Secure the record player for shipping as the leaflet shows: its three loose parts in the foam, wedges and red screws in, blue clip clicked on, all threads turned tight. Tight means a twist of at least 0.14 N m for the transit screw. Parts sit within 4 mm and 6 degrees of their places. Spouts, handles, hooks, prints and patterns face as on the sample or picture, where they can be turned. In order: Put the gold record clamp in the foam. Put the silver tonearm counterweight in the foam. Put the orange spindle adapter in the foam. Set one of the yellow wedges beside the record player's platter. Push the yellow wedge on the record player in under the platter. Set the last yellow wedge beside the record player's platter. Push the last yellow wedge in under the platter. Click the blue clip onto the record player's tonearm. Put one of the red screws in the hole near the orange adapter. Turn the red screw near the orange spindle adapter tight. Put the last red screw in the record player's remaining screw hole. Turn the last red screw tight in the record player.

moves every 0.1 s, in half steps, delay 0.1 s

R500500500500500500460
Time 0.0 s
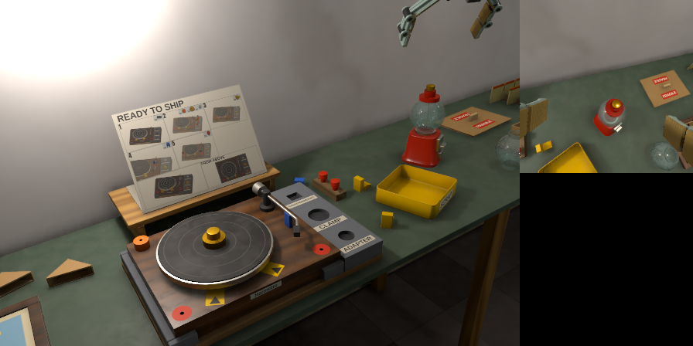C529 R609577552495584555599498512176e626396464

R495502495499492496460
R484504485498480492460
R472506475497468486460
R462508467496456482460
R455510463495448479460
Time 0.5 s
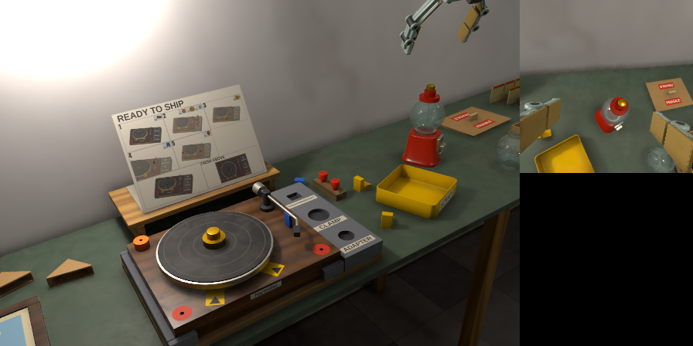C529 R605578548492585552595491529138e625396464

R454512459495444479460
R452510459496444480460
R452510459496444480460
R454510459496444480463
R454510459498442480500
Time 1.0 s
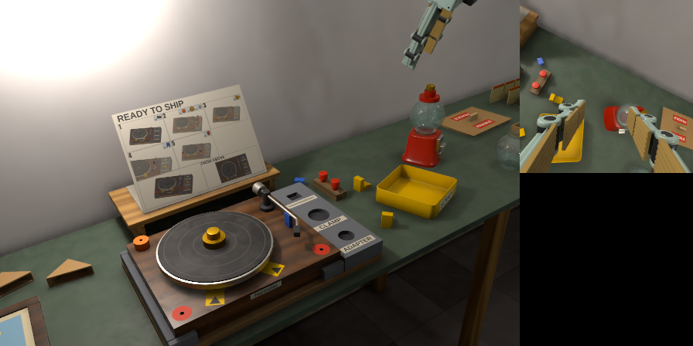C529 R593580537486588545566475571066e621395461

R455510461498442480500
R452510459498442482500
R453512461498442482500
R455512461498442482500
R453512461500442482500
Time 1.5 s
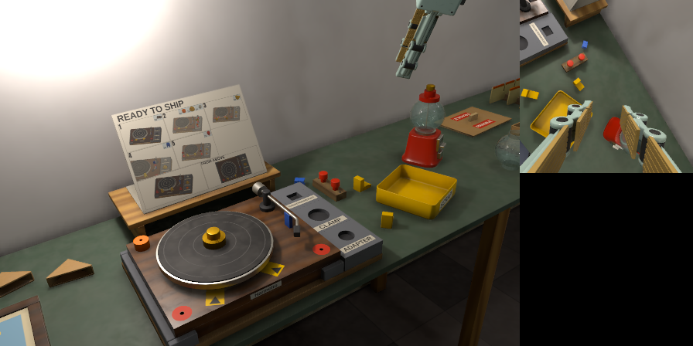C529 R581583527482592535515467593050e616395459

R454510459501442484500
R454512459502442483500
R455512461502442483500
R454516459502444483500
R456514458502444483500
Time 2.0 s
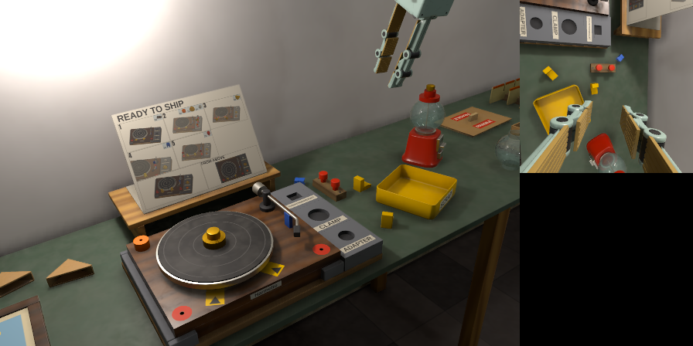C529 R570585517482594527460467585050e610396457

R456516458503442485500
R456516458505442485500
R456518458505442485500
R458518458505442485500
R458518458505442485500
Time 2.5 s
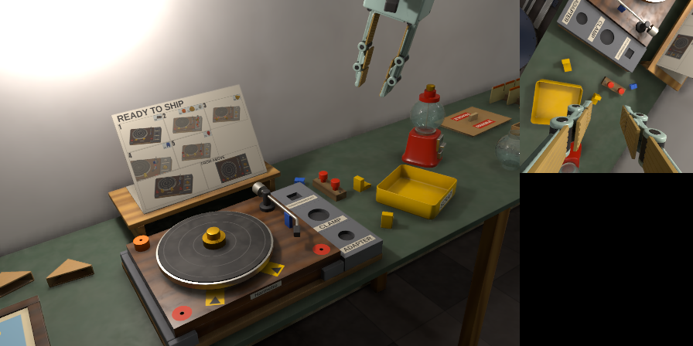C529 R559587508484596522417475550050e602397454

R458518458505440485500
R458516458505440485500
R460516459505442485500
R461516461505442487500
R461514461505440487500
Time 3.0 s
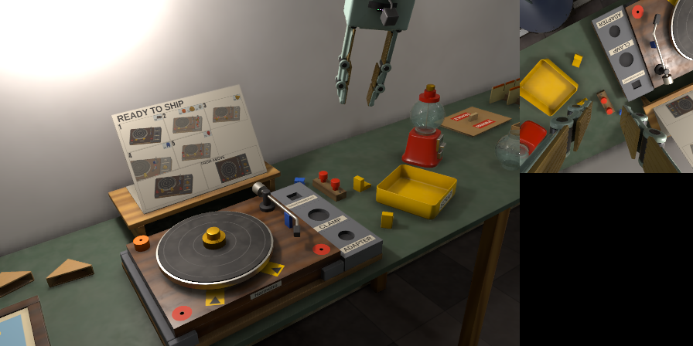C529 R548591498488597520401488498050e592399451

R461514461505440487500
R461512461505442485500
R472510473504456489500
R485506487
R500502498
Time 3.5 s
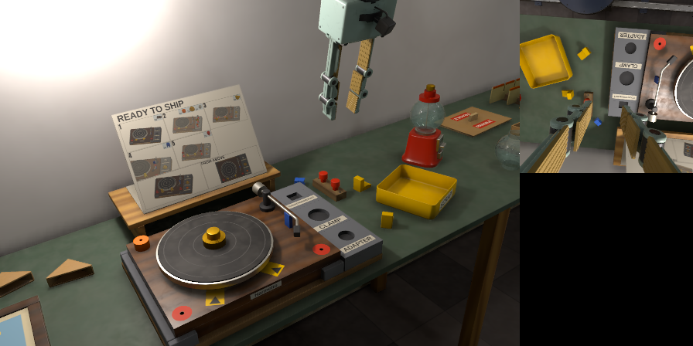C529 R538593489492598520412502452050e582401446

R502500500498500502500
hold
hold
R490504492503486495500
R475508477506462490500
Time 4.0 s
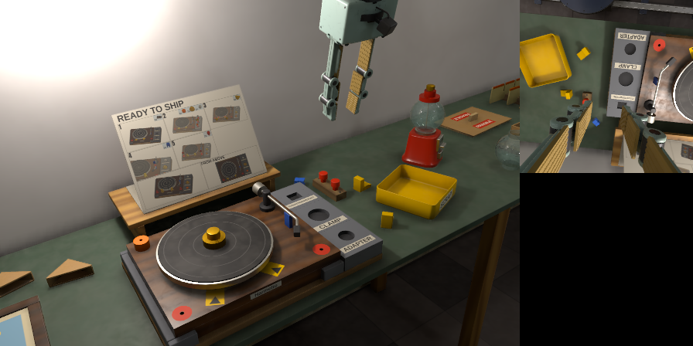C529 R539593489491598519413501451050e582401446

R460508468507446486500
R460508466509440484500
R459510464509440484500
R459512462509440484500
R459508464509442484500
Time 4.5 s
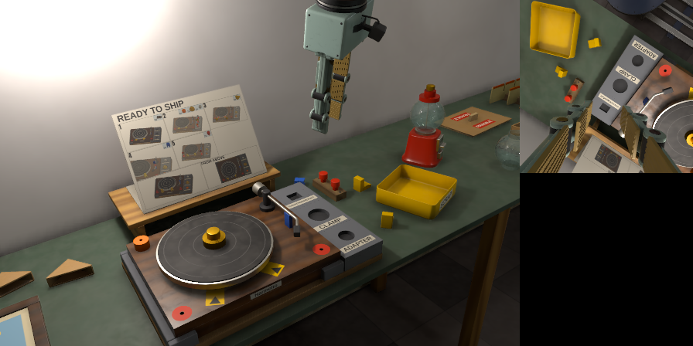C529 R529596480494597523448516416050e574404440

R460508466509442484500
R460510466509442486500
R460510466509442486500
R459508464509442486500
R459508464511442483500
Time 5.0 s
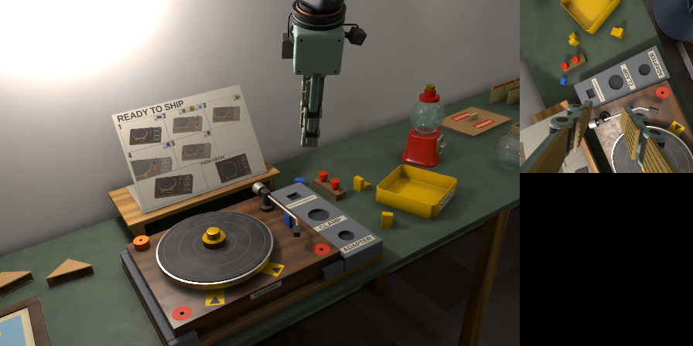C529 R518598471495596529502529404050e564407432

R457510464511442483500
R457510464511442483500
R459510464511442485500
R459508464511442485500
R457508464513444485500
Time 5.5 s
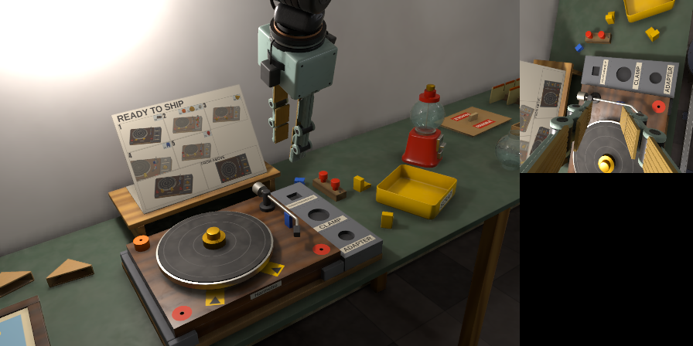C529 R507601462493593536555534424050e554411422

R455508465513444483500
R457510462515442482500
R457510462515442484500
R457510462515444484500
R457508462515444484500
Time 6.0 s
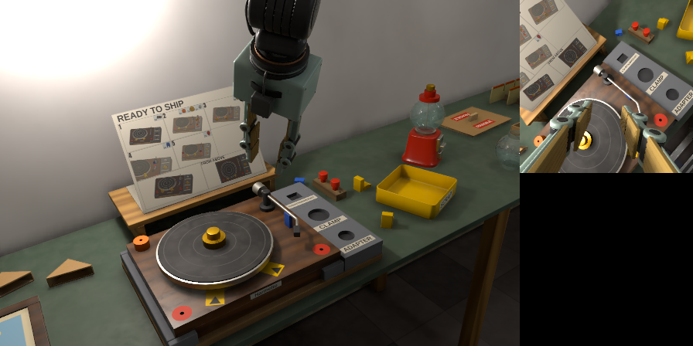C529 R496603452487589543590528468050e546416412

R457510462515444484500
R455508461517444484500
R455508463517444484500
R455510461519444484500
R455516465517446486500
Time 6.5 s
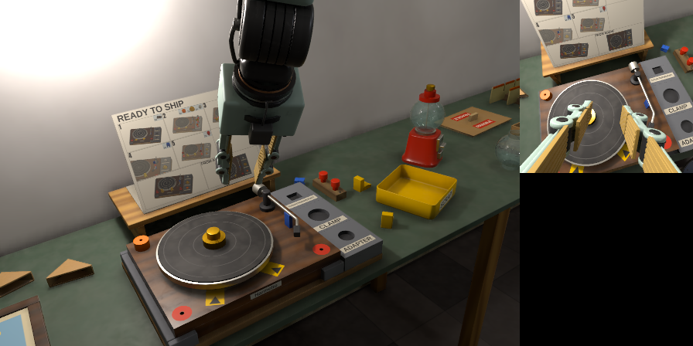C529 R484606442478585548597513521050e539421402

R457524471518452488500
R468534484512466491500
R479538496507480496500
R489530505
hold
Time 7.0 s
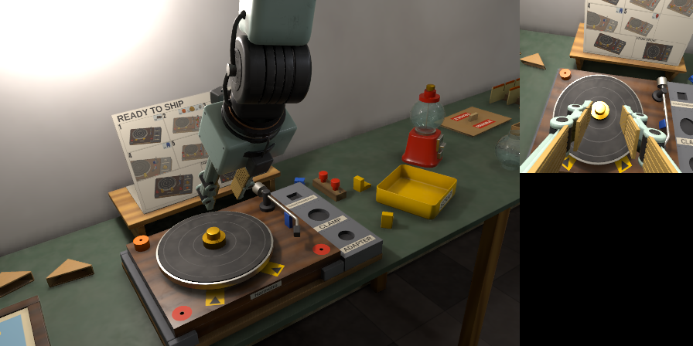C529 R476614437471582550586499551050e530429395

R500500500498500500500
hold
hold
R498504500
R493518508
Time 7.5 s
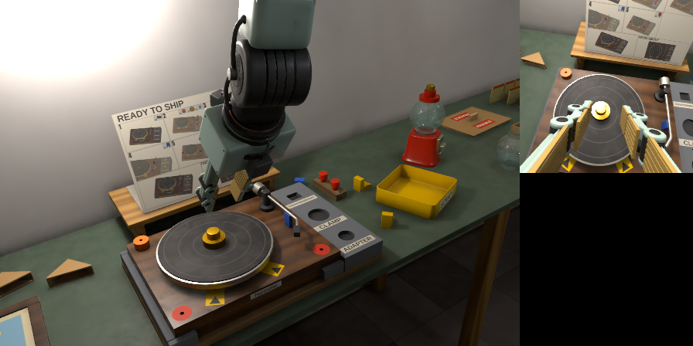C529 R475614437471582549586500552050e529431396

R486534513
R483544518
R481544518
R483546518
R481546516
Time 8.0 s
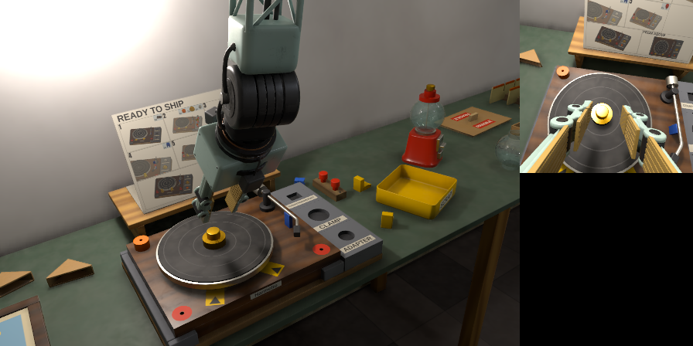C529 R471624441471582549586500551050e522438399

R481546518
R483544518
R487536515
R493528508
R495522505
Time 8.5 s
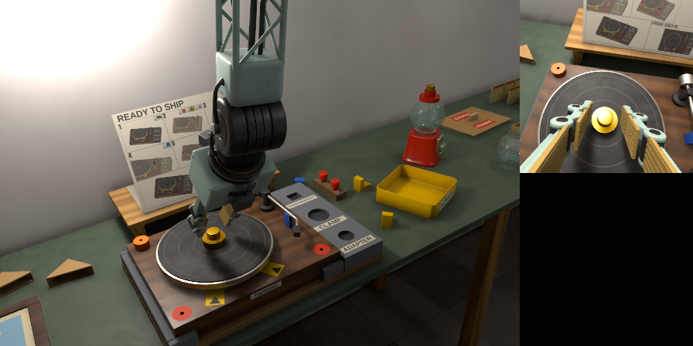C529 R467635445471582549586500551050e514449403

R497520505
R499512504
hold
hold
R500500500500500500466
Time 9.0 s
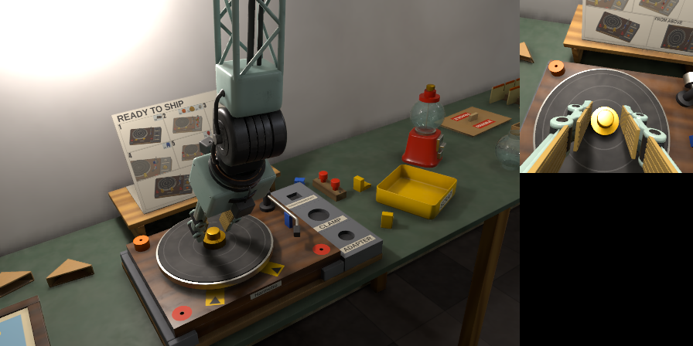C529 R467639446471582549586500551050e511453404

hold
hold
hold
hold
hold
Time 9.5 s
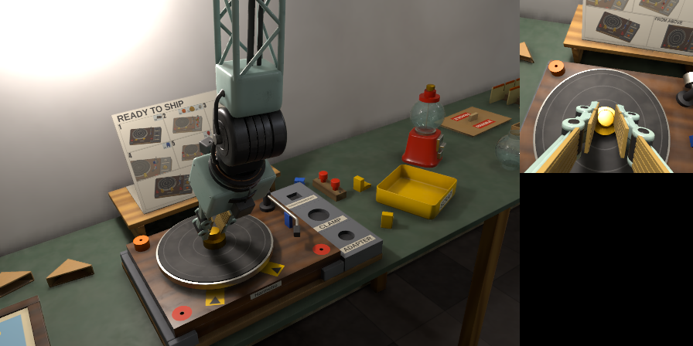C529 R467639446471582549586500551028e511453404

hold
hold
R500484500
R500468500
R500450500
R502446502
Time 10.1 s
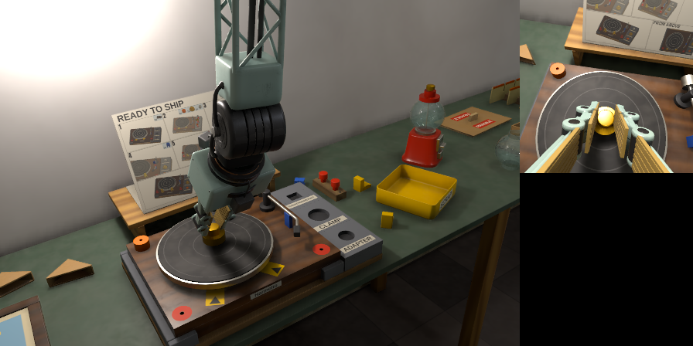C529 R467635446471582549586500551027e513450404

R523458513500504500500
R549474528500512500500
R576488547502518502500
R597496559502522500500
R606498565502526500500
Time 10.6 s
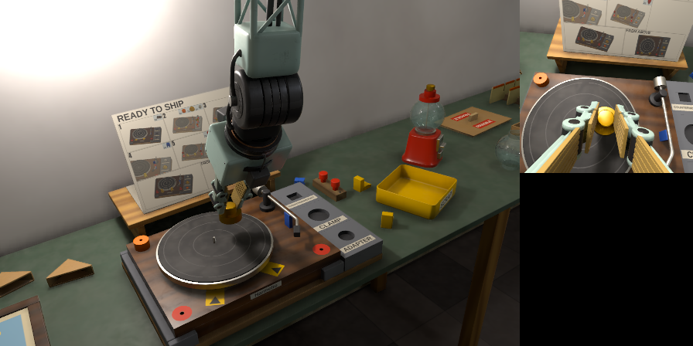C529 R478627453474582551590501544027e519442408

R609500568502528498500
R607498567501528496500
R607502567501528496500
R604518563502528498500
R599538560503528497500
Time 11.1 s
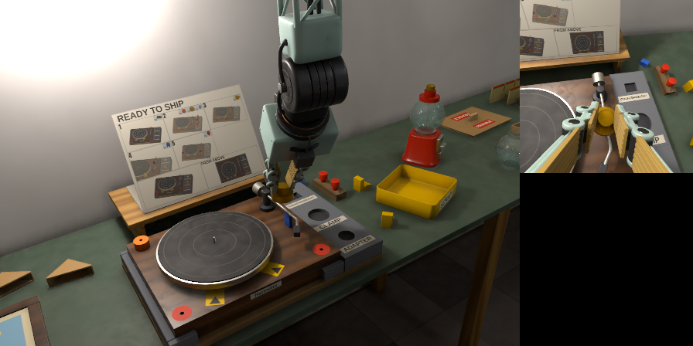C529 R507628471487583555598501522027e523440422

R585558553503528497500
R571568542502524498500
R544562525502516498500
R523546513502510498500
R509522502
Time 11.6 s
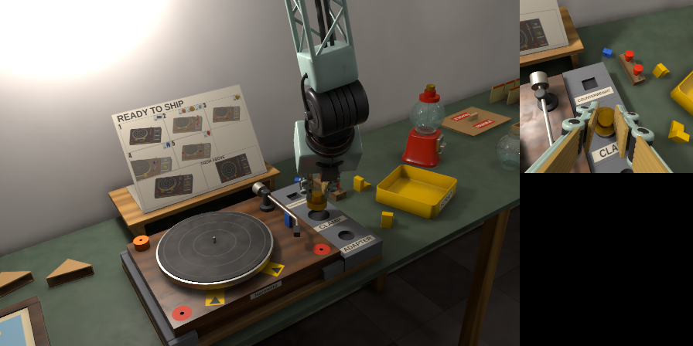C529 R525643482498582557600501503027e515455437

hold
R500500498
hold
R500500500
R500510500502500500500
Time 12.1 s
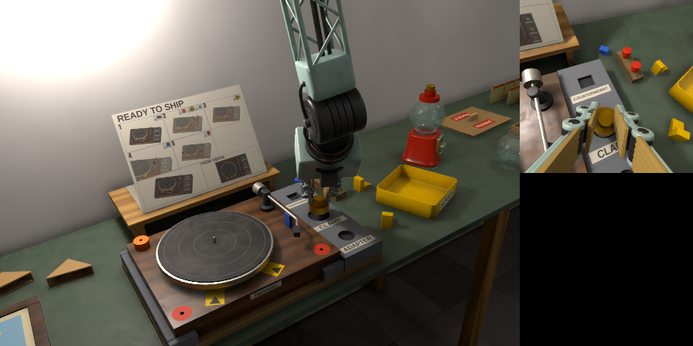C529 R525645482499582557600500502027e513458437

R500522500
R500526498
R500520498
R500518498
R500518500
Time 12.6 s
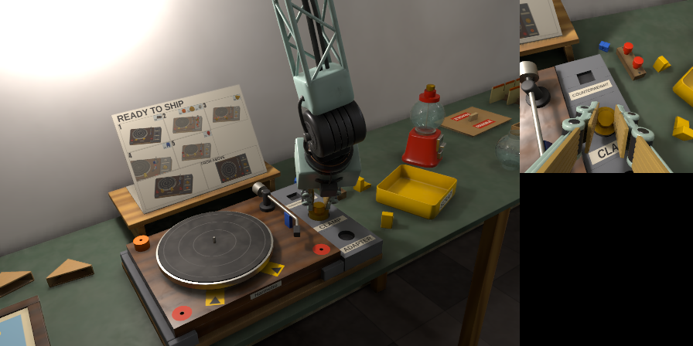C529 R525650482499581558600500502027e509464437

R500510500
hold
hold
R500502500
R500500500500500500514
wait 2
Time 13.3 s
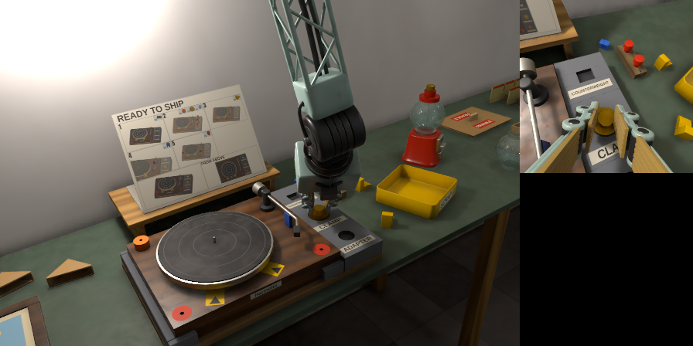C529 R525652482499581558600500502027e508467438

hold
hold
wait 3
R501488496
R500476492
R501464487
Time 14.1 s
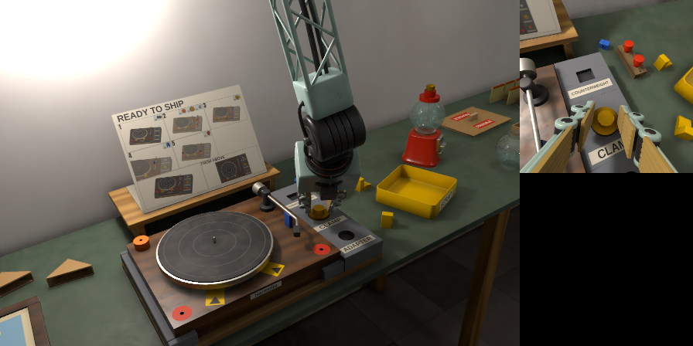C529 R525651482499581558600500502041e508466437

R497462488500498500511
R485456495500492500500
R466454503500482500500
R440454515500470498500
R417456524500460500500
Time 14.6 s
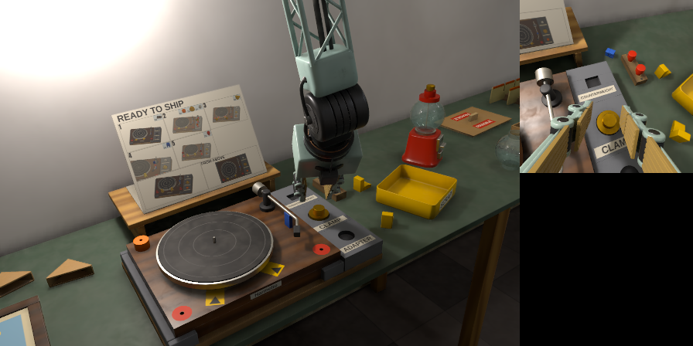C529 R522640480495581558600500509053e515454434

R402460531498454500500
R402466531498454500500
R415478531498460502500
R432494525499468504500
R458514522499480504500
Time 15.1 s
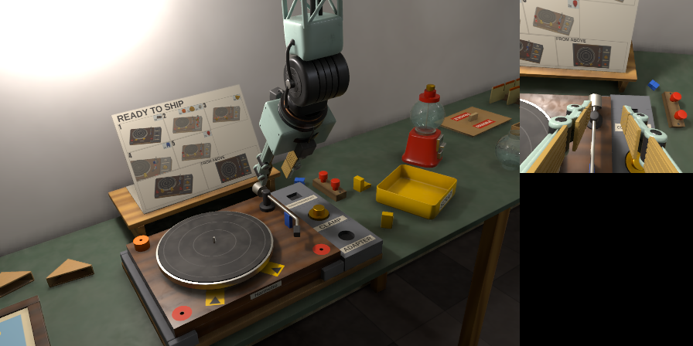C529 R499631487476582552590498544052e525444441

R481528514
R495522507
R500510502
hold
hold
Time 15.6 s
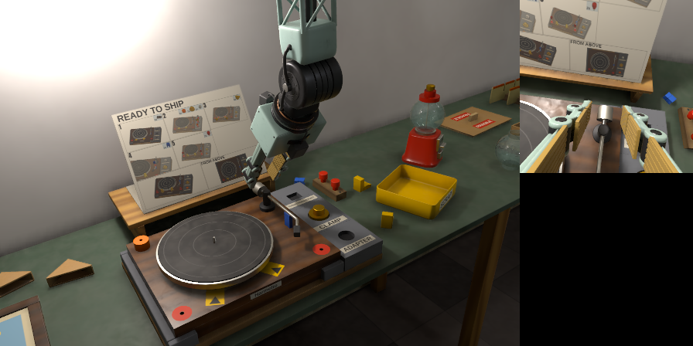C529 R493635490471582549586500552052e524448446

R497514503
R493526508
R492534510
R495528507
R498516502
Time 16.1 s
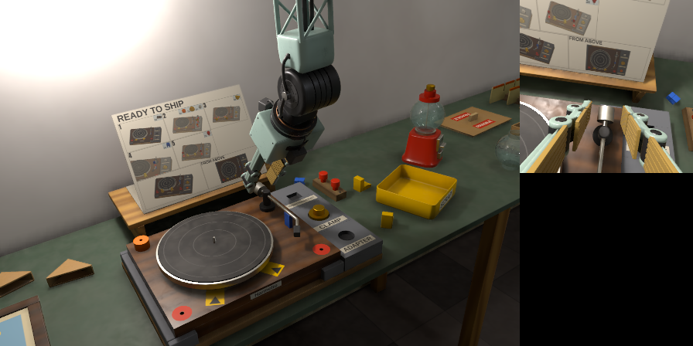C529 R492639492471582549586500552052e521452448

hold
hold
R500500500500500500466
hold
hold
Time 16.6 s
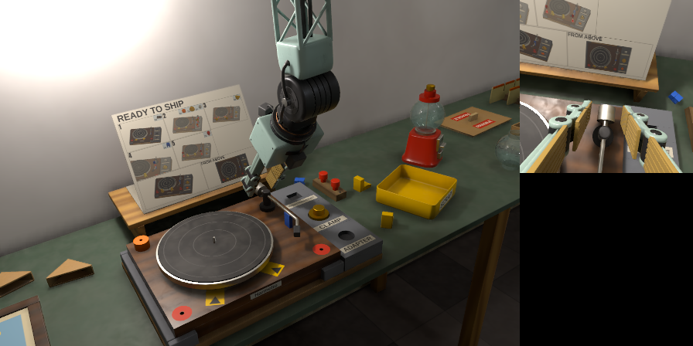C529 R492641492470582549586500552050e520454449

hold
hold
hold
hold
hold
R494500510
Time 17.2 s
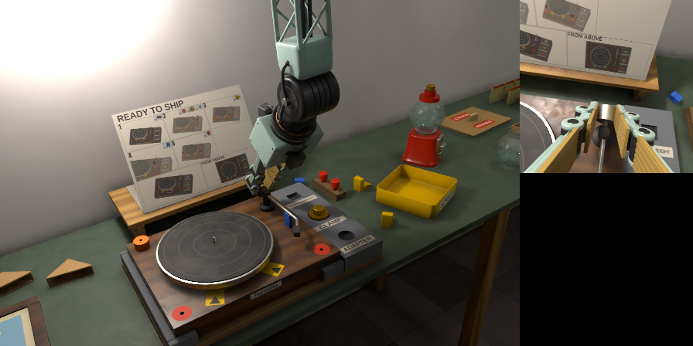C529 R492641492470582550586500552029e520454449

R488500521
R482500531
R482500531
R485500526
R489496517
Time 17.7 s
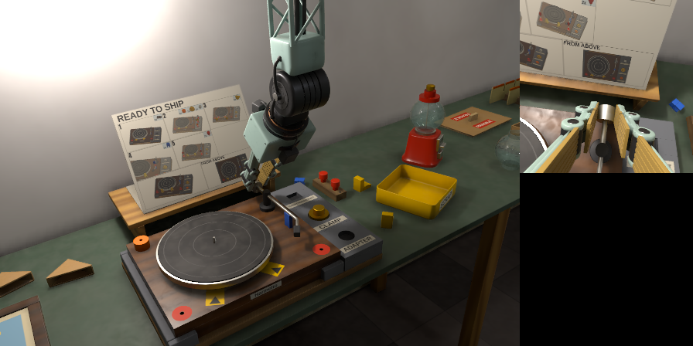C529 R488642498471582549586500551029e521454453

R496478509
R503456505
R526440505
R552440505
R586466508
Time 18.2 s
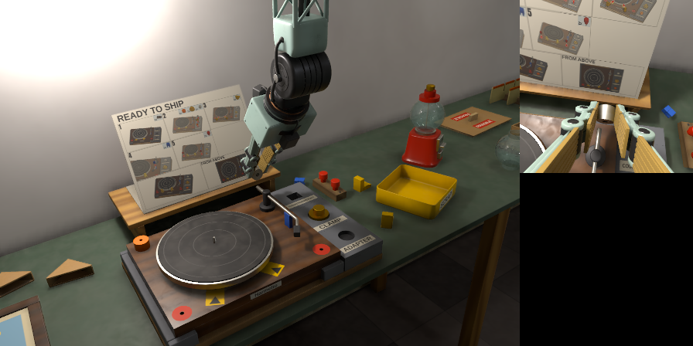C529 R491632500470582549586500552029e527447453

R606504510
R592550511
R567580508
R536580504
R516558501
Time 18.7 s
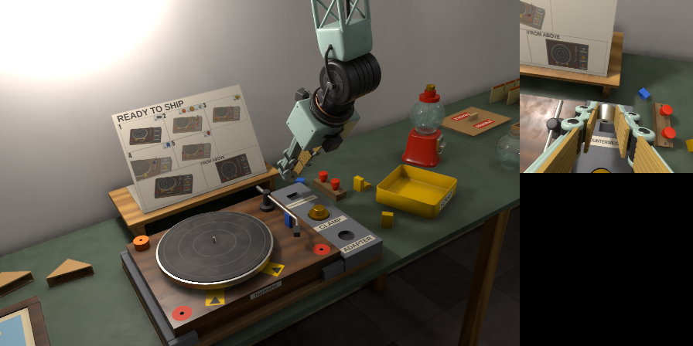C529 R512641503469582549585501552029e530451465

R508528498
hold
R500500500
hold
R500502500
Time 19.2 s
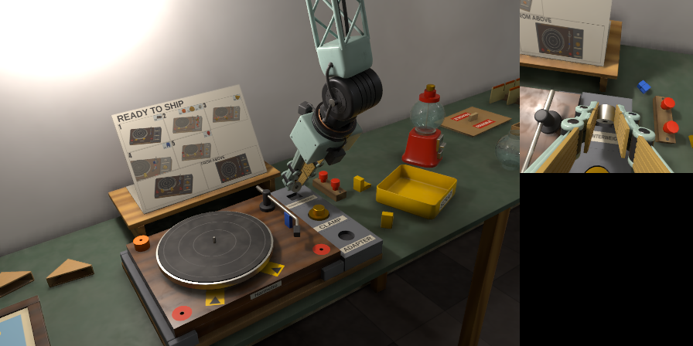C529 R513646503470582549586500552029e525460468

R500512500
R500524500
R500530500
R502524498
R502520498
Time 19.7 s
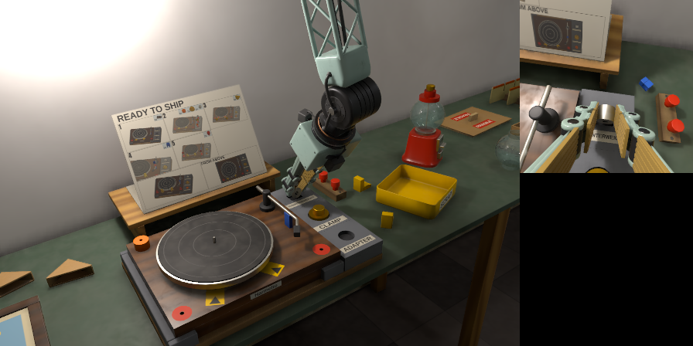C529 R513651503470582549586500551029e523464470

R500518500
R500512500
R502506500500500500500
hold
hold
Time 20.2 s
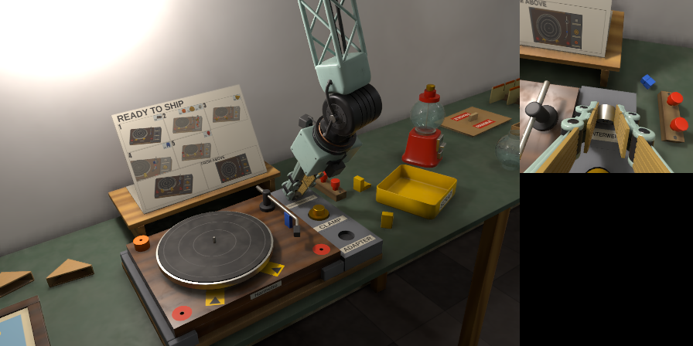C529 R513653502470581550586500552029e521468470

R500504500
R500502500500500498515
R500500500
hold
hold
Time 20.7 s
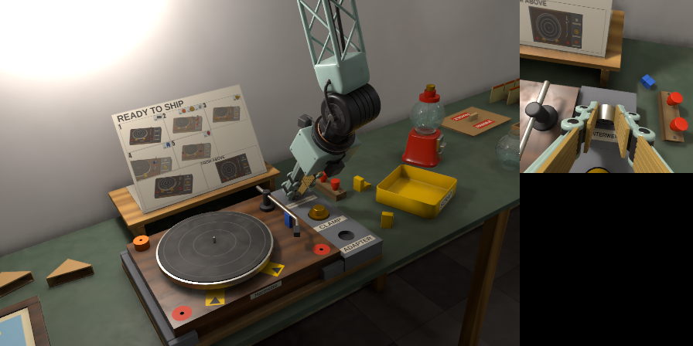C529 R513653502471582550586499552033e521468470

hold
hold
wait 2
R503486495
R506472490
R508460488
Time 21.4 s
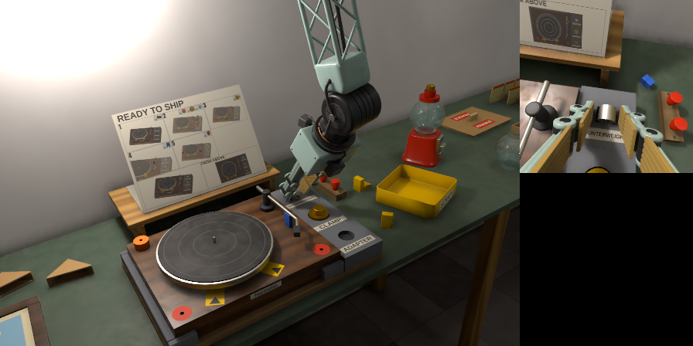C529 R513652502471582550586499552044e521467470

R506456489500500500511
R497444486
R486432483500498502500
R461424474500494502500
R437424465502492502500
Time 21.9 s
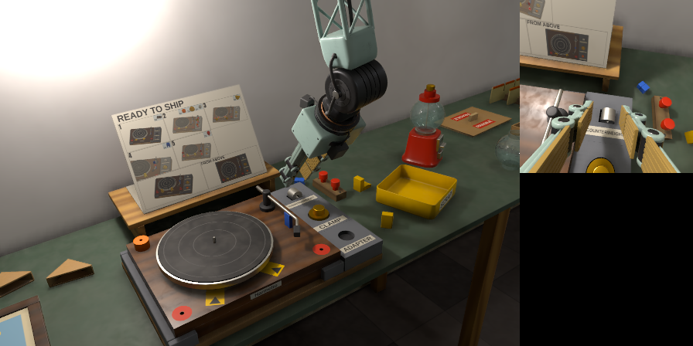C529 R513639498469581550585500552053e527453463

R412450452502490500500
R395480443502492502500
R387500441502492502500
R388500436503490503500
R390498438503490503500
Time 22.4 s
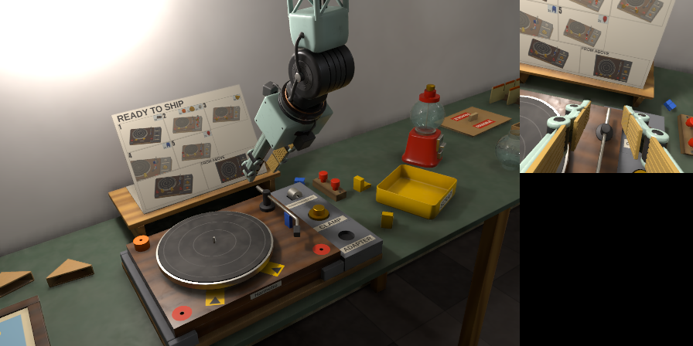C529 R490628486465580549581499558055e526442442

R389500440501490504500
R388500438501490504500
R389500440501490504500
R389504440501488504500
R391508440501488504500
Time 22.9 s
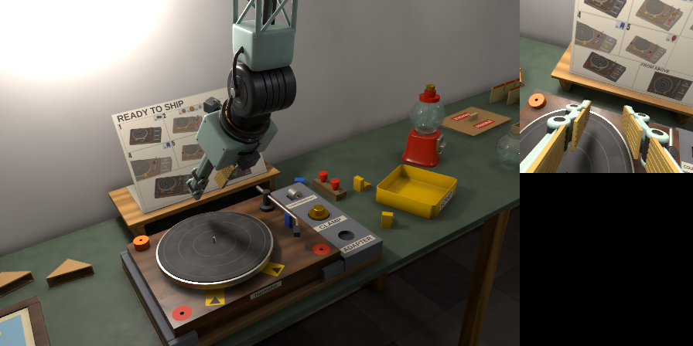C529 R461628469461579548577499564055e518446424

R393520441501488506500
R395532443501490506500
R411544456501490504500
R428548471501492504500
R453546492
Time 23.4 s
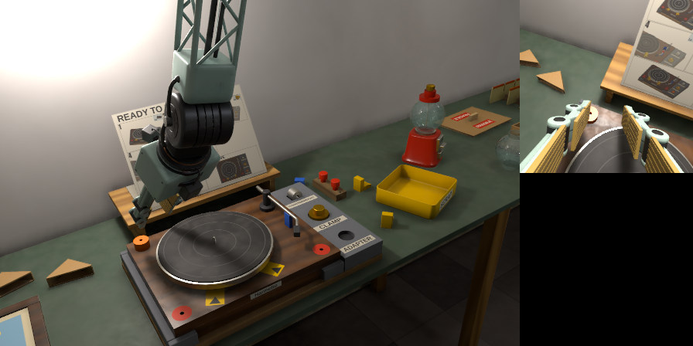C529 R434635454457578546571499570055e509457412

R474542504
R490526508
hold
hold
R502498502500498502500
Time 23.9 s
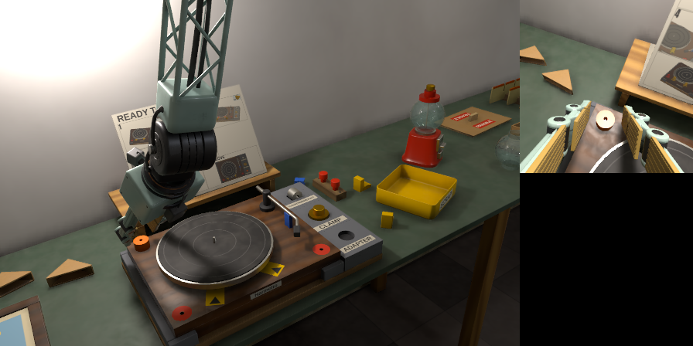C529 R426643453455577545570500571055e503466412

R500500500
hold
R500502500
R498508502
R495516505
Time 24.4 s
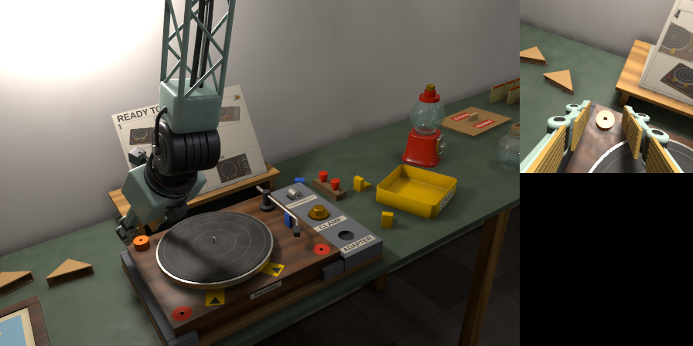C529 R427643453454576545570500572055e503466412

R495520505
R497518503
hold
R498502500
hold
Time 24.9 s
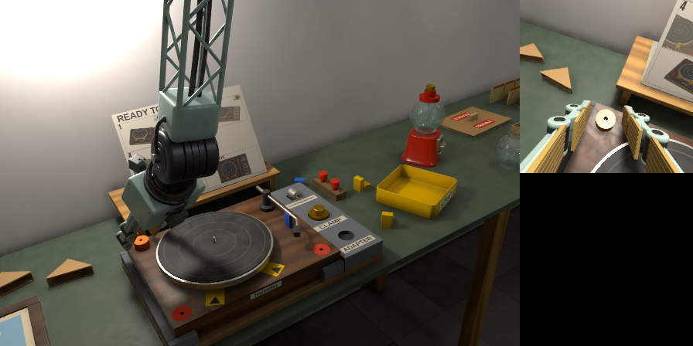C529 R426647454454576545570500572055e502470413

R500500500500500500467
hold
R500500500
hold
hold
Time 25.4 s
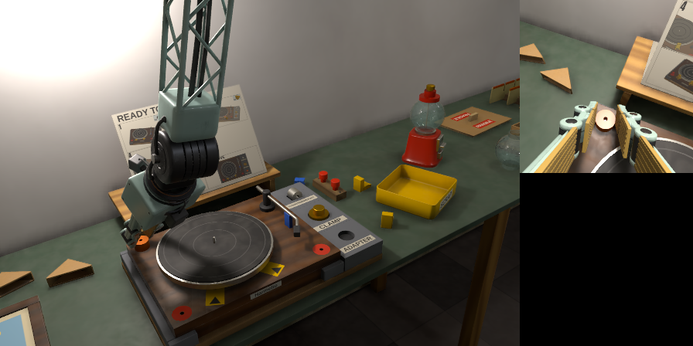C529 R426647454454576545570500572032e502470413

hold
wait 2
R500484500
R500468500
R500452500
R504450499
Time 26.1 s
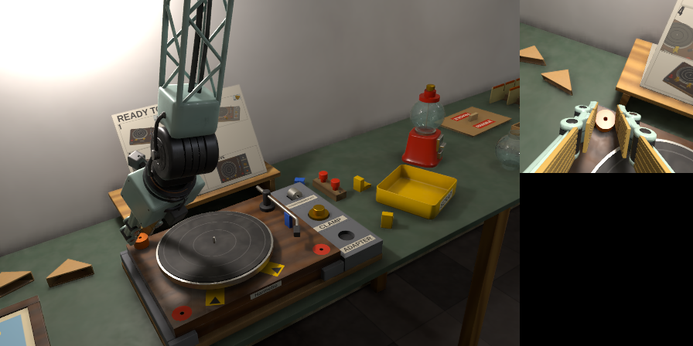C529 R426644454453576545569500572031e503468413

R525454503500508498500
R554458503500514500500
R585464504500524500500
R610468507502530500500
R624476508502534498500
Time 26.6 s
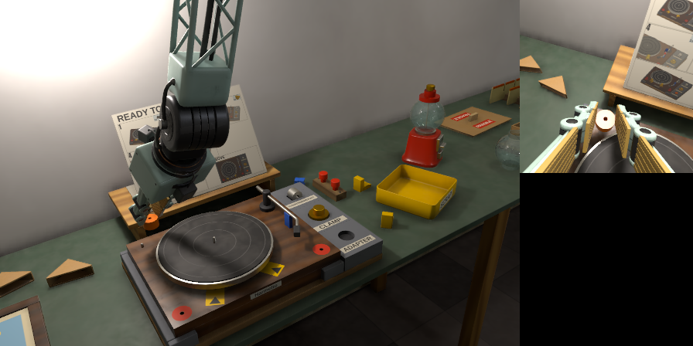C529 R436632455457577548576502566031e510455411

R629486509501536496500
R631496510503538493500
R631500510503538493500
R631502508503538495500
R633502508501538496500
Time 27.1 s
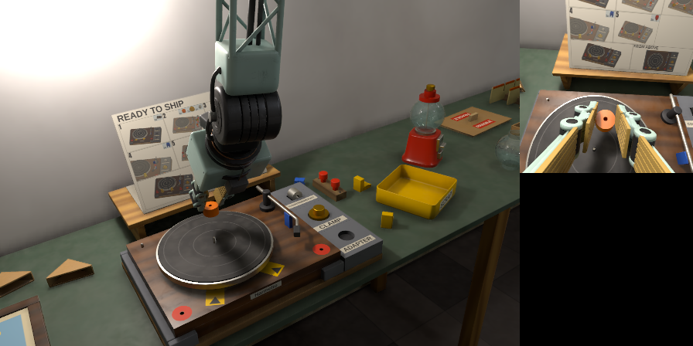C529 R469628456472577558591502541031e515447406

R633502508501536496500
R631504508501536496500
R631508508501538496500
R631516508501538494500
R629530509501538494500
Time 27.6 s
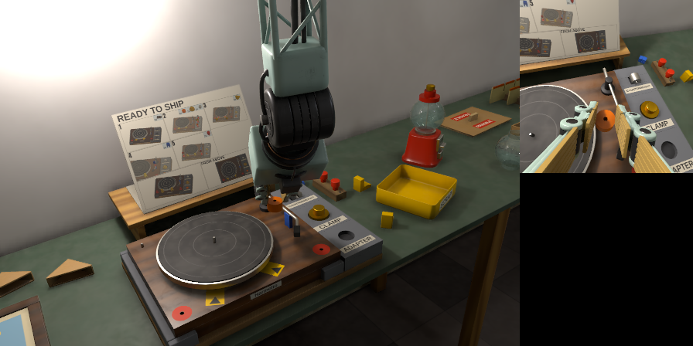C529 R503628458490577563599503512031e516445405

R623546508501538496500
R610558507501536496500
R597562505501532496500
R568554504499522496500
R539542502499514496500
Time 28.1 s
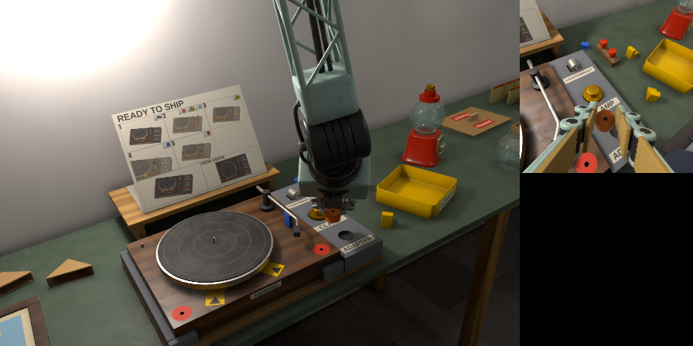C529 R533640460511577563598501482031e508458407

R516524501
R504510499
hold
hold
R500514500
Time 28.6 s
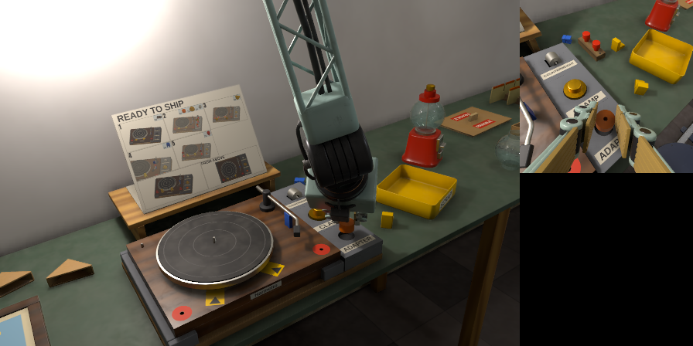C529 R538646460516576562597499475031e504465409

R500526500
R500530500502500502500
R500524498
R500522498
R500520500
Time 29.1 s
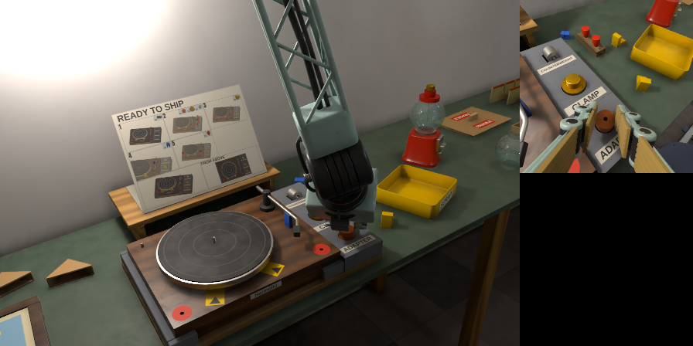C529 R538651460516576563597500475031e501471408

hold
hold
R500504500
R500500500498498500516
hold
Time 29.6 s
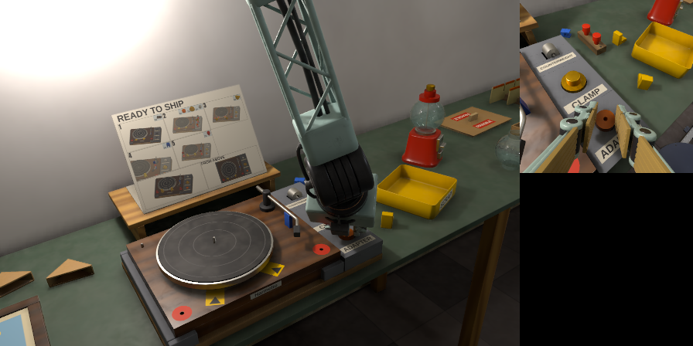C529 R538653460516576563597500475031e499473408

hold
hold
hold
hold
R499490496
R498480492
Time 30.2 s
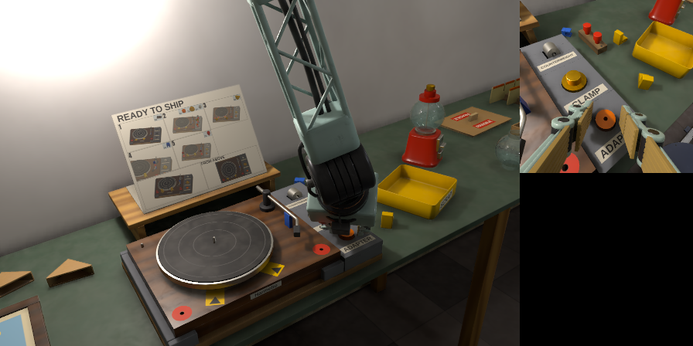C529 R538653460515576563597500476048e500473408

R497470488
R498470490500504500490
R500474502497516503500
R508482517491530506500
R512492534484544512500
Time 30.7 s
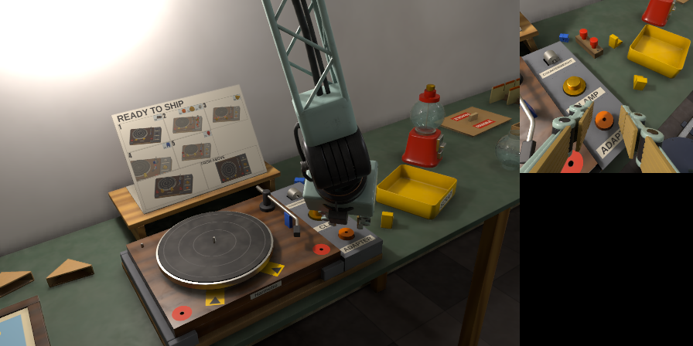C529 R538646459518578560595502469040e504465407

R517498541481552514500
R517502548478556519500
R517502548478556521500
R517502548478556521500
R516502546480554523500
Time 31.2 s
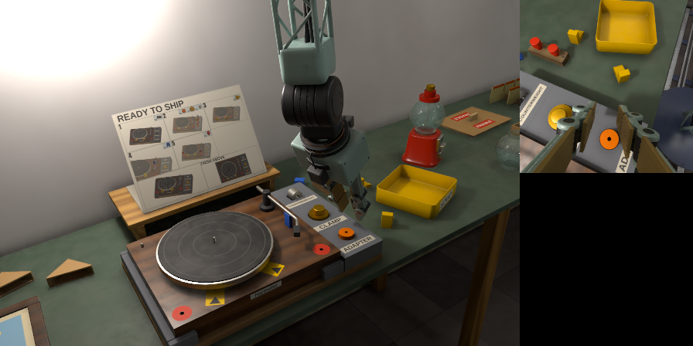C529 R542645470528590534569506428038e517453437

R517502548483552524500
R517502548483552524500
R517502548483554526500
R519502549485554526500
R519502551486554528500
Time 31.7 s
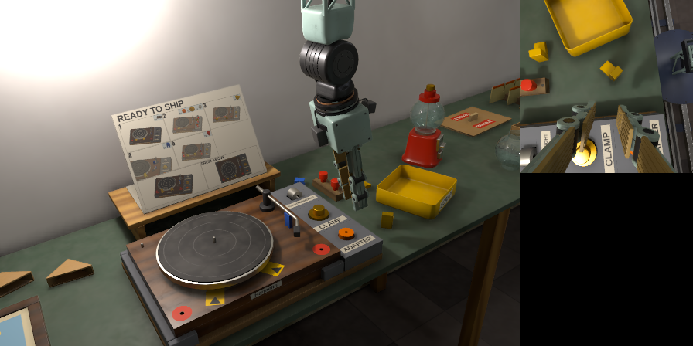C529 R546646482518598508525503403038e536446468

R516502554488554529500
R518500553492550528500
R517500548495544524500
R515500548499542523500
R516500554501546524500
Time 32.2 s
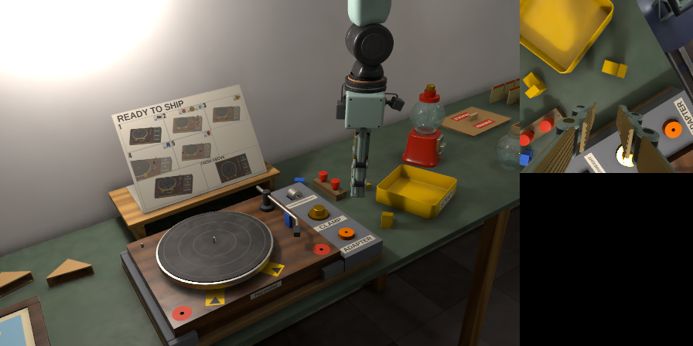C529 R551647495495600497480496402038e557444492

R520500563504550526500
R523502569507550525500
R524504571513550524500
R527502578521550520500
R528508580526546515500
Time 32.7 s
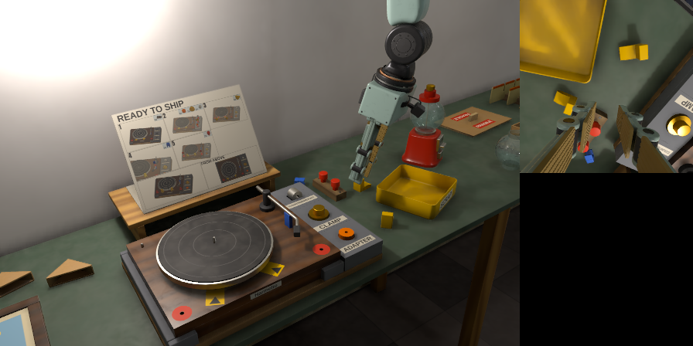C529 R556647513474596510440492420038e574447508

R522518571527536511500
R514530554524526505500
R503536532
R496534511
hold
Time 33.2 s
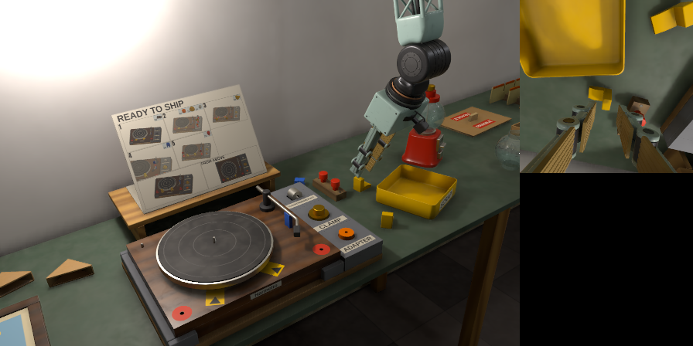C529 R560653528472591532423499436038e574459517

R498506498
hold
hold
R498510500
R498518502
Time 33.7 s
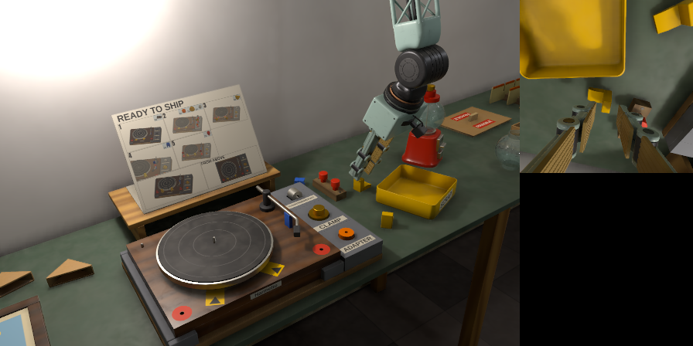C529 R560655528473591532423500436038e572462518

R497522505
R498516502
R500508500502502500500
hold
R500500500500500500500
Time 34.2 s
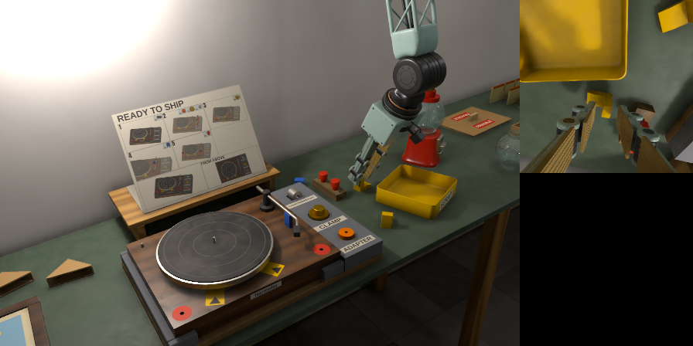C529 R560659528473591533423500437038e570466520

R500500500500500500463
hold
hold
hold
hold
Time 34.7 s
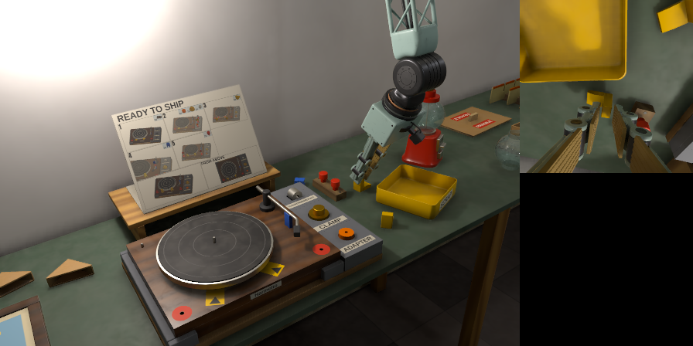C529 R560659528473591533422500437017e570467520

hold
hold
hold
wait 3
R503472495
R506444489498498500500
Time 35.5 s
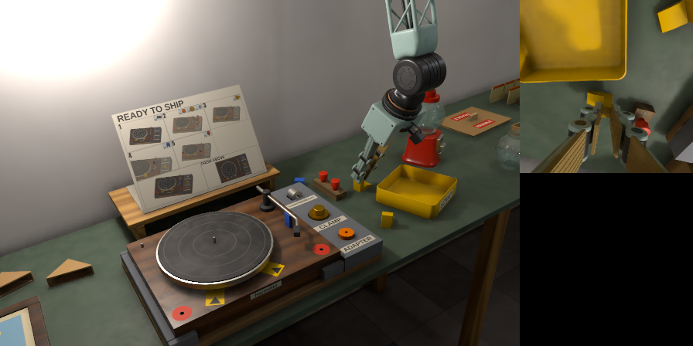C529 R560659528473591533423500437015e570467520

R494430471497488503500
R474436455495476505500
R455436436495466507500
R446432422494458510500
R436438414492450510500
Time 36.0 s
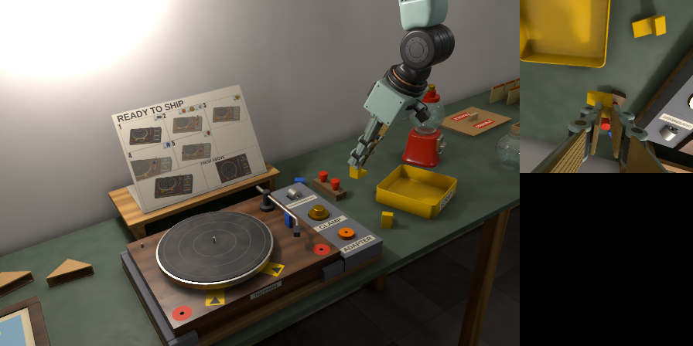C529 R554641517466590526435497424015e574449510

R433448410492446510500
R430458405494444510500
R430468403493442508500
R425478402493440508500
R427484401495438507500
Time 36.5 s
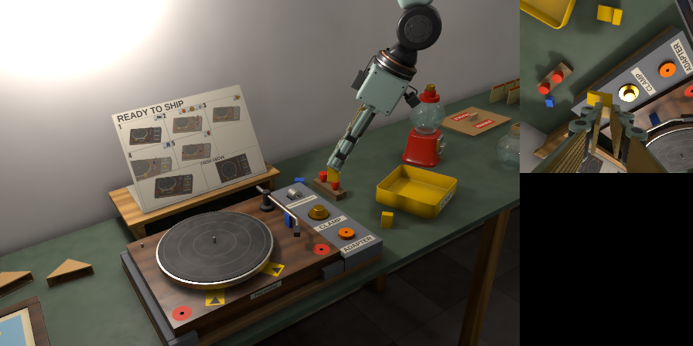C529 R536629493455589504478493403015e571436496

R428488403499436506500
R431490400501436504500
R437494399501436504500
R443500400501438504500
R452508400503438503500
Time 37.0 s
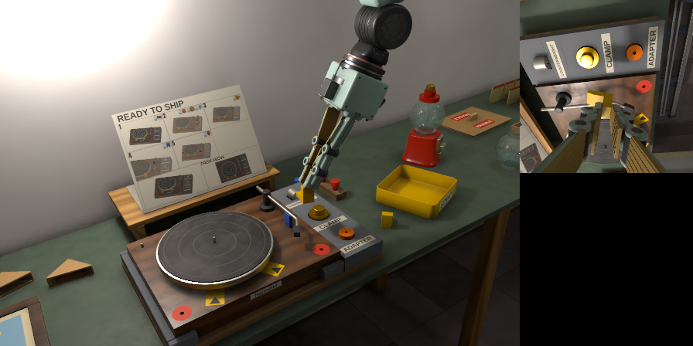C529 R519626467458588480533495406015e560433481

R459512396502436502500
R465518395504438501500
R469522396504438499500
R472526402504442501500
R477530415504448501500
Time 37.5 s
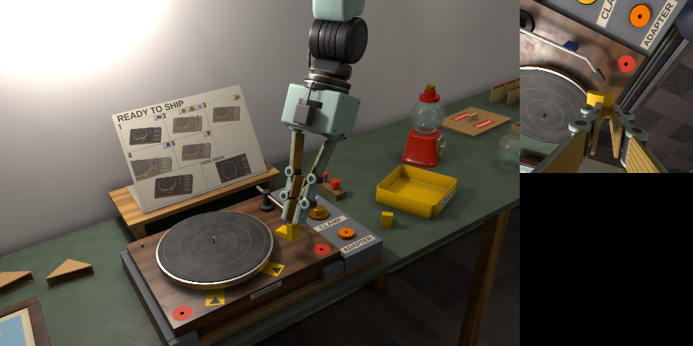C529 R509630440474590465579499438015e543436465

R486536446502466502500
R493538477500486502500
R497524495498496502500
hold
hold
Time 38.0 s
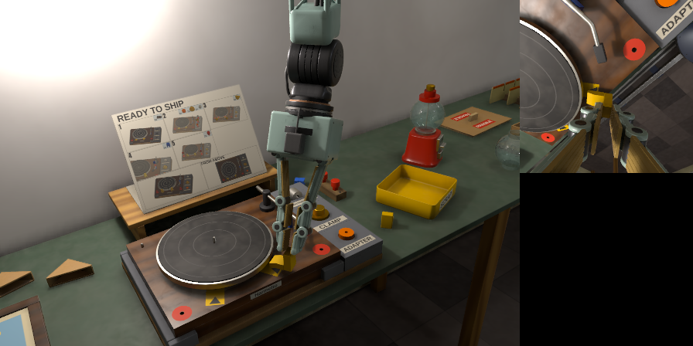C529 R506638430482590462590500457015e532444457

hold
R498520502
R493536504
R483530508498502500500
R482508510
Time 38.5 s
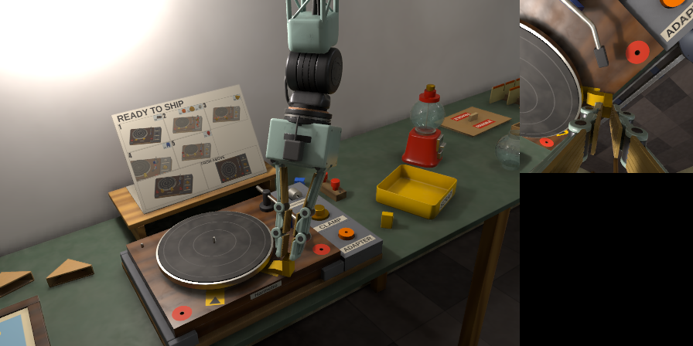C529 R505642430482590461590499457015e529447458

R485502507
R493502504502500500540
R496502501502500502540
R498502500500500502540
R498502500500500500540
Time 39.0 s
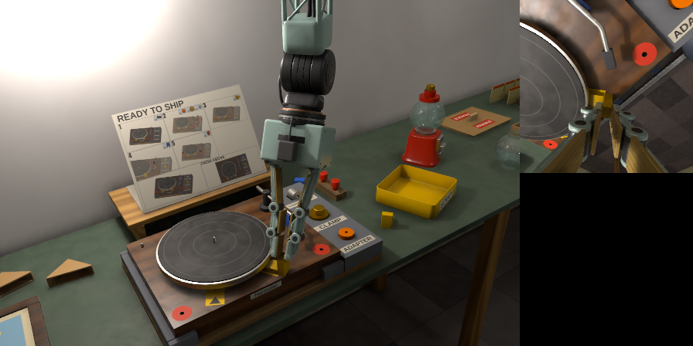C529 R503643432481590462590500456019e528448459

R500500500500500500540
R500498500500500500528
R500500500
hold
hold
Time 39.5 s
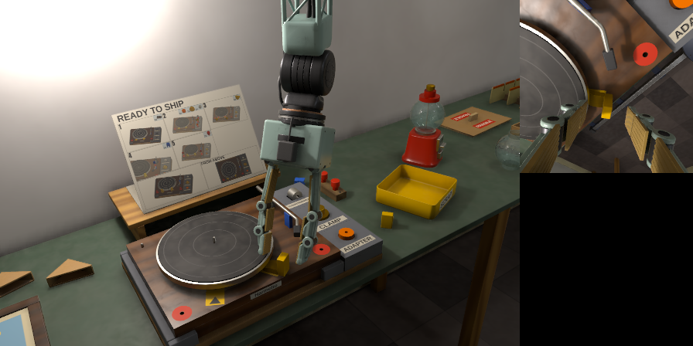C529 R503643432482590461590500456067e528449459

hold
R496496499511502502500
R494494499519504504500
R493492495523504503500
R494494499523502503500
R495498497523502501500
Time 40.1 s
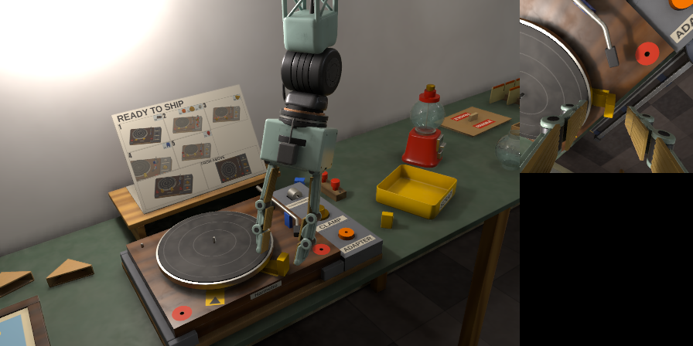C529 R501642431479593471589506455067e528445452

R496500499521502502500
R496502499519502502500
R496504499517502502500
R496506499519502502500
R496508501518502500500
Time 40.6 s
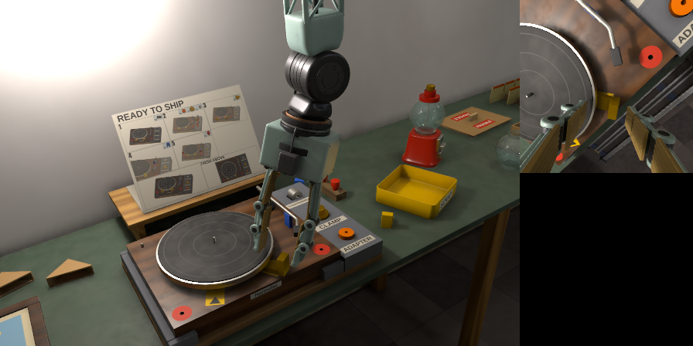C529 R500642431477596488588516455067e525443440

R498506498519504502500
R496506499519504502500
R496508499521502502500
R496510501521502502500
R498516500516502501500
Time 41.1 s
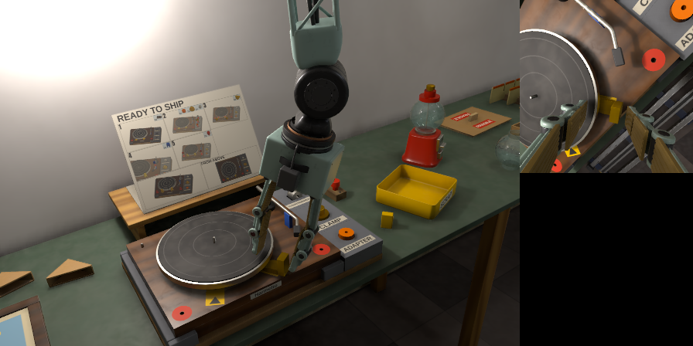C529 R499644431475597503587524457067e521444428

R500524500510502498500
R500528500503502495500
R500526500501500494494
R500530500499500496500
R500532500497500497487
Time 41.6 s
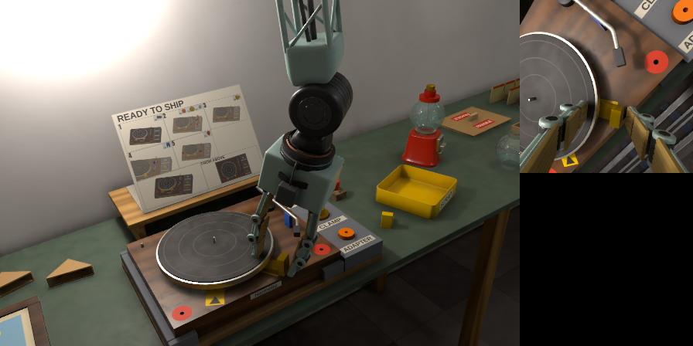C529 R499647431476596512586527458068e516448421

R505534497497500495500
R504540499497500495492
R502538500497500495500
R500540500496500493491
R498538500496500493500
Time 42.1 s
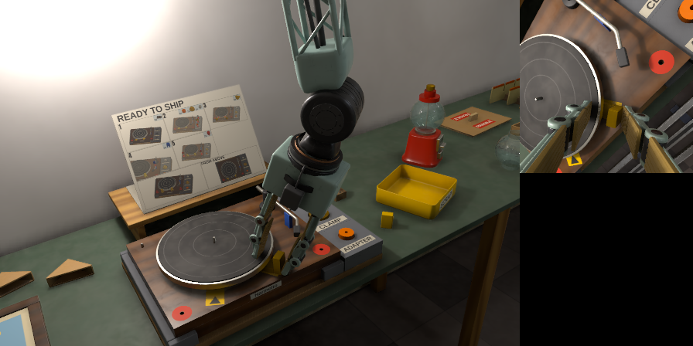C529 R498647432469594515584535459054e514450420

R496540501497500495491
R496540501499500496500
R496540501500500498489
R494540501500500500500
R497540503500500498500
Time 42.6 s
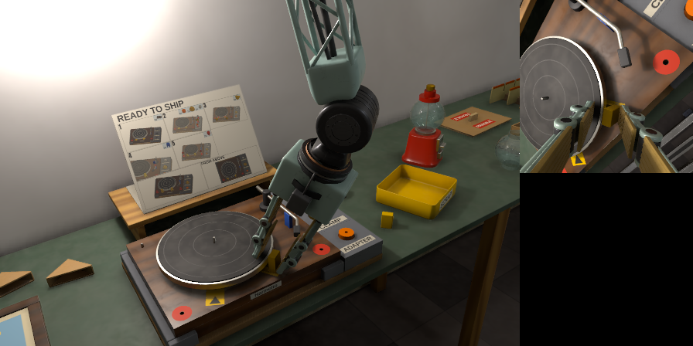C529 R497647432461590519581543460042e511455419

R496540501496500493500
hold
hold
R496540501496500493494
R496540501497500497500
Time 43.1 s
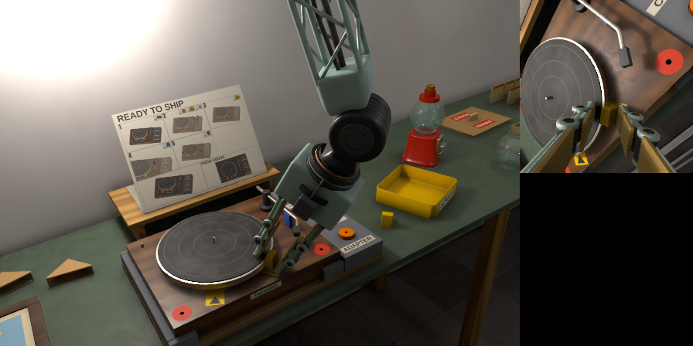C529 R497647432457588521579548462038e509458418

R496540501497500495500
hold
hold
hold
hold
R500526500490500482510
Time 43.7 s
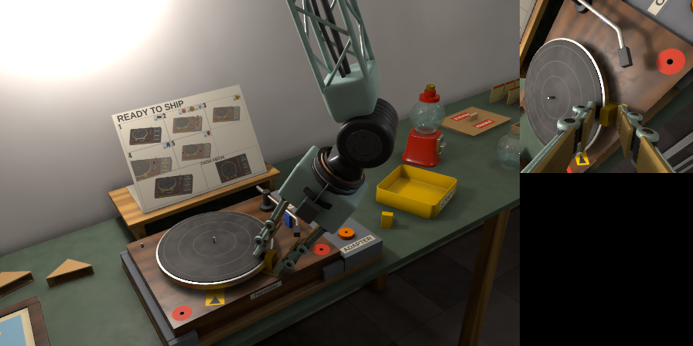C529 R497648432453585523577552462036e507461417

R502510500488500474508
R503492497486500472500
R505474497487500478500
R504448499491500488500
R503432497
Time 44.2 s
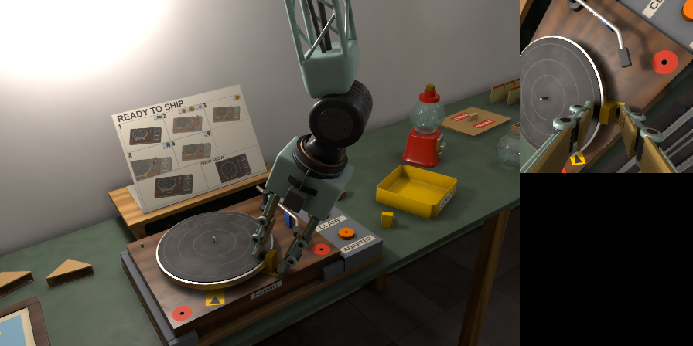C529 R497645432467593516583537459045e515449419

R500432498
R500440500500500498500
R500450500
R500466500
R498482500
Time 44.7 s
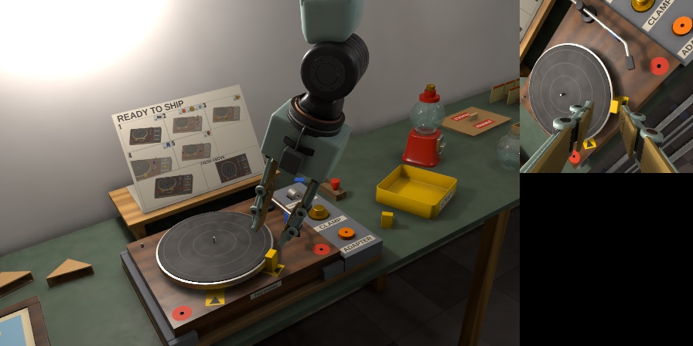C529 R498629431469594515584534459045e530431418

hold
hold
hold
hold
B494500493
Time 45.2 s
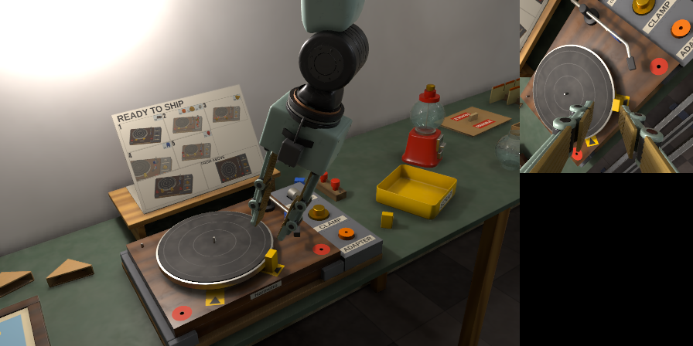C529 R498626431469594515584534459045e532429418

B483500482
B471500468
B459499456
B450497446
B443495438
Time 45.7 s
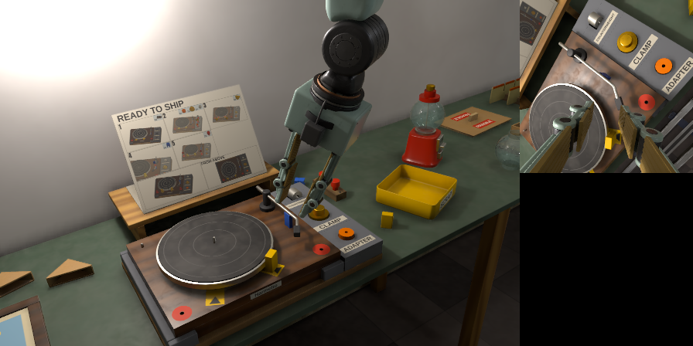C529 R513627454471594518580534450045e543429433

B438492433
B436489431
B437486431
B441483434
B447482440
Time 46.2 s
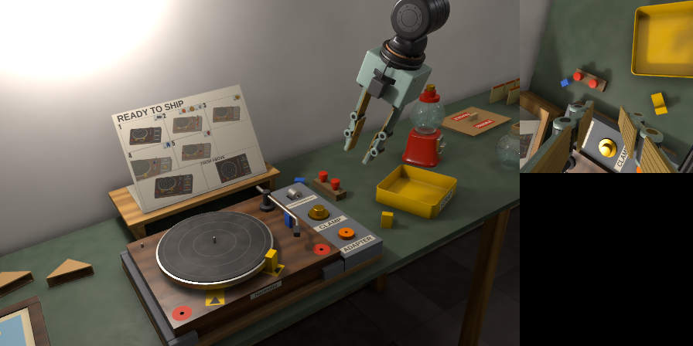C529 R558626507476594524565534432045e581429478

B456482448
B466484458
B475488469
B486493483
R500500498
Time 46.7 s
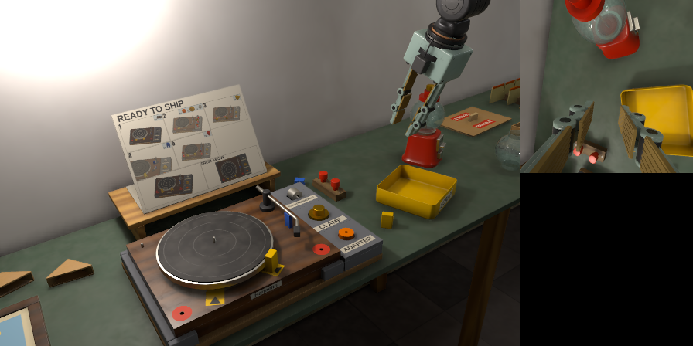C529 R591626539479594527553534422045e613429510

hold
hold
hold
hold
hold
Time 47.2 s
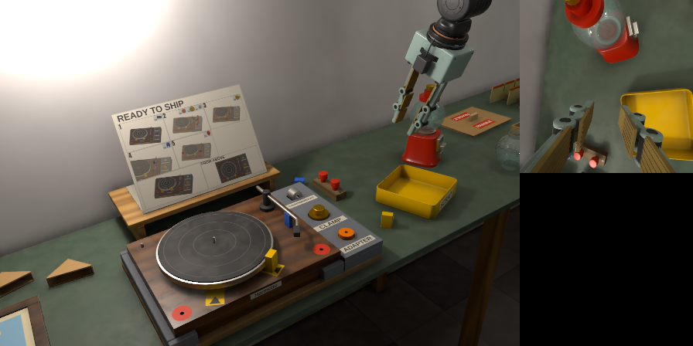C529 R591627539480594528553534422045e613429510

hold
hold
R493508479495510503493
R484518454492520508500
R473526430486530511500
R469532413482538512500
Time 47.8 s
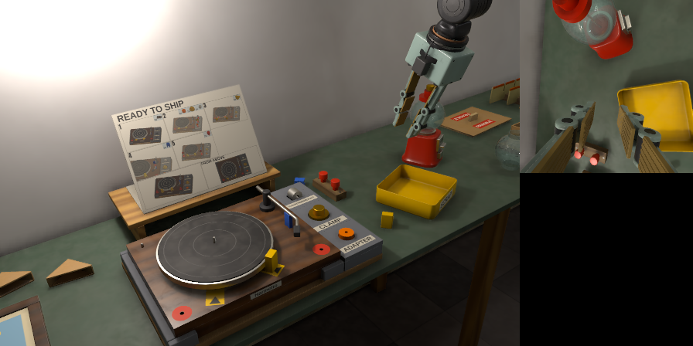C529 R589628535480594527546533418038e611430509

R465536405479542515500
R462538400479542517500
R464538399477542517500
R463538397475544518500
R463540395475544518500
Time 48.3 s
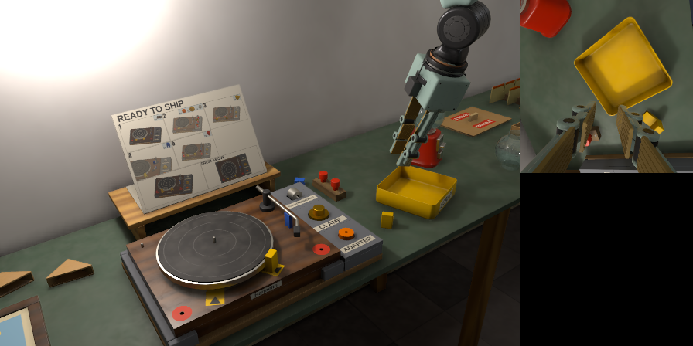C529 R580637510476595520508522403038e594439497

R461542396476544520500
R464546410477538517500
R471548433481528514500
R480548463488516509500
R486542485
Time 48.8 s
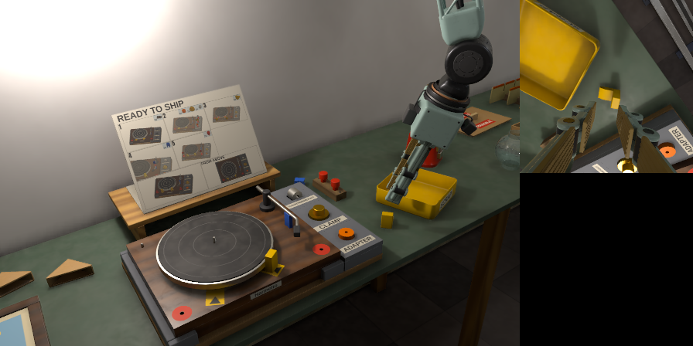C529 R571649486469594513470503405038e576453483

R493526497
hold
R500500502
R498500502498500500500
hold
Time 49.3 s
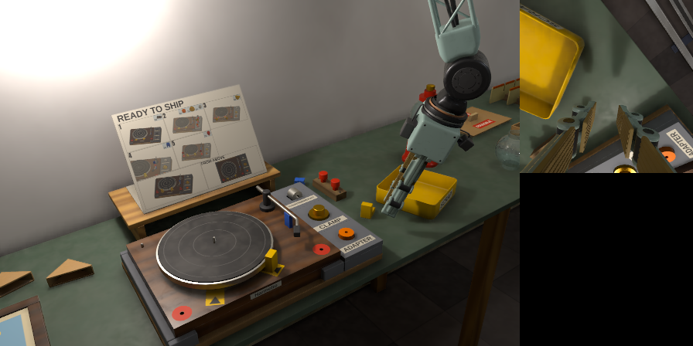C529 R570655484468594512467501406038e571460483

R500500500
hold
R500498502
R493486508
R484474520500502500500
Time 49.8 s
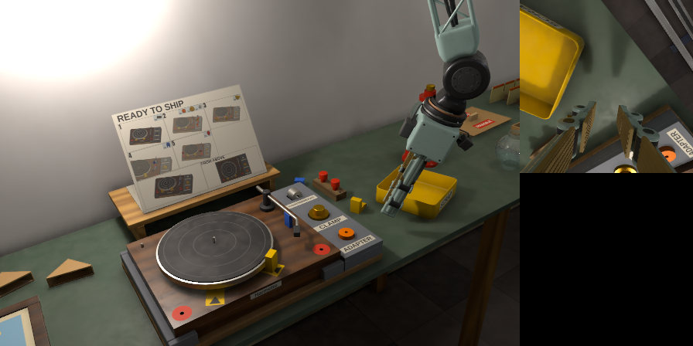C529 R569655484468594511467500406038e572460484

R468472540500506500500
R453478557500508500500
R450496560500508500500
R458512550500506500500
R471526529
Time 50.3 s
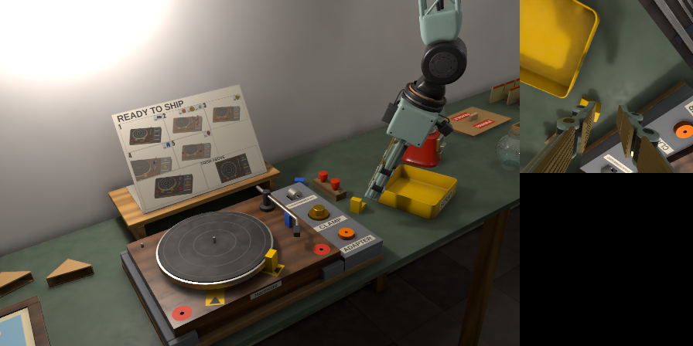C529 R561650495468594512462500407038e579452488

R485528514502502502500
R495520503
hold
hold
hold
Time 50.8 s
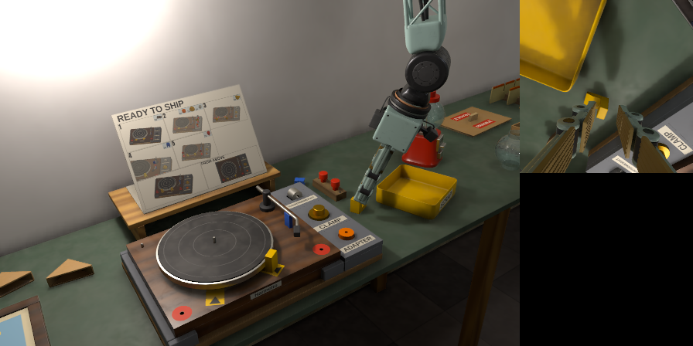C529 R556655500469594513461500408038e576458491

R497502503500508500500
R492502508500516500500
R488504511500520500500
R488506513500520500500
R490516508500514500500
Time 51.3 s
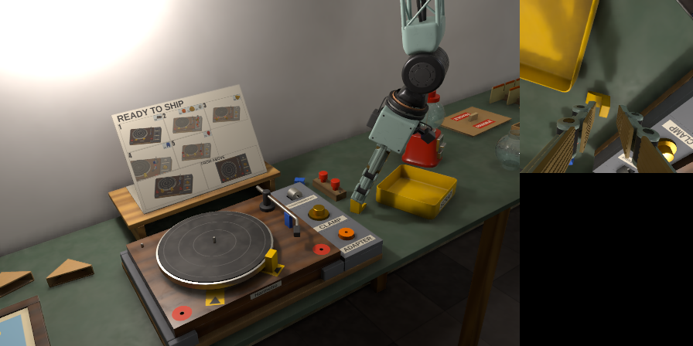C529 R555655501470594516452500412038e575458489

R493526506
R497520503
hold
hold
R500500500500500500463
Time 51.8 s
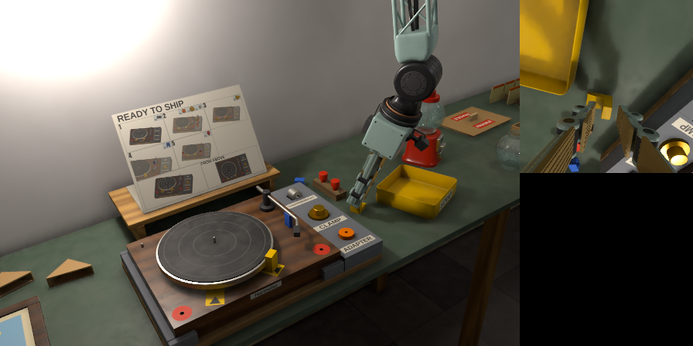C529 R553659502471594518447500415038e573462489

hold
hold
hold
hold
hold
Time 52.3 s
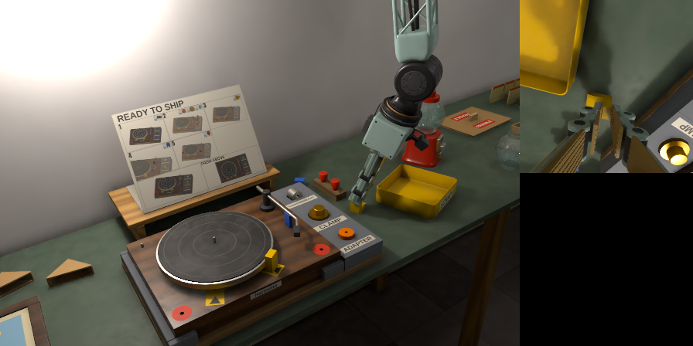C529 R553659502471594518447500415016e573462489

hold
hold
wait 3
R503472497
R505444493
R491428475500496500500
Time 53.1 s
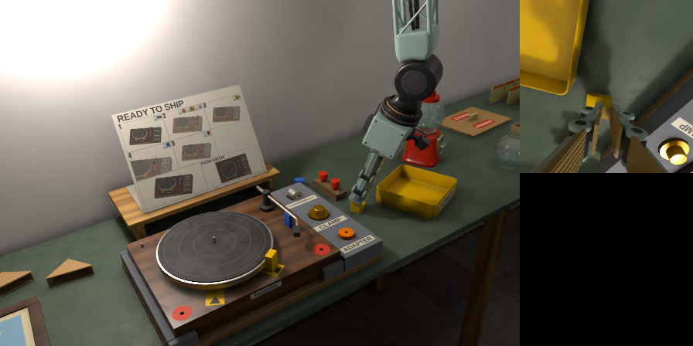C529 R553658502471594518447500415015e574460489

R468436456498490500500
R446438438498486502500
R435434426497484505500
R429436417497482505500
R428444415497480503500
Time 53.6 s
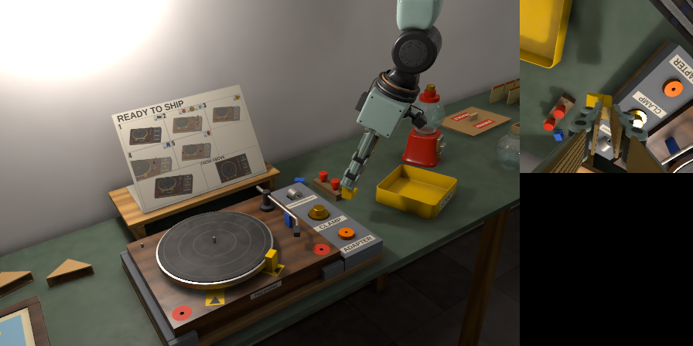C529 R544639490468593515455498411015e581443474

R427454409495480503500
R428462405495480503500
R429472401497478503500
R430480396496478501500
R430488394496480501500
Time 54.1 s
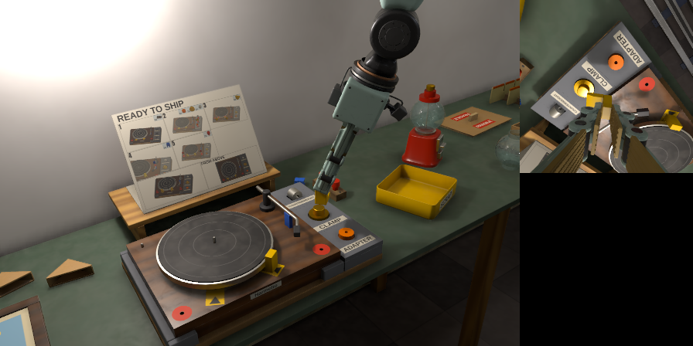C529 R526628465465593507471497404015e584434455

R432490396498480500500
R434488396498480502500
R432488394498480502500
R432490394498480502500
R434492394500482502500
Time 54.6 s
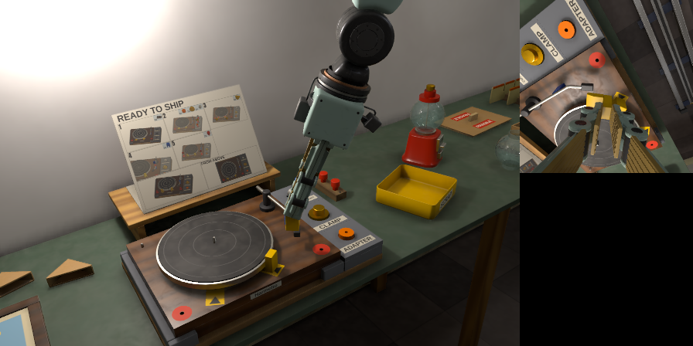C529 R508624438466594500488496401015e582435437

R431494392501482504500
R426500397501484504500
R415518412503486503500
R409538428502490502500
R409552448500494502500
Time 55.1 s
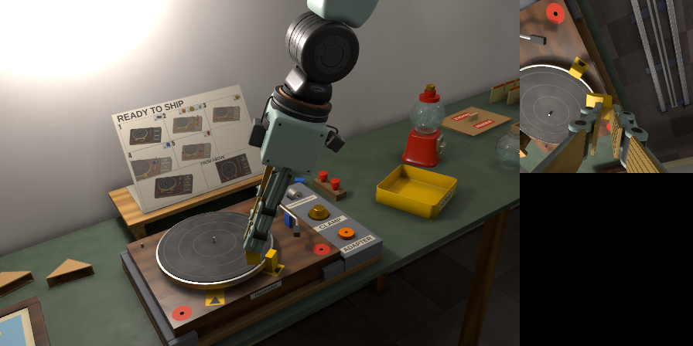C529 R488623412467594498503499400015e577442422

R418558471501496504500
R446556485499496506500
R474548495
R494528501
R501512504
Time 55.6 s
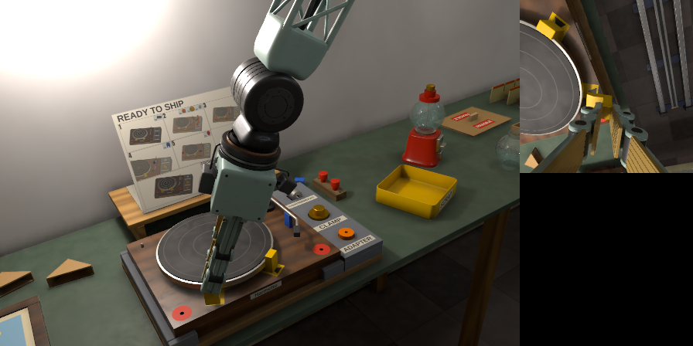C529 R471636404467594498507500400015e566460416

hold
R500500502
R500506500
R499520504502500498500
R500534508501500496500
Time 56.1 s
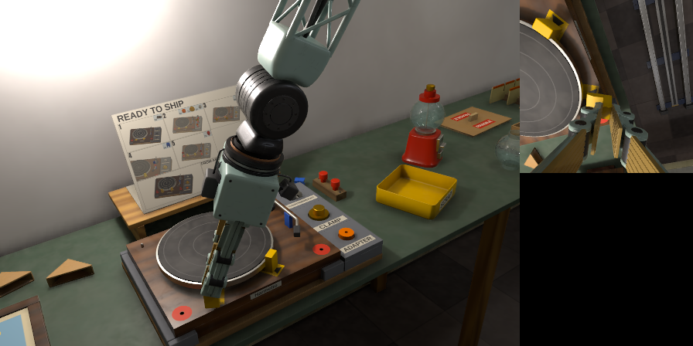C529 R471638404466594497507500400015e565461416

R499528516
R499512523
R499502516
R499502506500500500540
R500502502500500500540
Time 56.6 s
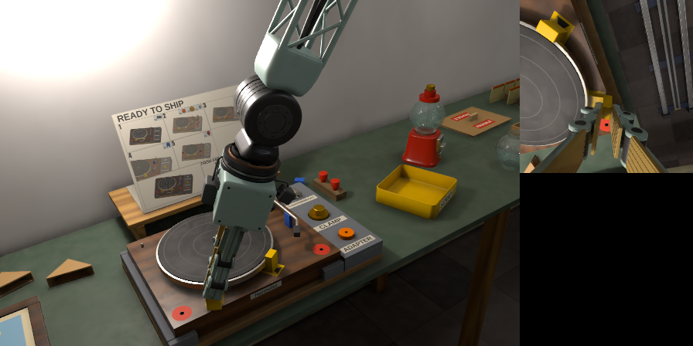C529 R471643408467594497507500400015e563464418

R500502502500500500540
R500500502500502500540
R500498500500502500527
hold
hold
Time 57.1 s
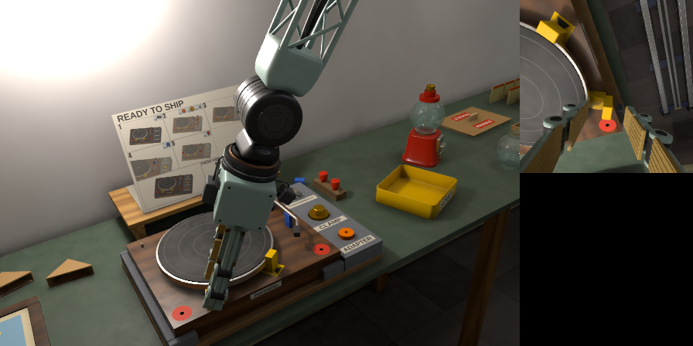C529 R471643408467594498506500400068e563464419

hold
R498498502508500492500
R495494505517502484500
R491498506525504474500
R492504510532504468500
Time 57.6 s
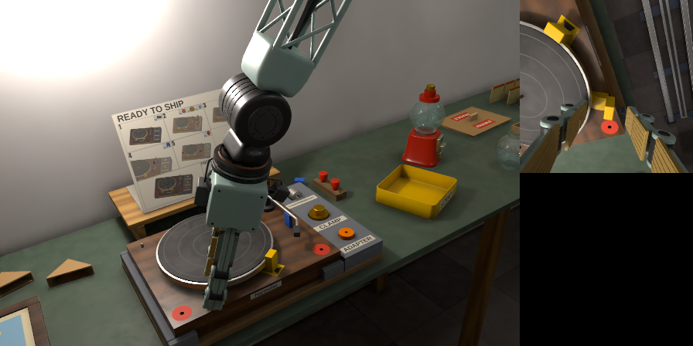C529 R470642409475597505506506400068e562465416

R492512508534504468500
R493516506531506473500
R497520505519504484500
R498524502508502492500
R500526502502500498500
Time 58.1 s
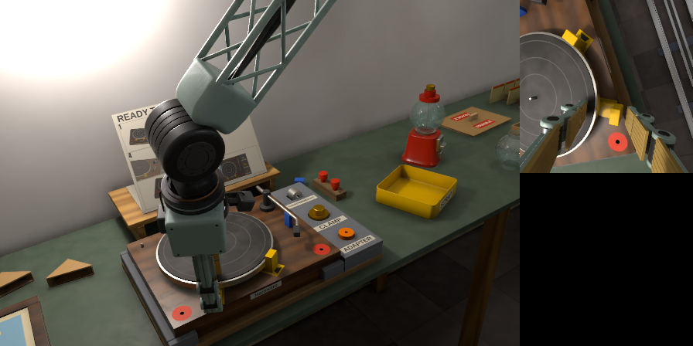C529 R469646411498597526507526404068e556483407

R498528498498500500494
R498530500
R498532502496500501487
R498534502498500500500
R498540500498498498488
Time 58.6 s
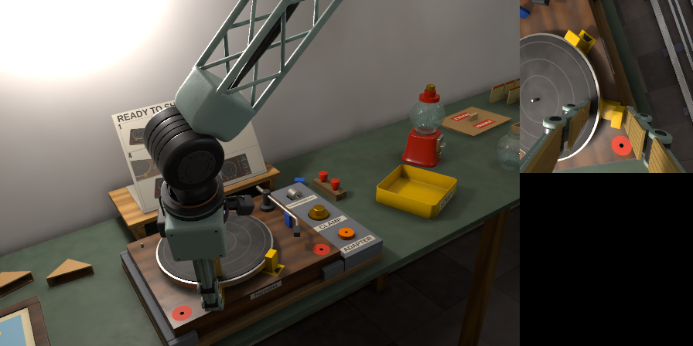C529 R469647412498596529506529404058e555486406

R498540502498498498500
R498540502498498500488
R499540504500498500500
R498542502500498500490
R499540504502498500500
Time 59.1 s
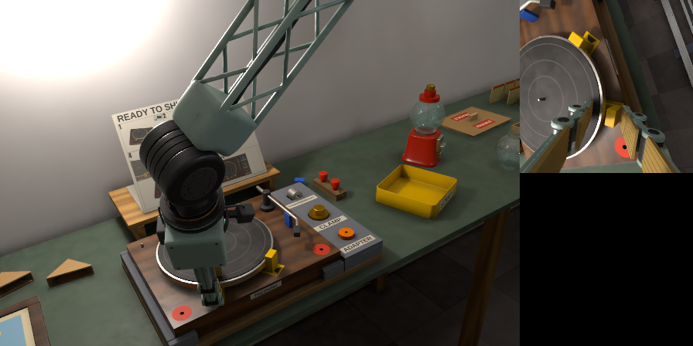C529 R469647413498593537506537407046e555488402

R498542502502498500490
R498542502506498501500
R498542502508498500500
R498540500502498500500
hold
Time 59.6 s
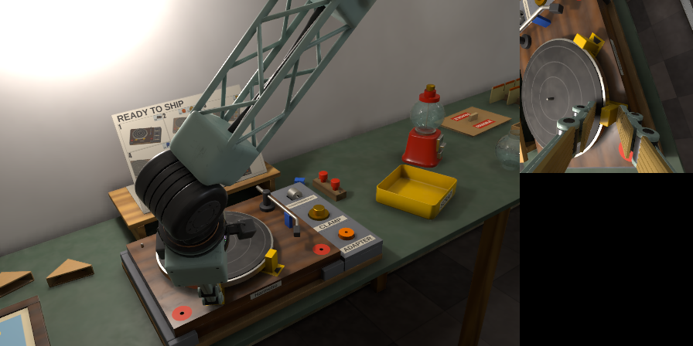C529 R469648413497586550505550414037e554494395

hold
R498524500483498498510
R499508496477498497508
R498490492473498498500
R498472490475498499500
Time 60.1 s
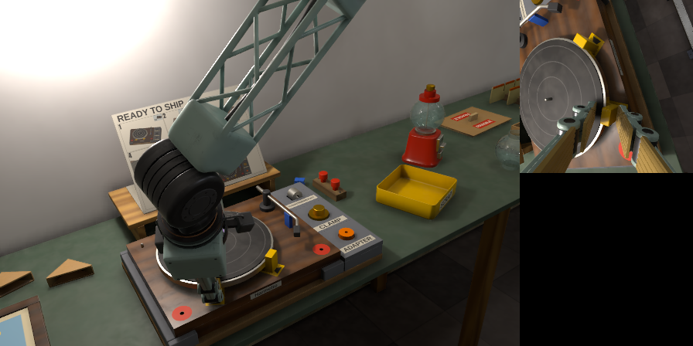C529 R469647413498590543505543410041e554492398

R499446494484498499500
R502432502490500500496
R511440522492500502500
R522452553490500502500
R534462583487498505500
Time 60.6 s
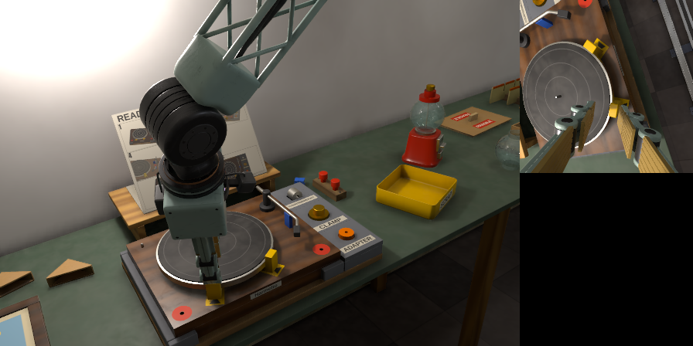C529 R470634415496594533506533406041e559477405

R540466600485500507500
R546470609484502510500
R545478611484502510500
R547488613486502511500
R547492611486504511500
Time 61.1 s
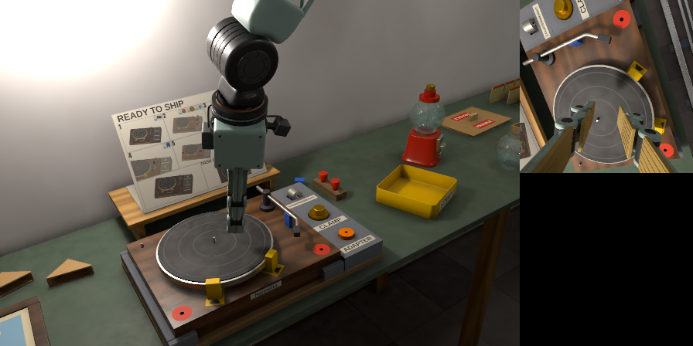C529 R481626442487597520504521402041e567455427

R547498611488506513500
R545498613488506513500
R547500611491508514500
R547500611491508516500
R543500605493508516500
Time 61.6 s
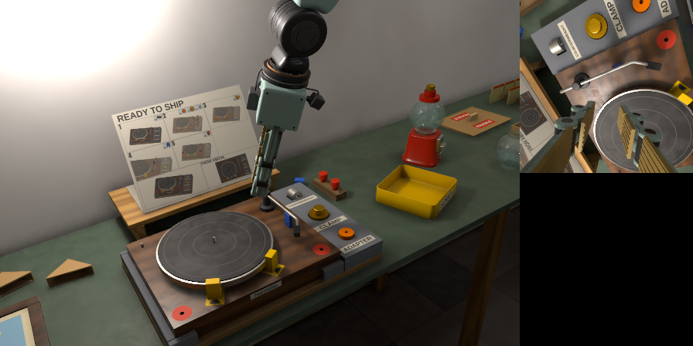C529 R494626471474596511496510401041e575444452

R543500603495510515500
R544502607495510515500
R546502617496510519500
R545510623498512521500
R547524621500512520500
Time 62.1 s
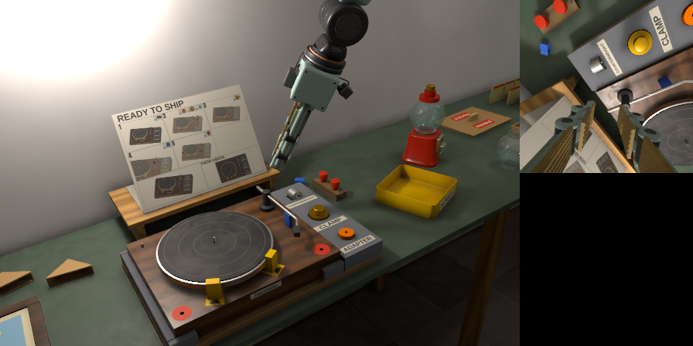C529 R506626500458591508487503401041e583441476

R545544615500512520500
R544562609502512520500
R540576600504512520500
R536586590504512518500
R529588578503510516500
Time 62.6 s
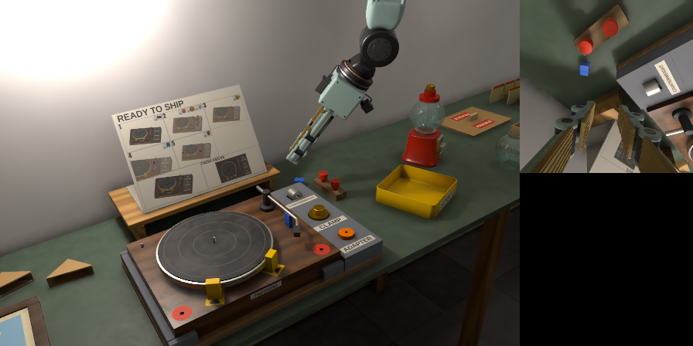C529 R517641529444582513477500403041e585453504

R518582562505508511500
R505568540506506507500
R492554520
R491532506502502502500
R496514499
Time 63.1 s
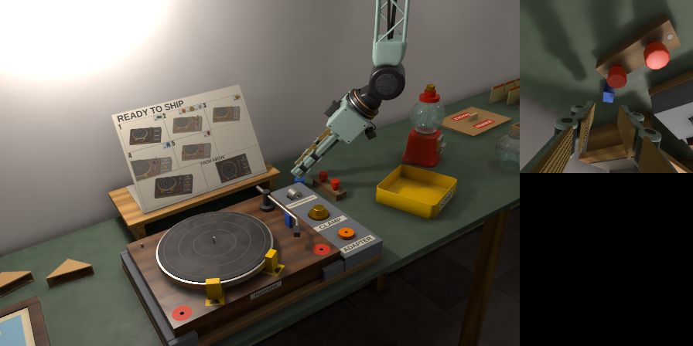C529 R520659541438577517473500404041e581475520

hold
hold
hold
hold
R496512501500498500500
R493524504500496500500
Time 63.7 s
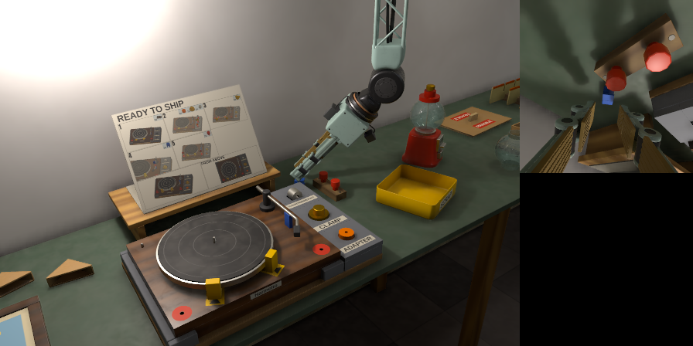C529 R519660541438577518472500404041e580477520

R491528504500494500500
R492522502500494500500
R496514501
hold
R500500500
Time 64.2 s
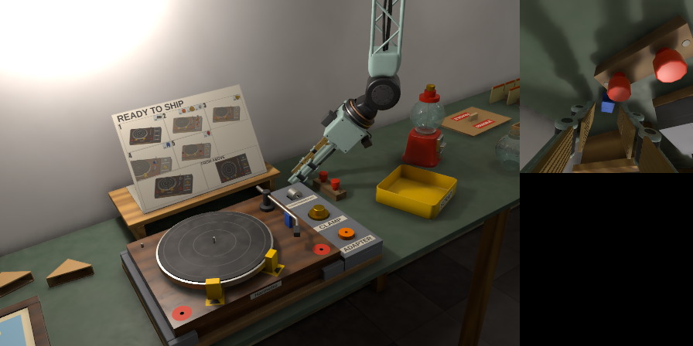C529 R517665541438577515476500403041e579483522

R500498500500500500474
hold
hold
hold
hold
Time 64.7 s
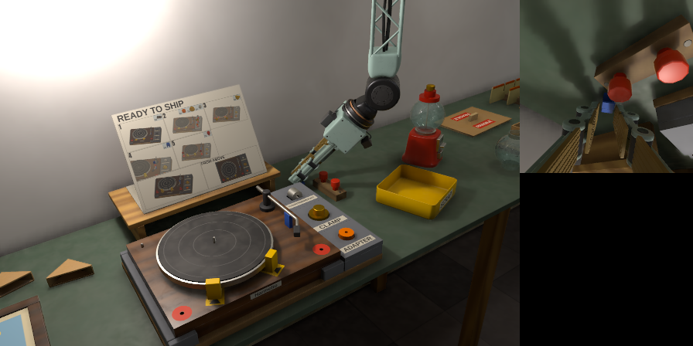C529 R517665542438577515476500403020e579483523

hold
R500500500500500500495
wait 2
R507474496
R515446495502498500500
R514424491510492492500
R503416487519484482500
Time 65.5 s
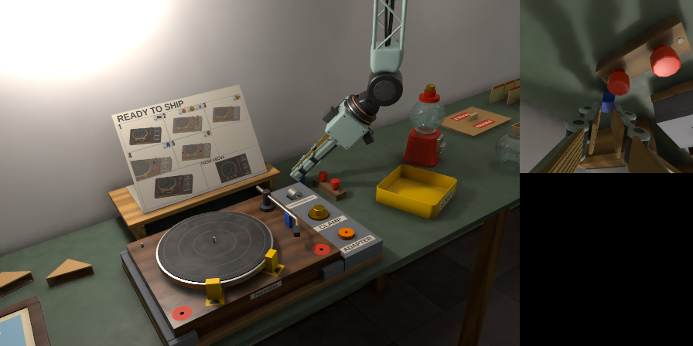C529 R519660541437576516477501403019e581478522

R492406481527476472500
R487396476530472467500
R475412462525470466500
R467434450519468467500
R458454440514466470500
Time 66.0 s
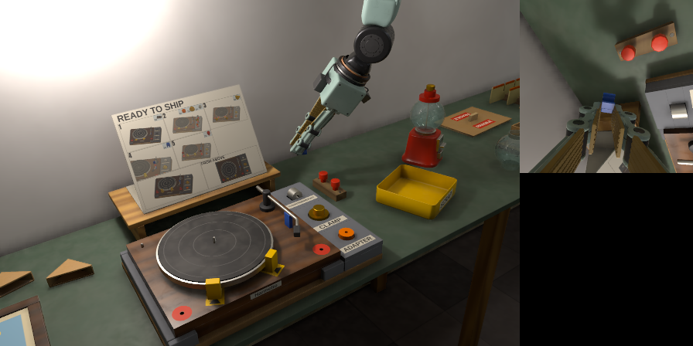C529 R517636535451585520501524403019e587451503

R448472419508462470500
R442486412502462473500
R452498431498470480500
R467500454496480491500
R469498450495482495500
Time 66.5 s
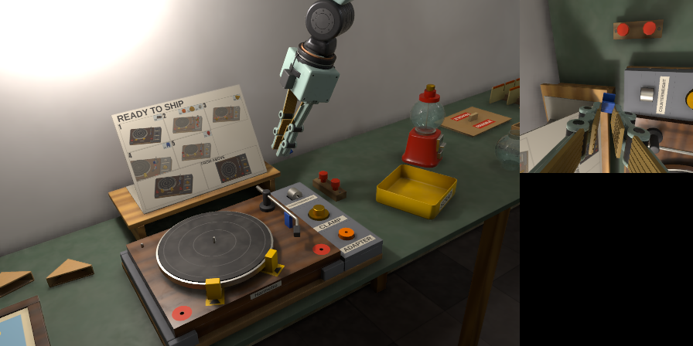C529 R506630518468594513537525410019e583446487

R475500458495482495500
R474498467494484493500
R471498459492482493500
R461500443488474492500
R451502427482466492500
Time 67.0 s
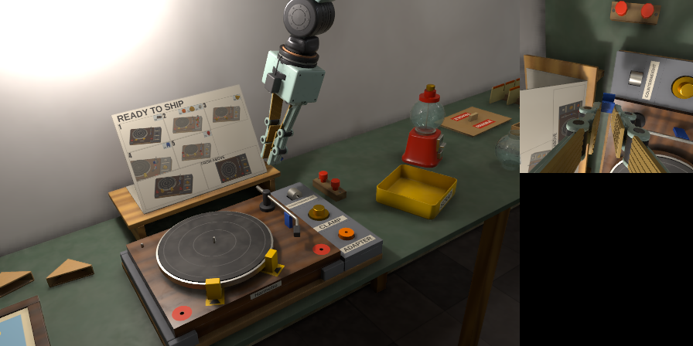C529 R498629506473596504552518417019e580448482

R440500415476460493500
R436500405471454498500
R433502400464452506500
R431508398457452511500
R432514402453452518500
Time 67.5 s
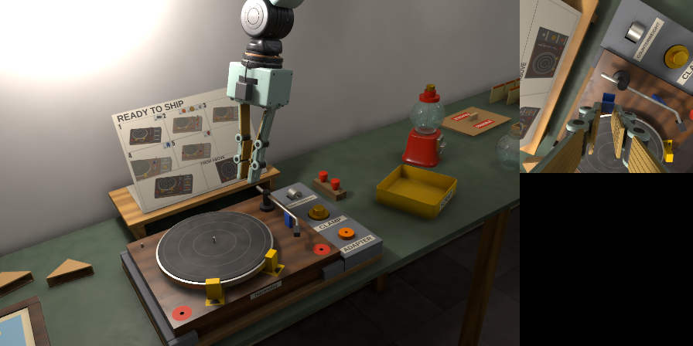C529 R484630483483596477580500440019e571459479

R437520407452454523500
R449524425456462524500
R465530450467476519500
R482528475479490515500
R496516493490498508500
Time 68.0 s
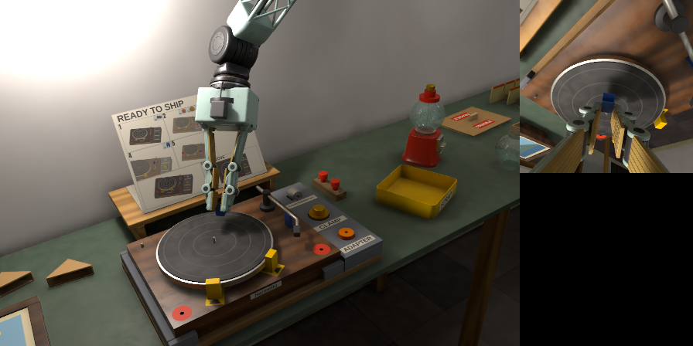C529 R469635461487580442597498475019e560483484

R500506502
hold
hold
hold
R502514502
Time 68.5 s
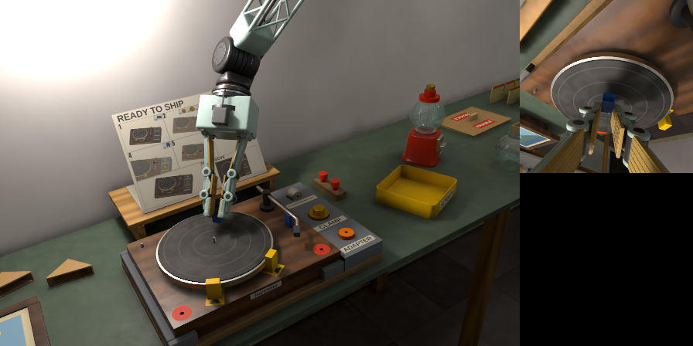C529 R468637460484577438597500475019e559487486

R503524503
R501528504
R500522502
R500512500
hold
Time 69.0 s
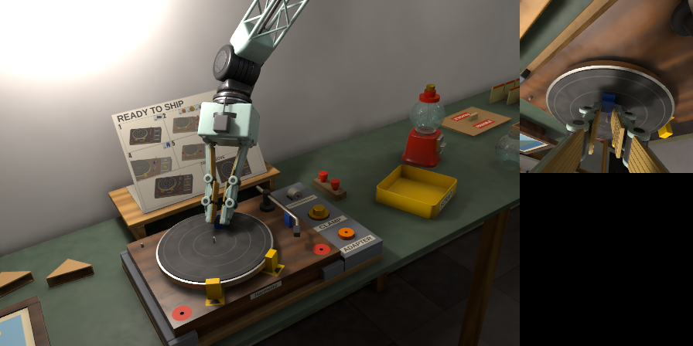C529 R468642461484577438597500476019e558491487

hold
R500504500500500500514
hold
hold
hold
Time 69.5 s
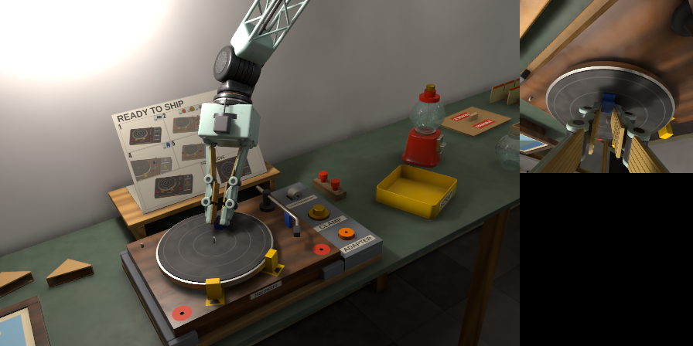C529 R468642461484576438597500476019e558491487

hold
hold
hold
hold
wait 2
R501488504
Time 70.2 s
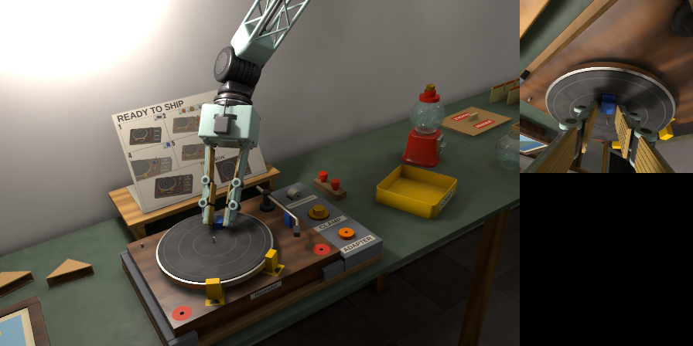C529 R468642461484577438597500475033e558491487

R502476510
R503464516
R503462516502498500508
R504468507513498495500
R502478498529500492500
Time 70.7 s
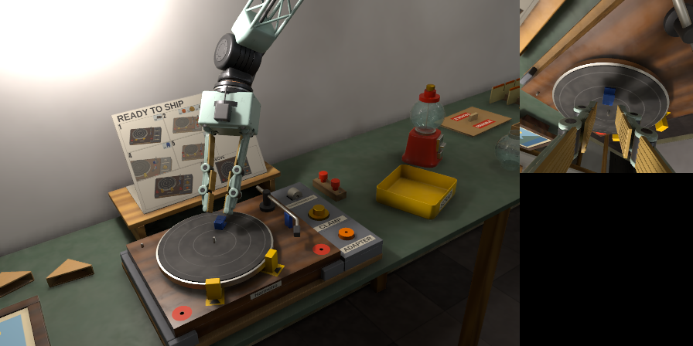C529 R469635464484578439597501476040e560486488

R497486486545500488500
R496492482552500487500
R494496483556500486500
R494498483556500486500
R494496483556498486500
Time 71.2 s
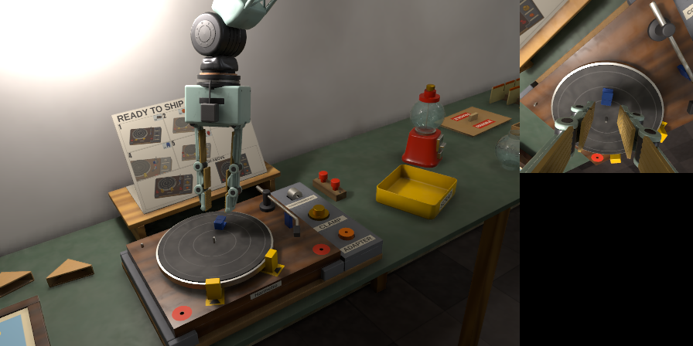C529 R469632461493596473597500475041e561473469

R494498483554498486500
R492496483554500486500
R494496483559500487500
R494498481563500486500
R493498479564500486500
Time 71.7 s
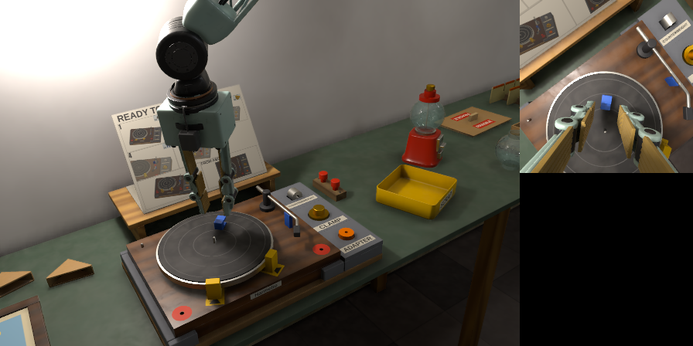C529 R468631457505598518597499476041e557474443

R492496481566500484500
R495502485566498484500
R495510487563498486500
R500524498547498492500
R502534508526500496500
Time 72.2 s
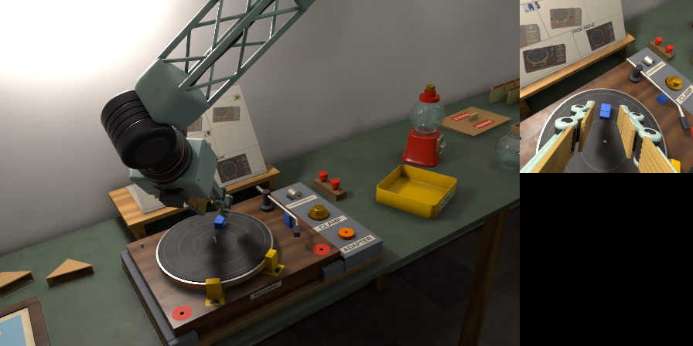C529 R466632453517576563597499475041e549497416

R503528512
R501512506504498499500
R502502500
hold
R500502502
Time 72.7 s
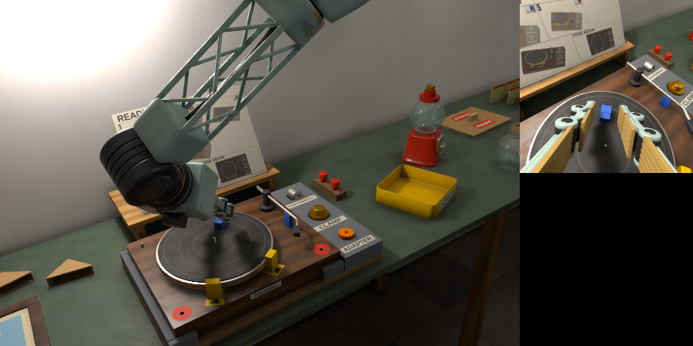C529 R467636454517571569597500476041e547507412

R501510504
R502522508
R503530512
R503528512
R502518508
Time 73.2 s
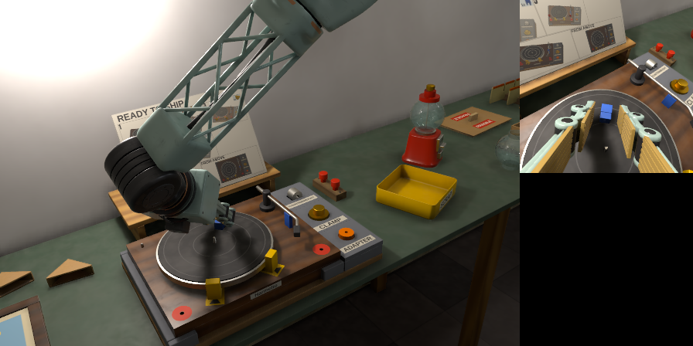C529 R467641456517571569597500476041e546510413

R500508502
hold
R500500498500498500468
R500500500
hold
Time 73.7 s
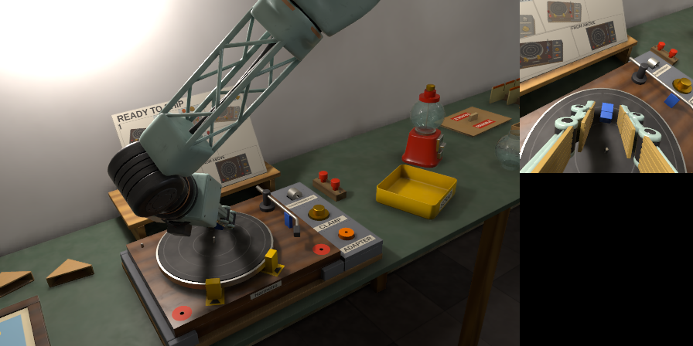C529 R467642457517570569597500477041e546511413

hold
hold
hold
hold
hold
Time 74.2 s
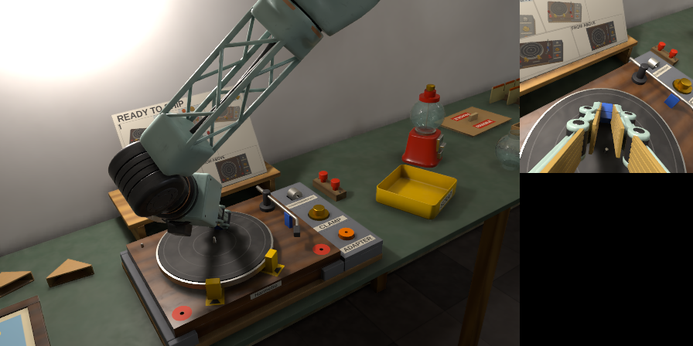C529 R467642457517571569597500477019e546511413

R498476490
R499454484498500502500
R510454488492498510500
R525474503485494516500
R540488514478492521500
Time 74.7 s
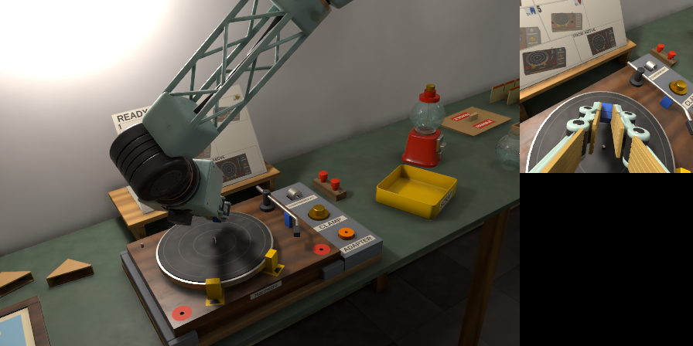C529 R468635455512573568598504478019e548502412

R544492515471494525500
R547496516465498526500
R549498520457504528500
R554498523451508531500
R555496525448512532500
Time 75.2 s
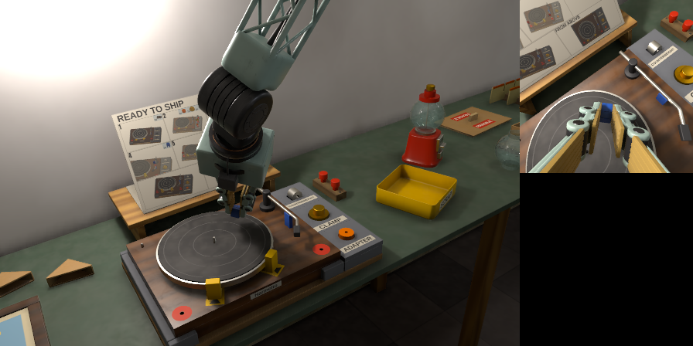C529 R480634459488588546595524478019e560469423

R554498523445514530500
R552498523444518526500
R550500524444520524500
R551500526444522524500
R554506523442526525500
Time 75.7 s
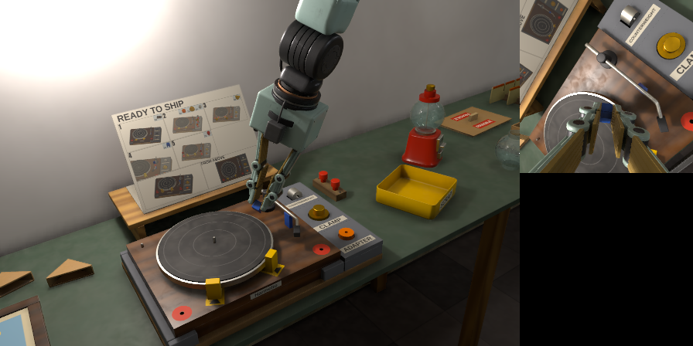C529 R493633464467594507581532451019e572448450

R563510519440528523500
R553504519439528521500
R549504520441526519500
R541502518442524517500
R531508518454518514500
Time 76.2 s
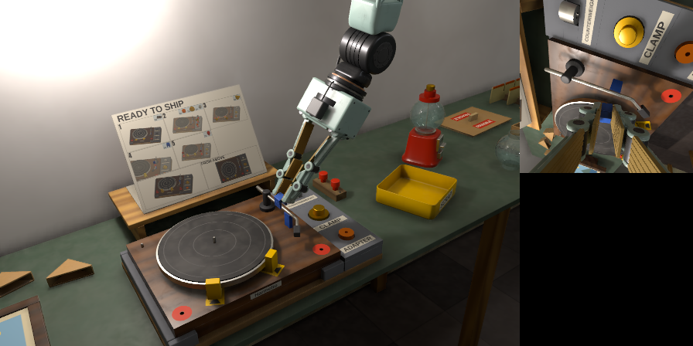C529 R508633469446580474558514420019e578449479

R517518513469512509500
R506518509485506505500
R499512506494502501500
hold
hold
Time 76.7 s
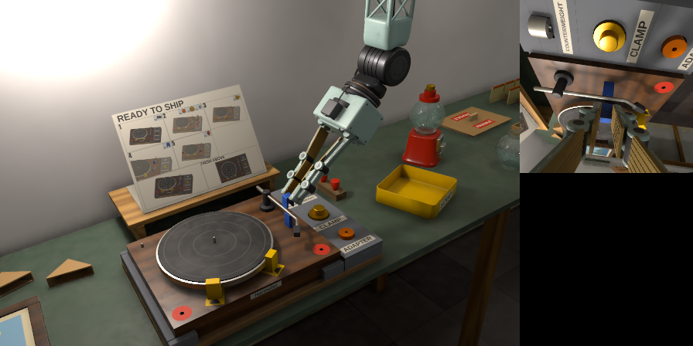C529 R511635471439571463552500414019e577459495

hold
R500500500
R500504500
R502514500
R502524502
R500528500
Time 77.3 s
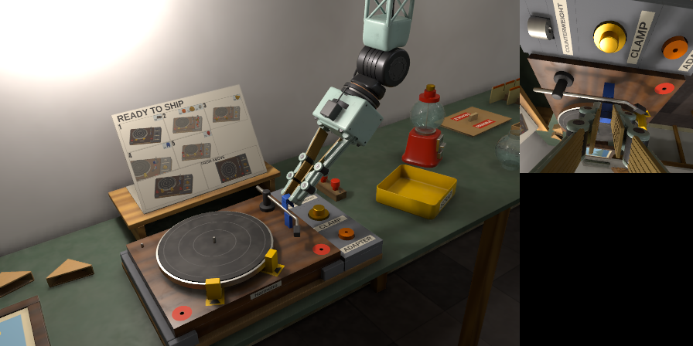C529 R511637471440571464551500414019e577460495

R500528500
R500530500
R500532500
R500534502
R500542500
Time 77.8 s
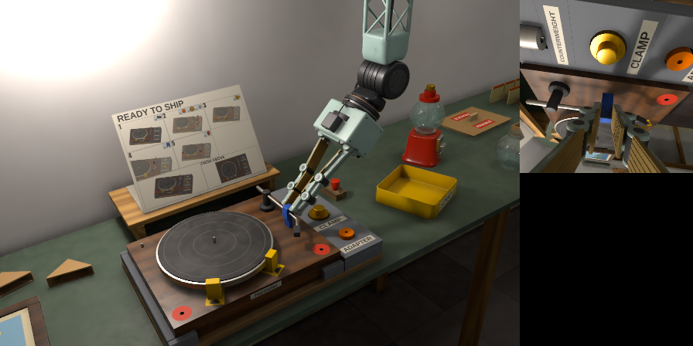C529 R511643471439570463551500414019e573466498

R500544500
hold
hold
R500530500
R500516500
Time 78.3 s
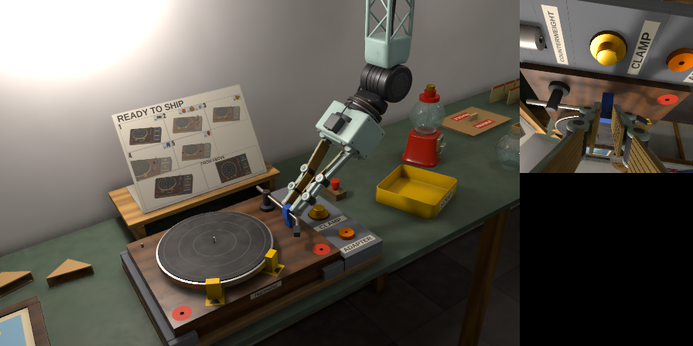C529 R511643471437567462552501414019e573469499

R500506500
R500496500505502495500
hold
hold
hold
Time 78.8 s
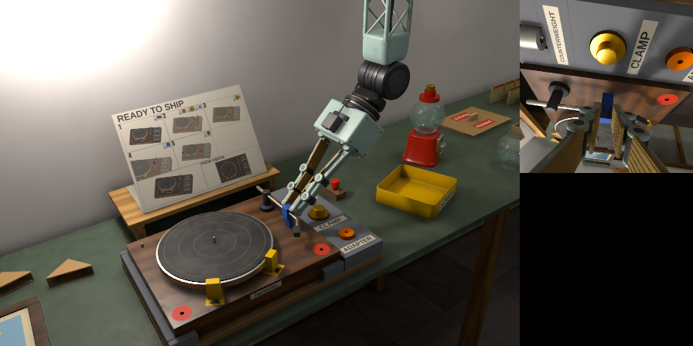C529 R511643471439570463551500414019e573466497

R500500502502500498517
hold
hold
hold
hold
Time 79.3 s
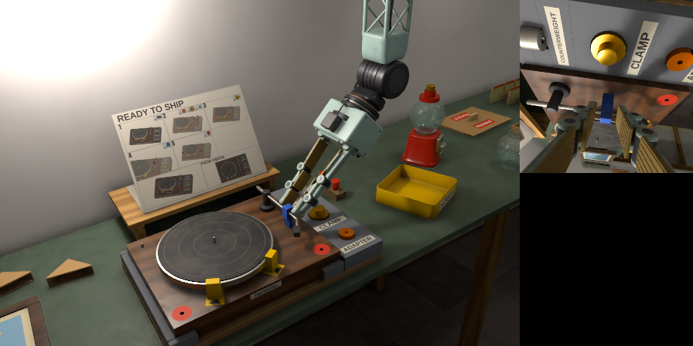C529 R511643471439571464551500414036e574466497

hold
R507484503
R514466507
R519452510
R519454514502500500512
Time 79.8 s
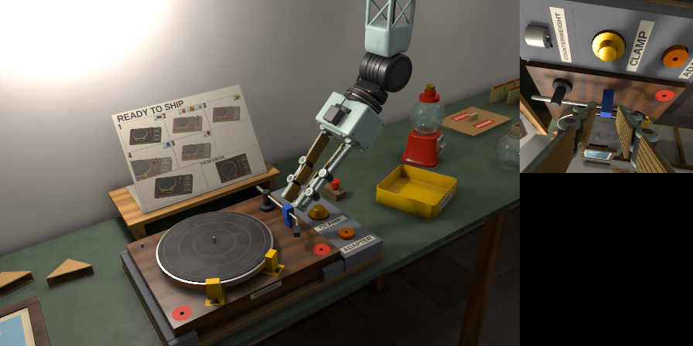C529 R513638472439571464551500414036e576462497

R520468526514496499500
R521486540528490496500
R520504555543484491500
R519514570553480489500
R520518573554478484500
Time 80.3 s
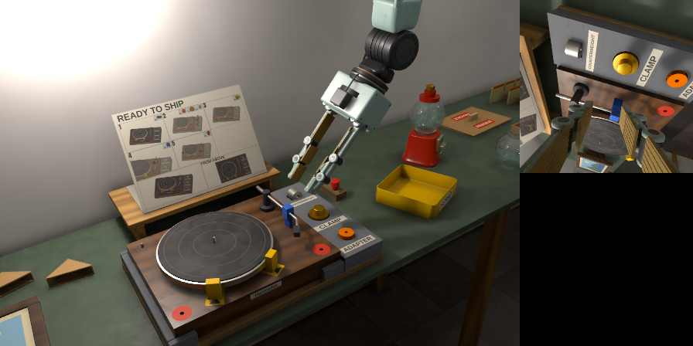C529 R519633483444579476559518421048e583451495

R521520577553478478500
R522516571546480476500
R520514563538482475500
R516514562534482476500
R517514558527484476500
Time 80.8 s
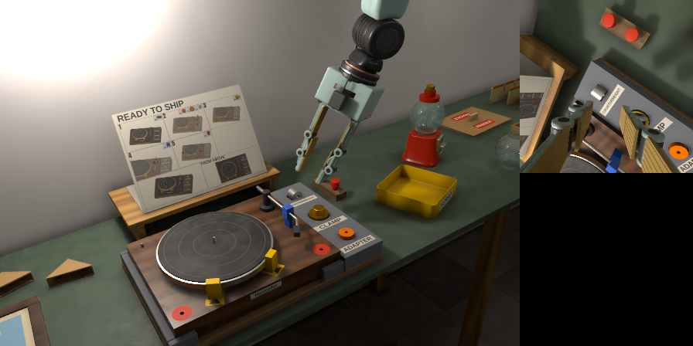C529 R524638501461592499577532445048e585446490

R516512554522484477500
R512510557518484478500
R510510555516486478500
R508506547510490481500
R505504540505492485500
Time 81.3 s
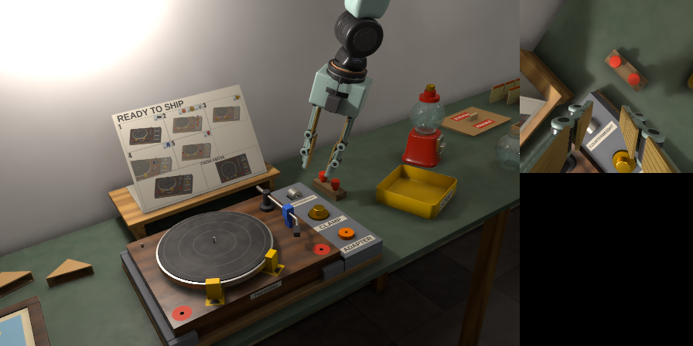C529 R529642514478597509589524462048e583447491

R502500538501492485500
R504504538501490485500
R510508547499488484500
R516514556496486480500
R517520560492486481500
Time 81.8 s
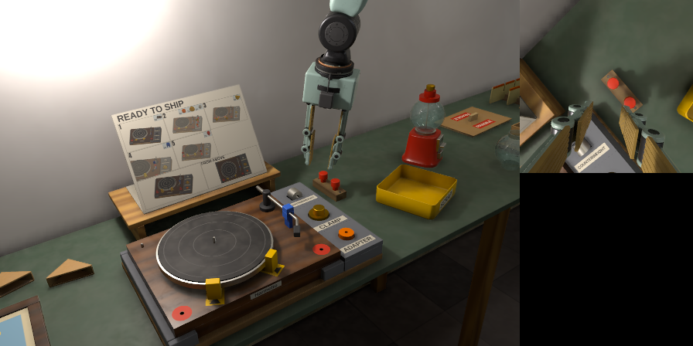C529 R531643525490599508595512471048e583451496

R515532552491488486500
R513540540492490490500
R509542523495494495500
R504532507
R500516500
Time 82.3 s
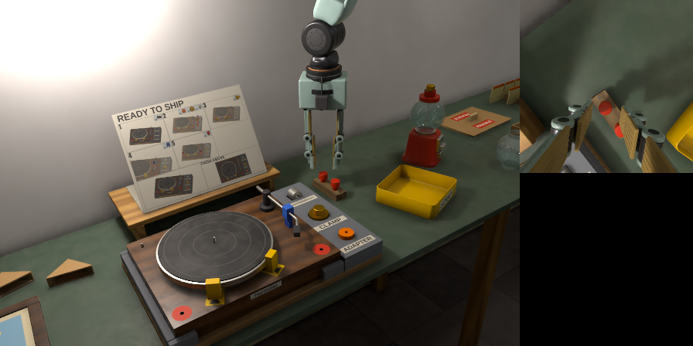C529 R535652535501600499598499479048e582462508

hold
hold
hold
R500512500
R498524500
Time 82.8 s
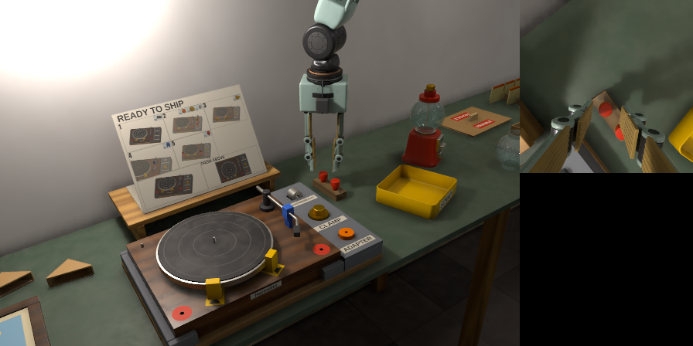C529 R535653535500600500598500479048e581463508

R498530502
R498526502
R500514500
hold
hold
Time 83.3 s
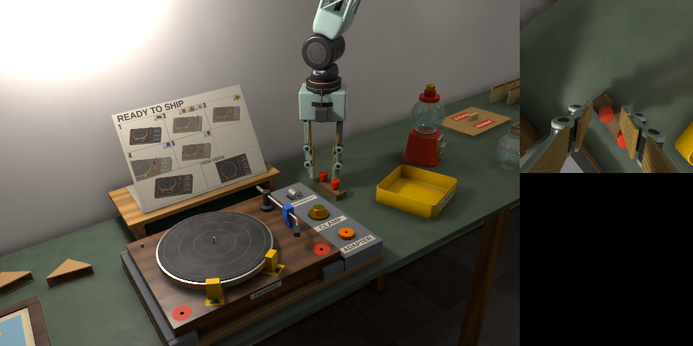C529 R534659536500600500598500479048e579468510

R500500500500500500470
hold
hold
hold
hold
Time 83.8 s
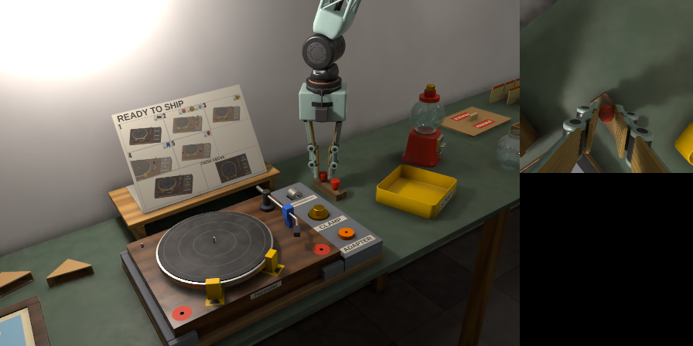C529 R534659536500600500598500479025e579468510

hold
R500500500500500500492
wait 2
R500484500
R500468500
R500454500
R500450498
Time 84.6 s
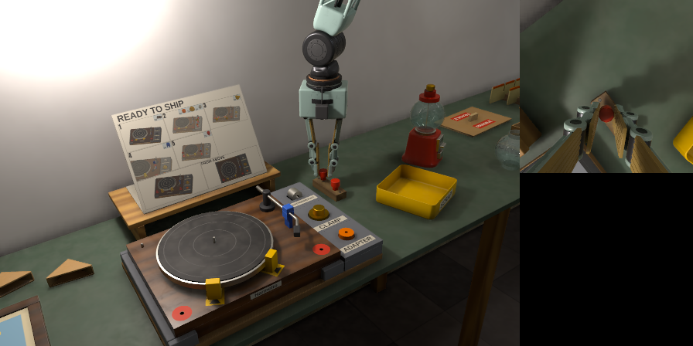C529 R534656535500600500598500479024e580465509

R498450480500490498500
R493452459500478498500
R489454431500464498500
R488454408500452498500
R487464394498446498500
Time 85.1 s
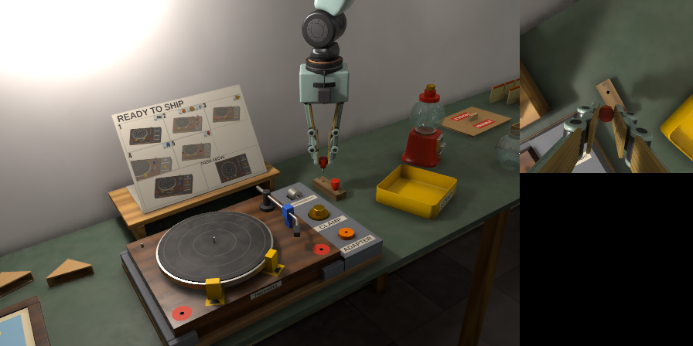C529 R533643527500600501600500494024e583454501

R486476386498446498500
R485492385498446498500
R485498385498446498500
R485500383496446499500
R485500383496446499500
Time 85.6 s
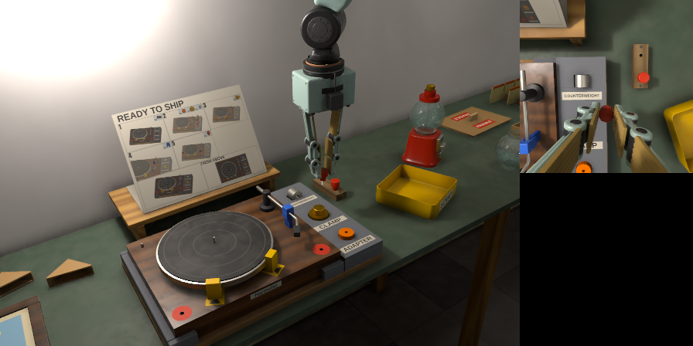C529 R529637498500600502590499543024e579447479

R485500383496446501500
R485504385496446501500
R485504383496446501500
R485504385498446498500
R484504391498448498500
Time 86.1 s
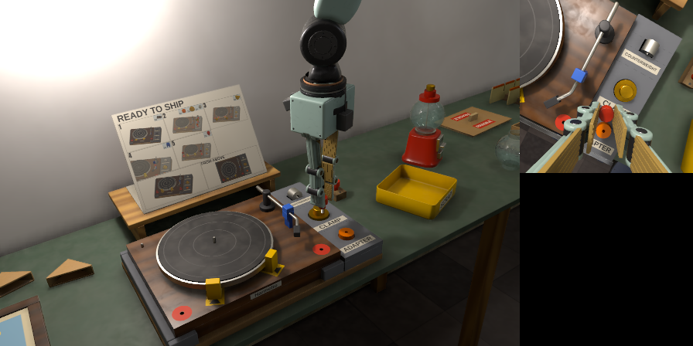C529 R525637467500600501559499581024e575446458

R487506404496456499500
R492514434496470501500
R494520462496484501500
R497516486496494501500
hold
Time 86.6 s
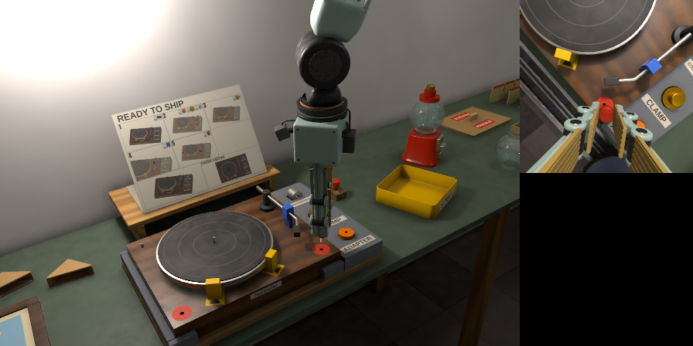C529 R523640446500600502528498596024e572448443

hold
hold
R500508500
R500514502
R500520502
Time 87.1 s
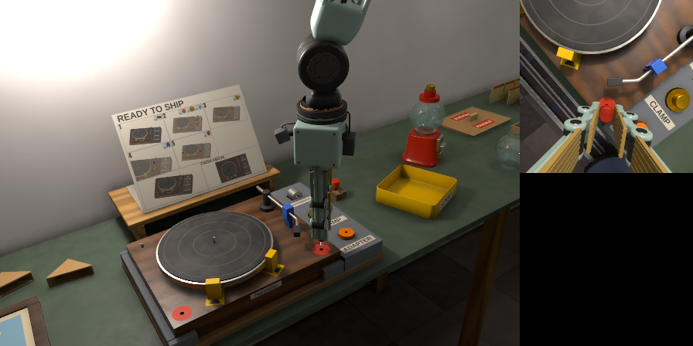C529 R523641446500600500527500596024e571449443

R500520502
R500522500
R500522500
hold
R500504500
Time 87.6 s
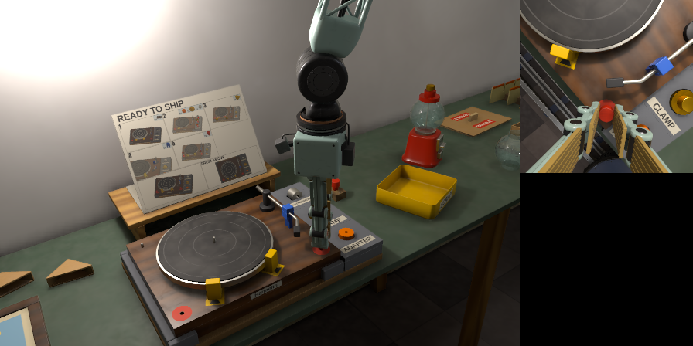C529 R522647446500600500528500596024e568453444

hold
hold
R500504500500532500500
R500504500500566500500
R500504500500582500500
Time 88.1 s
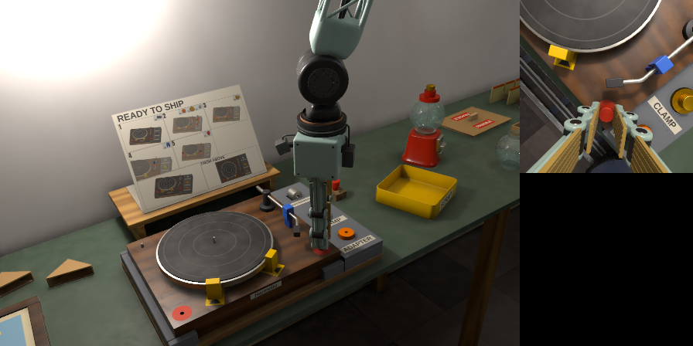C529 R522647446500600500535500594024e568454444

R500504500500584500500
R500504500500584500500
R500504500500582502500
R500504500500582500500
R500502500500584500500
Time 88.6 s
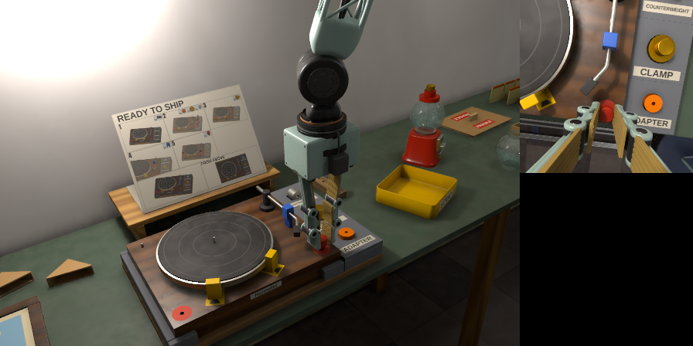C529 R523647446500600500590500544024e568453444

R500502500500584502500
R500502500500584500500
R500502500500582500500
R500502500500582500500
R500502500500584500500
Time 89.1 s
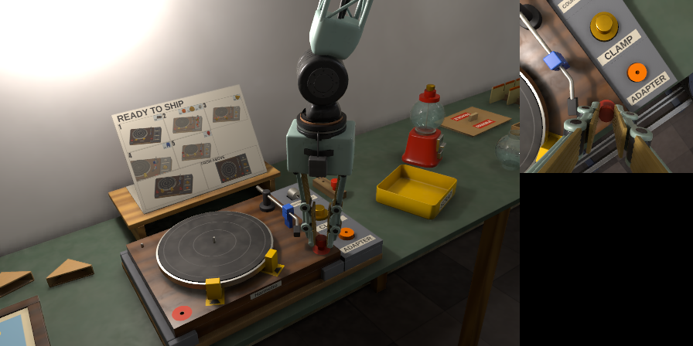C529 R523647446500600500595500470024e568454444

R500502500500584500500
R500502500500582502500
R500502500500582500500
R500502500500582500500
R500502500500582500500
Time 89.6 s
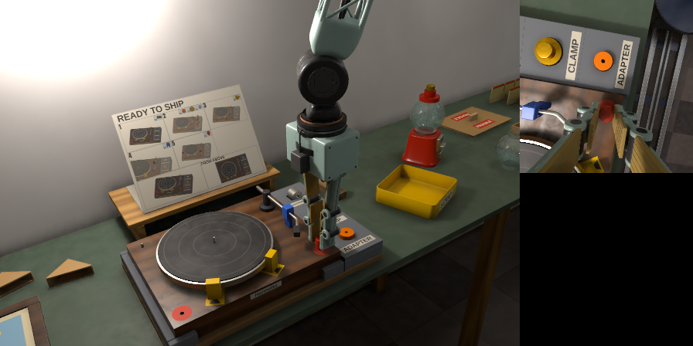C529 R523647446500600500548500412024e568454444

R500502500500582500500
R500502500500584502500
R500502500500582500500
R500502500500582500500
R500502500500582500500
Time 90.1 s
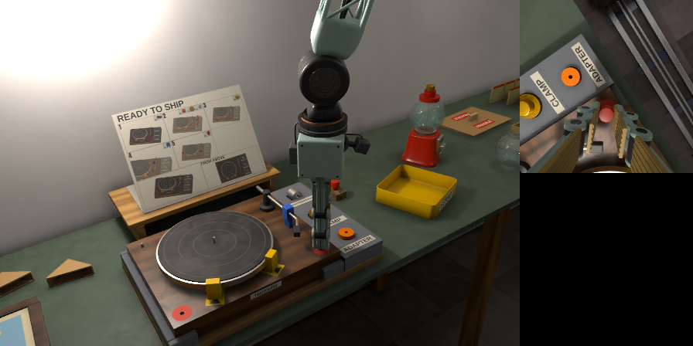C529 R523647446500600500474500403024e568453444

R500502500500584500500
R500502500500584500500
R500502500500582500500
R500502500500582500500
R500502500500580500500
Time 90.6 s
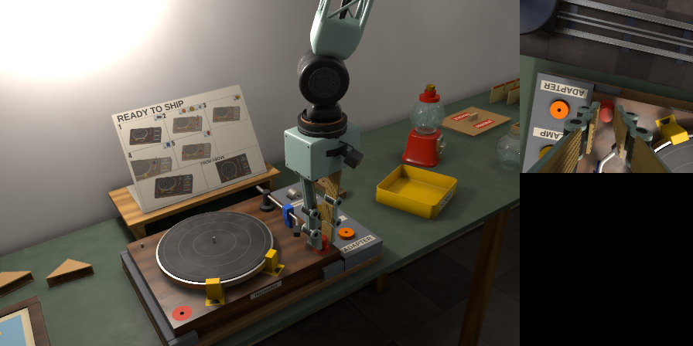C529 R523647446500600500414500449024e568454443

R500502500500582500500
R500502500500582500500
R500502502500582500500
R500502502500582500500
R500502500500582500500
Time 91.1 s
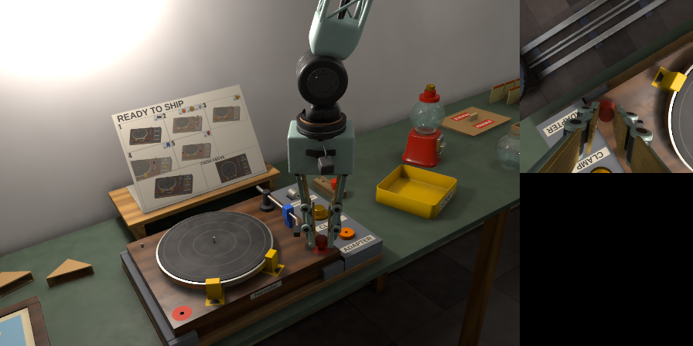C529 R523647446500600500402500521024e568454444

R500502500500582500500
R500502500500582500500
R500502502500582500500
R500502500500582502500
R500502500500574500500
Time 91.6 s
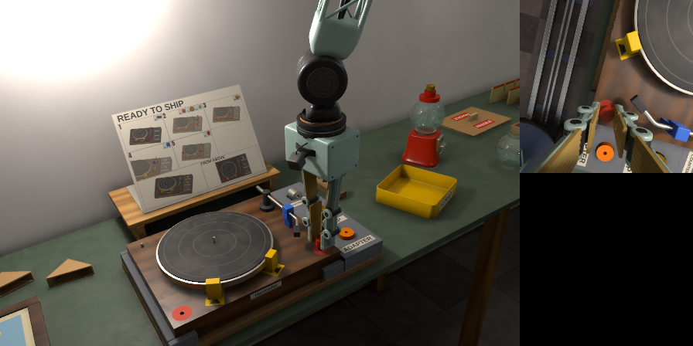C529 R523647446500600500444500583024e568454444

R500502500500550500500
R500502500502526500500
R500502500500510500500
hold
hold
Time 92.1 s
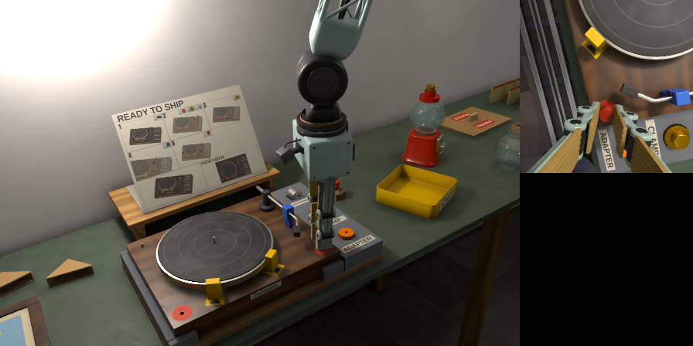C529 R522647446500600500482500598024e568454444

R500502500500498500510
R500502500500498500509
hold
R500500500500490500500
R500498500500462500500
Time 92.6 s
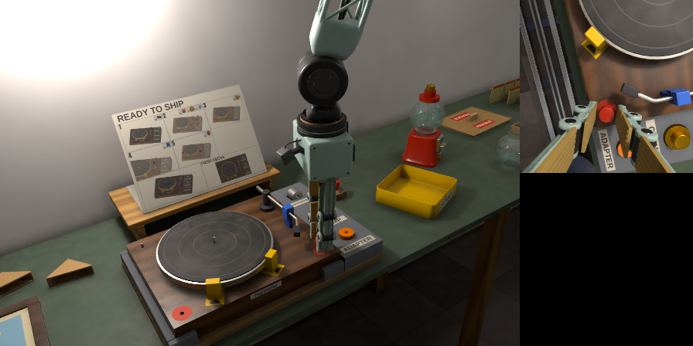C529 R522647446500600500481500598033e568454444

R500498500500434500500
R500500500500418500500
R500500500500416500500
R500500500500416500500
R500500500500416500500
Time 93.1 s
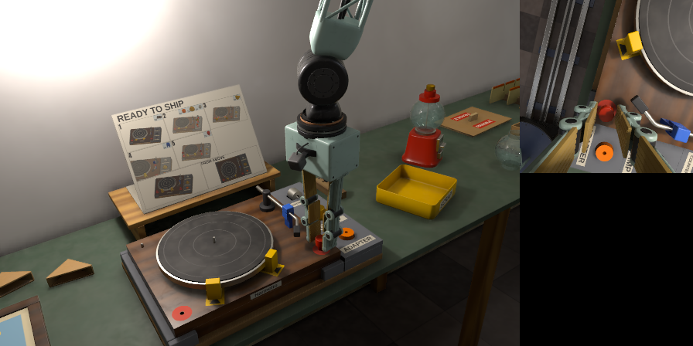C529 R523647446500600500431500573033e568454444

R500500500500416500500
R500500500500416500500
R500500500500416500500
R500500500500416500500
R500500500500416500500
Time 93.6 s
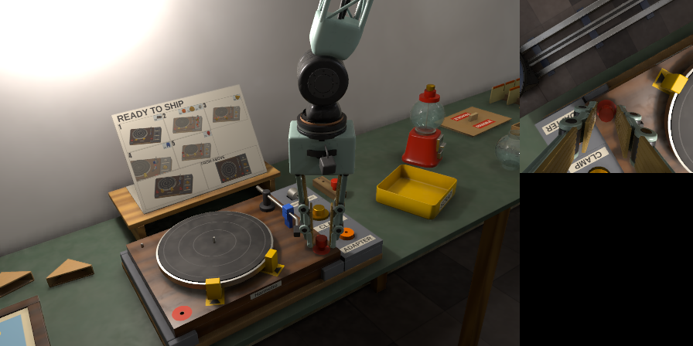C529 R523647446500600500400500503033e568454444

R500500500500418500500
R500500500500416500500
R500500500500416500500
R500500500500416500500
R500500500500418500500
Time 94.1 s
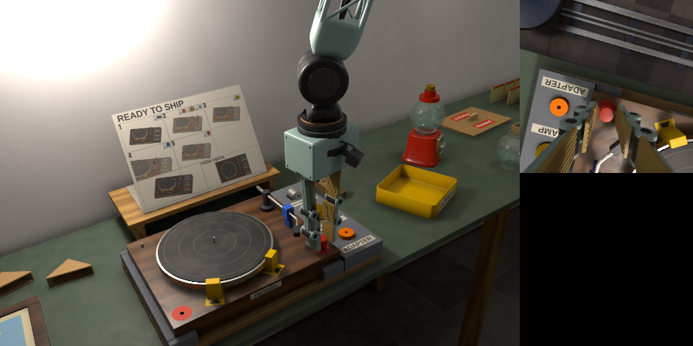C529 R523647446500600500427500432033e568454444

R500500500500418500500
R500500500500416500500
R500500500500416500500
R500500500500416500500
R500500500500416500500
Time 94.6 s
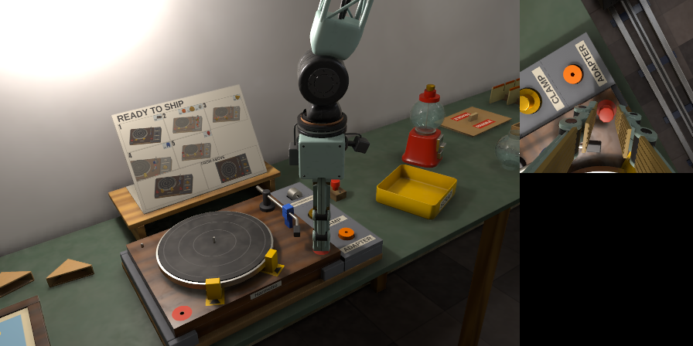C529 R523647446500600500496500400033e568454444

R500500500500416500500
R500500500500416500500
R500500500500416500500
R500500500500418500500
R500500500500416500500
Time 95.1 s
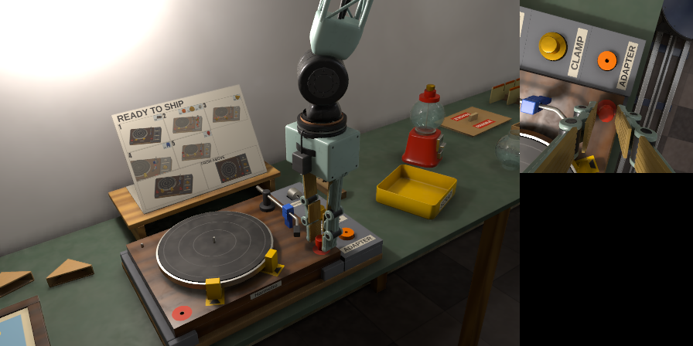C529 R523647446500600500567500426033e568454444

R500500500500416500500
R500500500500418500500
R500500500500418500500
R500500500500416500500
R500500500500416500500
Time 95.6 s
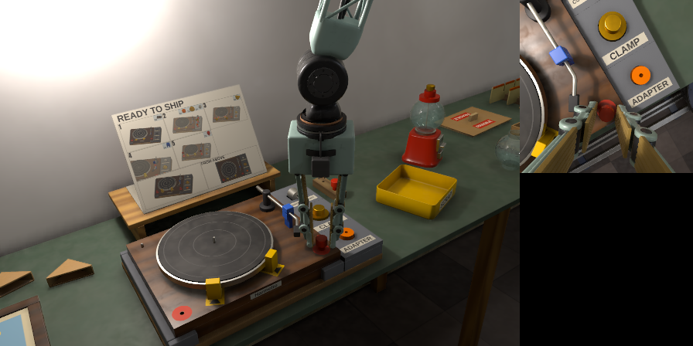C529 R523647446500600500600500494033e568454444

R500500500500416500500
R500500500500416500500
R500500500500416500500
R500500500500418500500
R500500500500418500500
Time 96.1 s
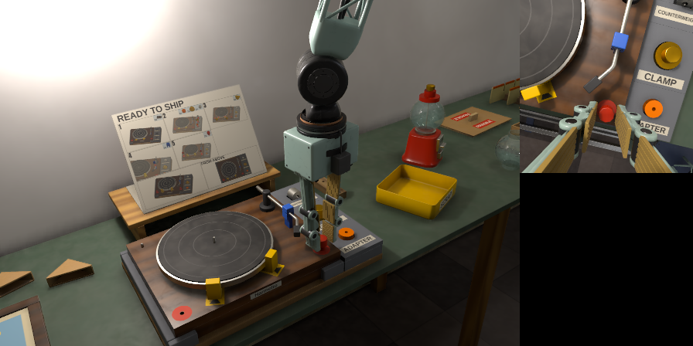C529 R522647446500600500575500566033e568454444

R500500500500416500500
R500500500500434500484
R500500500500466500500
hold
hold
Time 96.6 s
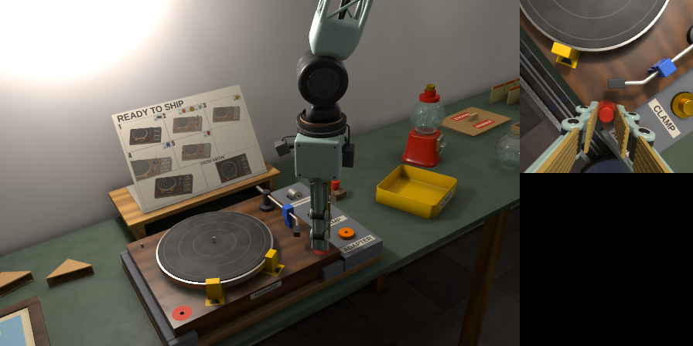C529 R522647446500600500523500597025e568454443

R500500500500500500500
R500500500500500500492
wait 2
R500500500500534500500
R500500500500568500500
R500500500500582500500
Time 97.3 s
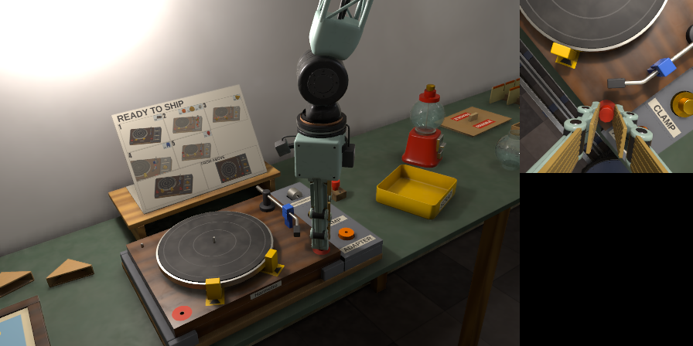C529 R522647446500600500532500595024e568454444

R500500500500582500500
R500500500500582500500
R500500500500582500500
R500500500500584500500
R500500500500584500500
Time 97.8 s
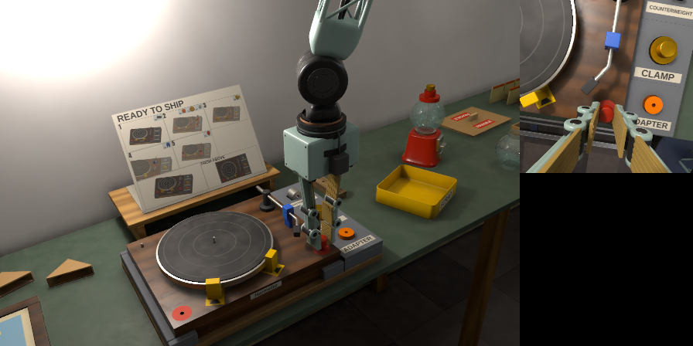C529 R523647446500600500589500546024e568454444

R500500500500582500500
R500500500500582500500
R500500500500582500500
R500500500500582500500
R500500500500582500500
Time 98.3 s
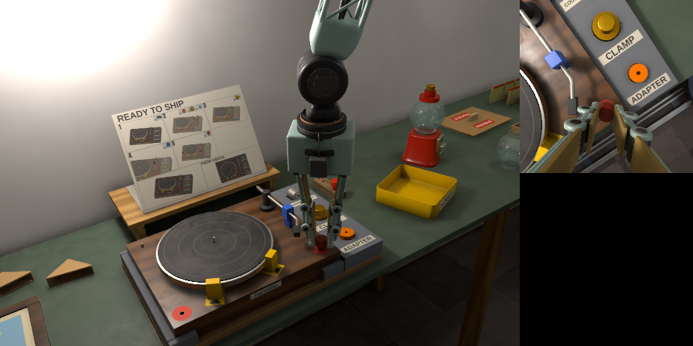C529 R523647446500600500596500471024e568454444

R500500500500582500500
R500500500500582500500
R500500500500582500500
R500500500500584500500
R500500500500584500500
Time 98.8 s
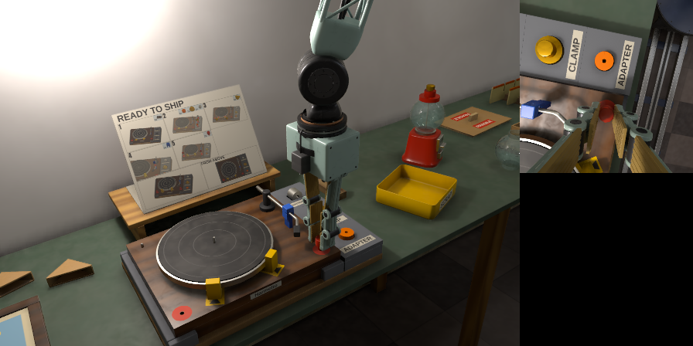C529 R523647446500600500550500413024e568454444

R500500500500582500500
R500500500500582500500
R500500500500582500500
R500500500500582500500
R500500500500582500500
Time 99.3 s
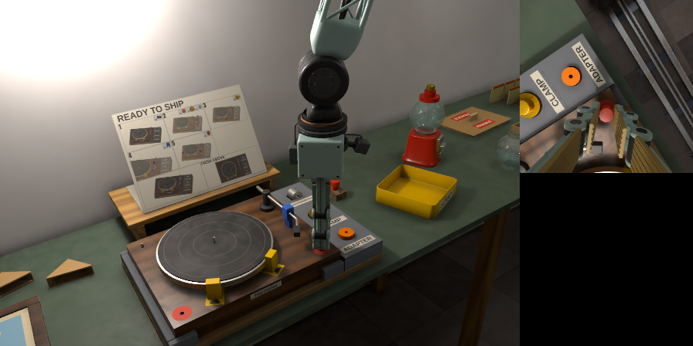C529 R523647446500600500475500403024e568454444

R500500500500582500500
R500500500500584500500
R500500500500584500500
R500500500500582500500
R500500500500582500500
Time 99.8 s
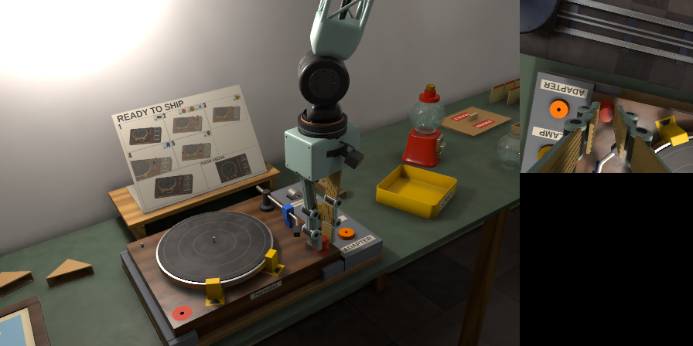C529 R523647446500600500415500447024e568454444

R500500500500582500500
R500500502500582500500
R500500500500582500500
R500500500500584500500
R500500500500582500500
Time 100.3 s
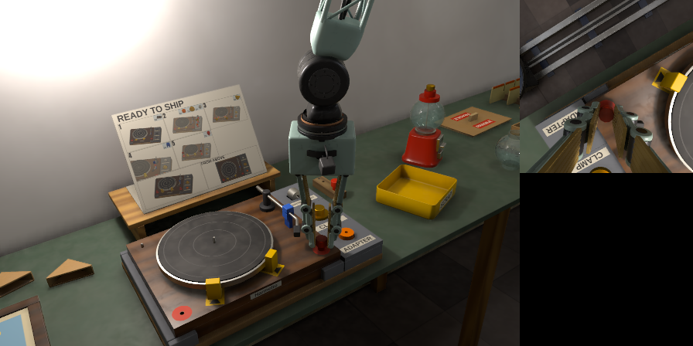C529 R523647446500600500402500521024e568454443

R500500502500582500500
R500500502500582500500
R500500500500584500500
R500500500500582500500
R500500500500574500500
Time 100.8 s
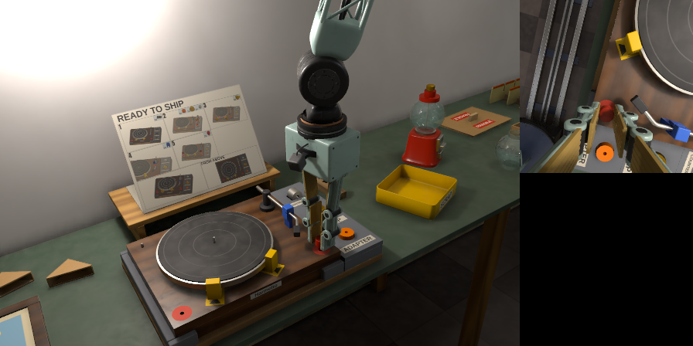C529 R522647446500600500444500583024e568454444

R500500500500552500500
R500498502500528500500
hold
hold
R500498500500500500513
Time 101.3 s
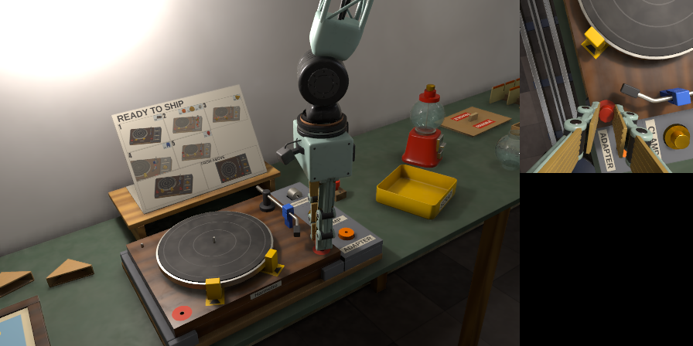C529 R522647446500600500481500598024e568454444

hold
hold
hold
hold
hold
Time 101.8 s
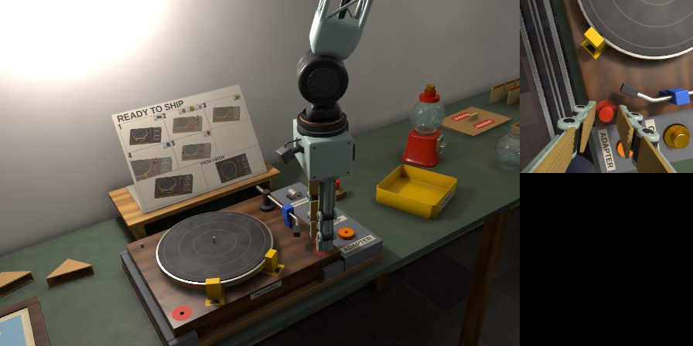C529 R522647446500600500482500598037e568454444

R502502500500498500496
R500502500500490500500
R500502500500462500500
R500500500500434500500
R500500500500420500500
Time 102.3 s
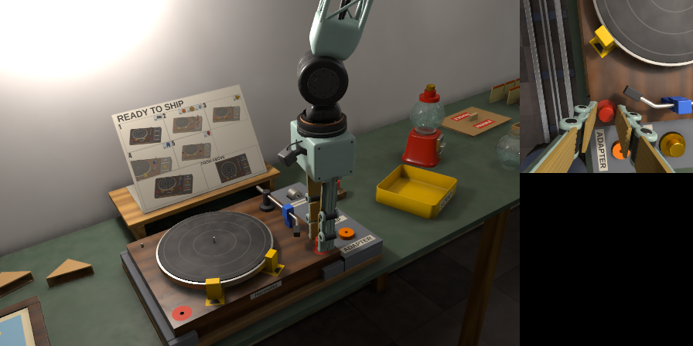C529 R523647446500600500463500593033e568454444

R500500500500416500500
R500500500500414500500
R500500500500416500500
R500500500500418500500
R500500500500416500500
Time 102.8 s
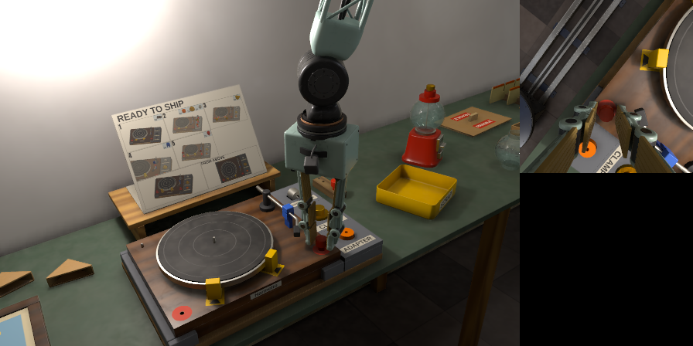C529 R523647446500600500409500541033e568454444

R500500500500416500500
R500500500500416500500
R500500500500416500500
R500500500500416500500
R500500500500416500500
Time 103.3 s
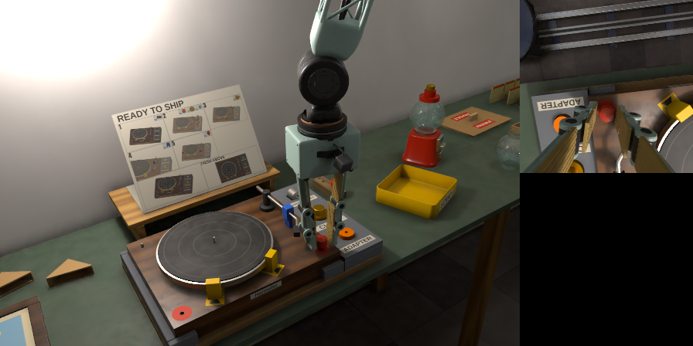C529 R523647446500600500406500465033e568454444

R500500500500416500500
R500500500500416500500
R500500500500416500500
R500500500500418500500
R500500500500418500500
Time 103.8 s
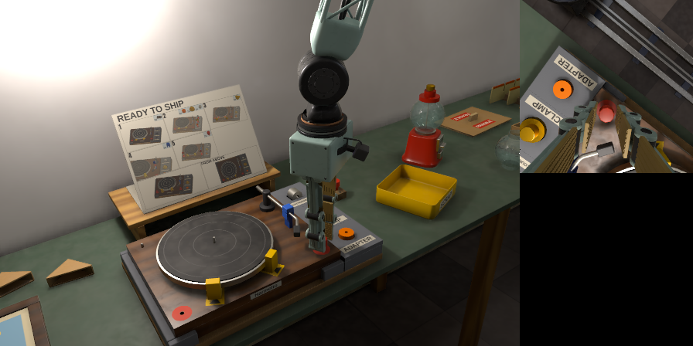C529 R523647446500600500458500409033e568454444

R500500500500416500500
R500500500500416500500
R500500500500416500500
R500500500500416500500
R500500500500416500500
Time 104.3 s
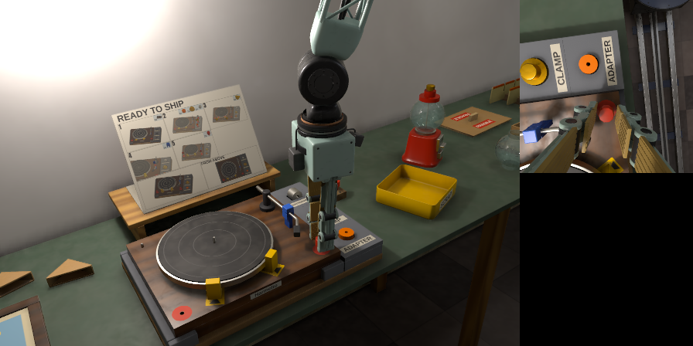C529 R523647446500600500534500406033e568454444

R500500500500416500500
R500500500500416500500
R500500500500418500500
R500500500500418500500
R500500500500416500500
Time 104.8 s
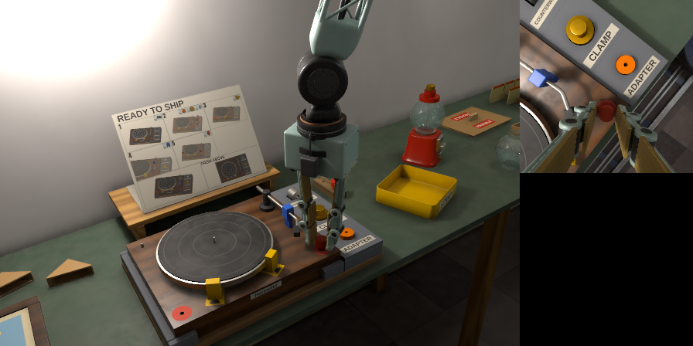C529 R523647446500600500590500456033e568454444

R500500500500416500500
R500500500500416500500
R500500500500416500500
R500500500500416500500
R500500500500416500500
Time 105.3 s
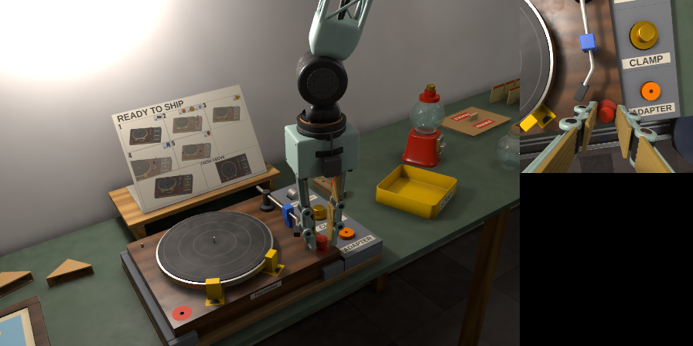C529 R522647446500600500595500532033e568454444

R500500500500416500500
R500500500500416500500
R500500500500418500500
R500500500500416500500
R500500500500434500484
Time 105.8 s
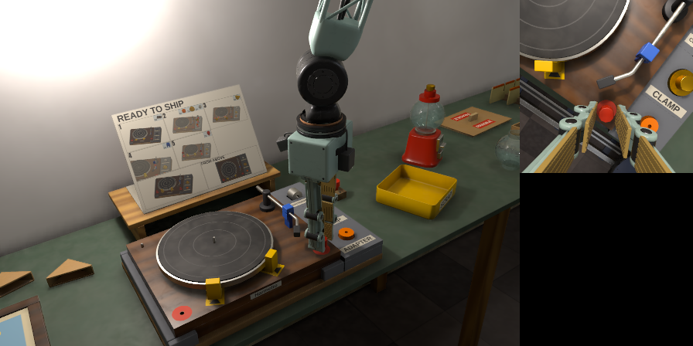C529 R522647446500600500545500589033e568454444

R500500500500466500500
hold
hold
hold
hold
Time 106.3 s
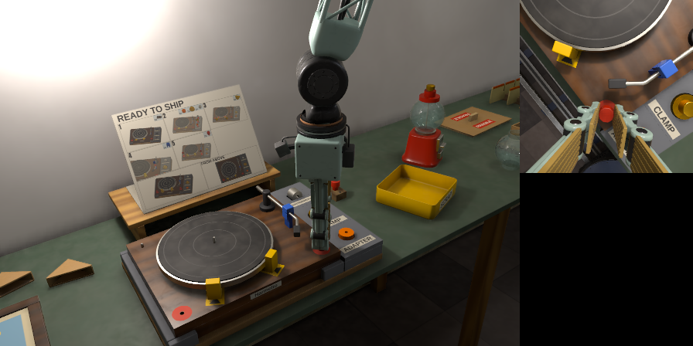C529 R522647446500600500523500597024e568454443

R500500500500500500492
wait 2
R500500500500534500500
R500500500500568500500
R500500500500582500500
R500500500500582500500
R500500500500582500500
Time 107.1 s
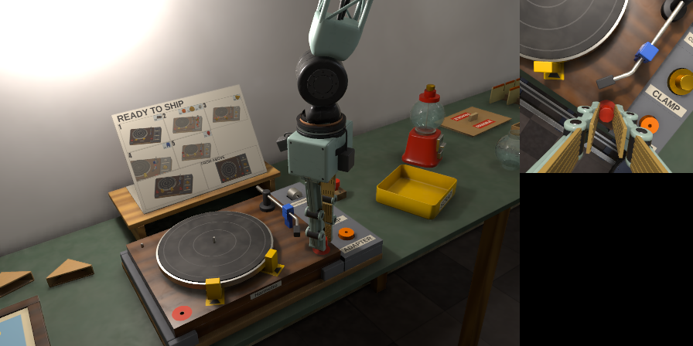C529 R522647446500600500559500581024e568454443

R500500500500582500500
R500500500500584502500
R500500500500582502500
R500500500500582500500
R500500500500582500500
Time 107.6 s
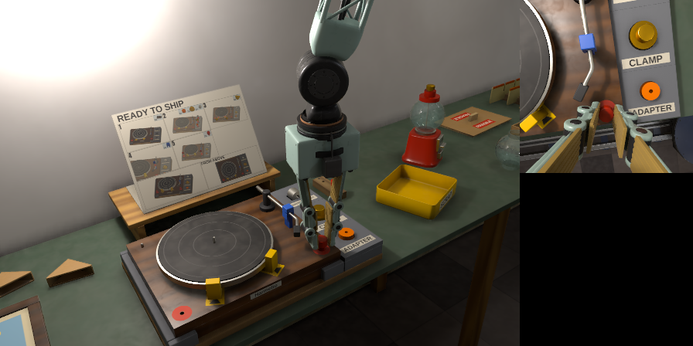C529 R523647446500600500598500518024e568454443

R500500500500584500500
R500500500500582500500
R500500500500582500500
R500500500500582500500
R500500500500582500500
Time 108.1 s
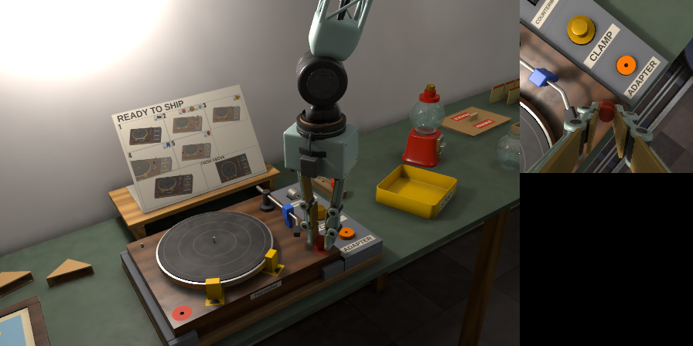C529 R523647446500600500583500444024e568454444

R500500500500584502500
R500500500500582500500
R500500500500582500500
R500500500502582500500
R500500500500582500500
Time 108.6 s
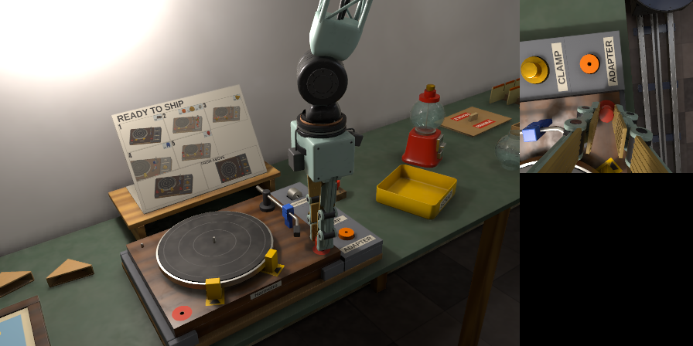C529 R523647446500600500522500402024e568454444

R500500500502582500500
R500500500502582500500
R500500500500584500500
R500500500502582500500
R500500500502582500500
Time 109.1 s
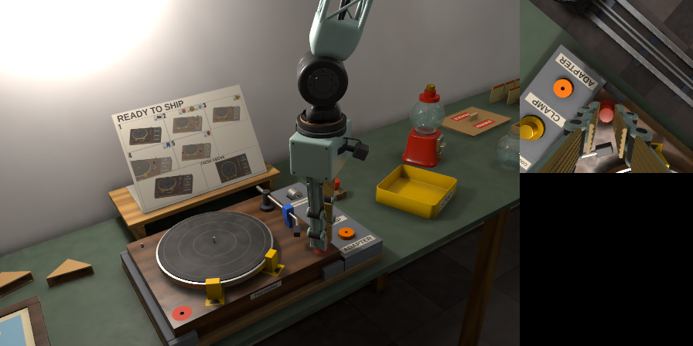C529 R523648446500600500448500415024e568454444

R500500500500582500500
R500500500500582500500
R500500500502584500500
R500500500502582500500
R500500500500582500500
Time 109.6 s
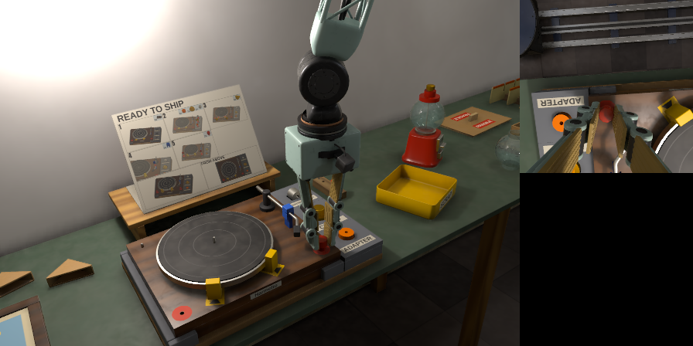C529 R523648446500600501403500475024e568454443

R500500502498584500500
R500500502500582500500
R500500502500582500500
R500500500500582500500
R500500500500584500500
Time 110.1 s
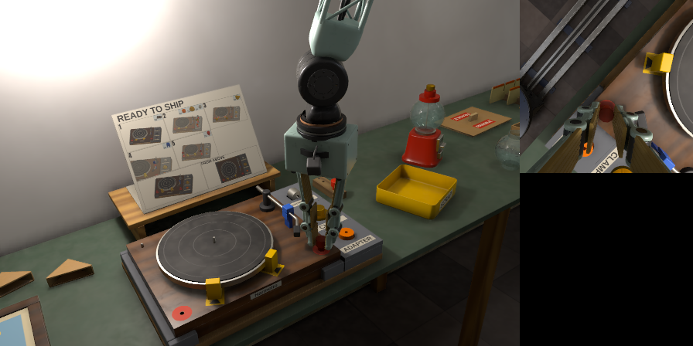C529 R523648446500600500412500548024e568454443

R500500500500582500500
R500500502500582500500
R500500502500576500500
R500500500500552500500
R500500500500526500500
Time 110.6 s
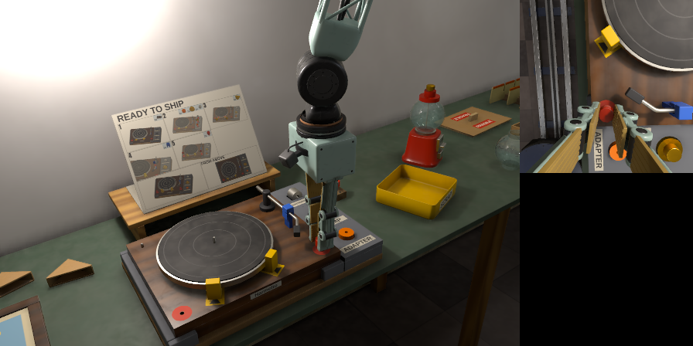C529 R522648446500600500469500595024e568454444

R500500500500510500500
hold
hold
R500500500500498500510
R500500500500498500509
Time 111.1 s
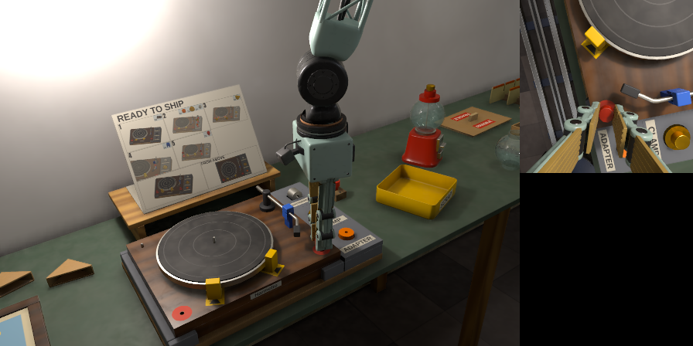C529 R522648446500600500481500598024e568454444

R500500500500498500500
R500500500500492500500
R500502500500464500500
R500502500500434500500
R500500500500418500500
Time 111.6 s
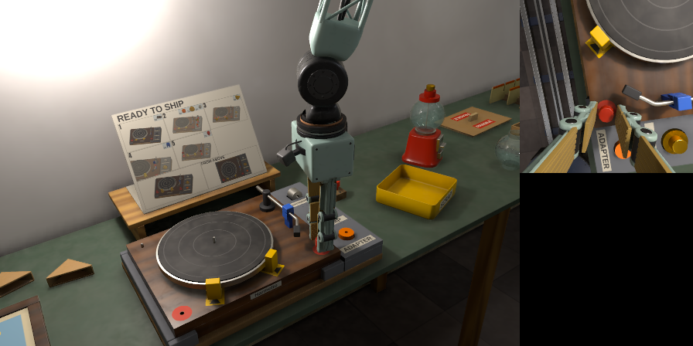C529 R522648446500600500469500595033e568454444

R500500500500416500500
R502500500500416500500
R500500500500416500500
R500500500500416500500
R500500500500416500500
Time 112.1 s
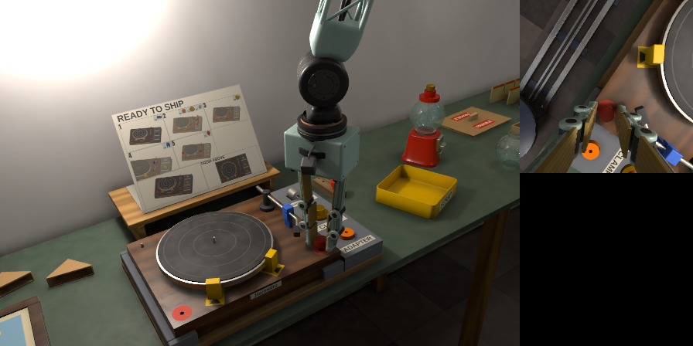C529 R523648446500600500412500547033e568454444

R500500500500416500500
R500500500500416500500
R500500500500416500500
R500500500500418500500
R500500500500418500500
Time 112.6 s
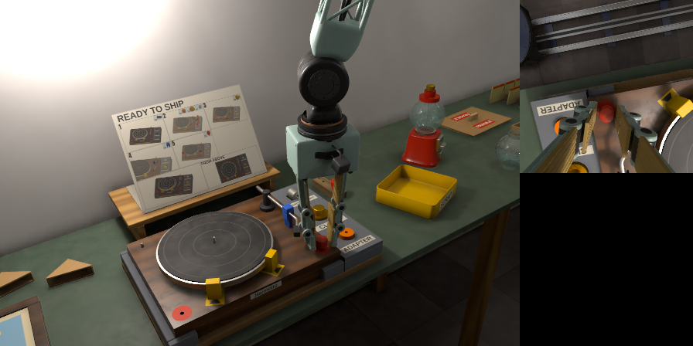C529 R523648446500600500404500471033e568454444

R500500500500416500500
R500500500500416500500
R500500500500416500500
R500500500500418500500
R500500500500416500500
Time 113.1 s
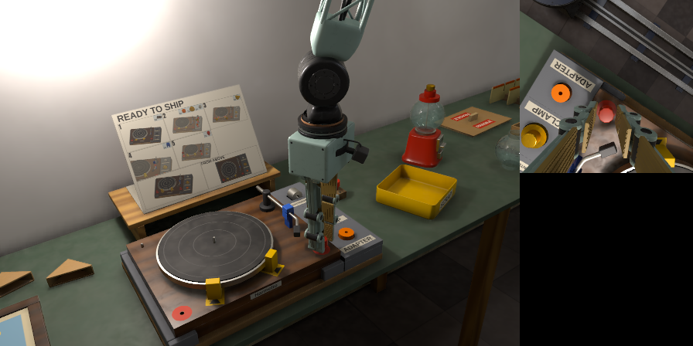C529 R523648446500600500452500413033e568454444

R500500500500416500500
R500500500500416500500
R500500500502416500500
R500500500502416500500
R500500500500418500500
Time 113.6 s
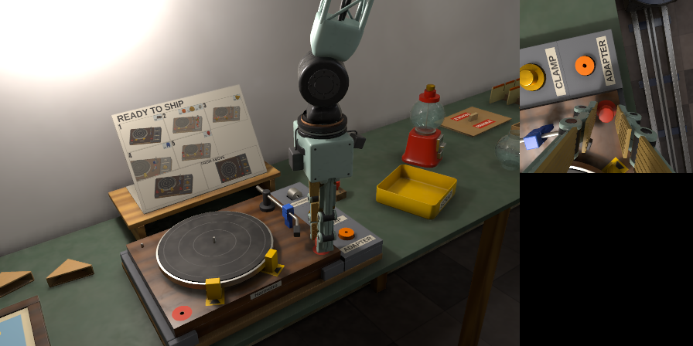C529 R523648446500600500527500404033e568454444

R500500502500418500500
R500500500500416500500
R500500500500416500500
R500500500500416500500
R500500500500416500500
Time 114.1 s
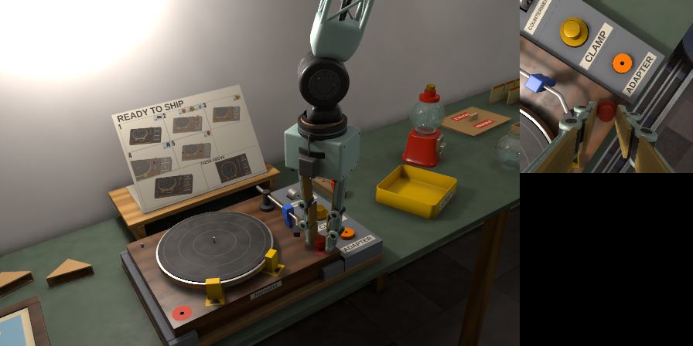C529 R523648446500600500587500450033e568454444

R500500500500416500500
R500500500500416500500
R500500500500418500500
R500500500500416500500
R500500500500416500500
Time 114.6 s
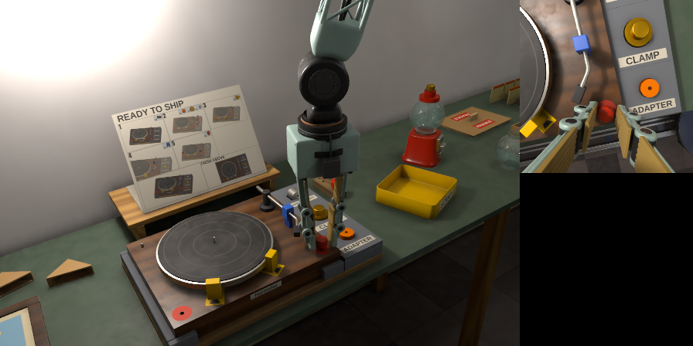C529 R523648446500600500597500525033e568454444

R500500500500418500500
R500500500500418500500
R500500500500416500500
R500500500500416500500
R500500500500434500484
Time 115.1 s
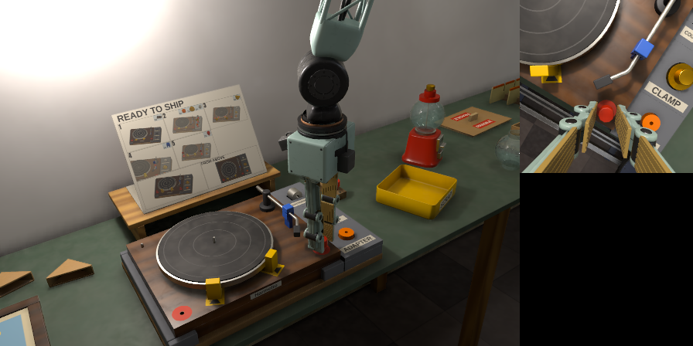C529 R523648446500600500551500586033e568454444

R500500500500466500500
hold
hold
hold
R500500500500500500500
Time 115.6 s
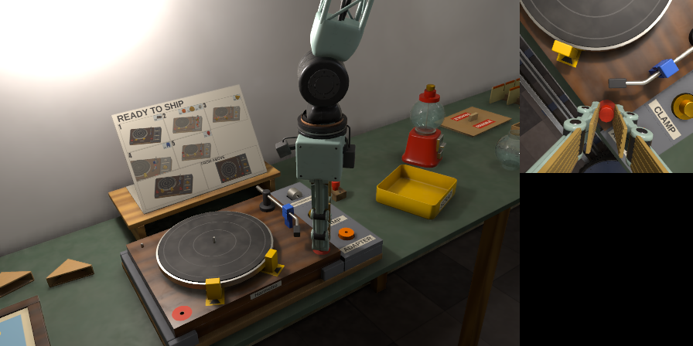C529 R523648446500600500523500597024e568454444

R500500500500500500492
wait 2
R500500500500534500500
R500500500500568500500
R500500500500582500500
R500500500500582500500
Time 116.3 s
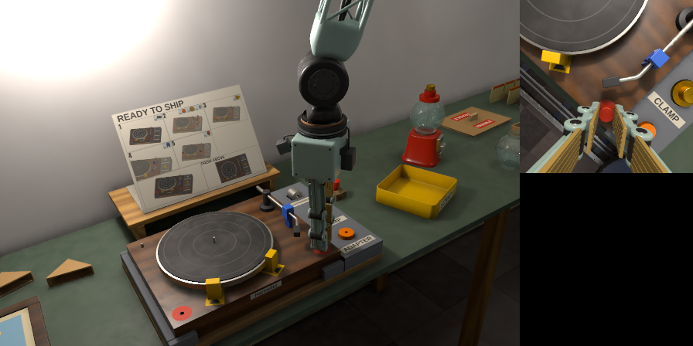C529 R523648446500600500546500589024e568454444

R500500500500582500500
R500500500500582500500
R500500500500582500500
R500500500500582500500
R500500500500584500500
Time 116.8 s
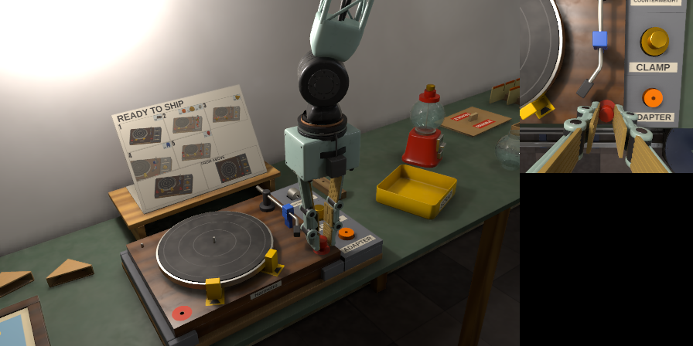C529 R523648446500600500595500533024e568454444

R500500500500584500500
R500500500500582500500
R500500500500582500500
R500500500500582500500
R500500500500582500500
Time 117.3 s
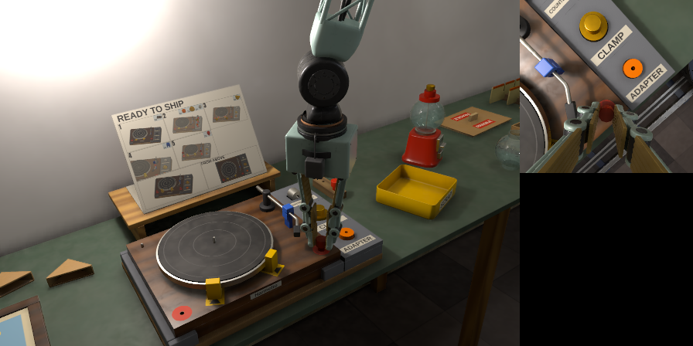C529 R523648446500600500591500458024e568454444

R500500500500582500500
R500500500500584500500
R500500500500584500500
R500500500500582500500
R500500500500582500500
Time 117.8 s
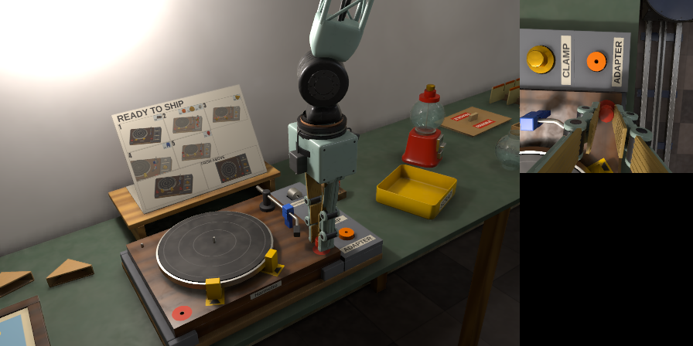C529 R522648446500600500535500406024e568454443

R500500500500582500500
R500498500500584500500
R500498500500582500500
R500500500500584500500
R502500500500588500500
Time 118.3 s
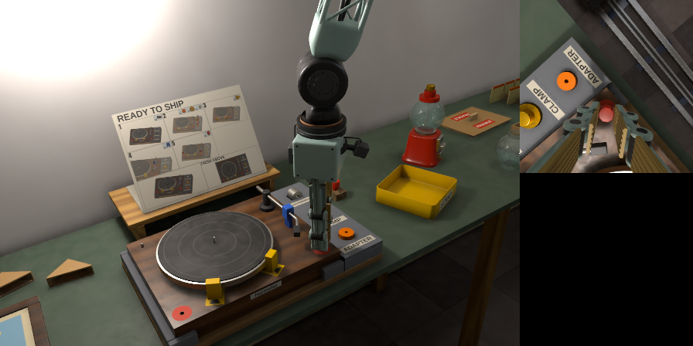C529 R522648446500600500463500407025e568454444

R502500500500586500500
R500500500500586500500
R500500500500586500500
R500500500500588500500
R500500500500588500500
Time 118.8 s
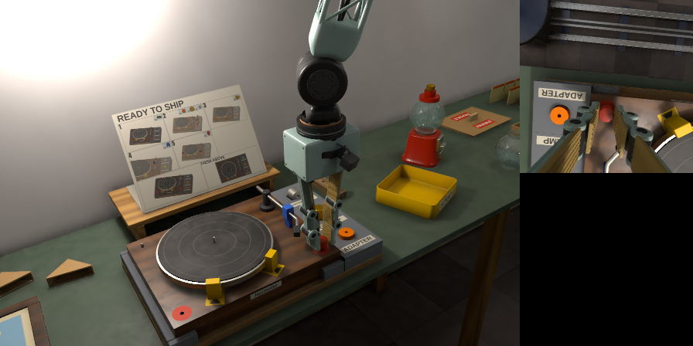C529 R523648446500600500409500459025e568454444

R500500500500586500500
R500500500500586500500
R500500500500588502500
R500500500500586500500
R500500500500588500500
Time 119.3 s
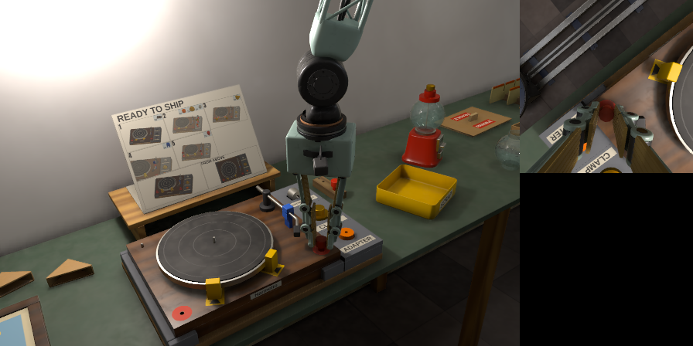C529 R523648446500600500406500534025e568454444

R500500500500586500500
R500500500500588502500
R500500500500586500500
R500500500500578498500
R500500500500556500500
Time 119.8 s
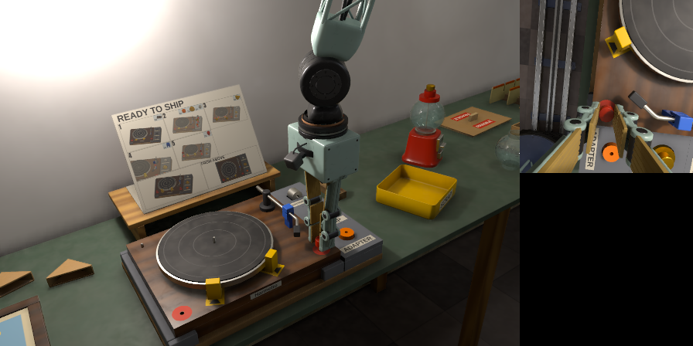C529 R523648446500600500456500590025e568454444

R500500500500532502500
hold
R500500500500506498500
hold
hold
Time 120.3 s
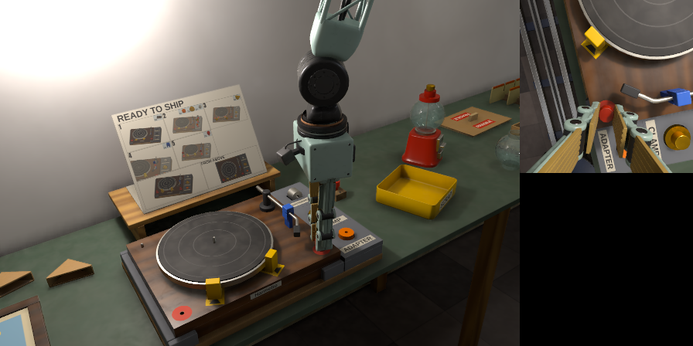C529 R522648446500600500481500598024e568454444

R500500500500508500490
R500500500500512500500
R500500500500510500500
hold
hold
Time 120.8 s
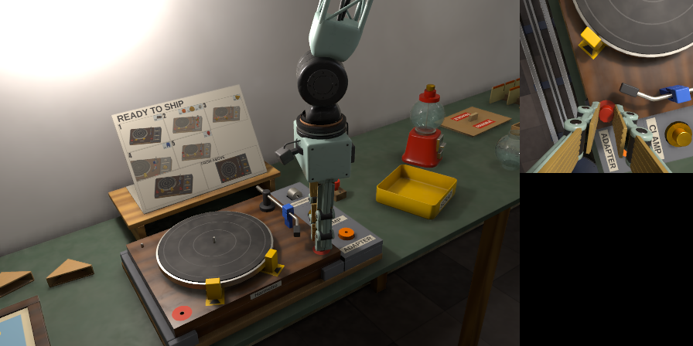C529 R522648446500600500486500599024e568454444

hold
hold
R500500500500504500513
hold
hold
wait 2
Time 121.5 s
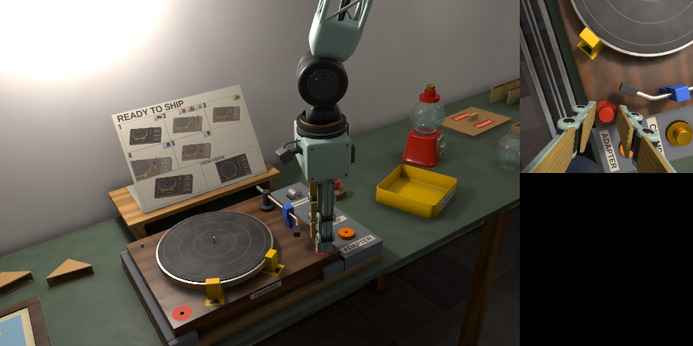C529 R522648446500600500487500599037e568454444

hold
R500488500
R500476500
R502466500
R501464504500498500510
R506466527500488500500
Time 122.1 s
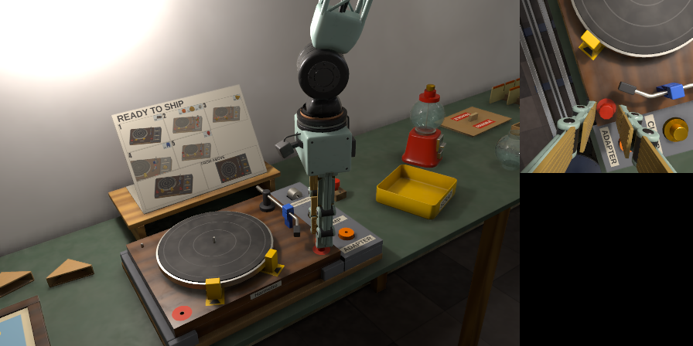C529 R523644446500600500488500599037e570451443

R512470555500478500500
R519476588500464498500
R526484609500454498500
R529492623500450500500
R532496626500448500500
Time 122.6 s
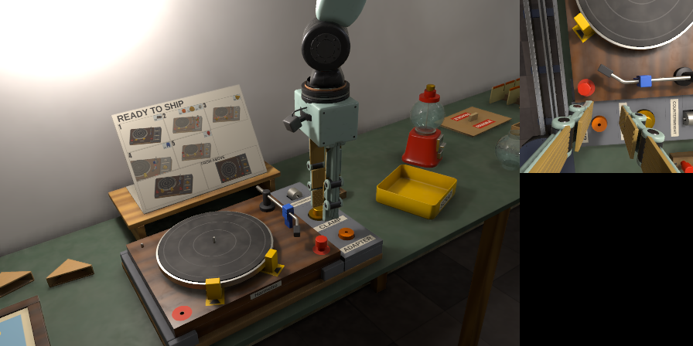C529 R526636462500600500463500593047e576445456

R532498626502448500500
R530502627504448499500
R529502623504448499500
R529506623504448499500
R528522621504446499500
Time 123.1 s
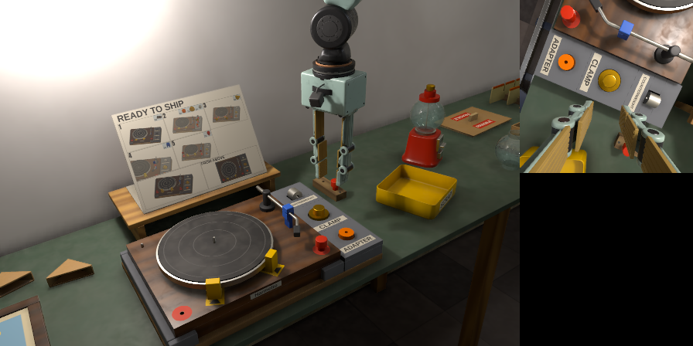C529 R535636495499600499424500565047e582444480

R527542613504448499500
R522558591504458499500
R517562568504468499500
R510558539504480499500
R501550516
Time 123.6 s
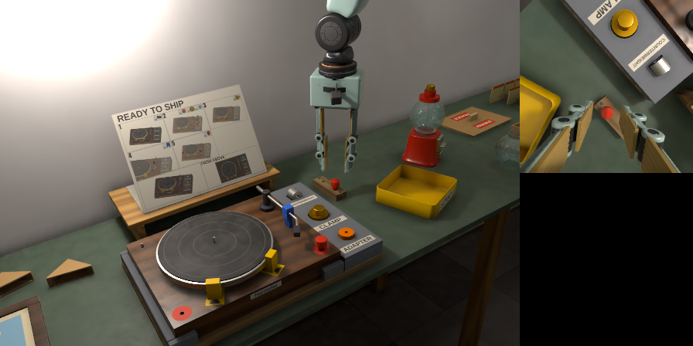C529 R541647522500600498404501529047e583454501

R500530502
hold
R500500500502500502500
hold
hold
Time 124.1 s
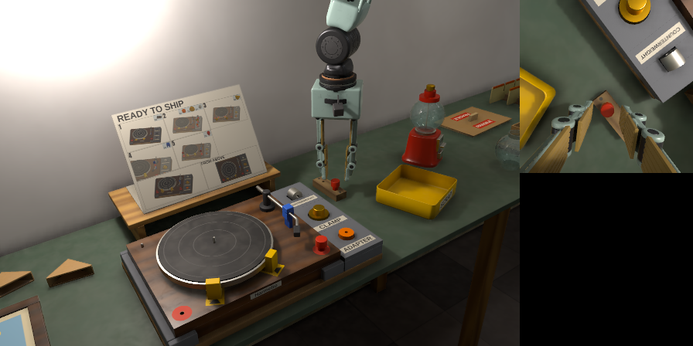C529 R541653524500600500403500526047e581459503

hold
hold
R500512500
R500522500
R498528500
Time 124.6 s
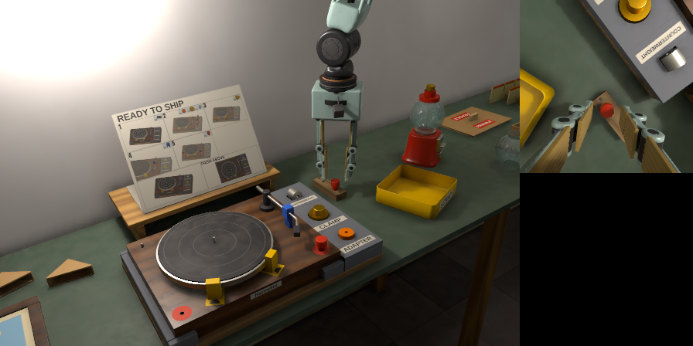C529 R541655524500600500403500526047e580460503

R498522500
R500512500
R500506500
hold
R500500500500500500470
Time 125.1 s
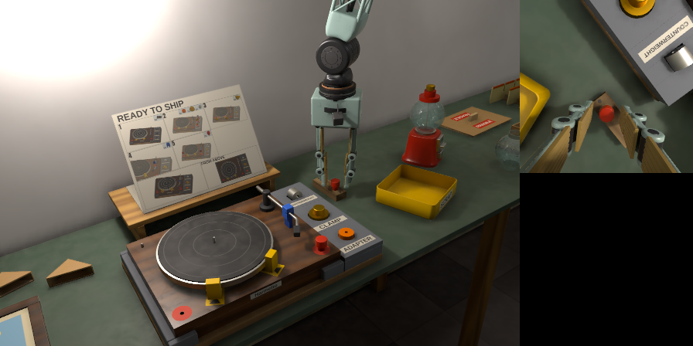C529 R541659524500600500403500526047e578464504

hold
hold
hold
hold
hold
hold
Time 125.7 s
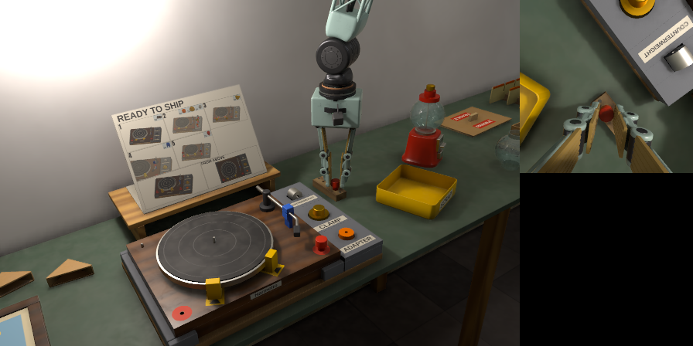C529 R541659524500600500403500526024e578464504

R500500500500500500492
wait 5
R500484500
R500468500
R500454500
R498450498500498500500
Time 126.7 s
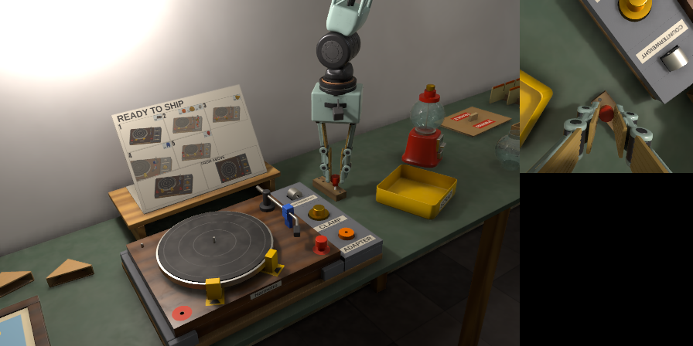C529 R541654524500600500403500526024e580461504

R494450489500484498500
R485450479500470498500
R474452467500454498500
R469452460500442500500
R468450458500438500500
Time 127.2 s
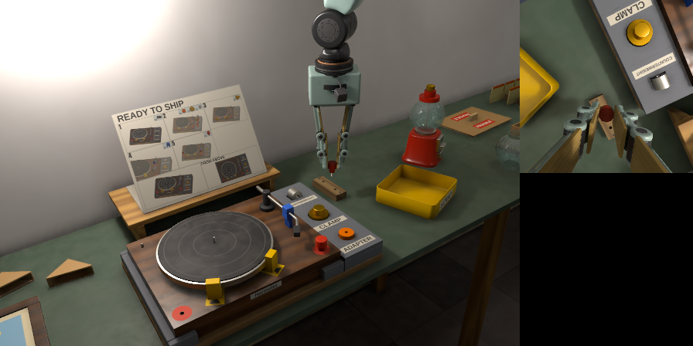C529 R537641519500600501400500500024e583451497

R468450456500438502500
R468452456500436502500
R467456454500436500500
R465460454500438500500
R465462452498438500500
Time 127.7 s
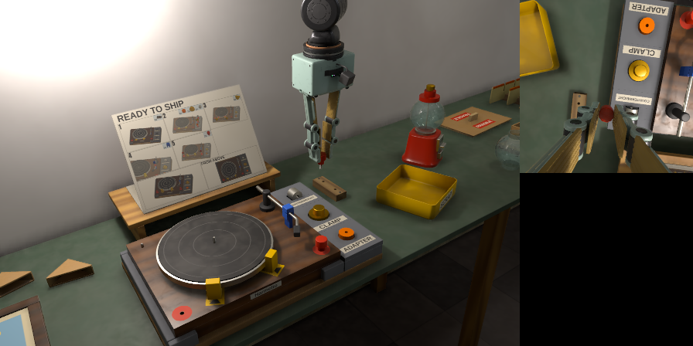C529 R529629507499600502417500444024e585443485

R463468451498438500500
R463474451500438500500
R462480449500438500500
R462484447500436500500
R459490445500436500500
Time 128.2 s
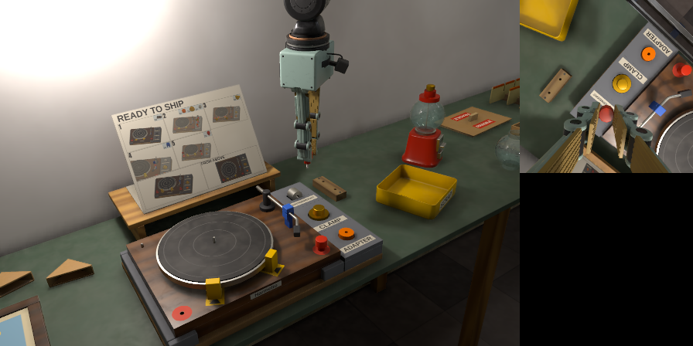C529 R519621494499600501462501408024e584439474

R459494443500438498500
R457496444498438500500
R457498442498438500500
R459500441498438500500
R459502441500438500500
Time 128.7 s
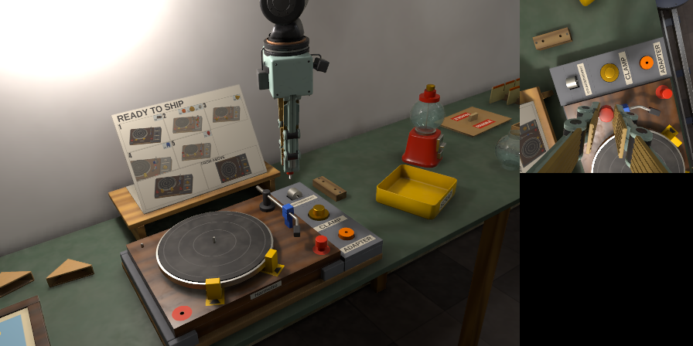C529 R508620479500600501519501402024e580442464

R457502442498436500500
R457500442498436500500
R457500442498438500500
R456500440498438502500
R456502440498438502500
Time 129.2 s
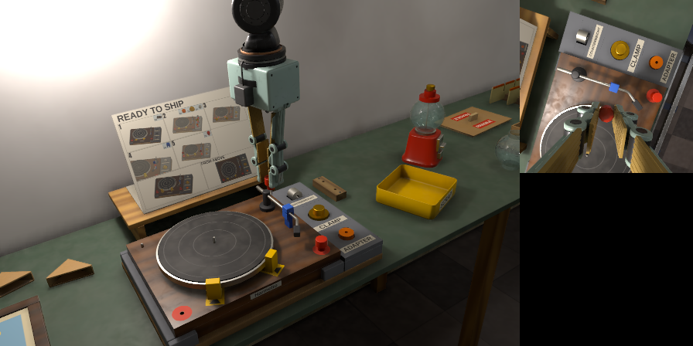C529 R496620463501600501570500429024e574446454

R456500440498436502500
R456500440498438502500
R457500442498438502500
R456500440498438502500
R456500440498436502500
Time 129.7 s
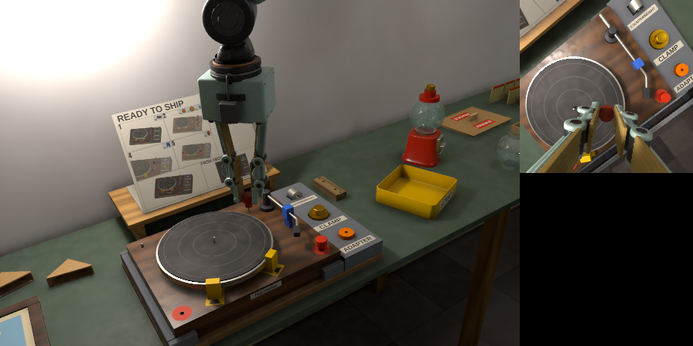C529 R485620447500600500598500480024e569452444

R456502440498436502500
R457508442500438502500
R457514442498438502500
R459516443498438502500
R459520443498436502500
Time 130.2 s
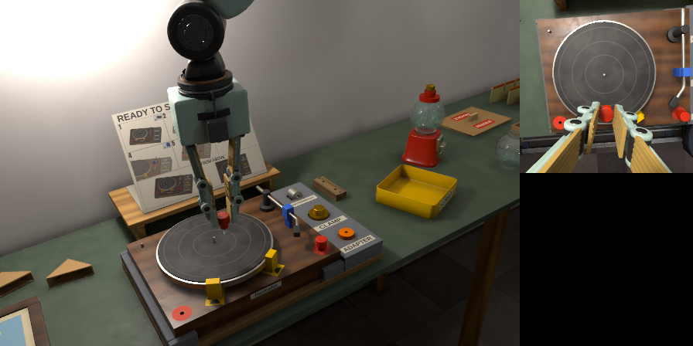C529 R473622432501600501593499538024e564460434

R459524443498436502500
R459530445498438502500
R460536447498438502500
R460538447498438502500
R462540447498438502500
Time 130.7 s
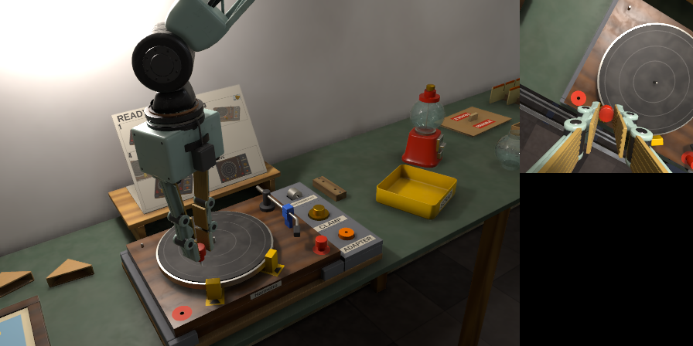C529 R463629417501600500556499583024e557473426

R462540447498438502500
R465540454498444502500
R474538467498460502500
R485534479499476504500
R494520491499490504500
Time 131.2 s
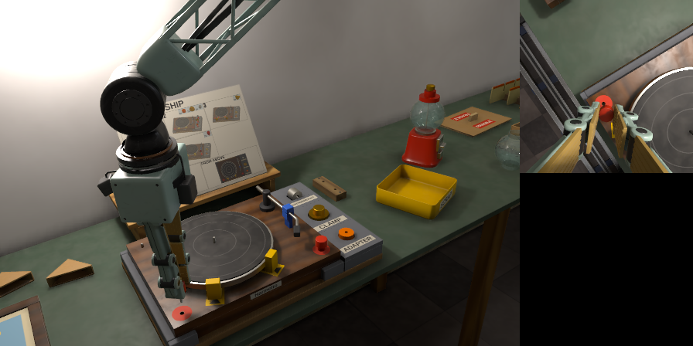C529 R454639406502600501512499599024e551489418

hold
hold
hold
R502506502
R504514501
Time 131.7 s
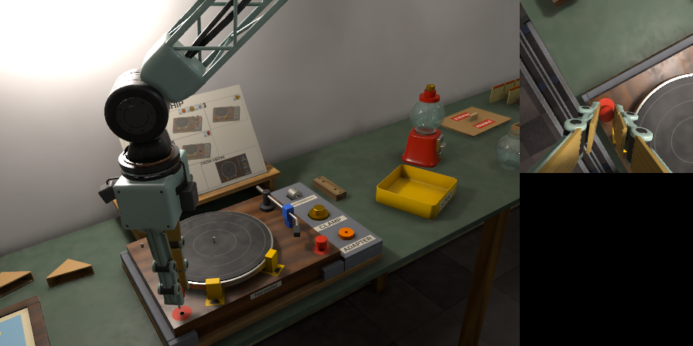C529 R454641405500600500510500600024e551490417

R502520500
R500520500
R500522500
R500520500
R500514500
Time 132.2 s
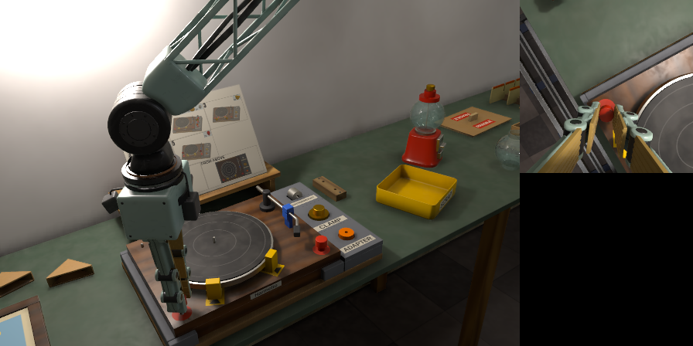C529 R454646405500600500510500600024e550493417

hold
hold
R500504500498534500500
R500504502498568500500
R500504502498582500500
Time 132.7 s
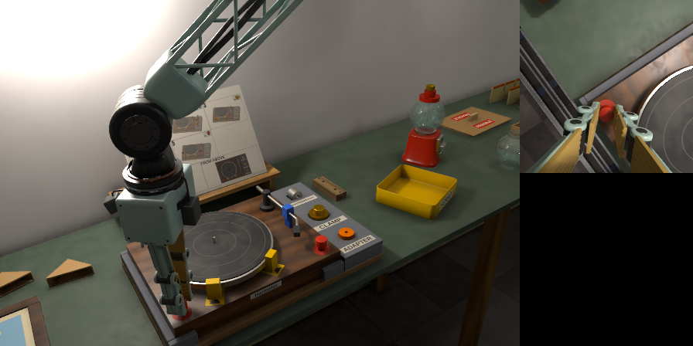C529 R454647405500600500526500597024e550494417

R500504502500582500500
R500504502500582500500
R500504502498584500500
R500504502500584500500
R500504502500582502500
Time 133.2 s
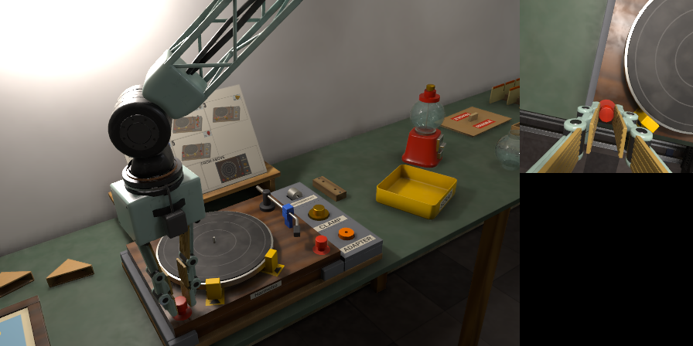C529 R454647405501600500585500552024e550494417

R500504502500584502500
R500504502500584500500
R500502502500582500500
R500502502500582500500
R500502502500584500500
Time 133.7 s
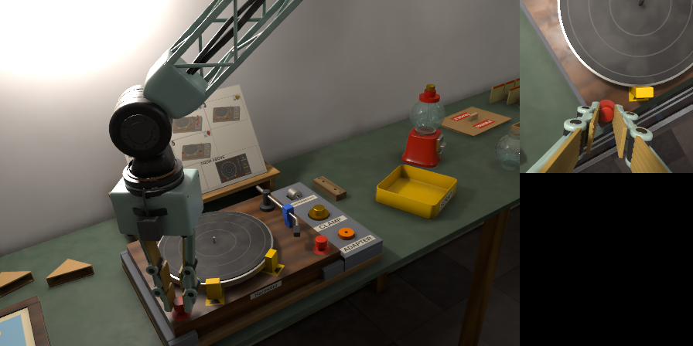C529 R454647405500600500598500480024e550494417

R500502502500584500500
R500502502500584500500
R500502502500584500500
R500502502500584500500
R500502502500582500500
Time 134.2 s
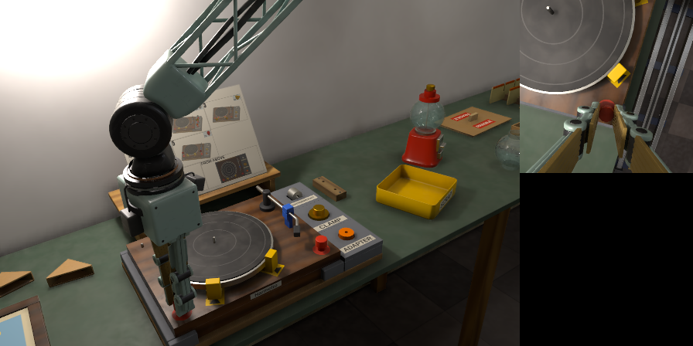C529 R454647405500600500557500418024e550494417

R500502502502582500500
R500502500502584500500
R500502502500584500500
R500502502500582500500
R500502502500582500500
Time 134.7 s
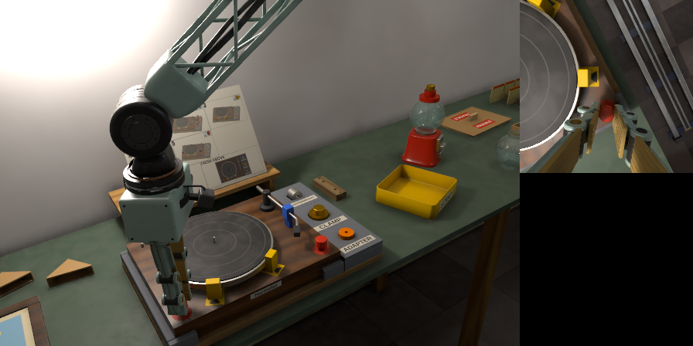C529 R454647405500600500484500401024e550494417

R500502502502584500500
R500502502500584500500
R500502502500584500500
R500502502500582500500
R500502502500582500500
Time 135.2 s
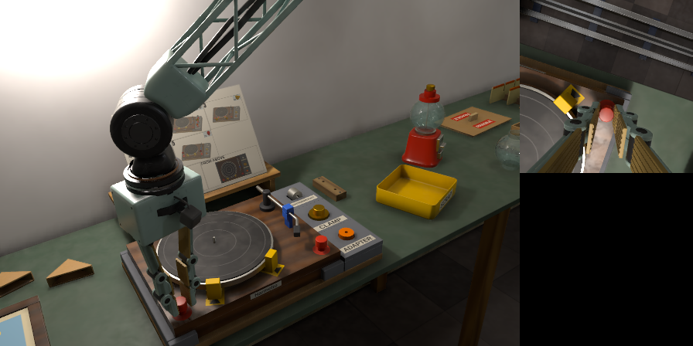C529 R454647405500600500420500440024e550494417

R500502502500582500500
R500502502500584500500
R500502502500584500500
R500502502500582498500
R500502502500582500500
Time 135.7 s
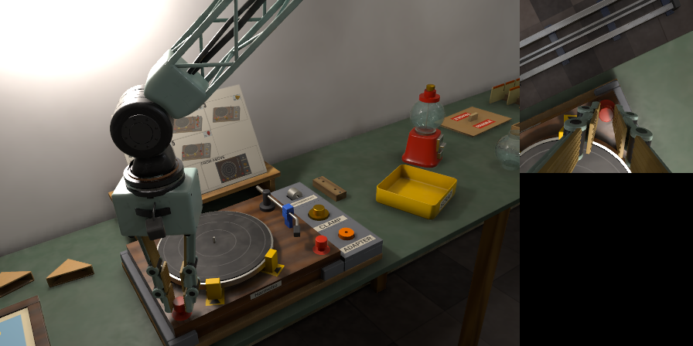C529 R454647405500600500401500511024e550494417

R500502502500584500500
R500502502500584500500
R500502502500582500500
R500502502500582500500
R500502502500574500500
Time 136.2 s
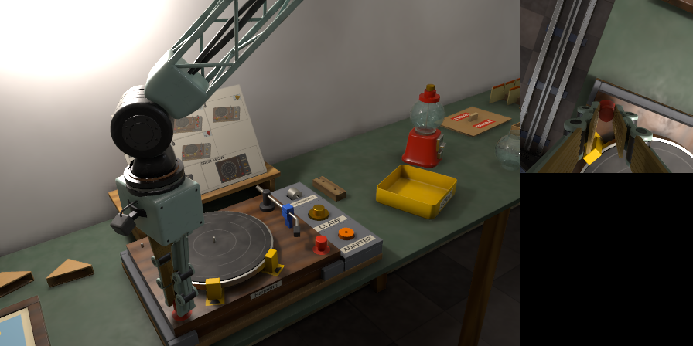C529 R454647405500600500435500576024e550494417

R500502502500552500500
R500502502500528500500
hold
hold
R500502502500500498510
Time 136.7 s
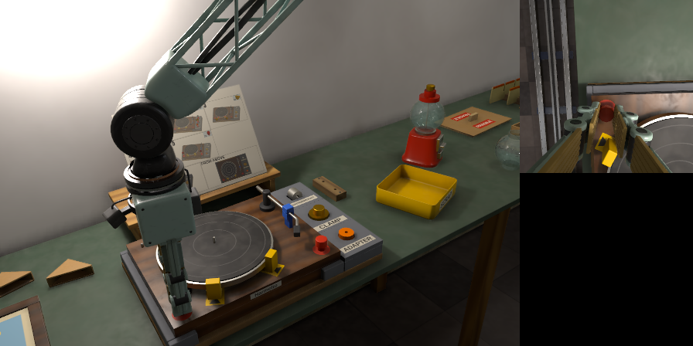C529 R454647405500600500464500593024e550494417

R500502502500498500509
hold
R500496498500492500500
R500498498500464500500
R500500500500434500500
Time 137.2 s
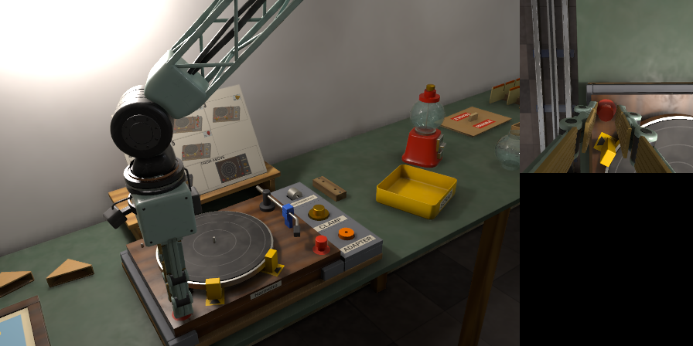C529 R454647405500600500458500591033e550494417

R500500500500418500500
R498498500500416500500
R500500500500416500500
R500500500500416500500
R500500500500416500500
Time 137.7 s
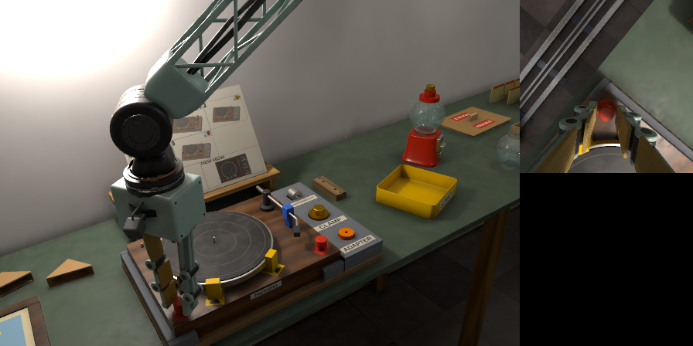C529 R454647405500600500407500538033e550494417

R500500500500418500500
R500500500500416500500
R500500500500416500500
R500500500500416500500
R500500500500416500500
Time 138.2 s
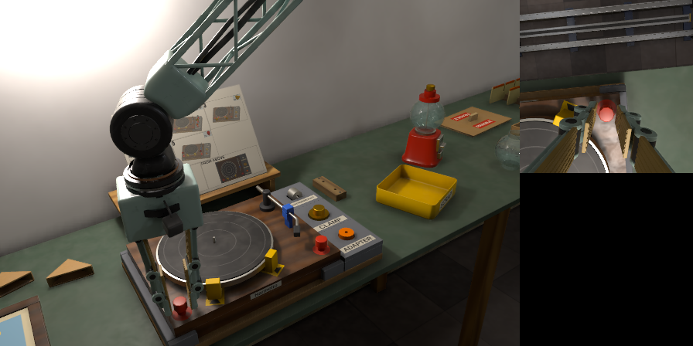C529 R454647405500600500407500462033e550494417

R500500500500418500500
R500500500500416500500
R500500500500416500500
R500500500500416500500
R500500500500416500500
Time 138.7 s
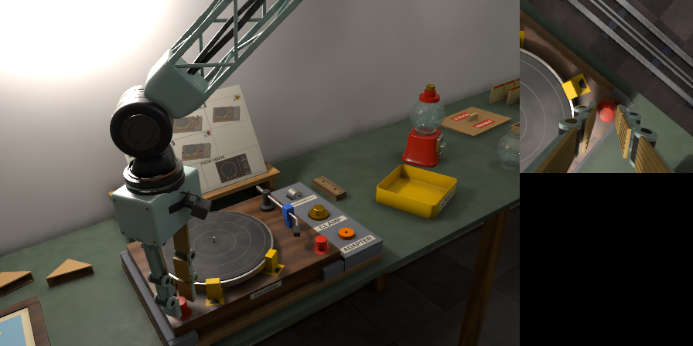C529 R454647405500600500460500408033e550494417

R500500500500418500500
R500500500500418500500
R500500500500416500500
R500500500500416500500
R500500500500416500500
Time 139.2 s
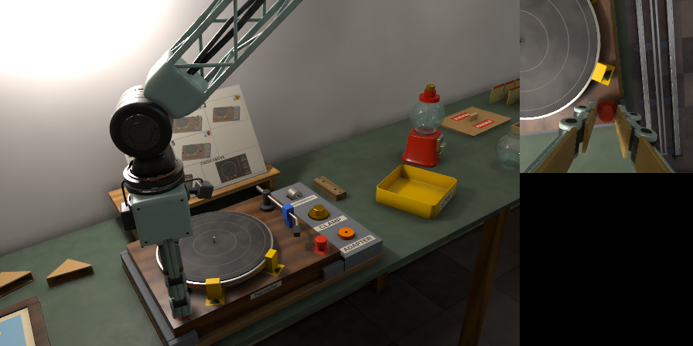C529 R454647405500600500536500407033e550494417

R500500500500416500500
R498500500500418500500
R498500500500416500500
R500500500500416500500
R502500500500416500500
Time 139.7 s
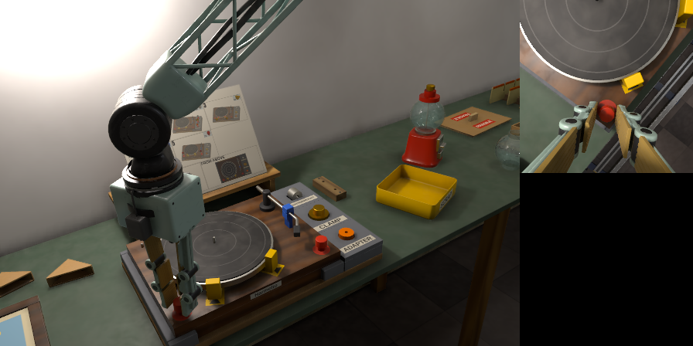C529 R454647405500600500591500459033e550494417

R500500500500416500500
R500500500500416500500
R500500500500418500500
R500500500500418500500
R500500500500416500500
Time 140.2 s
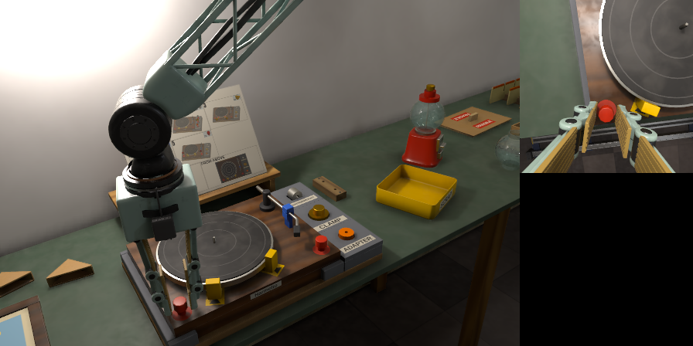C529 R454647405500600500594500534033e550494417

R500500500500416500500
R500500500500418500500
R500500500500416500500
R500500500500416500500
R500500500498416500500
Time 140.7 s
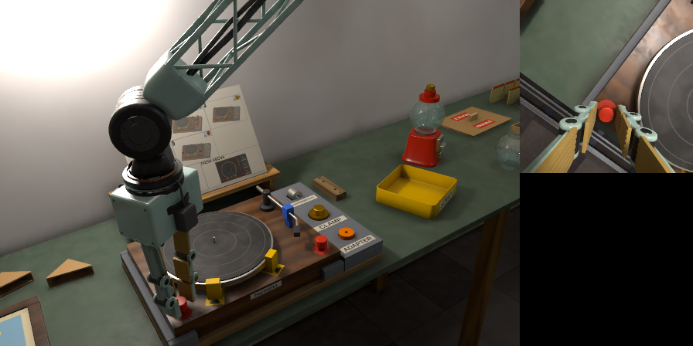C529 R454647405500600500542499591033e550494417

R500500500498434500484
R500500502500468500500
R500498500500492500500
hold
hold
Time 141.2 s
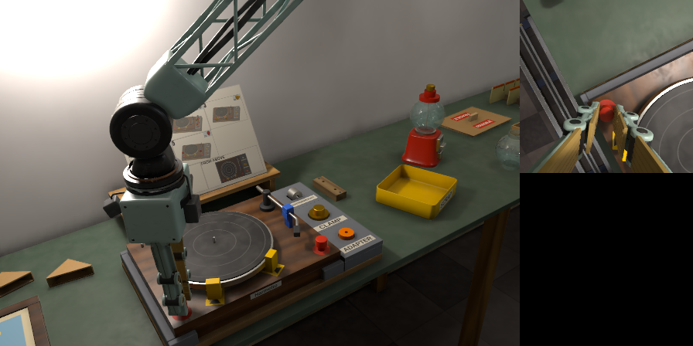C529 R454647405500600500505500600025e550494417

hold
R498500500500500500492
hold
hold
R500500502500534500500
R500500502500568500500
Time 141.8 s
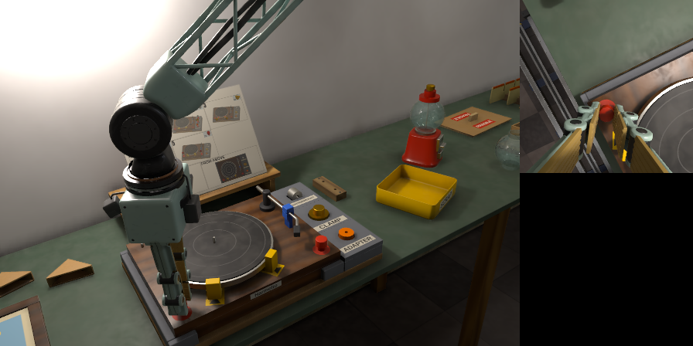C529 R454647405500600500506500600024e550494417

R498500502500584500500
R498500500500582500500
R500500500500582500500
R500500502500584500500
R500500502500584500500
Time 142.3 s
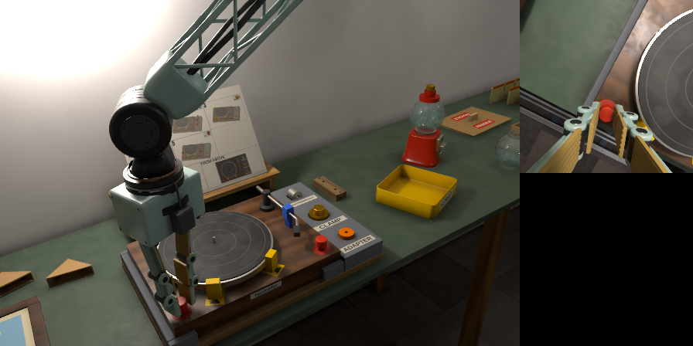C529 R454647405500600500568500573024e550494417

R498500502500582500500
R500500502500582500500
R500500502500584500500
R500500502500584500500
R500500502500582500500
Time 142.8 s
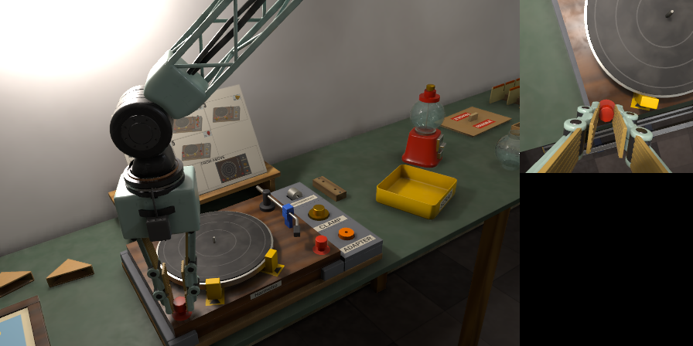C529 R454647405500600500600500504024e550494417

R500500502502582500500
R500500502502582500500
R500500502500582500500
R500500502500582500500
R500500502500584500500
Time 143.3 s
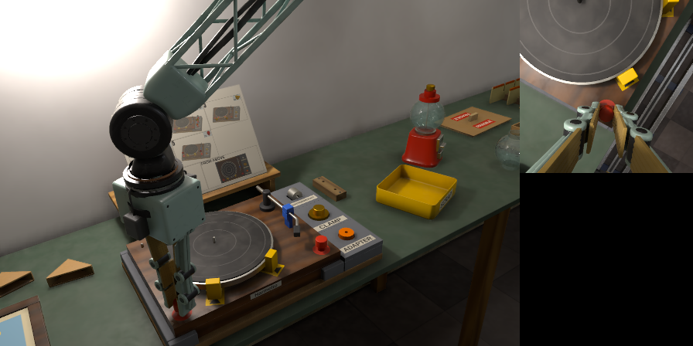C529 R454647405500600500575500434024e550494417

R500500502500582500500
R500500502500584500500
R500500502502582500500
R500500502500582500500
R500500502500582500500
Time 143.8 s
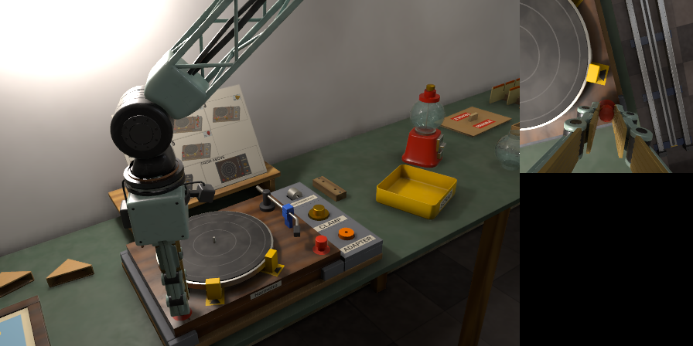C529 R454647405500600500508500400024e550494417

R500498502500582500500
R500498500500584500500
R500498502500584500500
R500498500500582500500
R500498502500582500500
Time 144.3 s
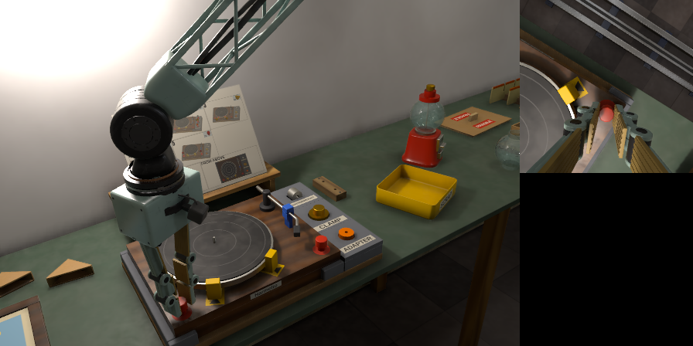C529 R454647405500600500436500423024e550494417

R500498500500582500500
R500498502500582500500
R500498500500582500500
R500498500500582500500
R500498500500582500500
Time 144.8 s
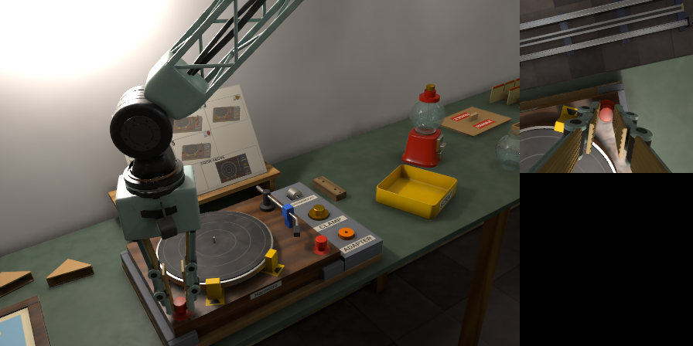C529 R454647405500600500401500488024e550494417

R500498502500582500500
R500498502500584500500
R500498500500584500500
R500498500500582500500
R500498500500582500500
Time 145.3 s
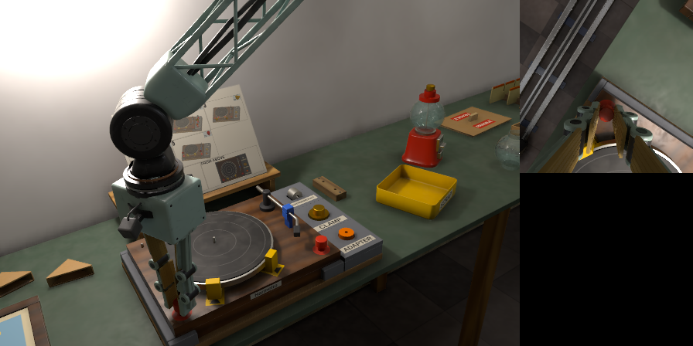C529 R454647405500600500421500561024e550494417

R500498502500574500500
R500498502500552500500
R498498502500528500500
hold
hold
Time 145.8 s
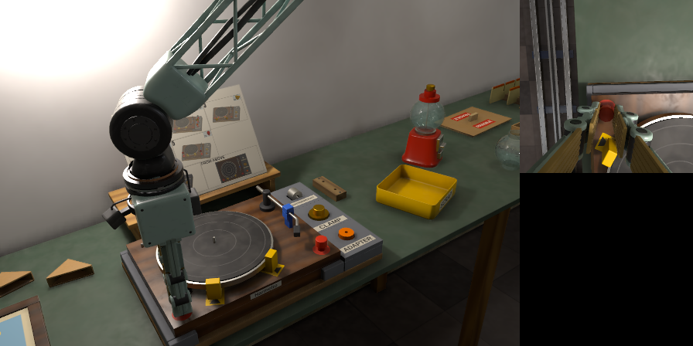C529 R454647405500600500465500594024e550494417

R500498500500498500510
R500498500500498500509
hold
R498500502500490500500
R500502500500462500500
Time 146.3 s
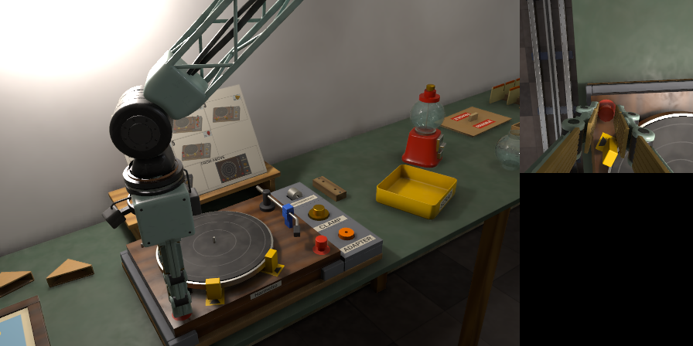C529 R454647405500600500465500594034e550494417

R500502500500432500500
R500500500500418500500
R500500500500416500500
R500500500500416500500
R500500500500416500500
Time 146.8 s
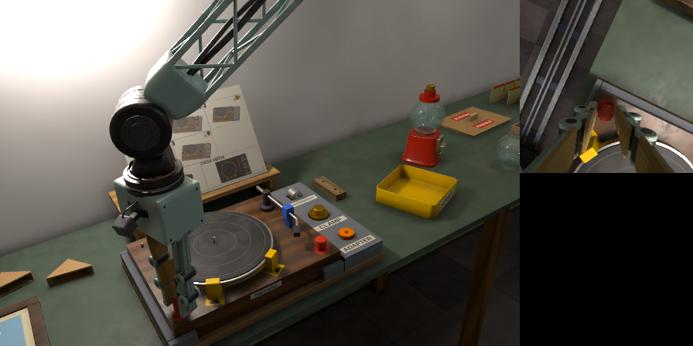C529 R454647405500600500420500560033e550494417

R500500500500416500500
R500500500500416500500
R500500500500416500500
R500500500500416500500
R500500500500416500500
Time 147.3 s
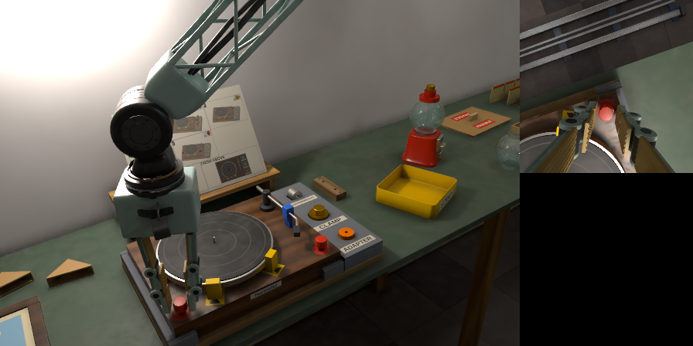C529 R454647405500600500401500486033e550494417

R500500500500416500500
R500500500500416500500
R500500500500416500500
R500498500500416500500
R500500500500416500500
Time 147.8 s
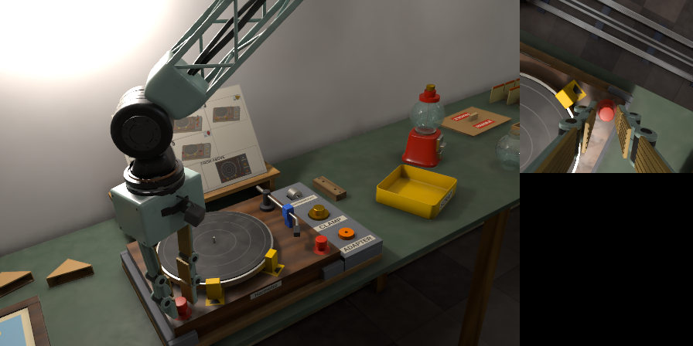C529 R454647405500600500440500420033e550494417

R500502500500416500500
R500500500502416500500
R500500500502416500500
R500500498500416500500
R500500500500418500500
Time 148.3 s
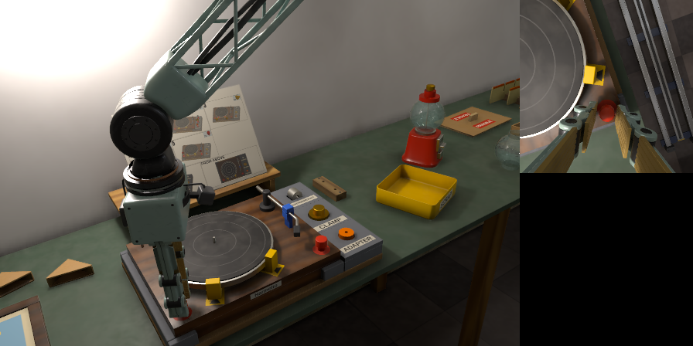C529 R454647405500600500514500401033e550494417

R500500500500416500500
R500500500500416500500
R500500500500416500500
R500500500500416500500
R500500500500416500500
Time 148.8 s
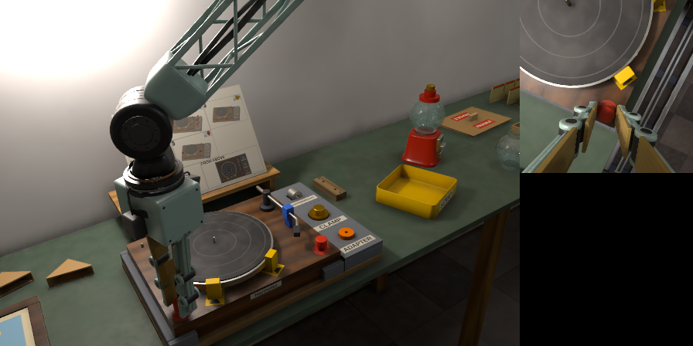C529 R454647405500600500579500439033e550494417

R500500500500416500500
R500500500500416500500
R500500500500416500500
R500500500500416500500
R500500500500418500500
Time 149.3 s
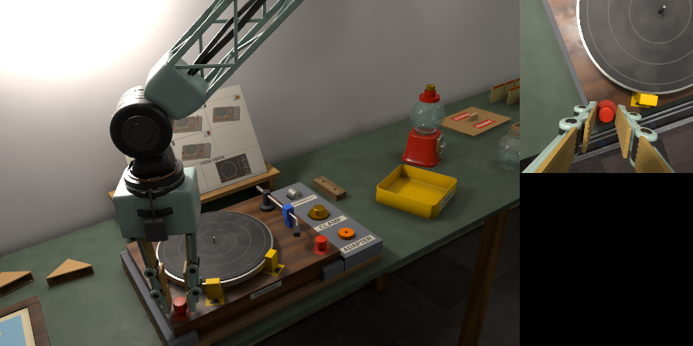C529 R454647405500600500599500513033e550494417

R500498500500416500500
R500500500500416500500
R500500500500416500500
R500500500500416500500
R500500500500416500500
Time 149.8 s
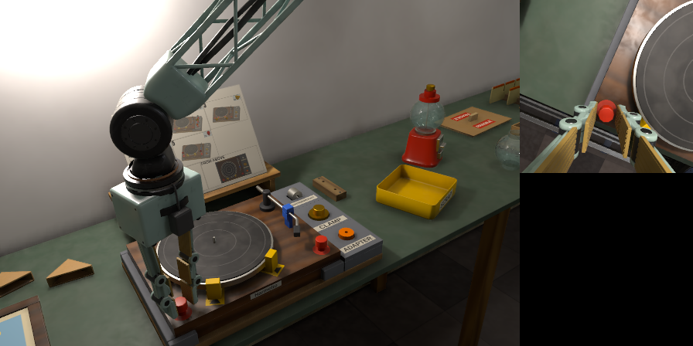C529 R454647405500600500562500578033e550494417

R500500500500416500500
R500500500500436500484
R500500500500466500500
hold
hold
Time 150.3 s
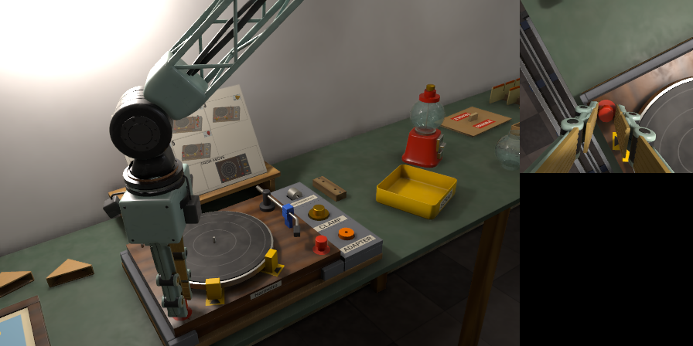C529 R454647405500600500505500600025e550494417

hold
R500500502500500500492
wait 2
R500500500500536500500
R500500500500570500500
R500500502500582500500
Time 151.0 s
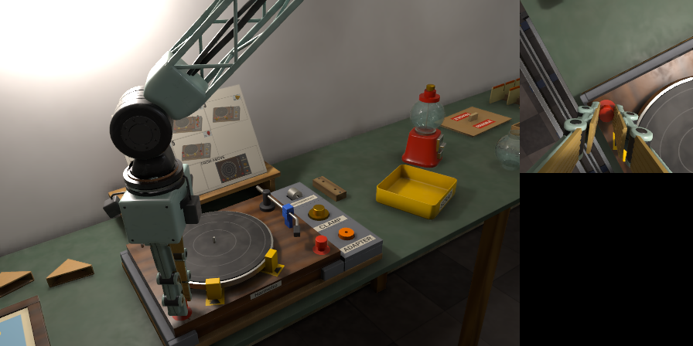C529 R454647405500600500514500599024e550494417

R500500502500582500500
R500500502500582500500
R500500500500584500500
R500500500500582500500
R500500502500582500500
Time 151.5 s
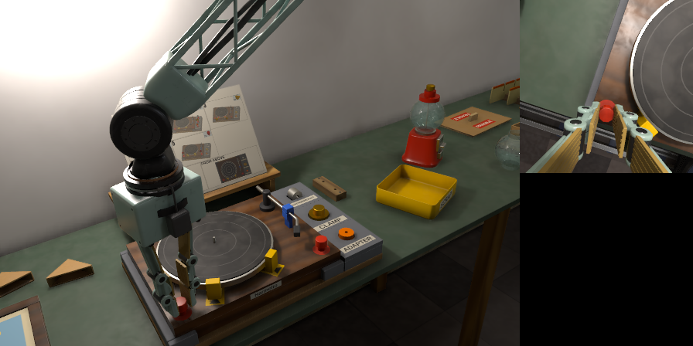C529 R454647405500600500579500561024e550494417

R500500502500582500500
R500500502500584500500
R500500500500582500500
R500500500500582500500
R500500502500582500500
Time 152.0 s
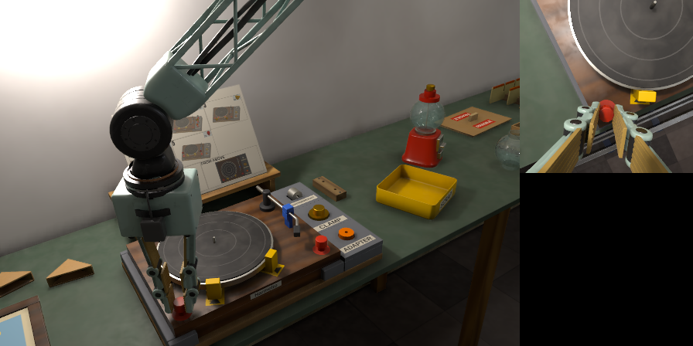C529 R454647405500600500599500489024e550494417

R500500502500584500500
R500500502500584500500
R500500500500584500500
R500500500500582500500
R500500500500582500500
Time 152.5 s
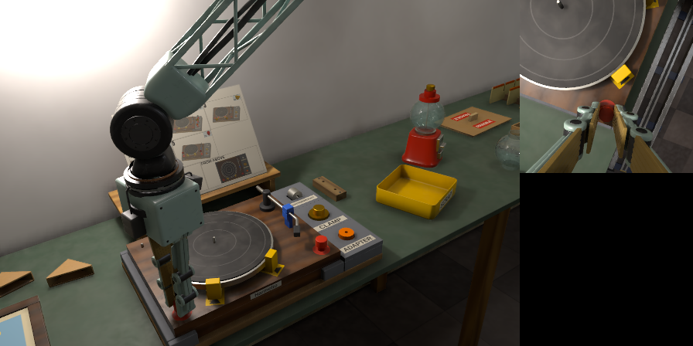C529 R454647405500600500564500423024e550494417

R500500502500582500500
R500498502500582500500
R500498502500582500500
R500498500500584500500
R500498500500584500500
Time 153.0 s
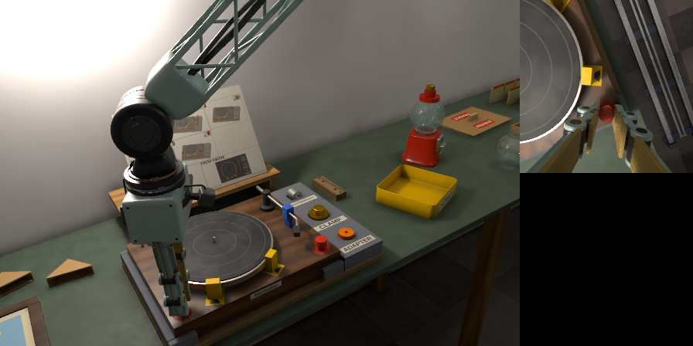C529 R454647405500600500493500400024e550494417

R500498500500582500500
R500498502500582500500
R500498502500582500500
R500498502500582500500
R500498500500582500500
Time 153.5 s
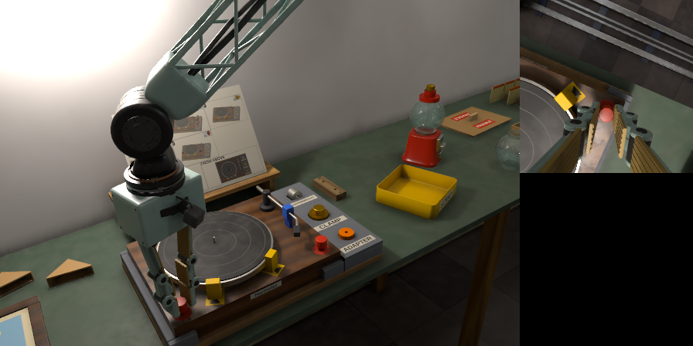C529 R454647405500600500425500433024e550494417

R500498502500582500500
R500498502500584500500
R500498502500584500500
R500498502500582500500
R500498502500582500500
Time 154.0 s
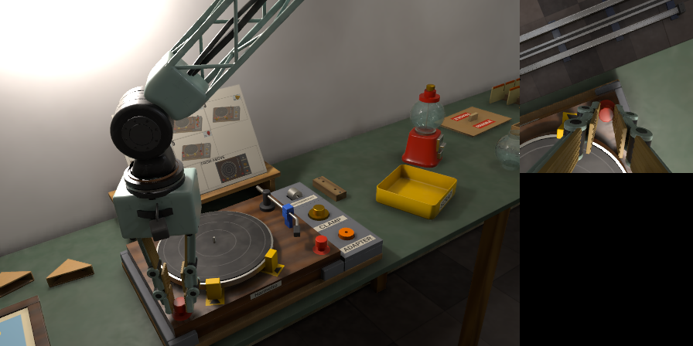C529 R454647405500600500400500504024e550494417

R500498502500582500500
R500498502500582500500
R500498502500582500500
R500498502500584500500
R500498502500576500500
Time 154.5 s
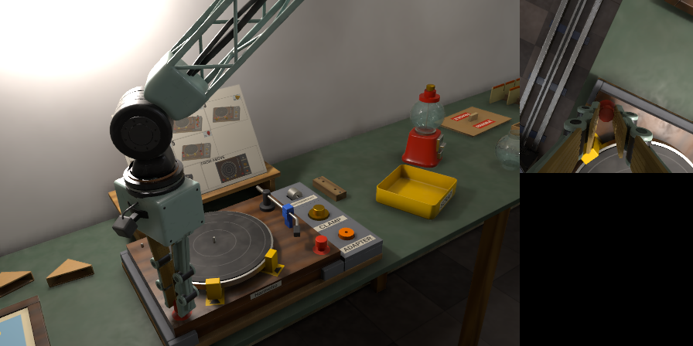C529 R454647405500600500430500572024e550494417

R500498502500552500500
R500498502500526500500
R500498502500510500500
hold
hold
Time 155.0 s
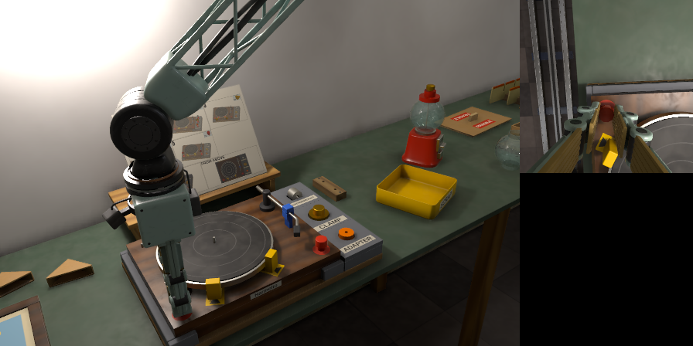C529 R454647405500600500465500594024e550494417

R500498502500498500510
R500498502500496500509
hold
R500502500500492500500
R500502498500464500500
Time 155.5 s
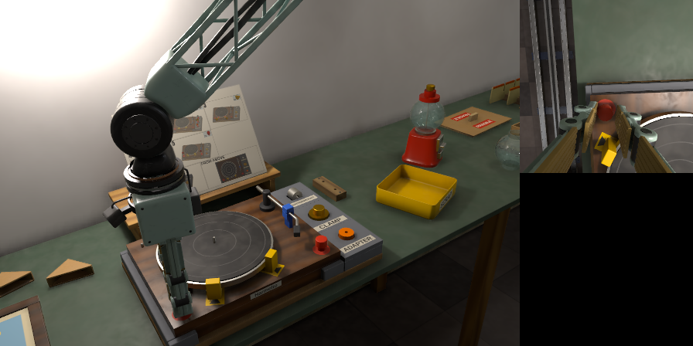C529 R454647405500600500464500593033e550494418

R500502498500432500500
R500500500500418500500
R500500500500416500500
R500500500500416500500
R500500500500414500500
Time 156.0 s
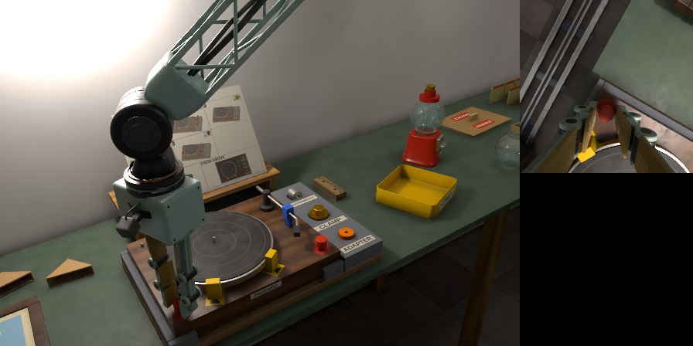C529 R454648405500600500415500553033e550494417

R500500500500416500500
R500500500500416500500
R500500500500416500500
R500500500500416500500
R500500500500418500500
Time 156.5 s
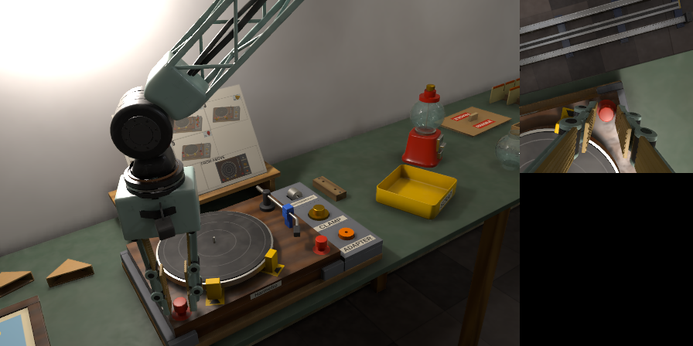C529 R454648405500600500402500478033e550494417

R500500500500416500500
R500500500500416500500
R500500500500416500500
R500500500500416500500
R500500500500416500500
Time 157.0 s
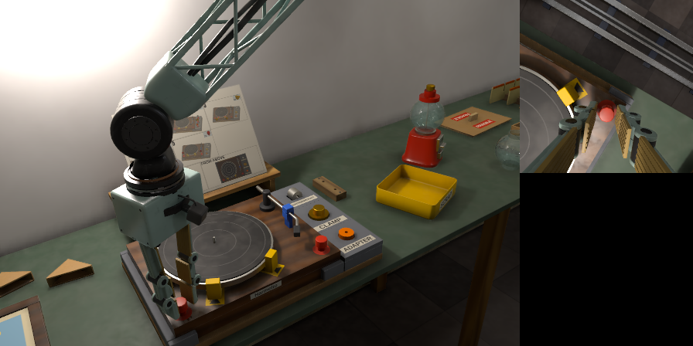C529 R454648405500600500446500416033e550494417

R500500500500416500500
R500500500500416500500
R500500500500416500500
R500500500500416500500
R500500500500416500500
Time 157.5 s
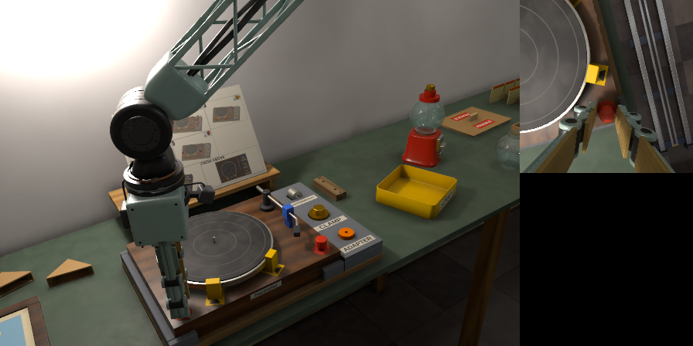C529 R454648405500600500521500402033e550494417

R500500500500416500500
R500500500500416500500
R500500500500416500500
R498500500500416500500
R500500500500416500500
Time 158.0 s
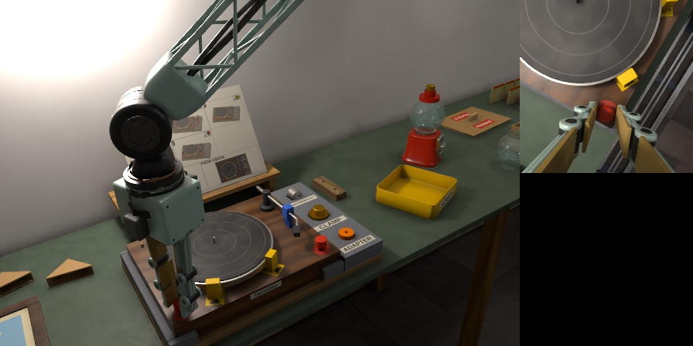C529 R454648405500600500584500445033e550495417

R500500500500416500500
R500500500500416500500
R500500500500418500500
R500500500500416500500
R500500500500416500500
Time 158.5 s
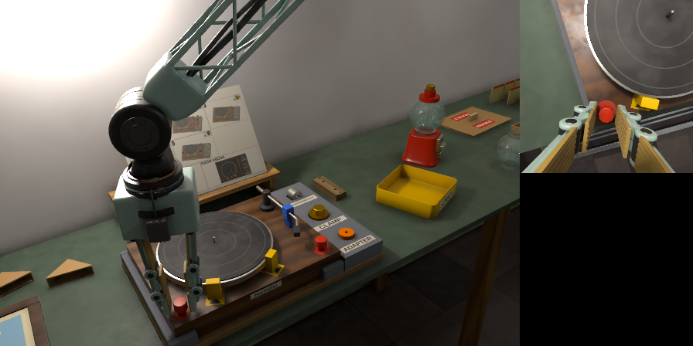C529 R454648405500600500598500520033e550495417

R500500500500416500500
R500500500500416500500
R500500500500416500500
R500500500500416500500
R500500500500416500500
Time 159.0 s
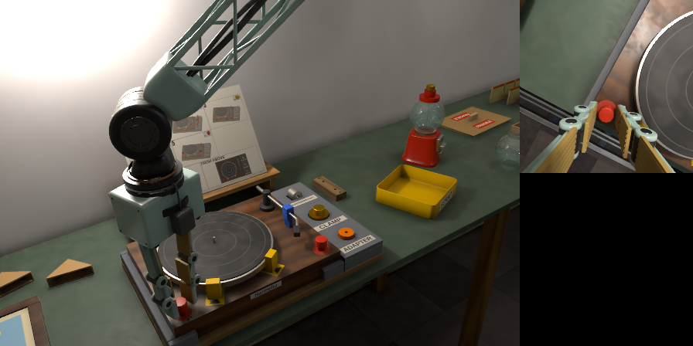C529 R454648405500600500555499583033e550495417

R500498500498416500500
R500500500498436500484
R500500502500468500500
R500500500500490500500
hold
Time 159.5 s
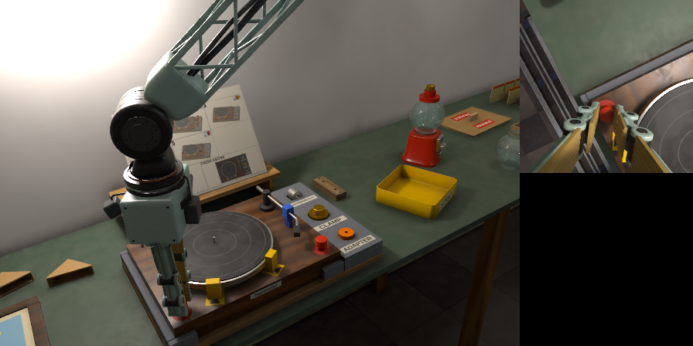C529 R454648405500600500505500600025e550494417

hold
R500500500500502500492
hold
R500500502500500500500
hold
hold
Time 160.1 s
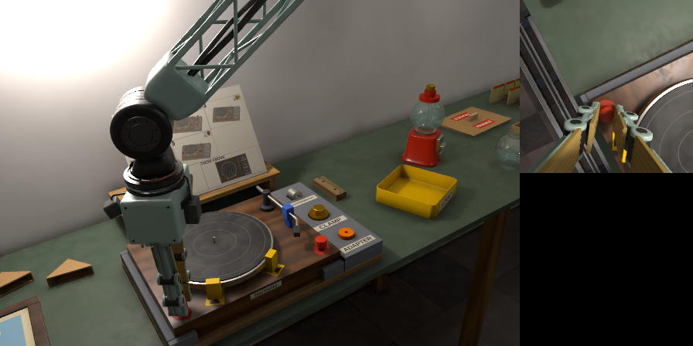C529 R454648405500600500505500600024e550494417

R500500500500534500500
R500500500500568500500
R500500500500582500500
R500500502500584500500
R500500502500584500500
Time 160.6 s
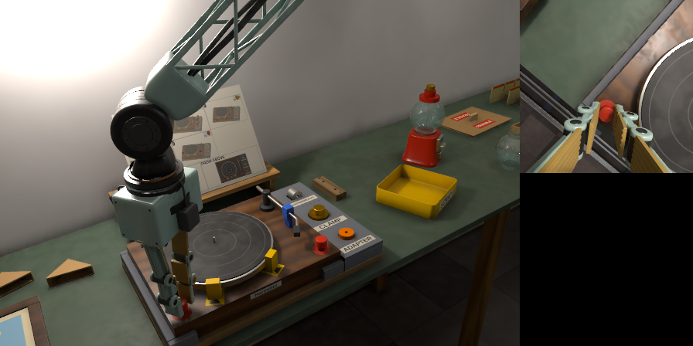C529 R454648405500600500550500587024e550494417

R500500502500582500500
R500500500500582500500
R500500500500582500500
R500500500500582500500
R500500502500582500500
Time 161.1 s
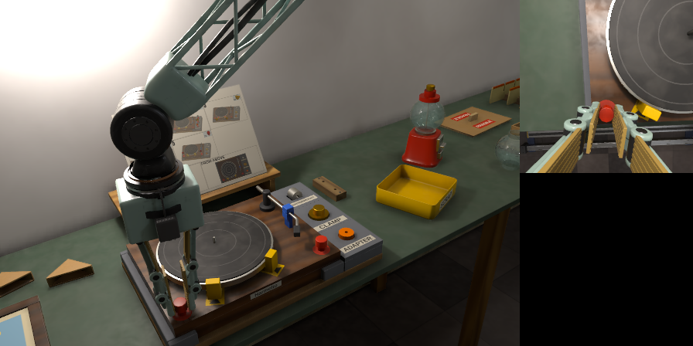C529 R454648405500600500596500528024e550494417

R500500502500584500500
R500500502500582500500
R500500500500582500500
R500500500500582500500
R500500500500582500500
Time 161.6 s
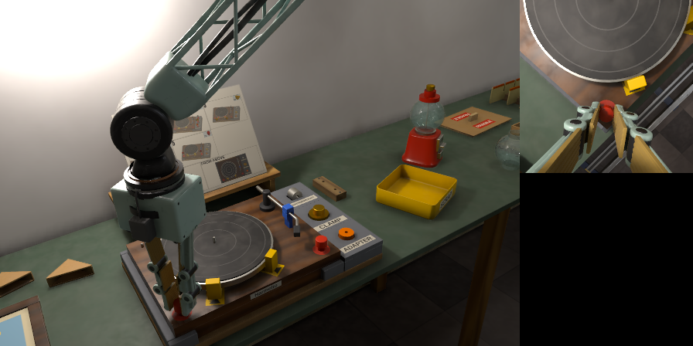C529 R454648405500600500588500453024e550494417

R500500502500584500500
R500500502500584500500
R500500502500582500500
R500498500500582500500
R500498500500582500500
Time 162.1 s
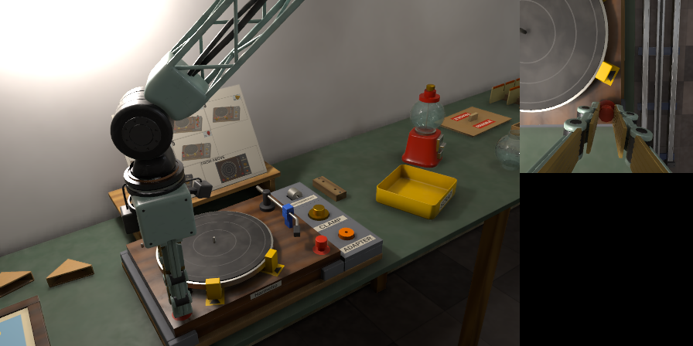C529 R454648405500600500531500405024e550494417

R500498500500582500500
R500498502500584500500
R498500502500586500500
R498500500500586500500
R500500502500588500500
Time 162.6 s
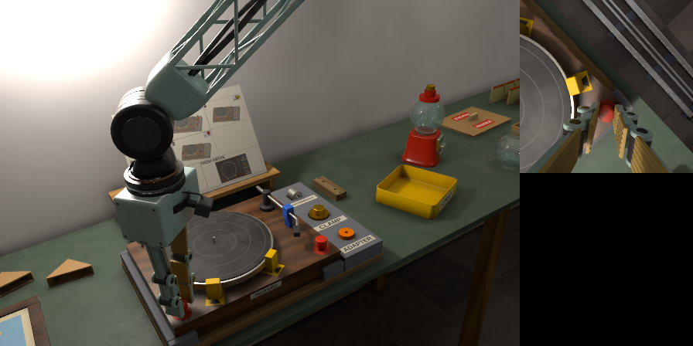C529 R454648405500600500458500409025e550494417

R500500500500586500500
R500500502500586500500
R500500502500588500500
R500500502500586500500
R500500500500586500500
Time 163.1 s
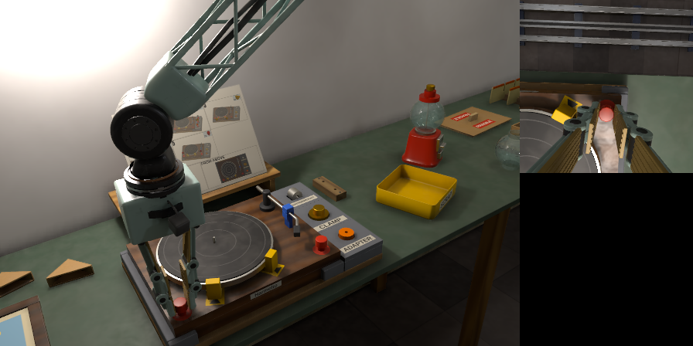C529 R454648405500600500406500465025e550494417

R500500500500586500500
R500500498500588500500
R500500498500586500500
R500500500500586500500
R500500500500588500500
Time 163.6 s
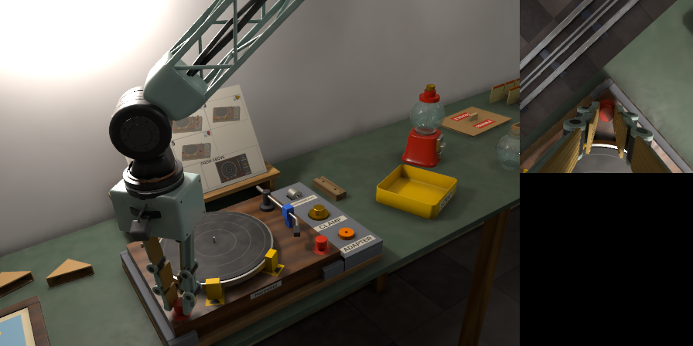C529 R454647405500600500408500539025e550495417

R500500502500588500500
R500500500500586500500
R498500500500580502500
R498500500500554500500
R498500500500532500500
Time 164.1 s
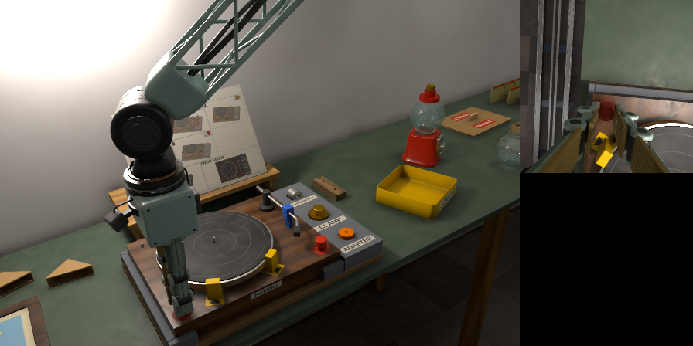C529 R454647405500600500457500590024e550494417

hold
hold
R500500502500502500513
hold
hold
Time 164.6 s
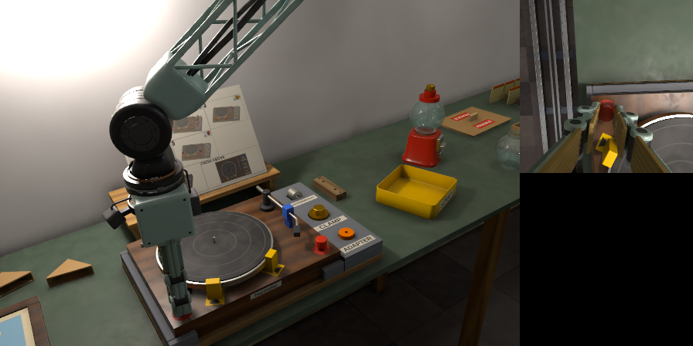C529 R454647405500600500464500593028e550494417

hold
R500500498
hold
hold
hold
R500488500
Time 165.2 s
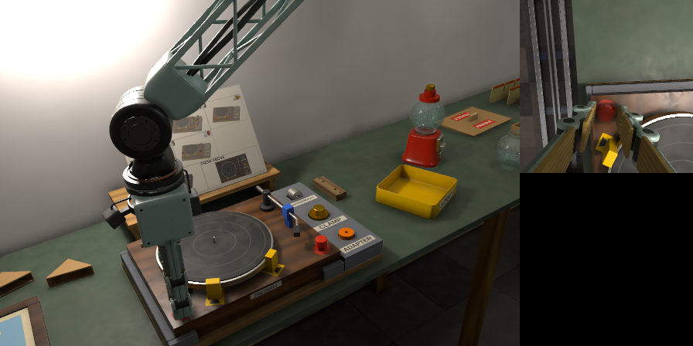C529 R454647405500600500465500594037e550494417

R500478500
R500466500
R500462500500500500540
R506454501500500500540
R513442501500500500540
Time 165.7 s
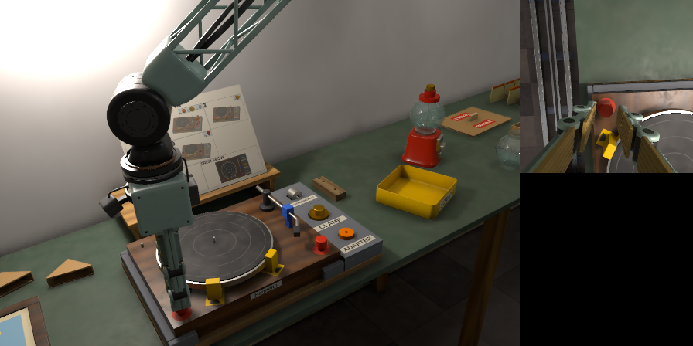C529 R454641405500600500465500594037e551490418

R519426502500500498540
R521416504502500498540
R524414505502500498539
R523420503
R517440502
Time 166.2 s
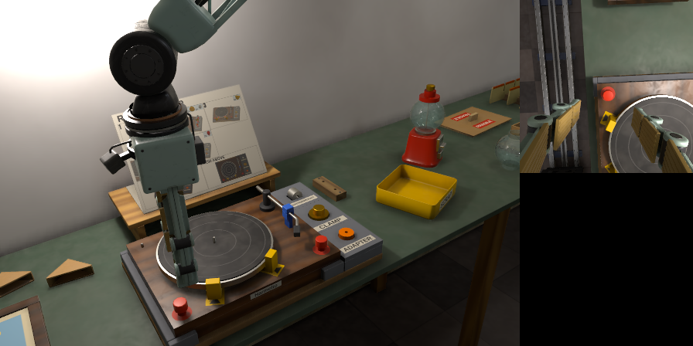C529 R459622406499600500465499594096e558473418

R513460501
R506482501
hold
hold
hold
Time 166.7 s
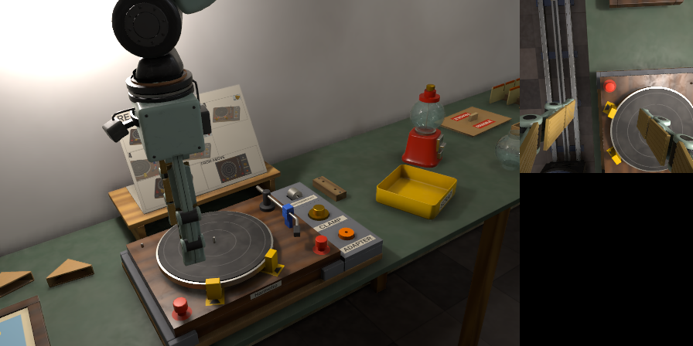C529 R462612406500600500465500594106e562466419

hold
hold
hold
hold
hold
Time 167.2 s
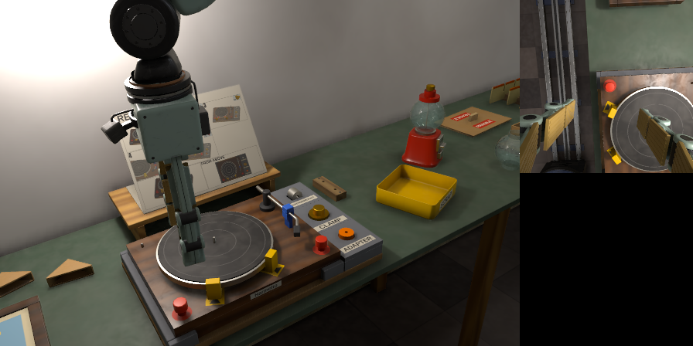C529 R462613406500600500465500594106e562466419

hold
hold
hold
hold
hold
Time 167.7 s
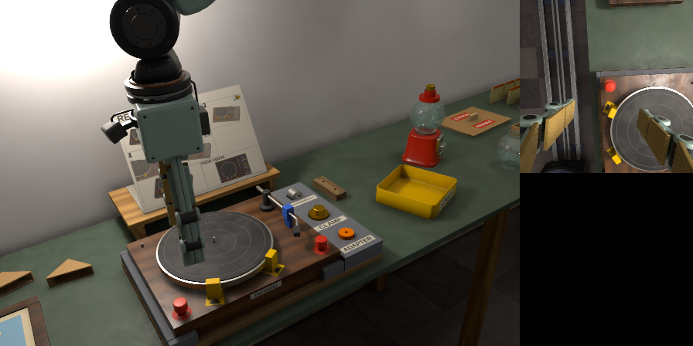C529 R462613406500600500465500594106e562466419

done
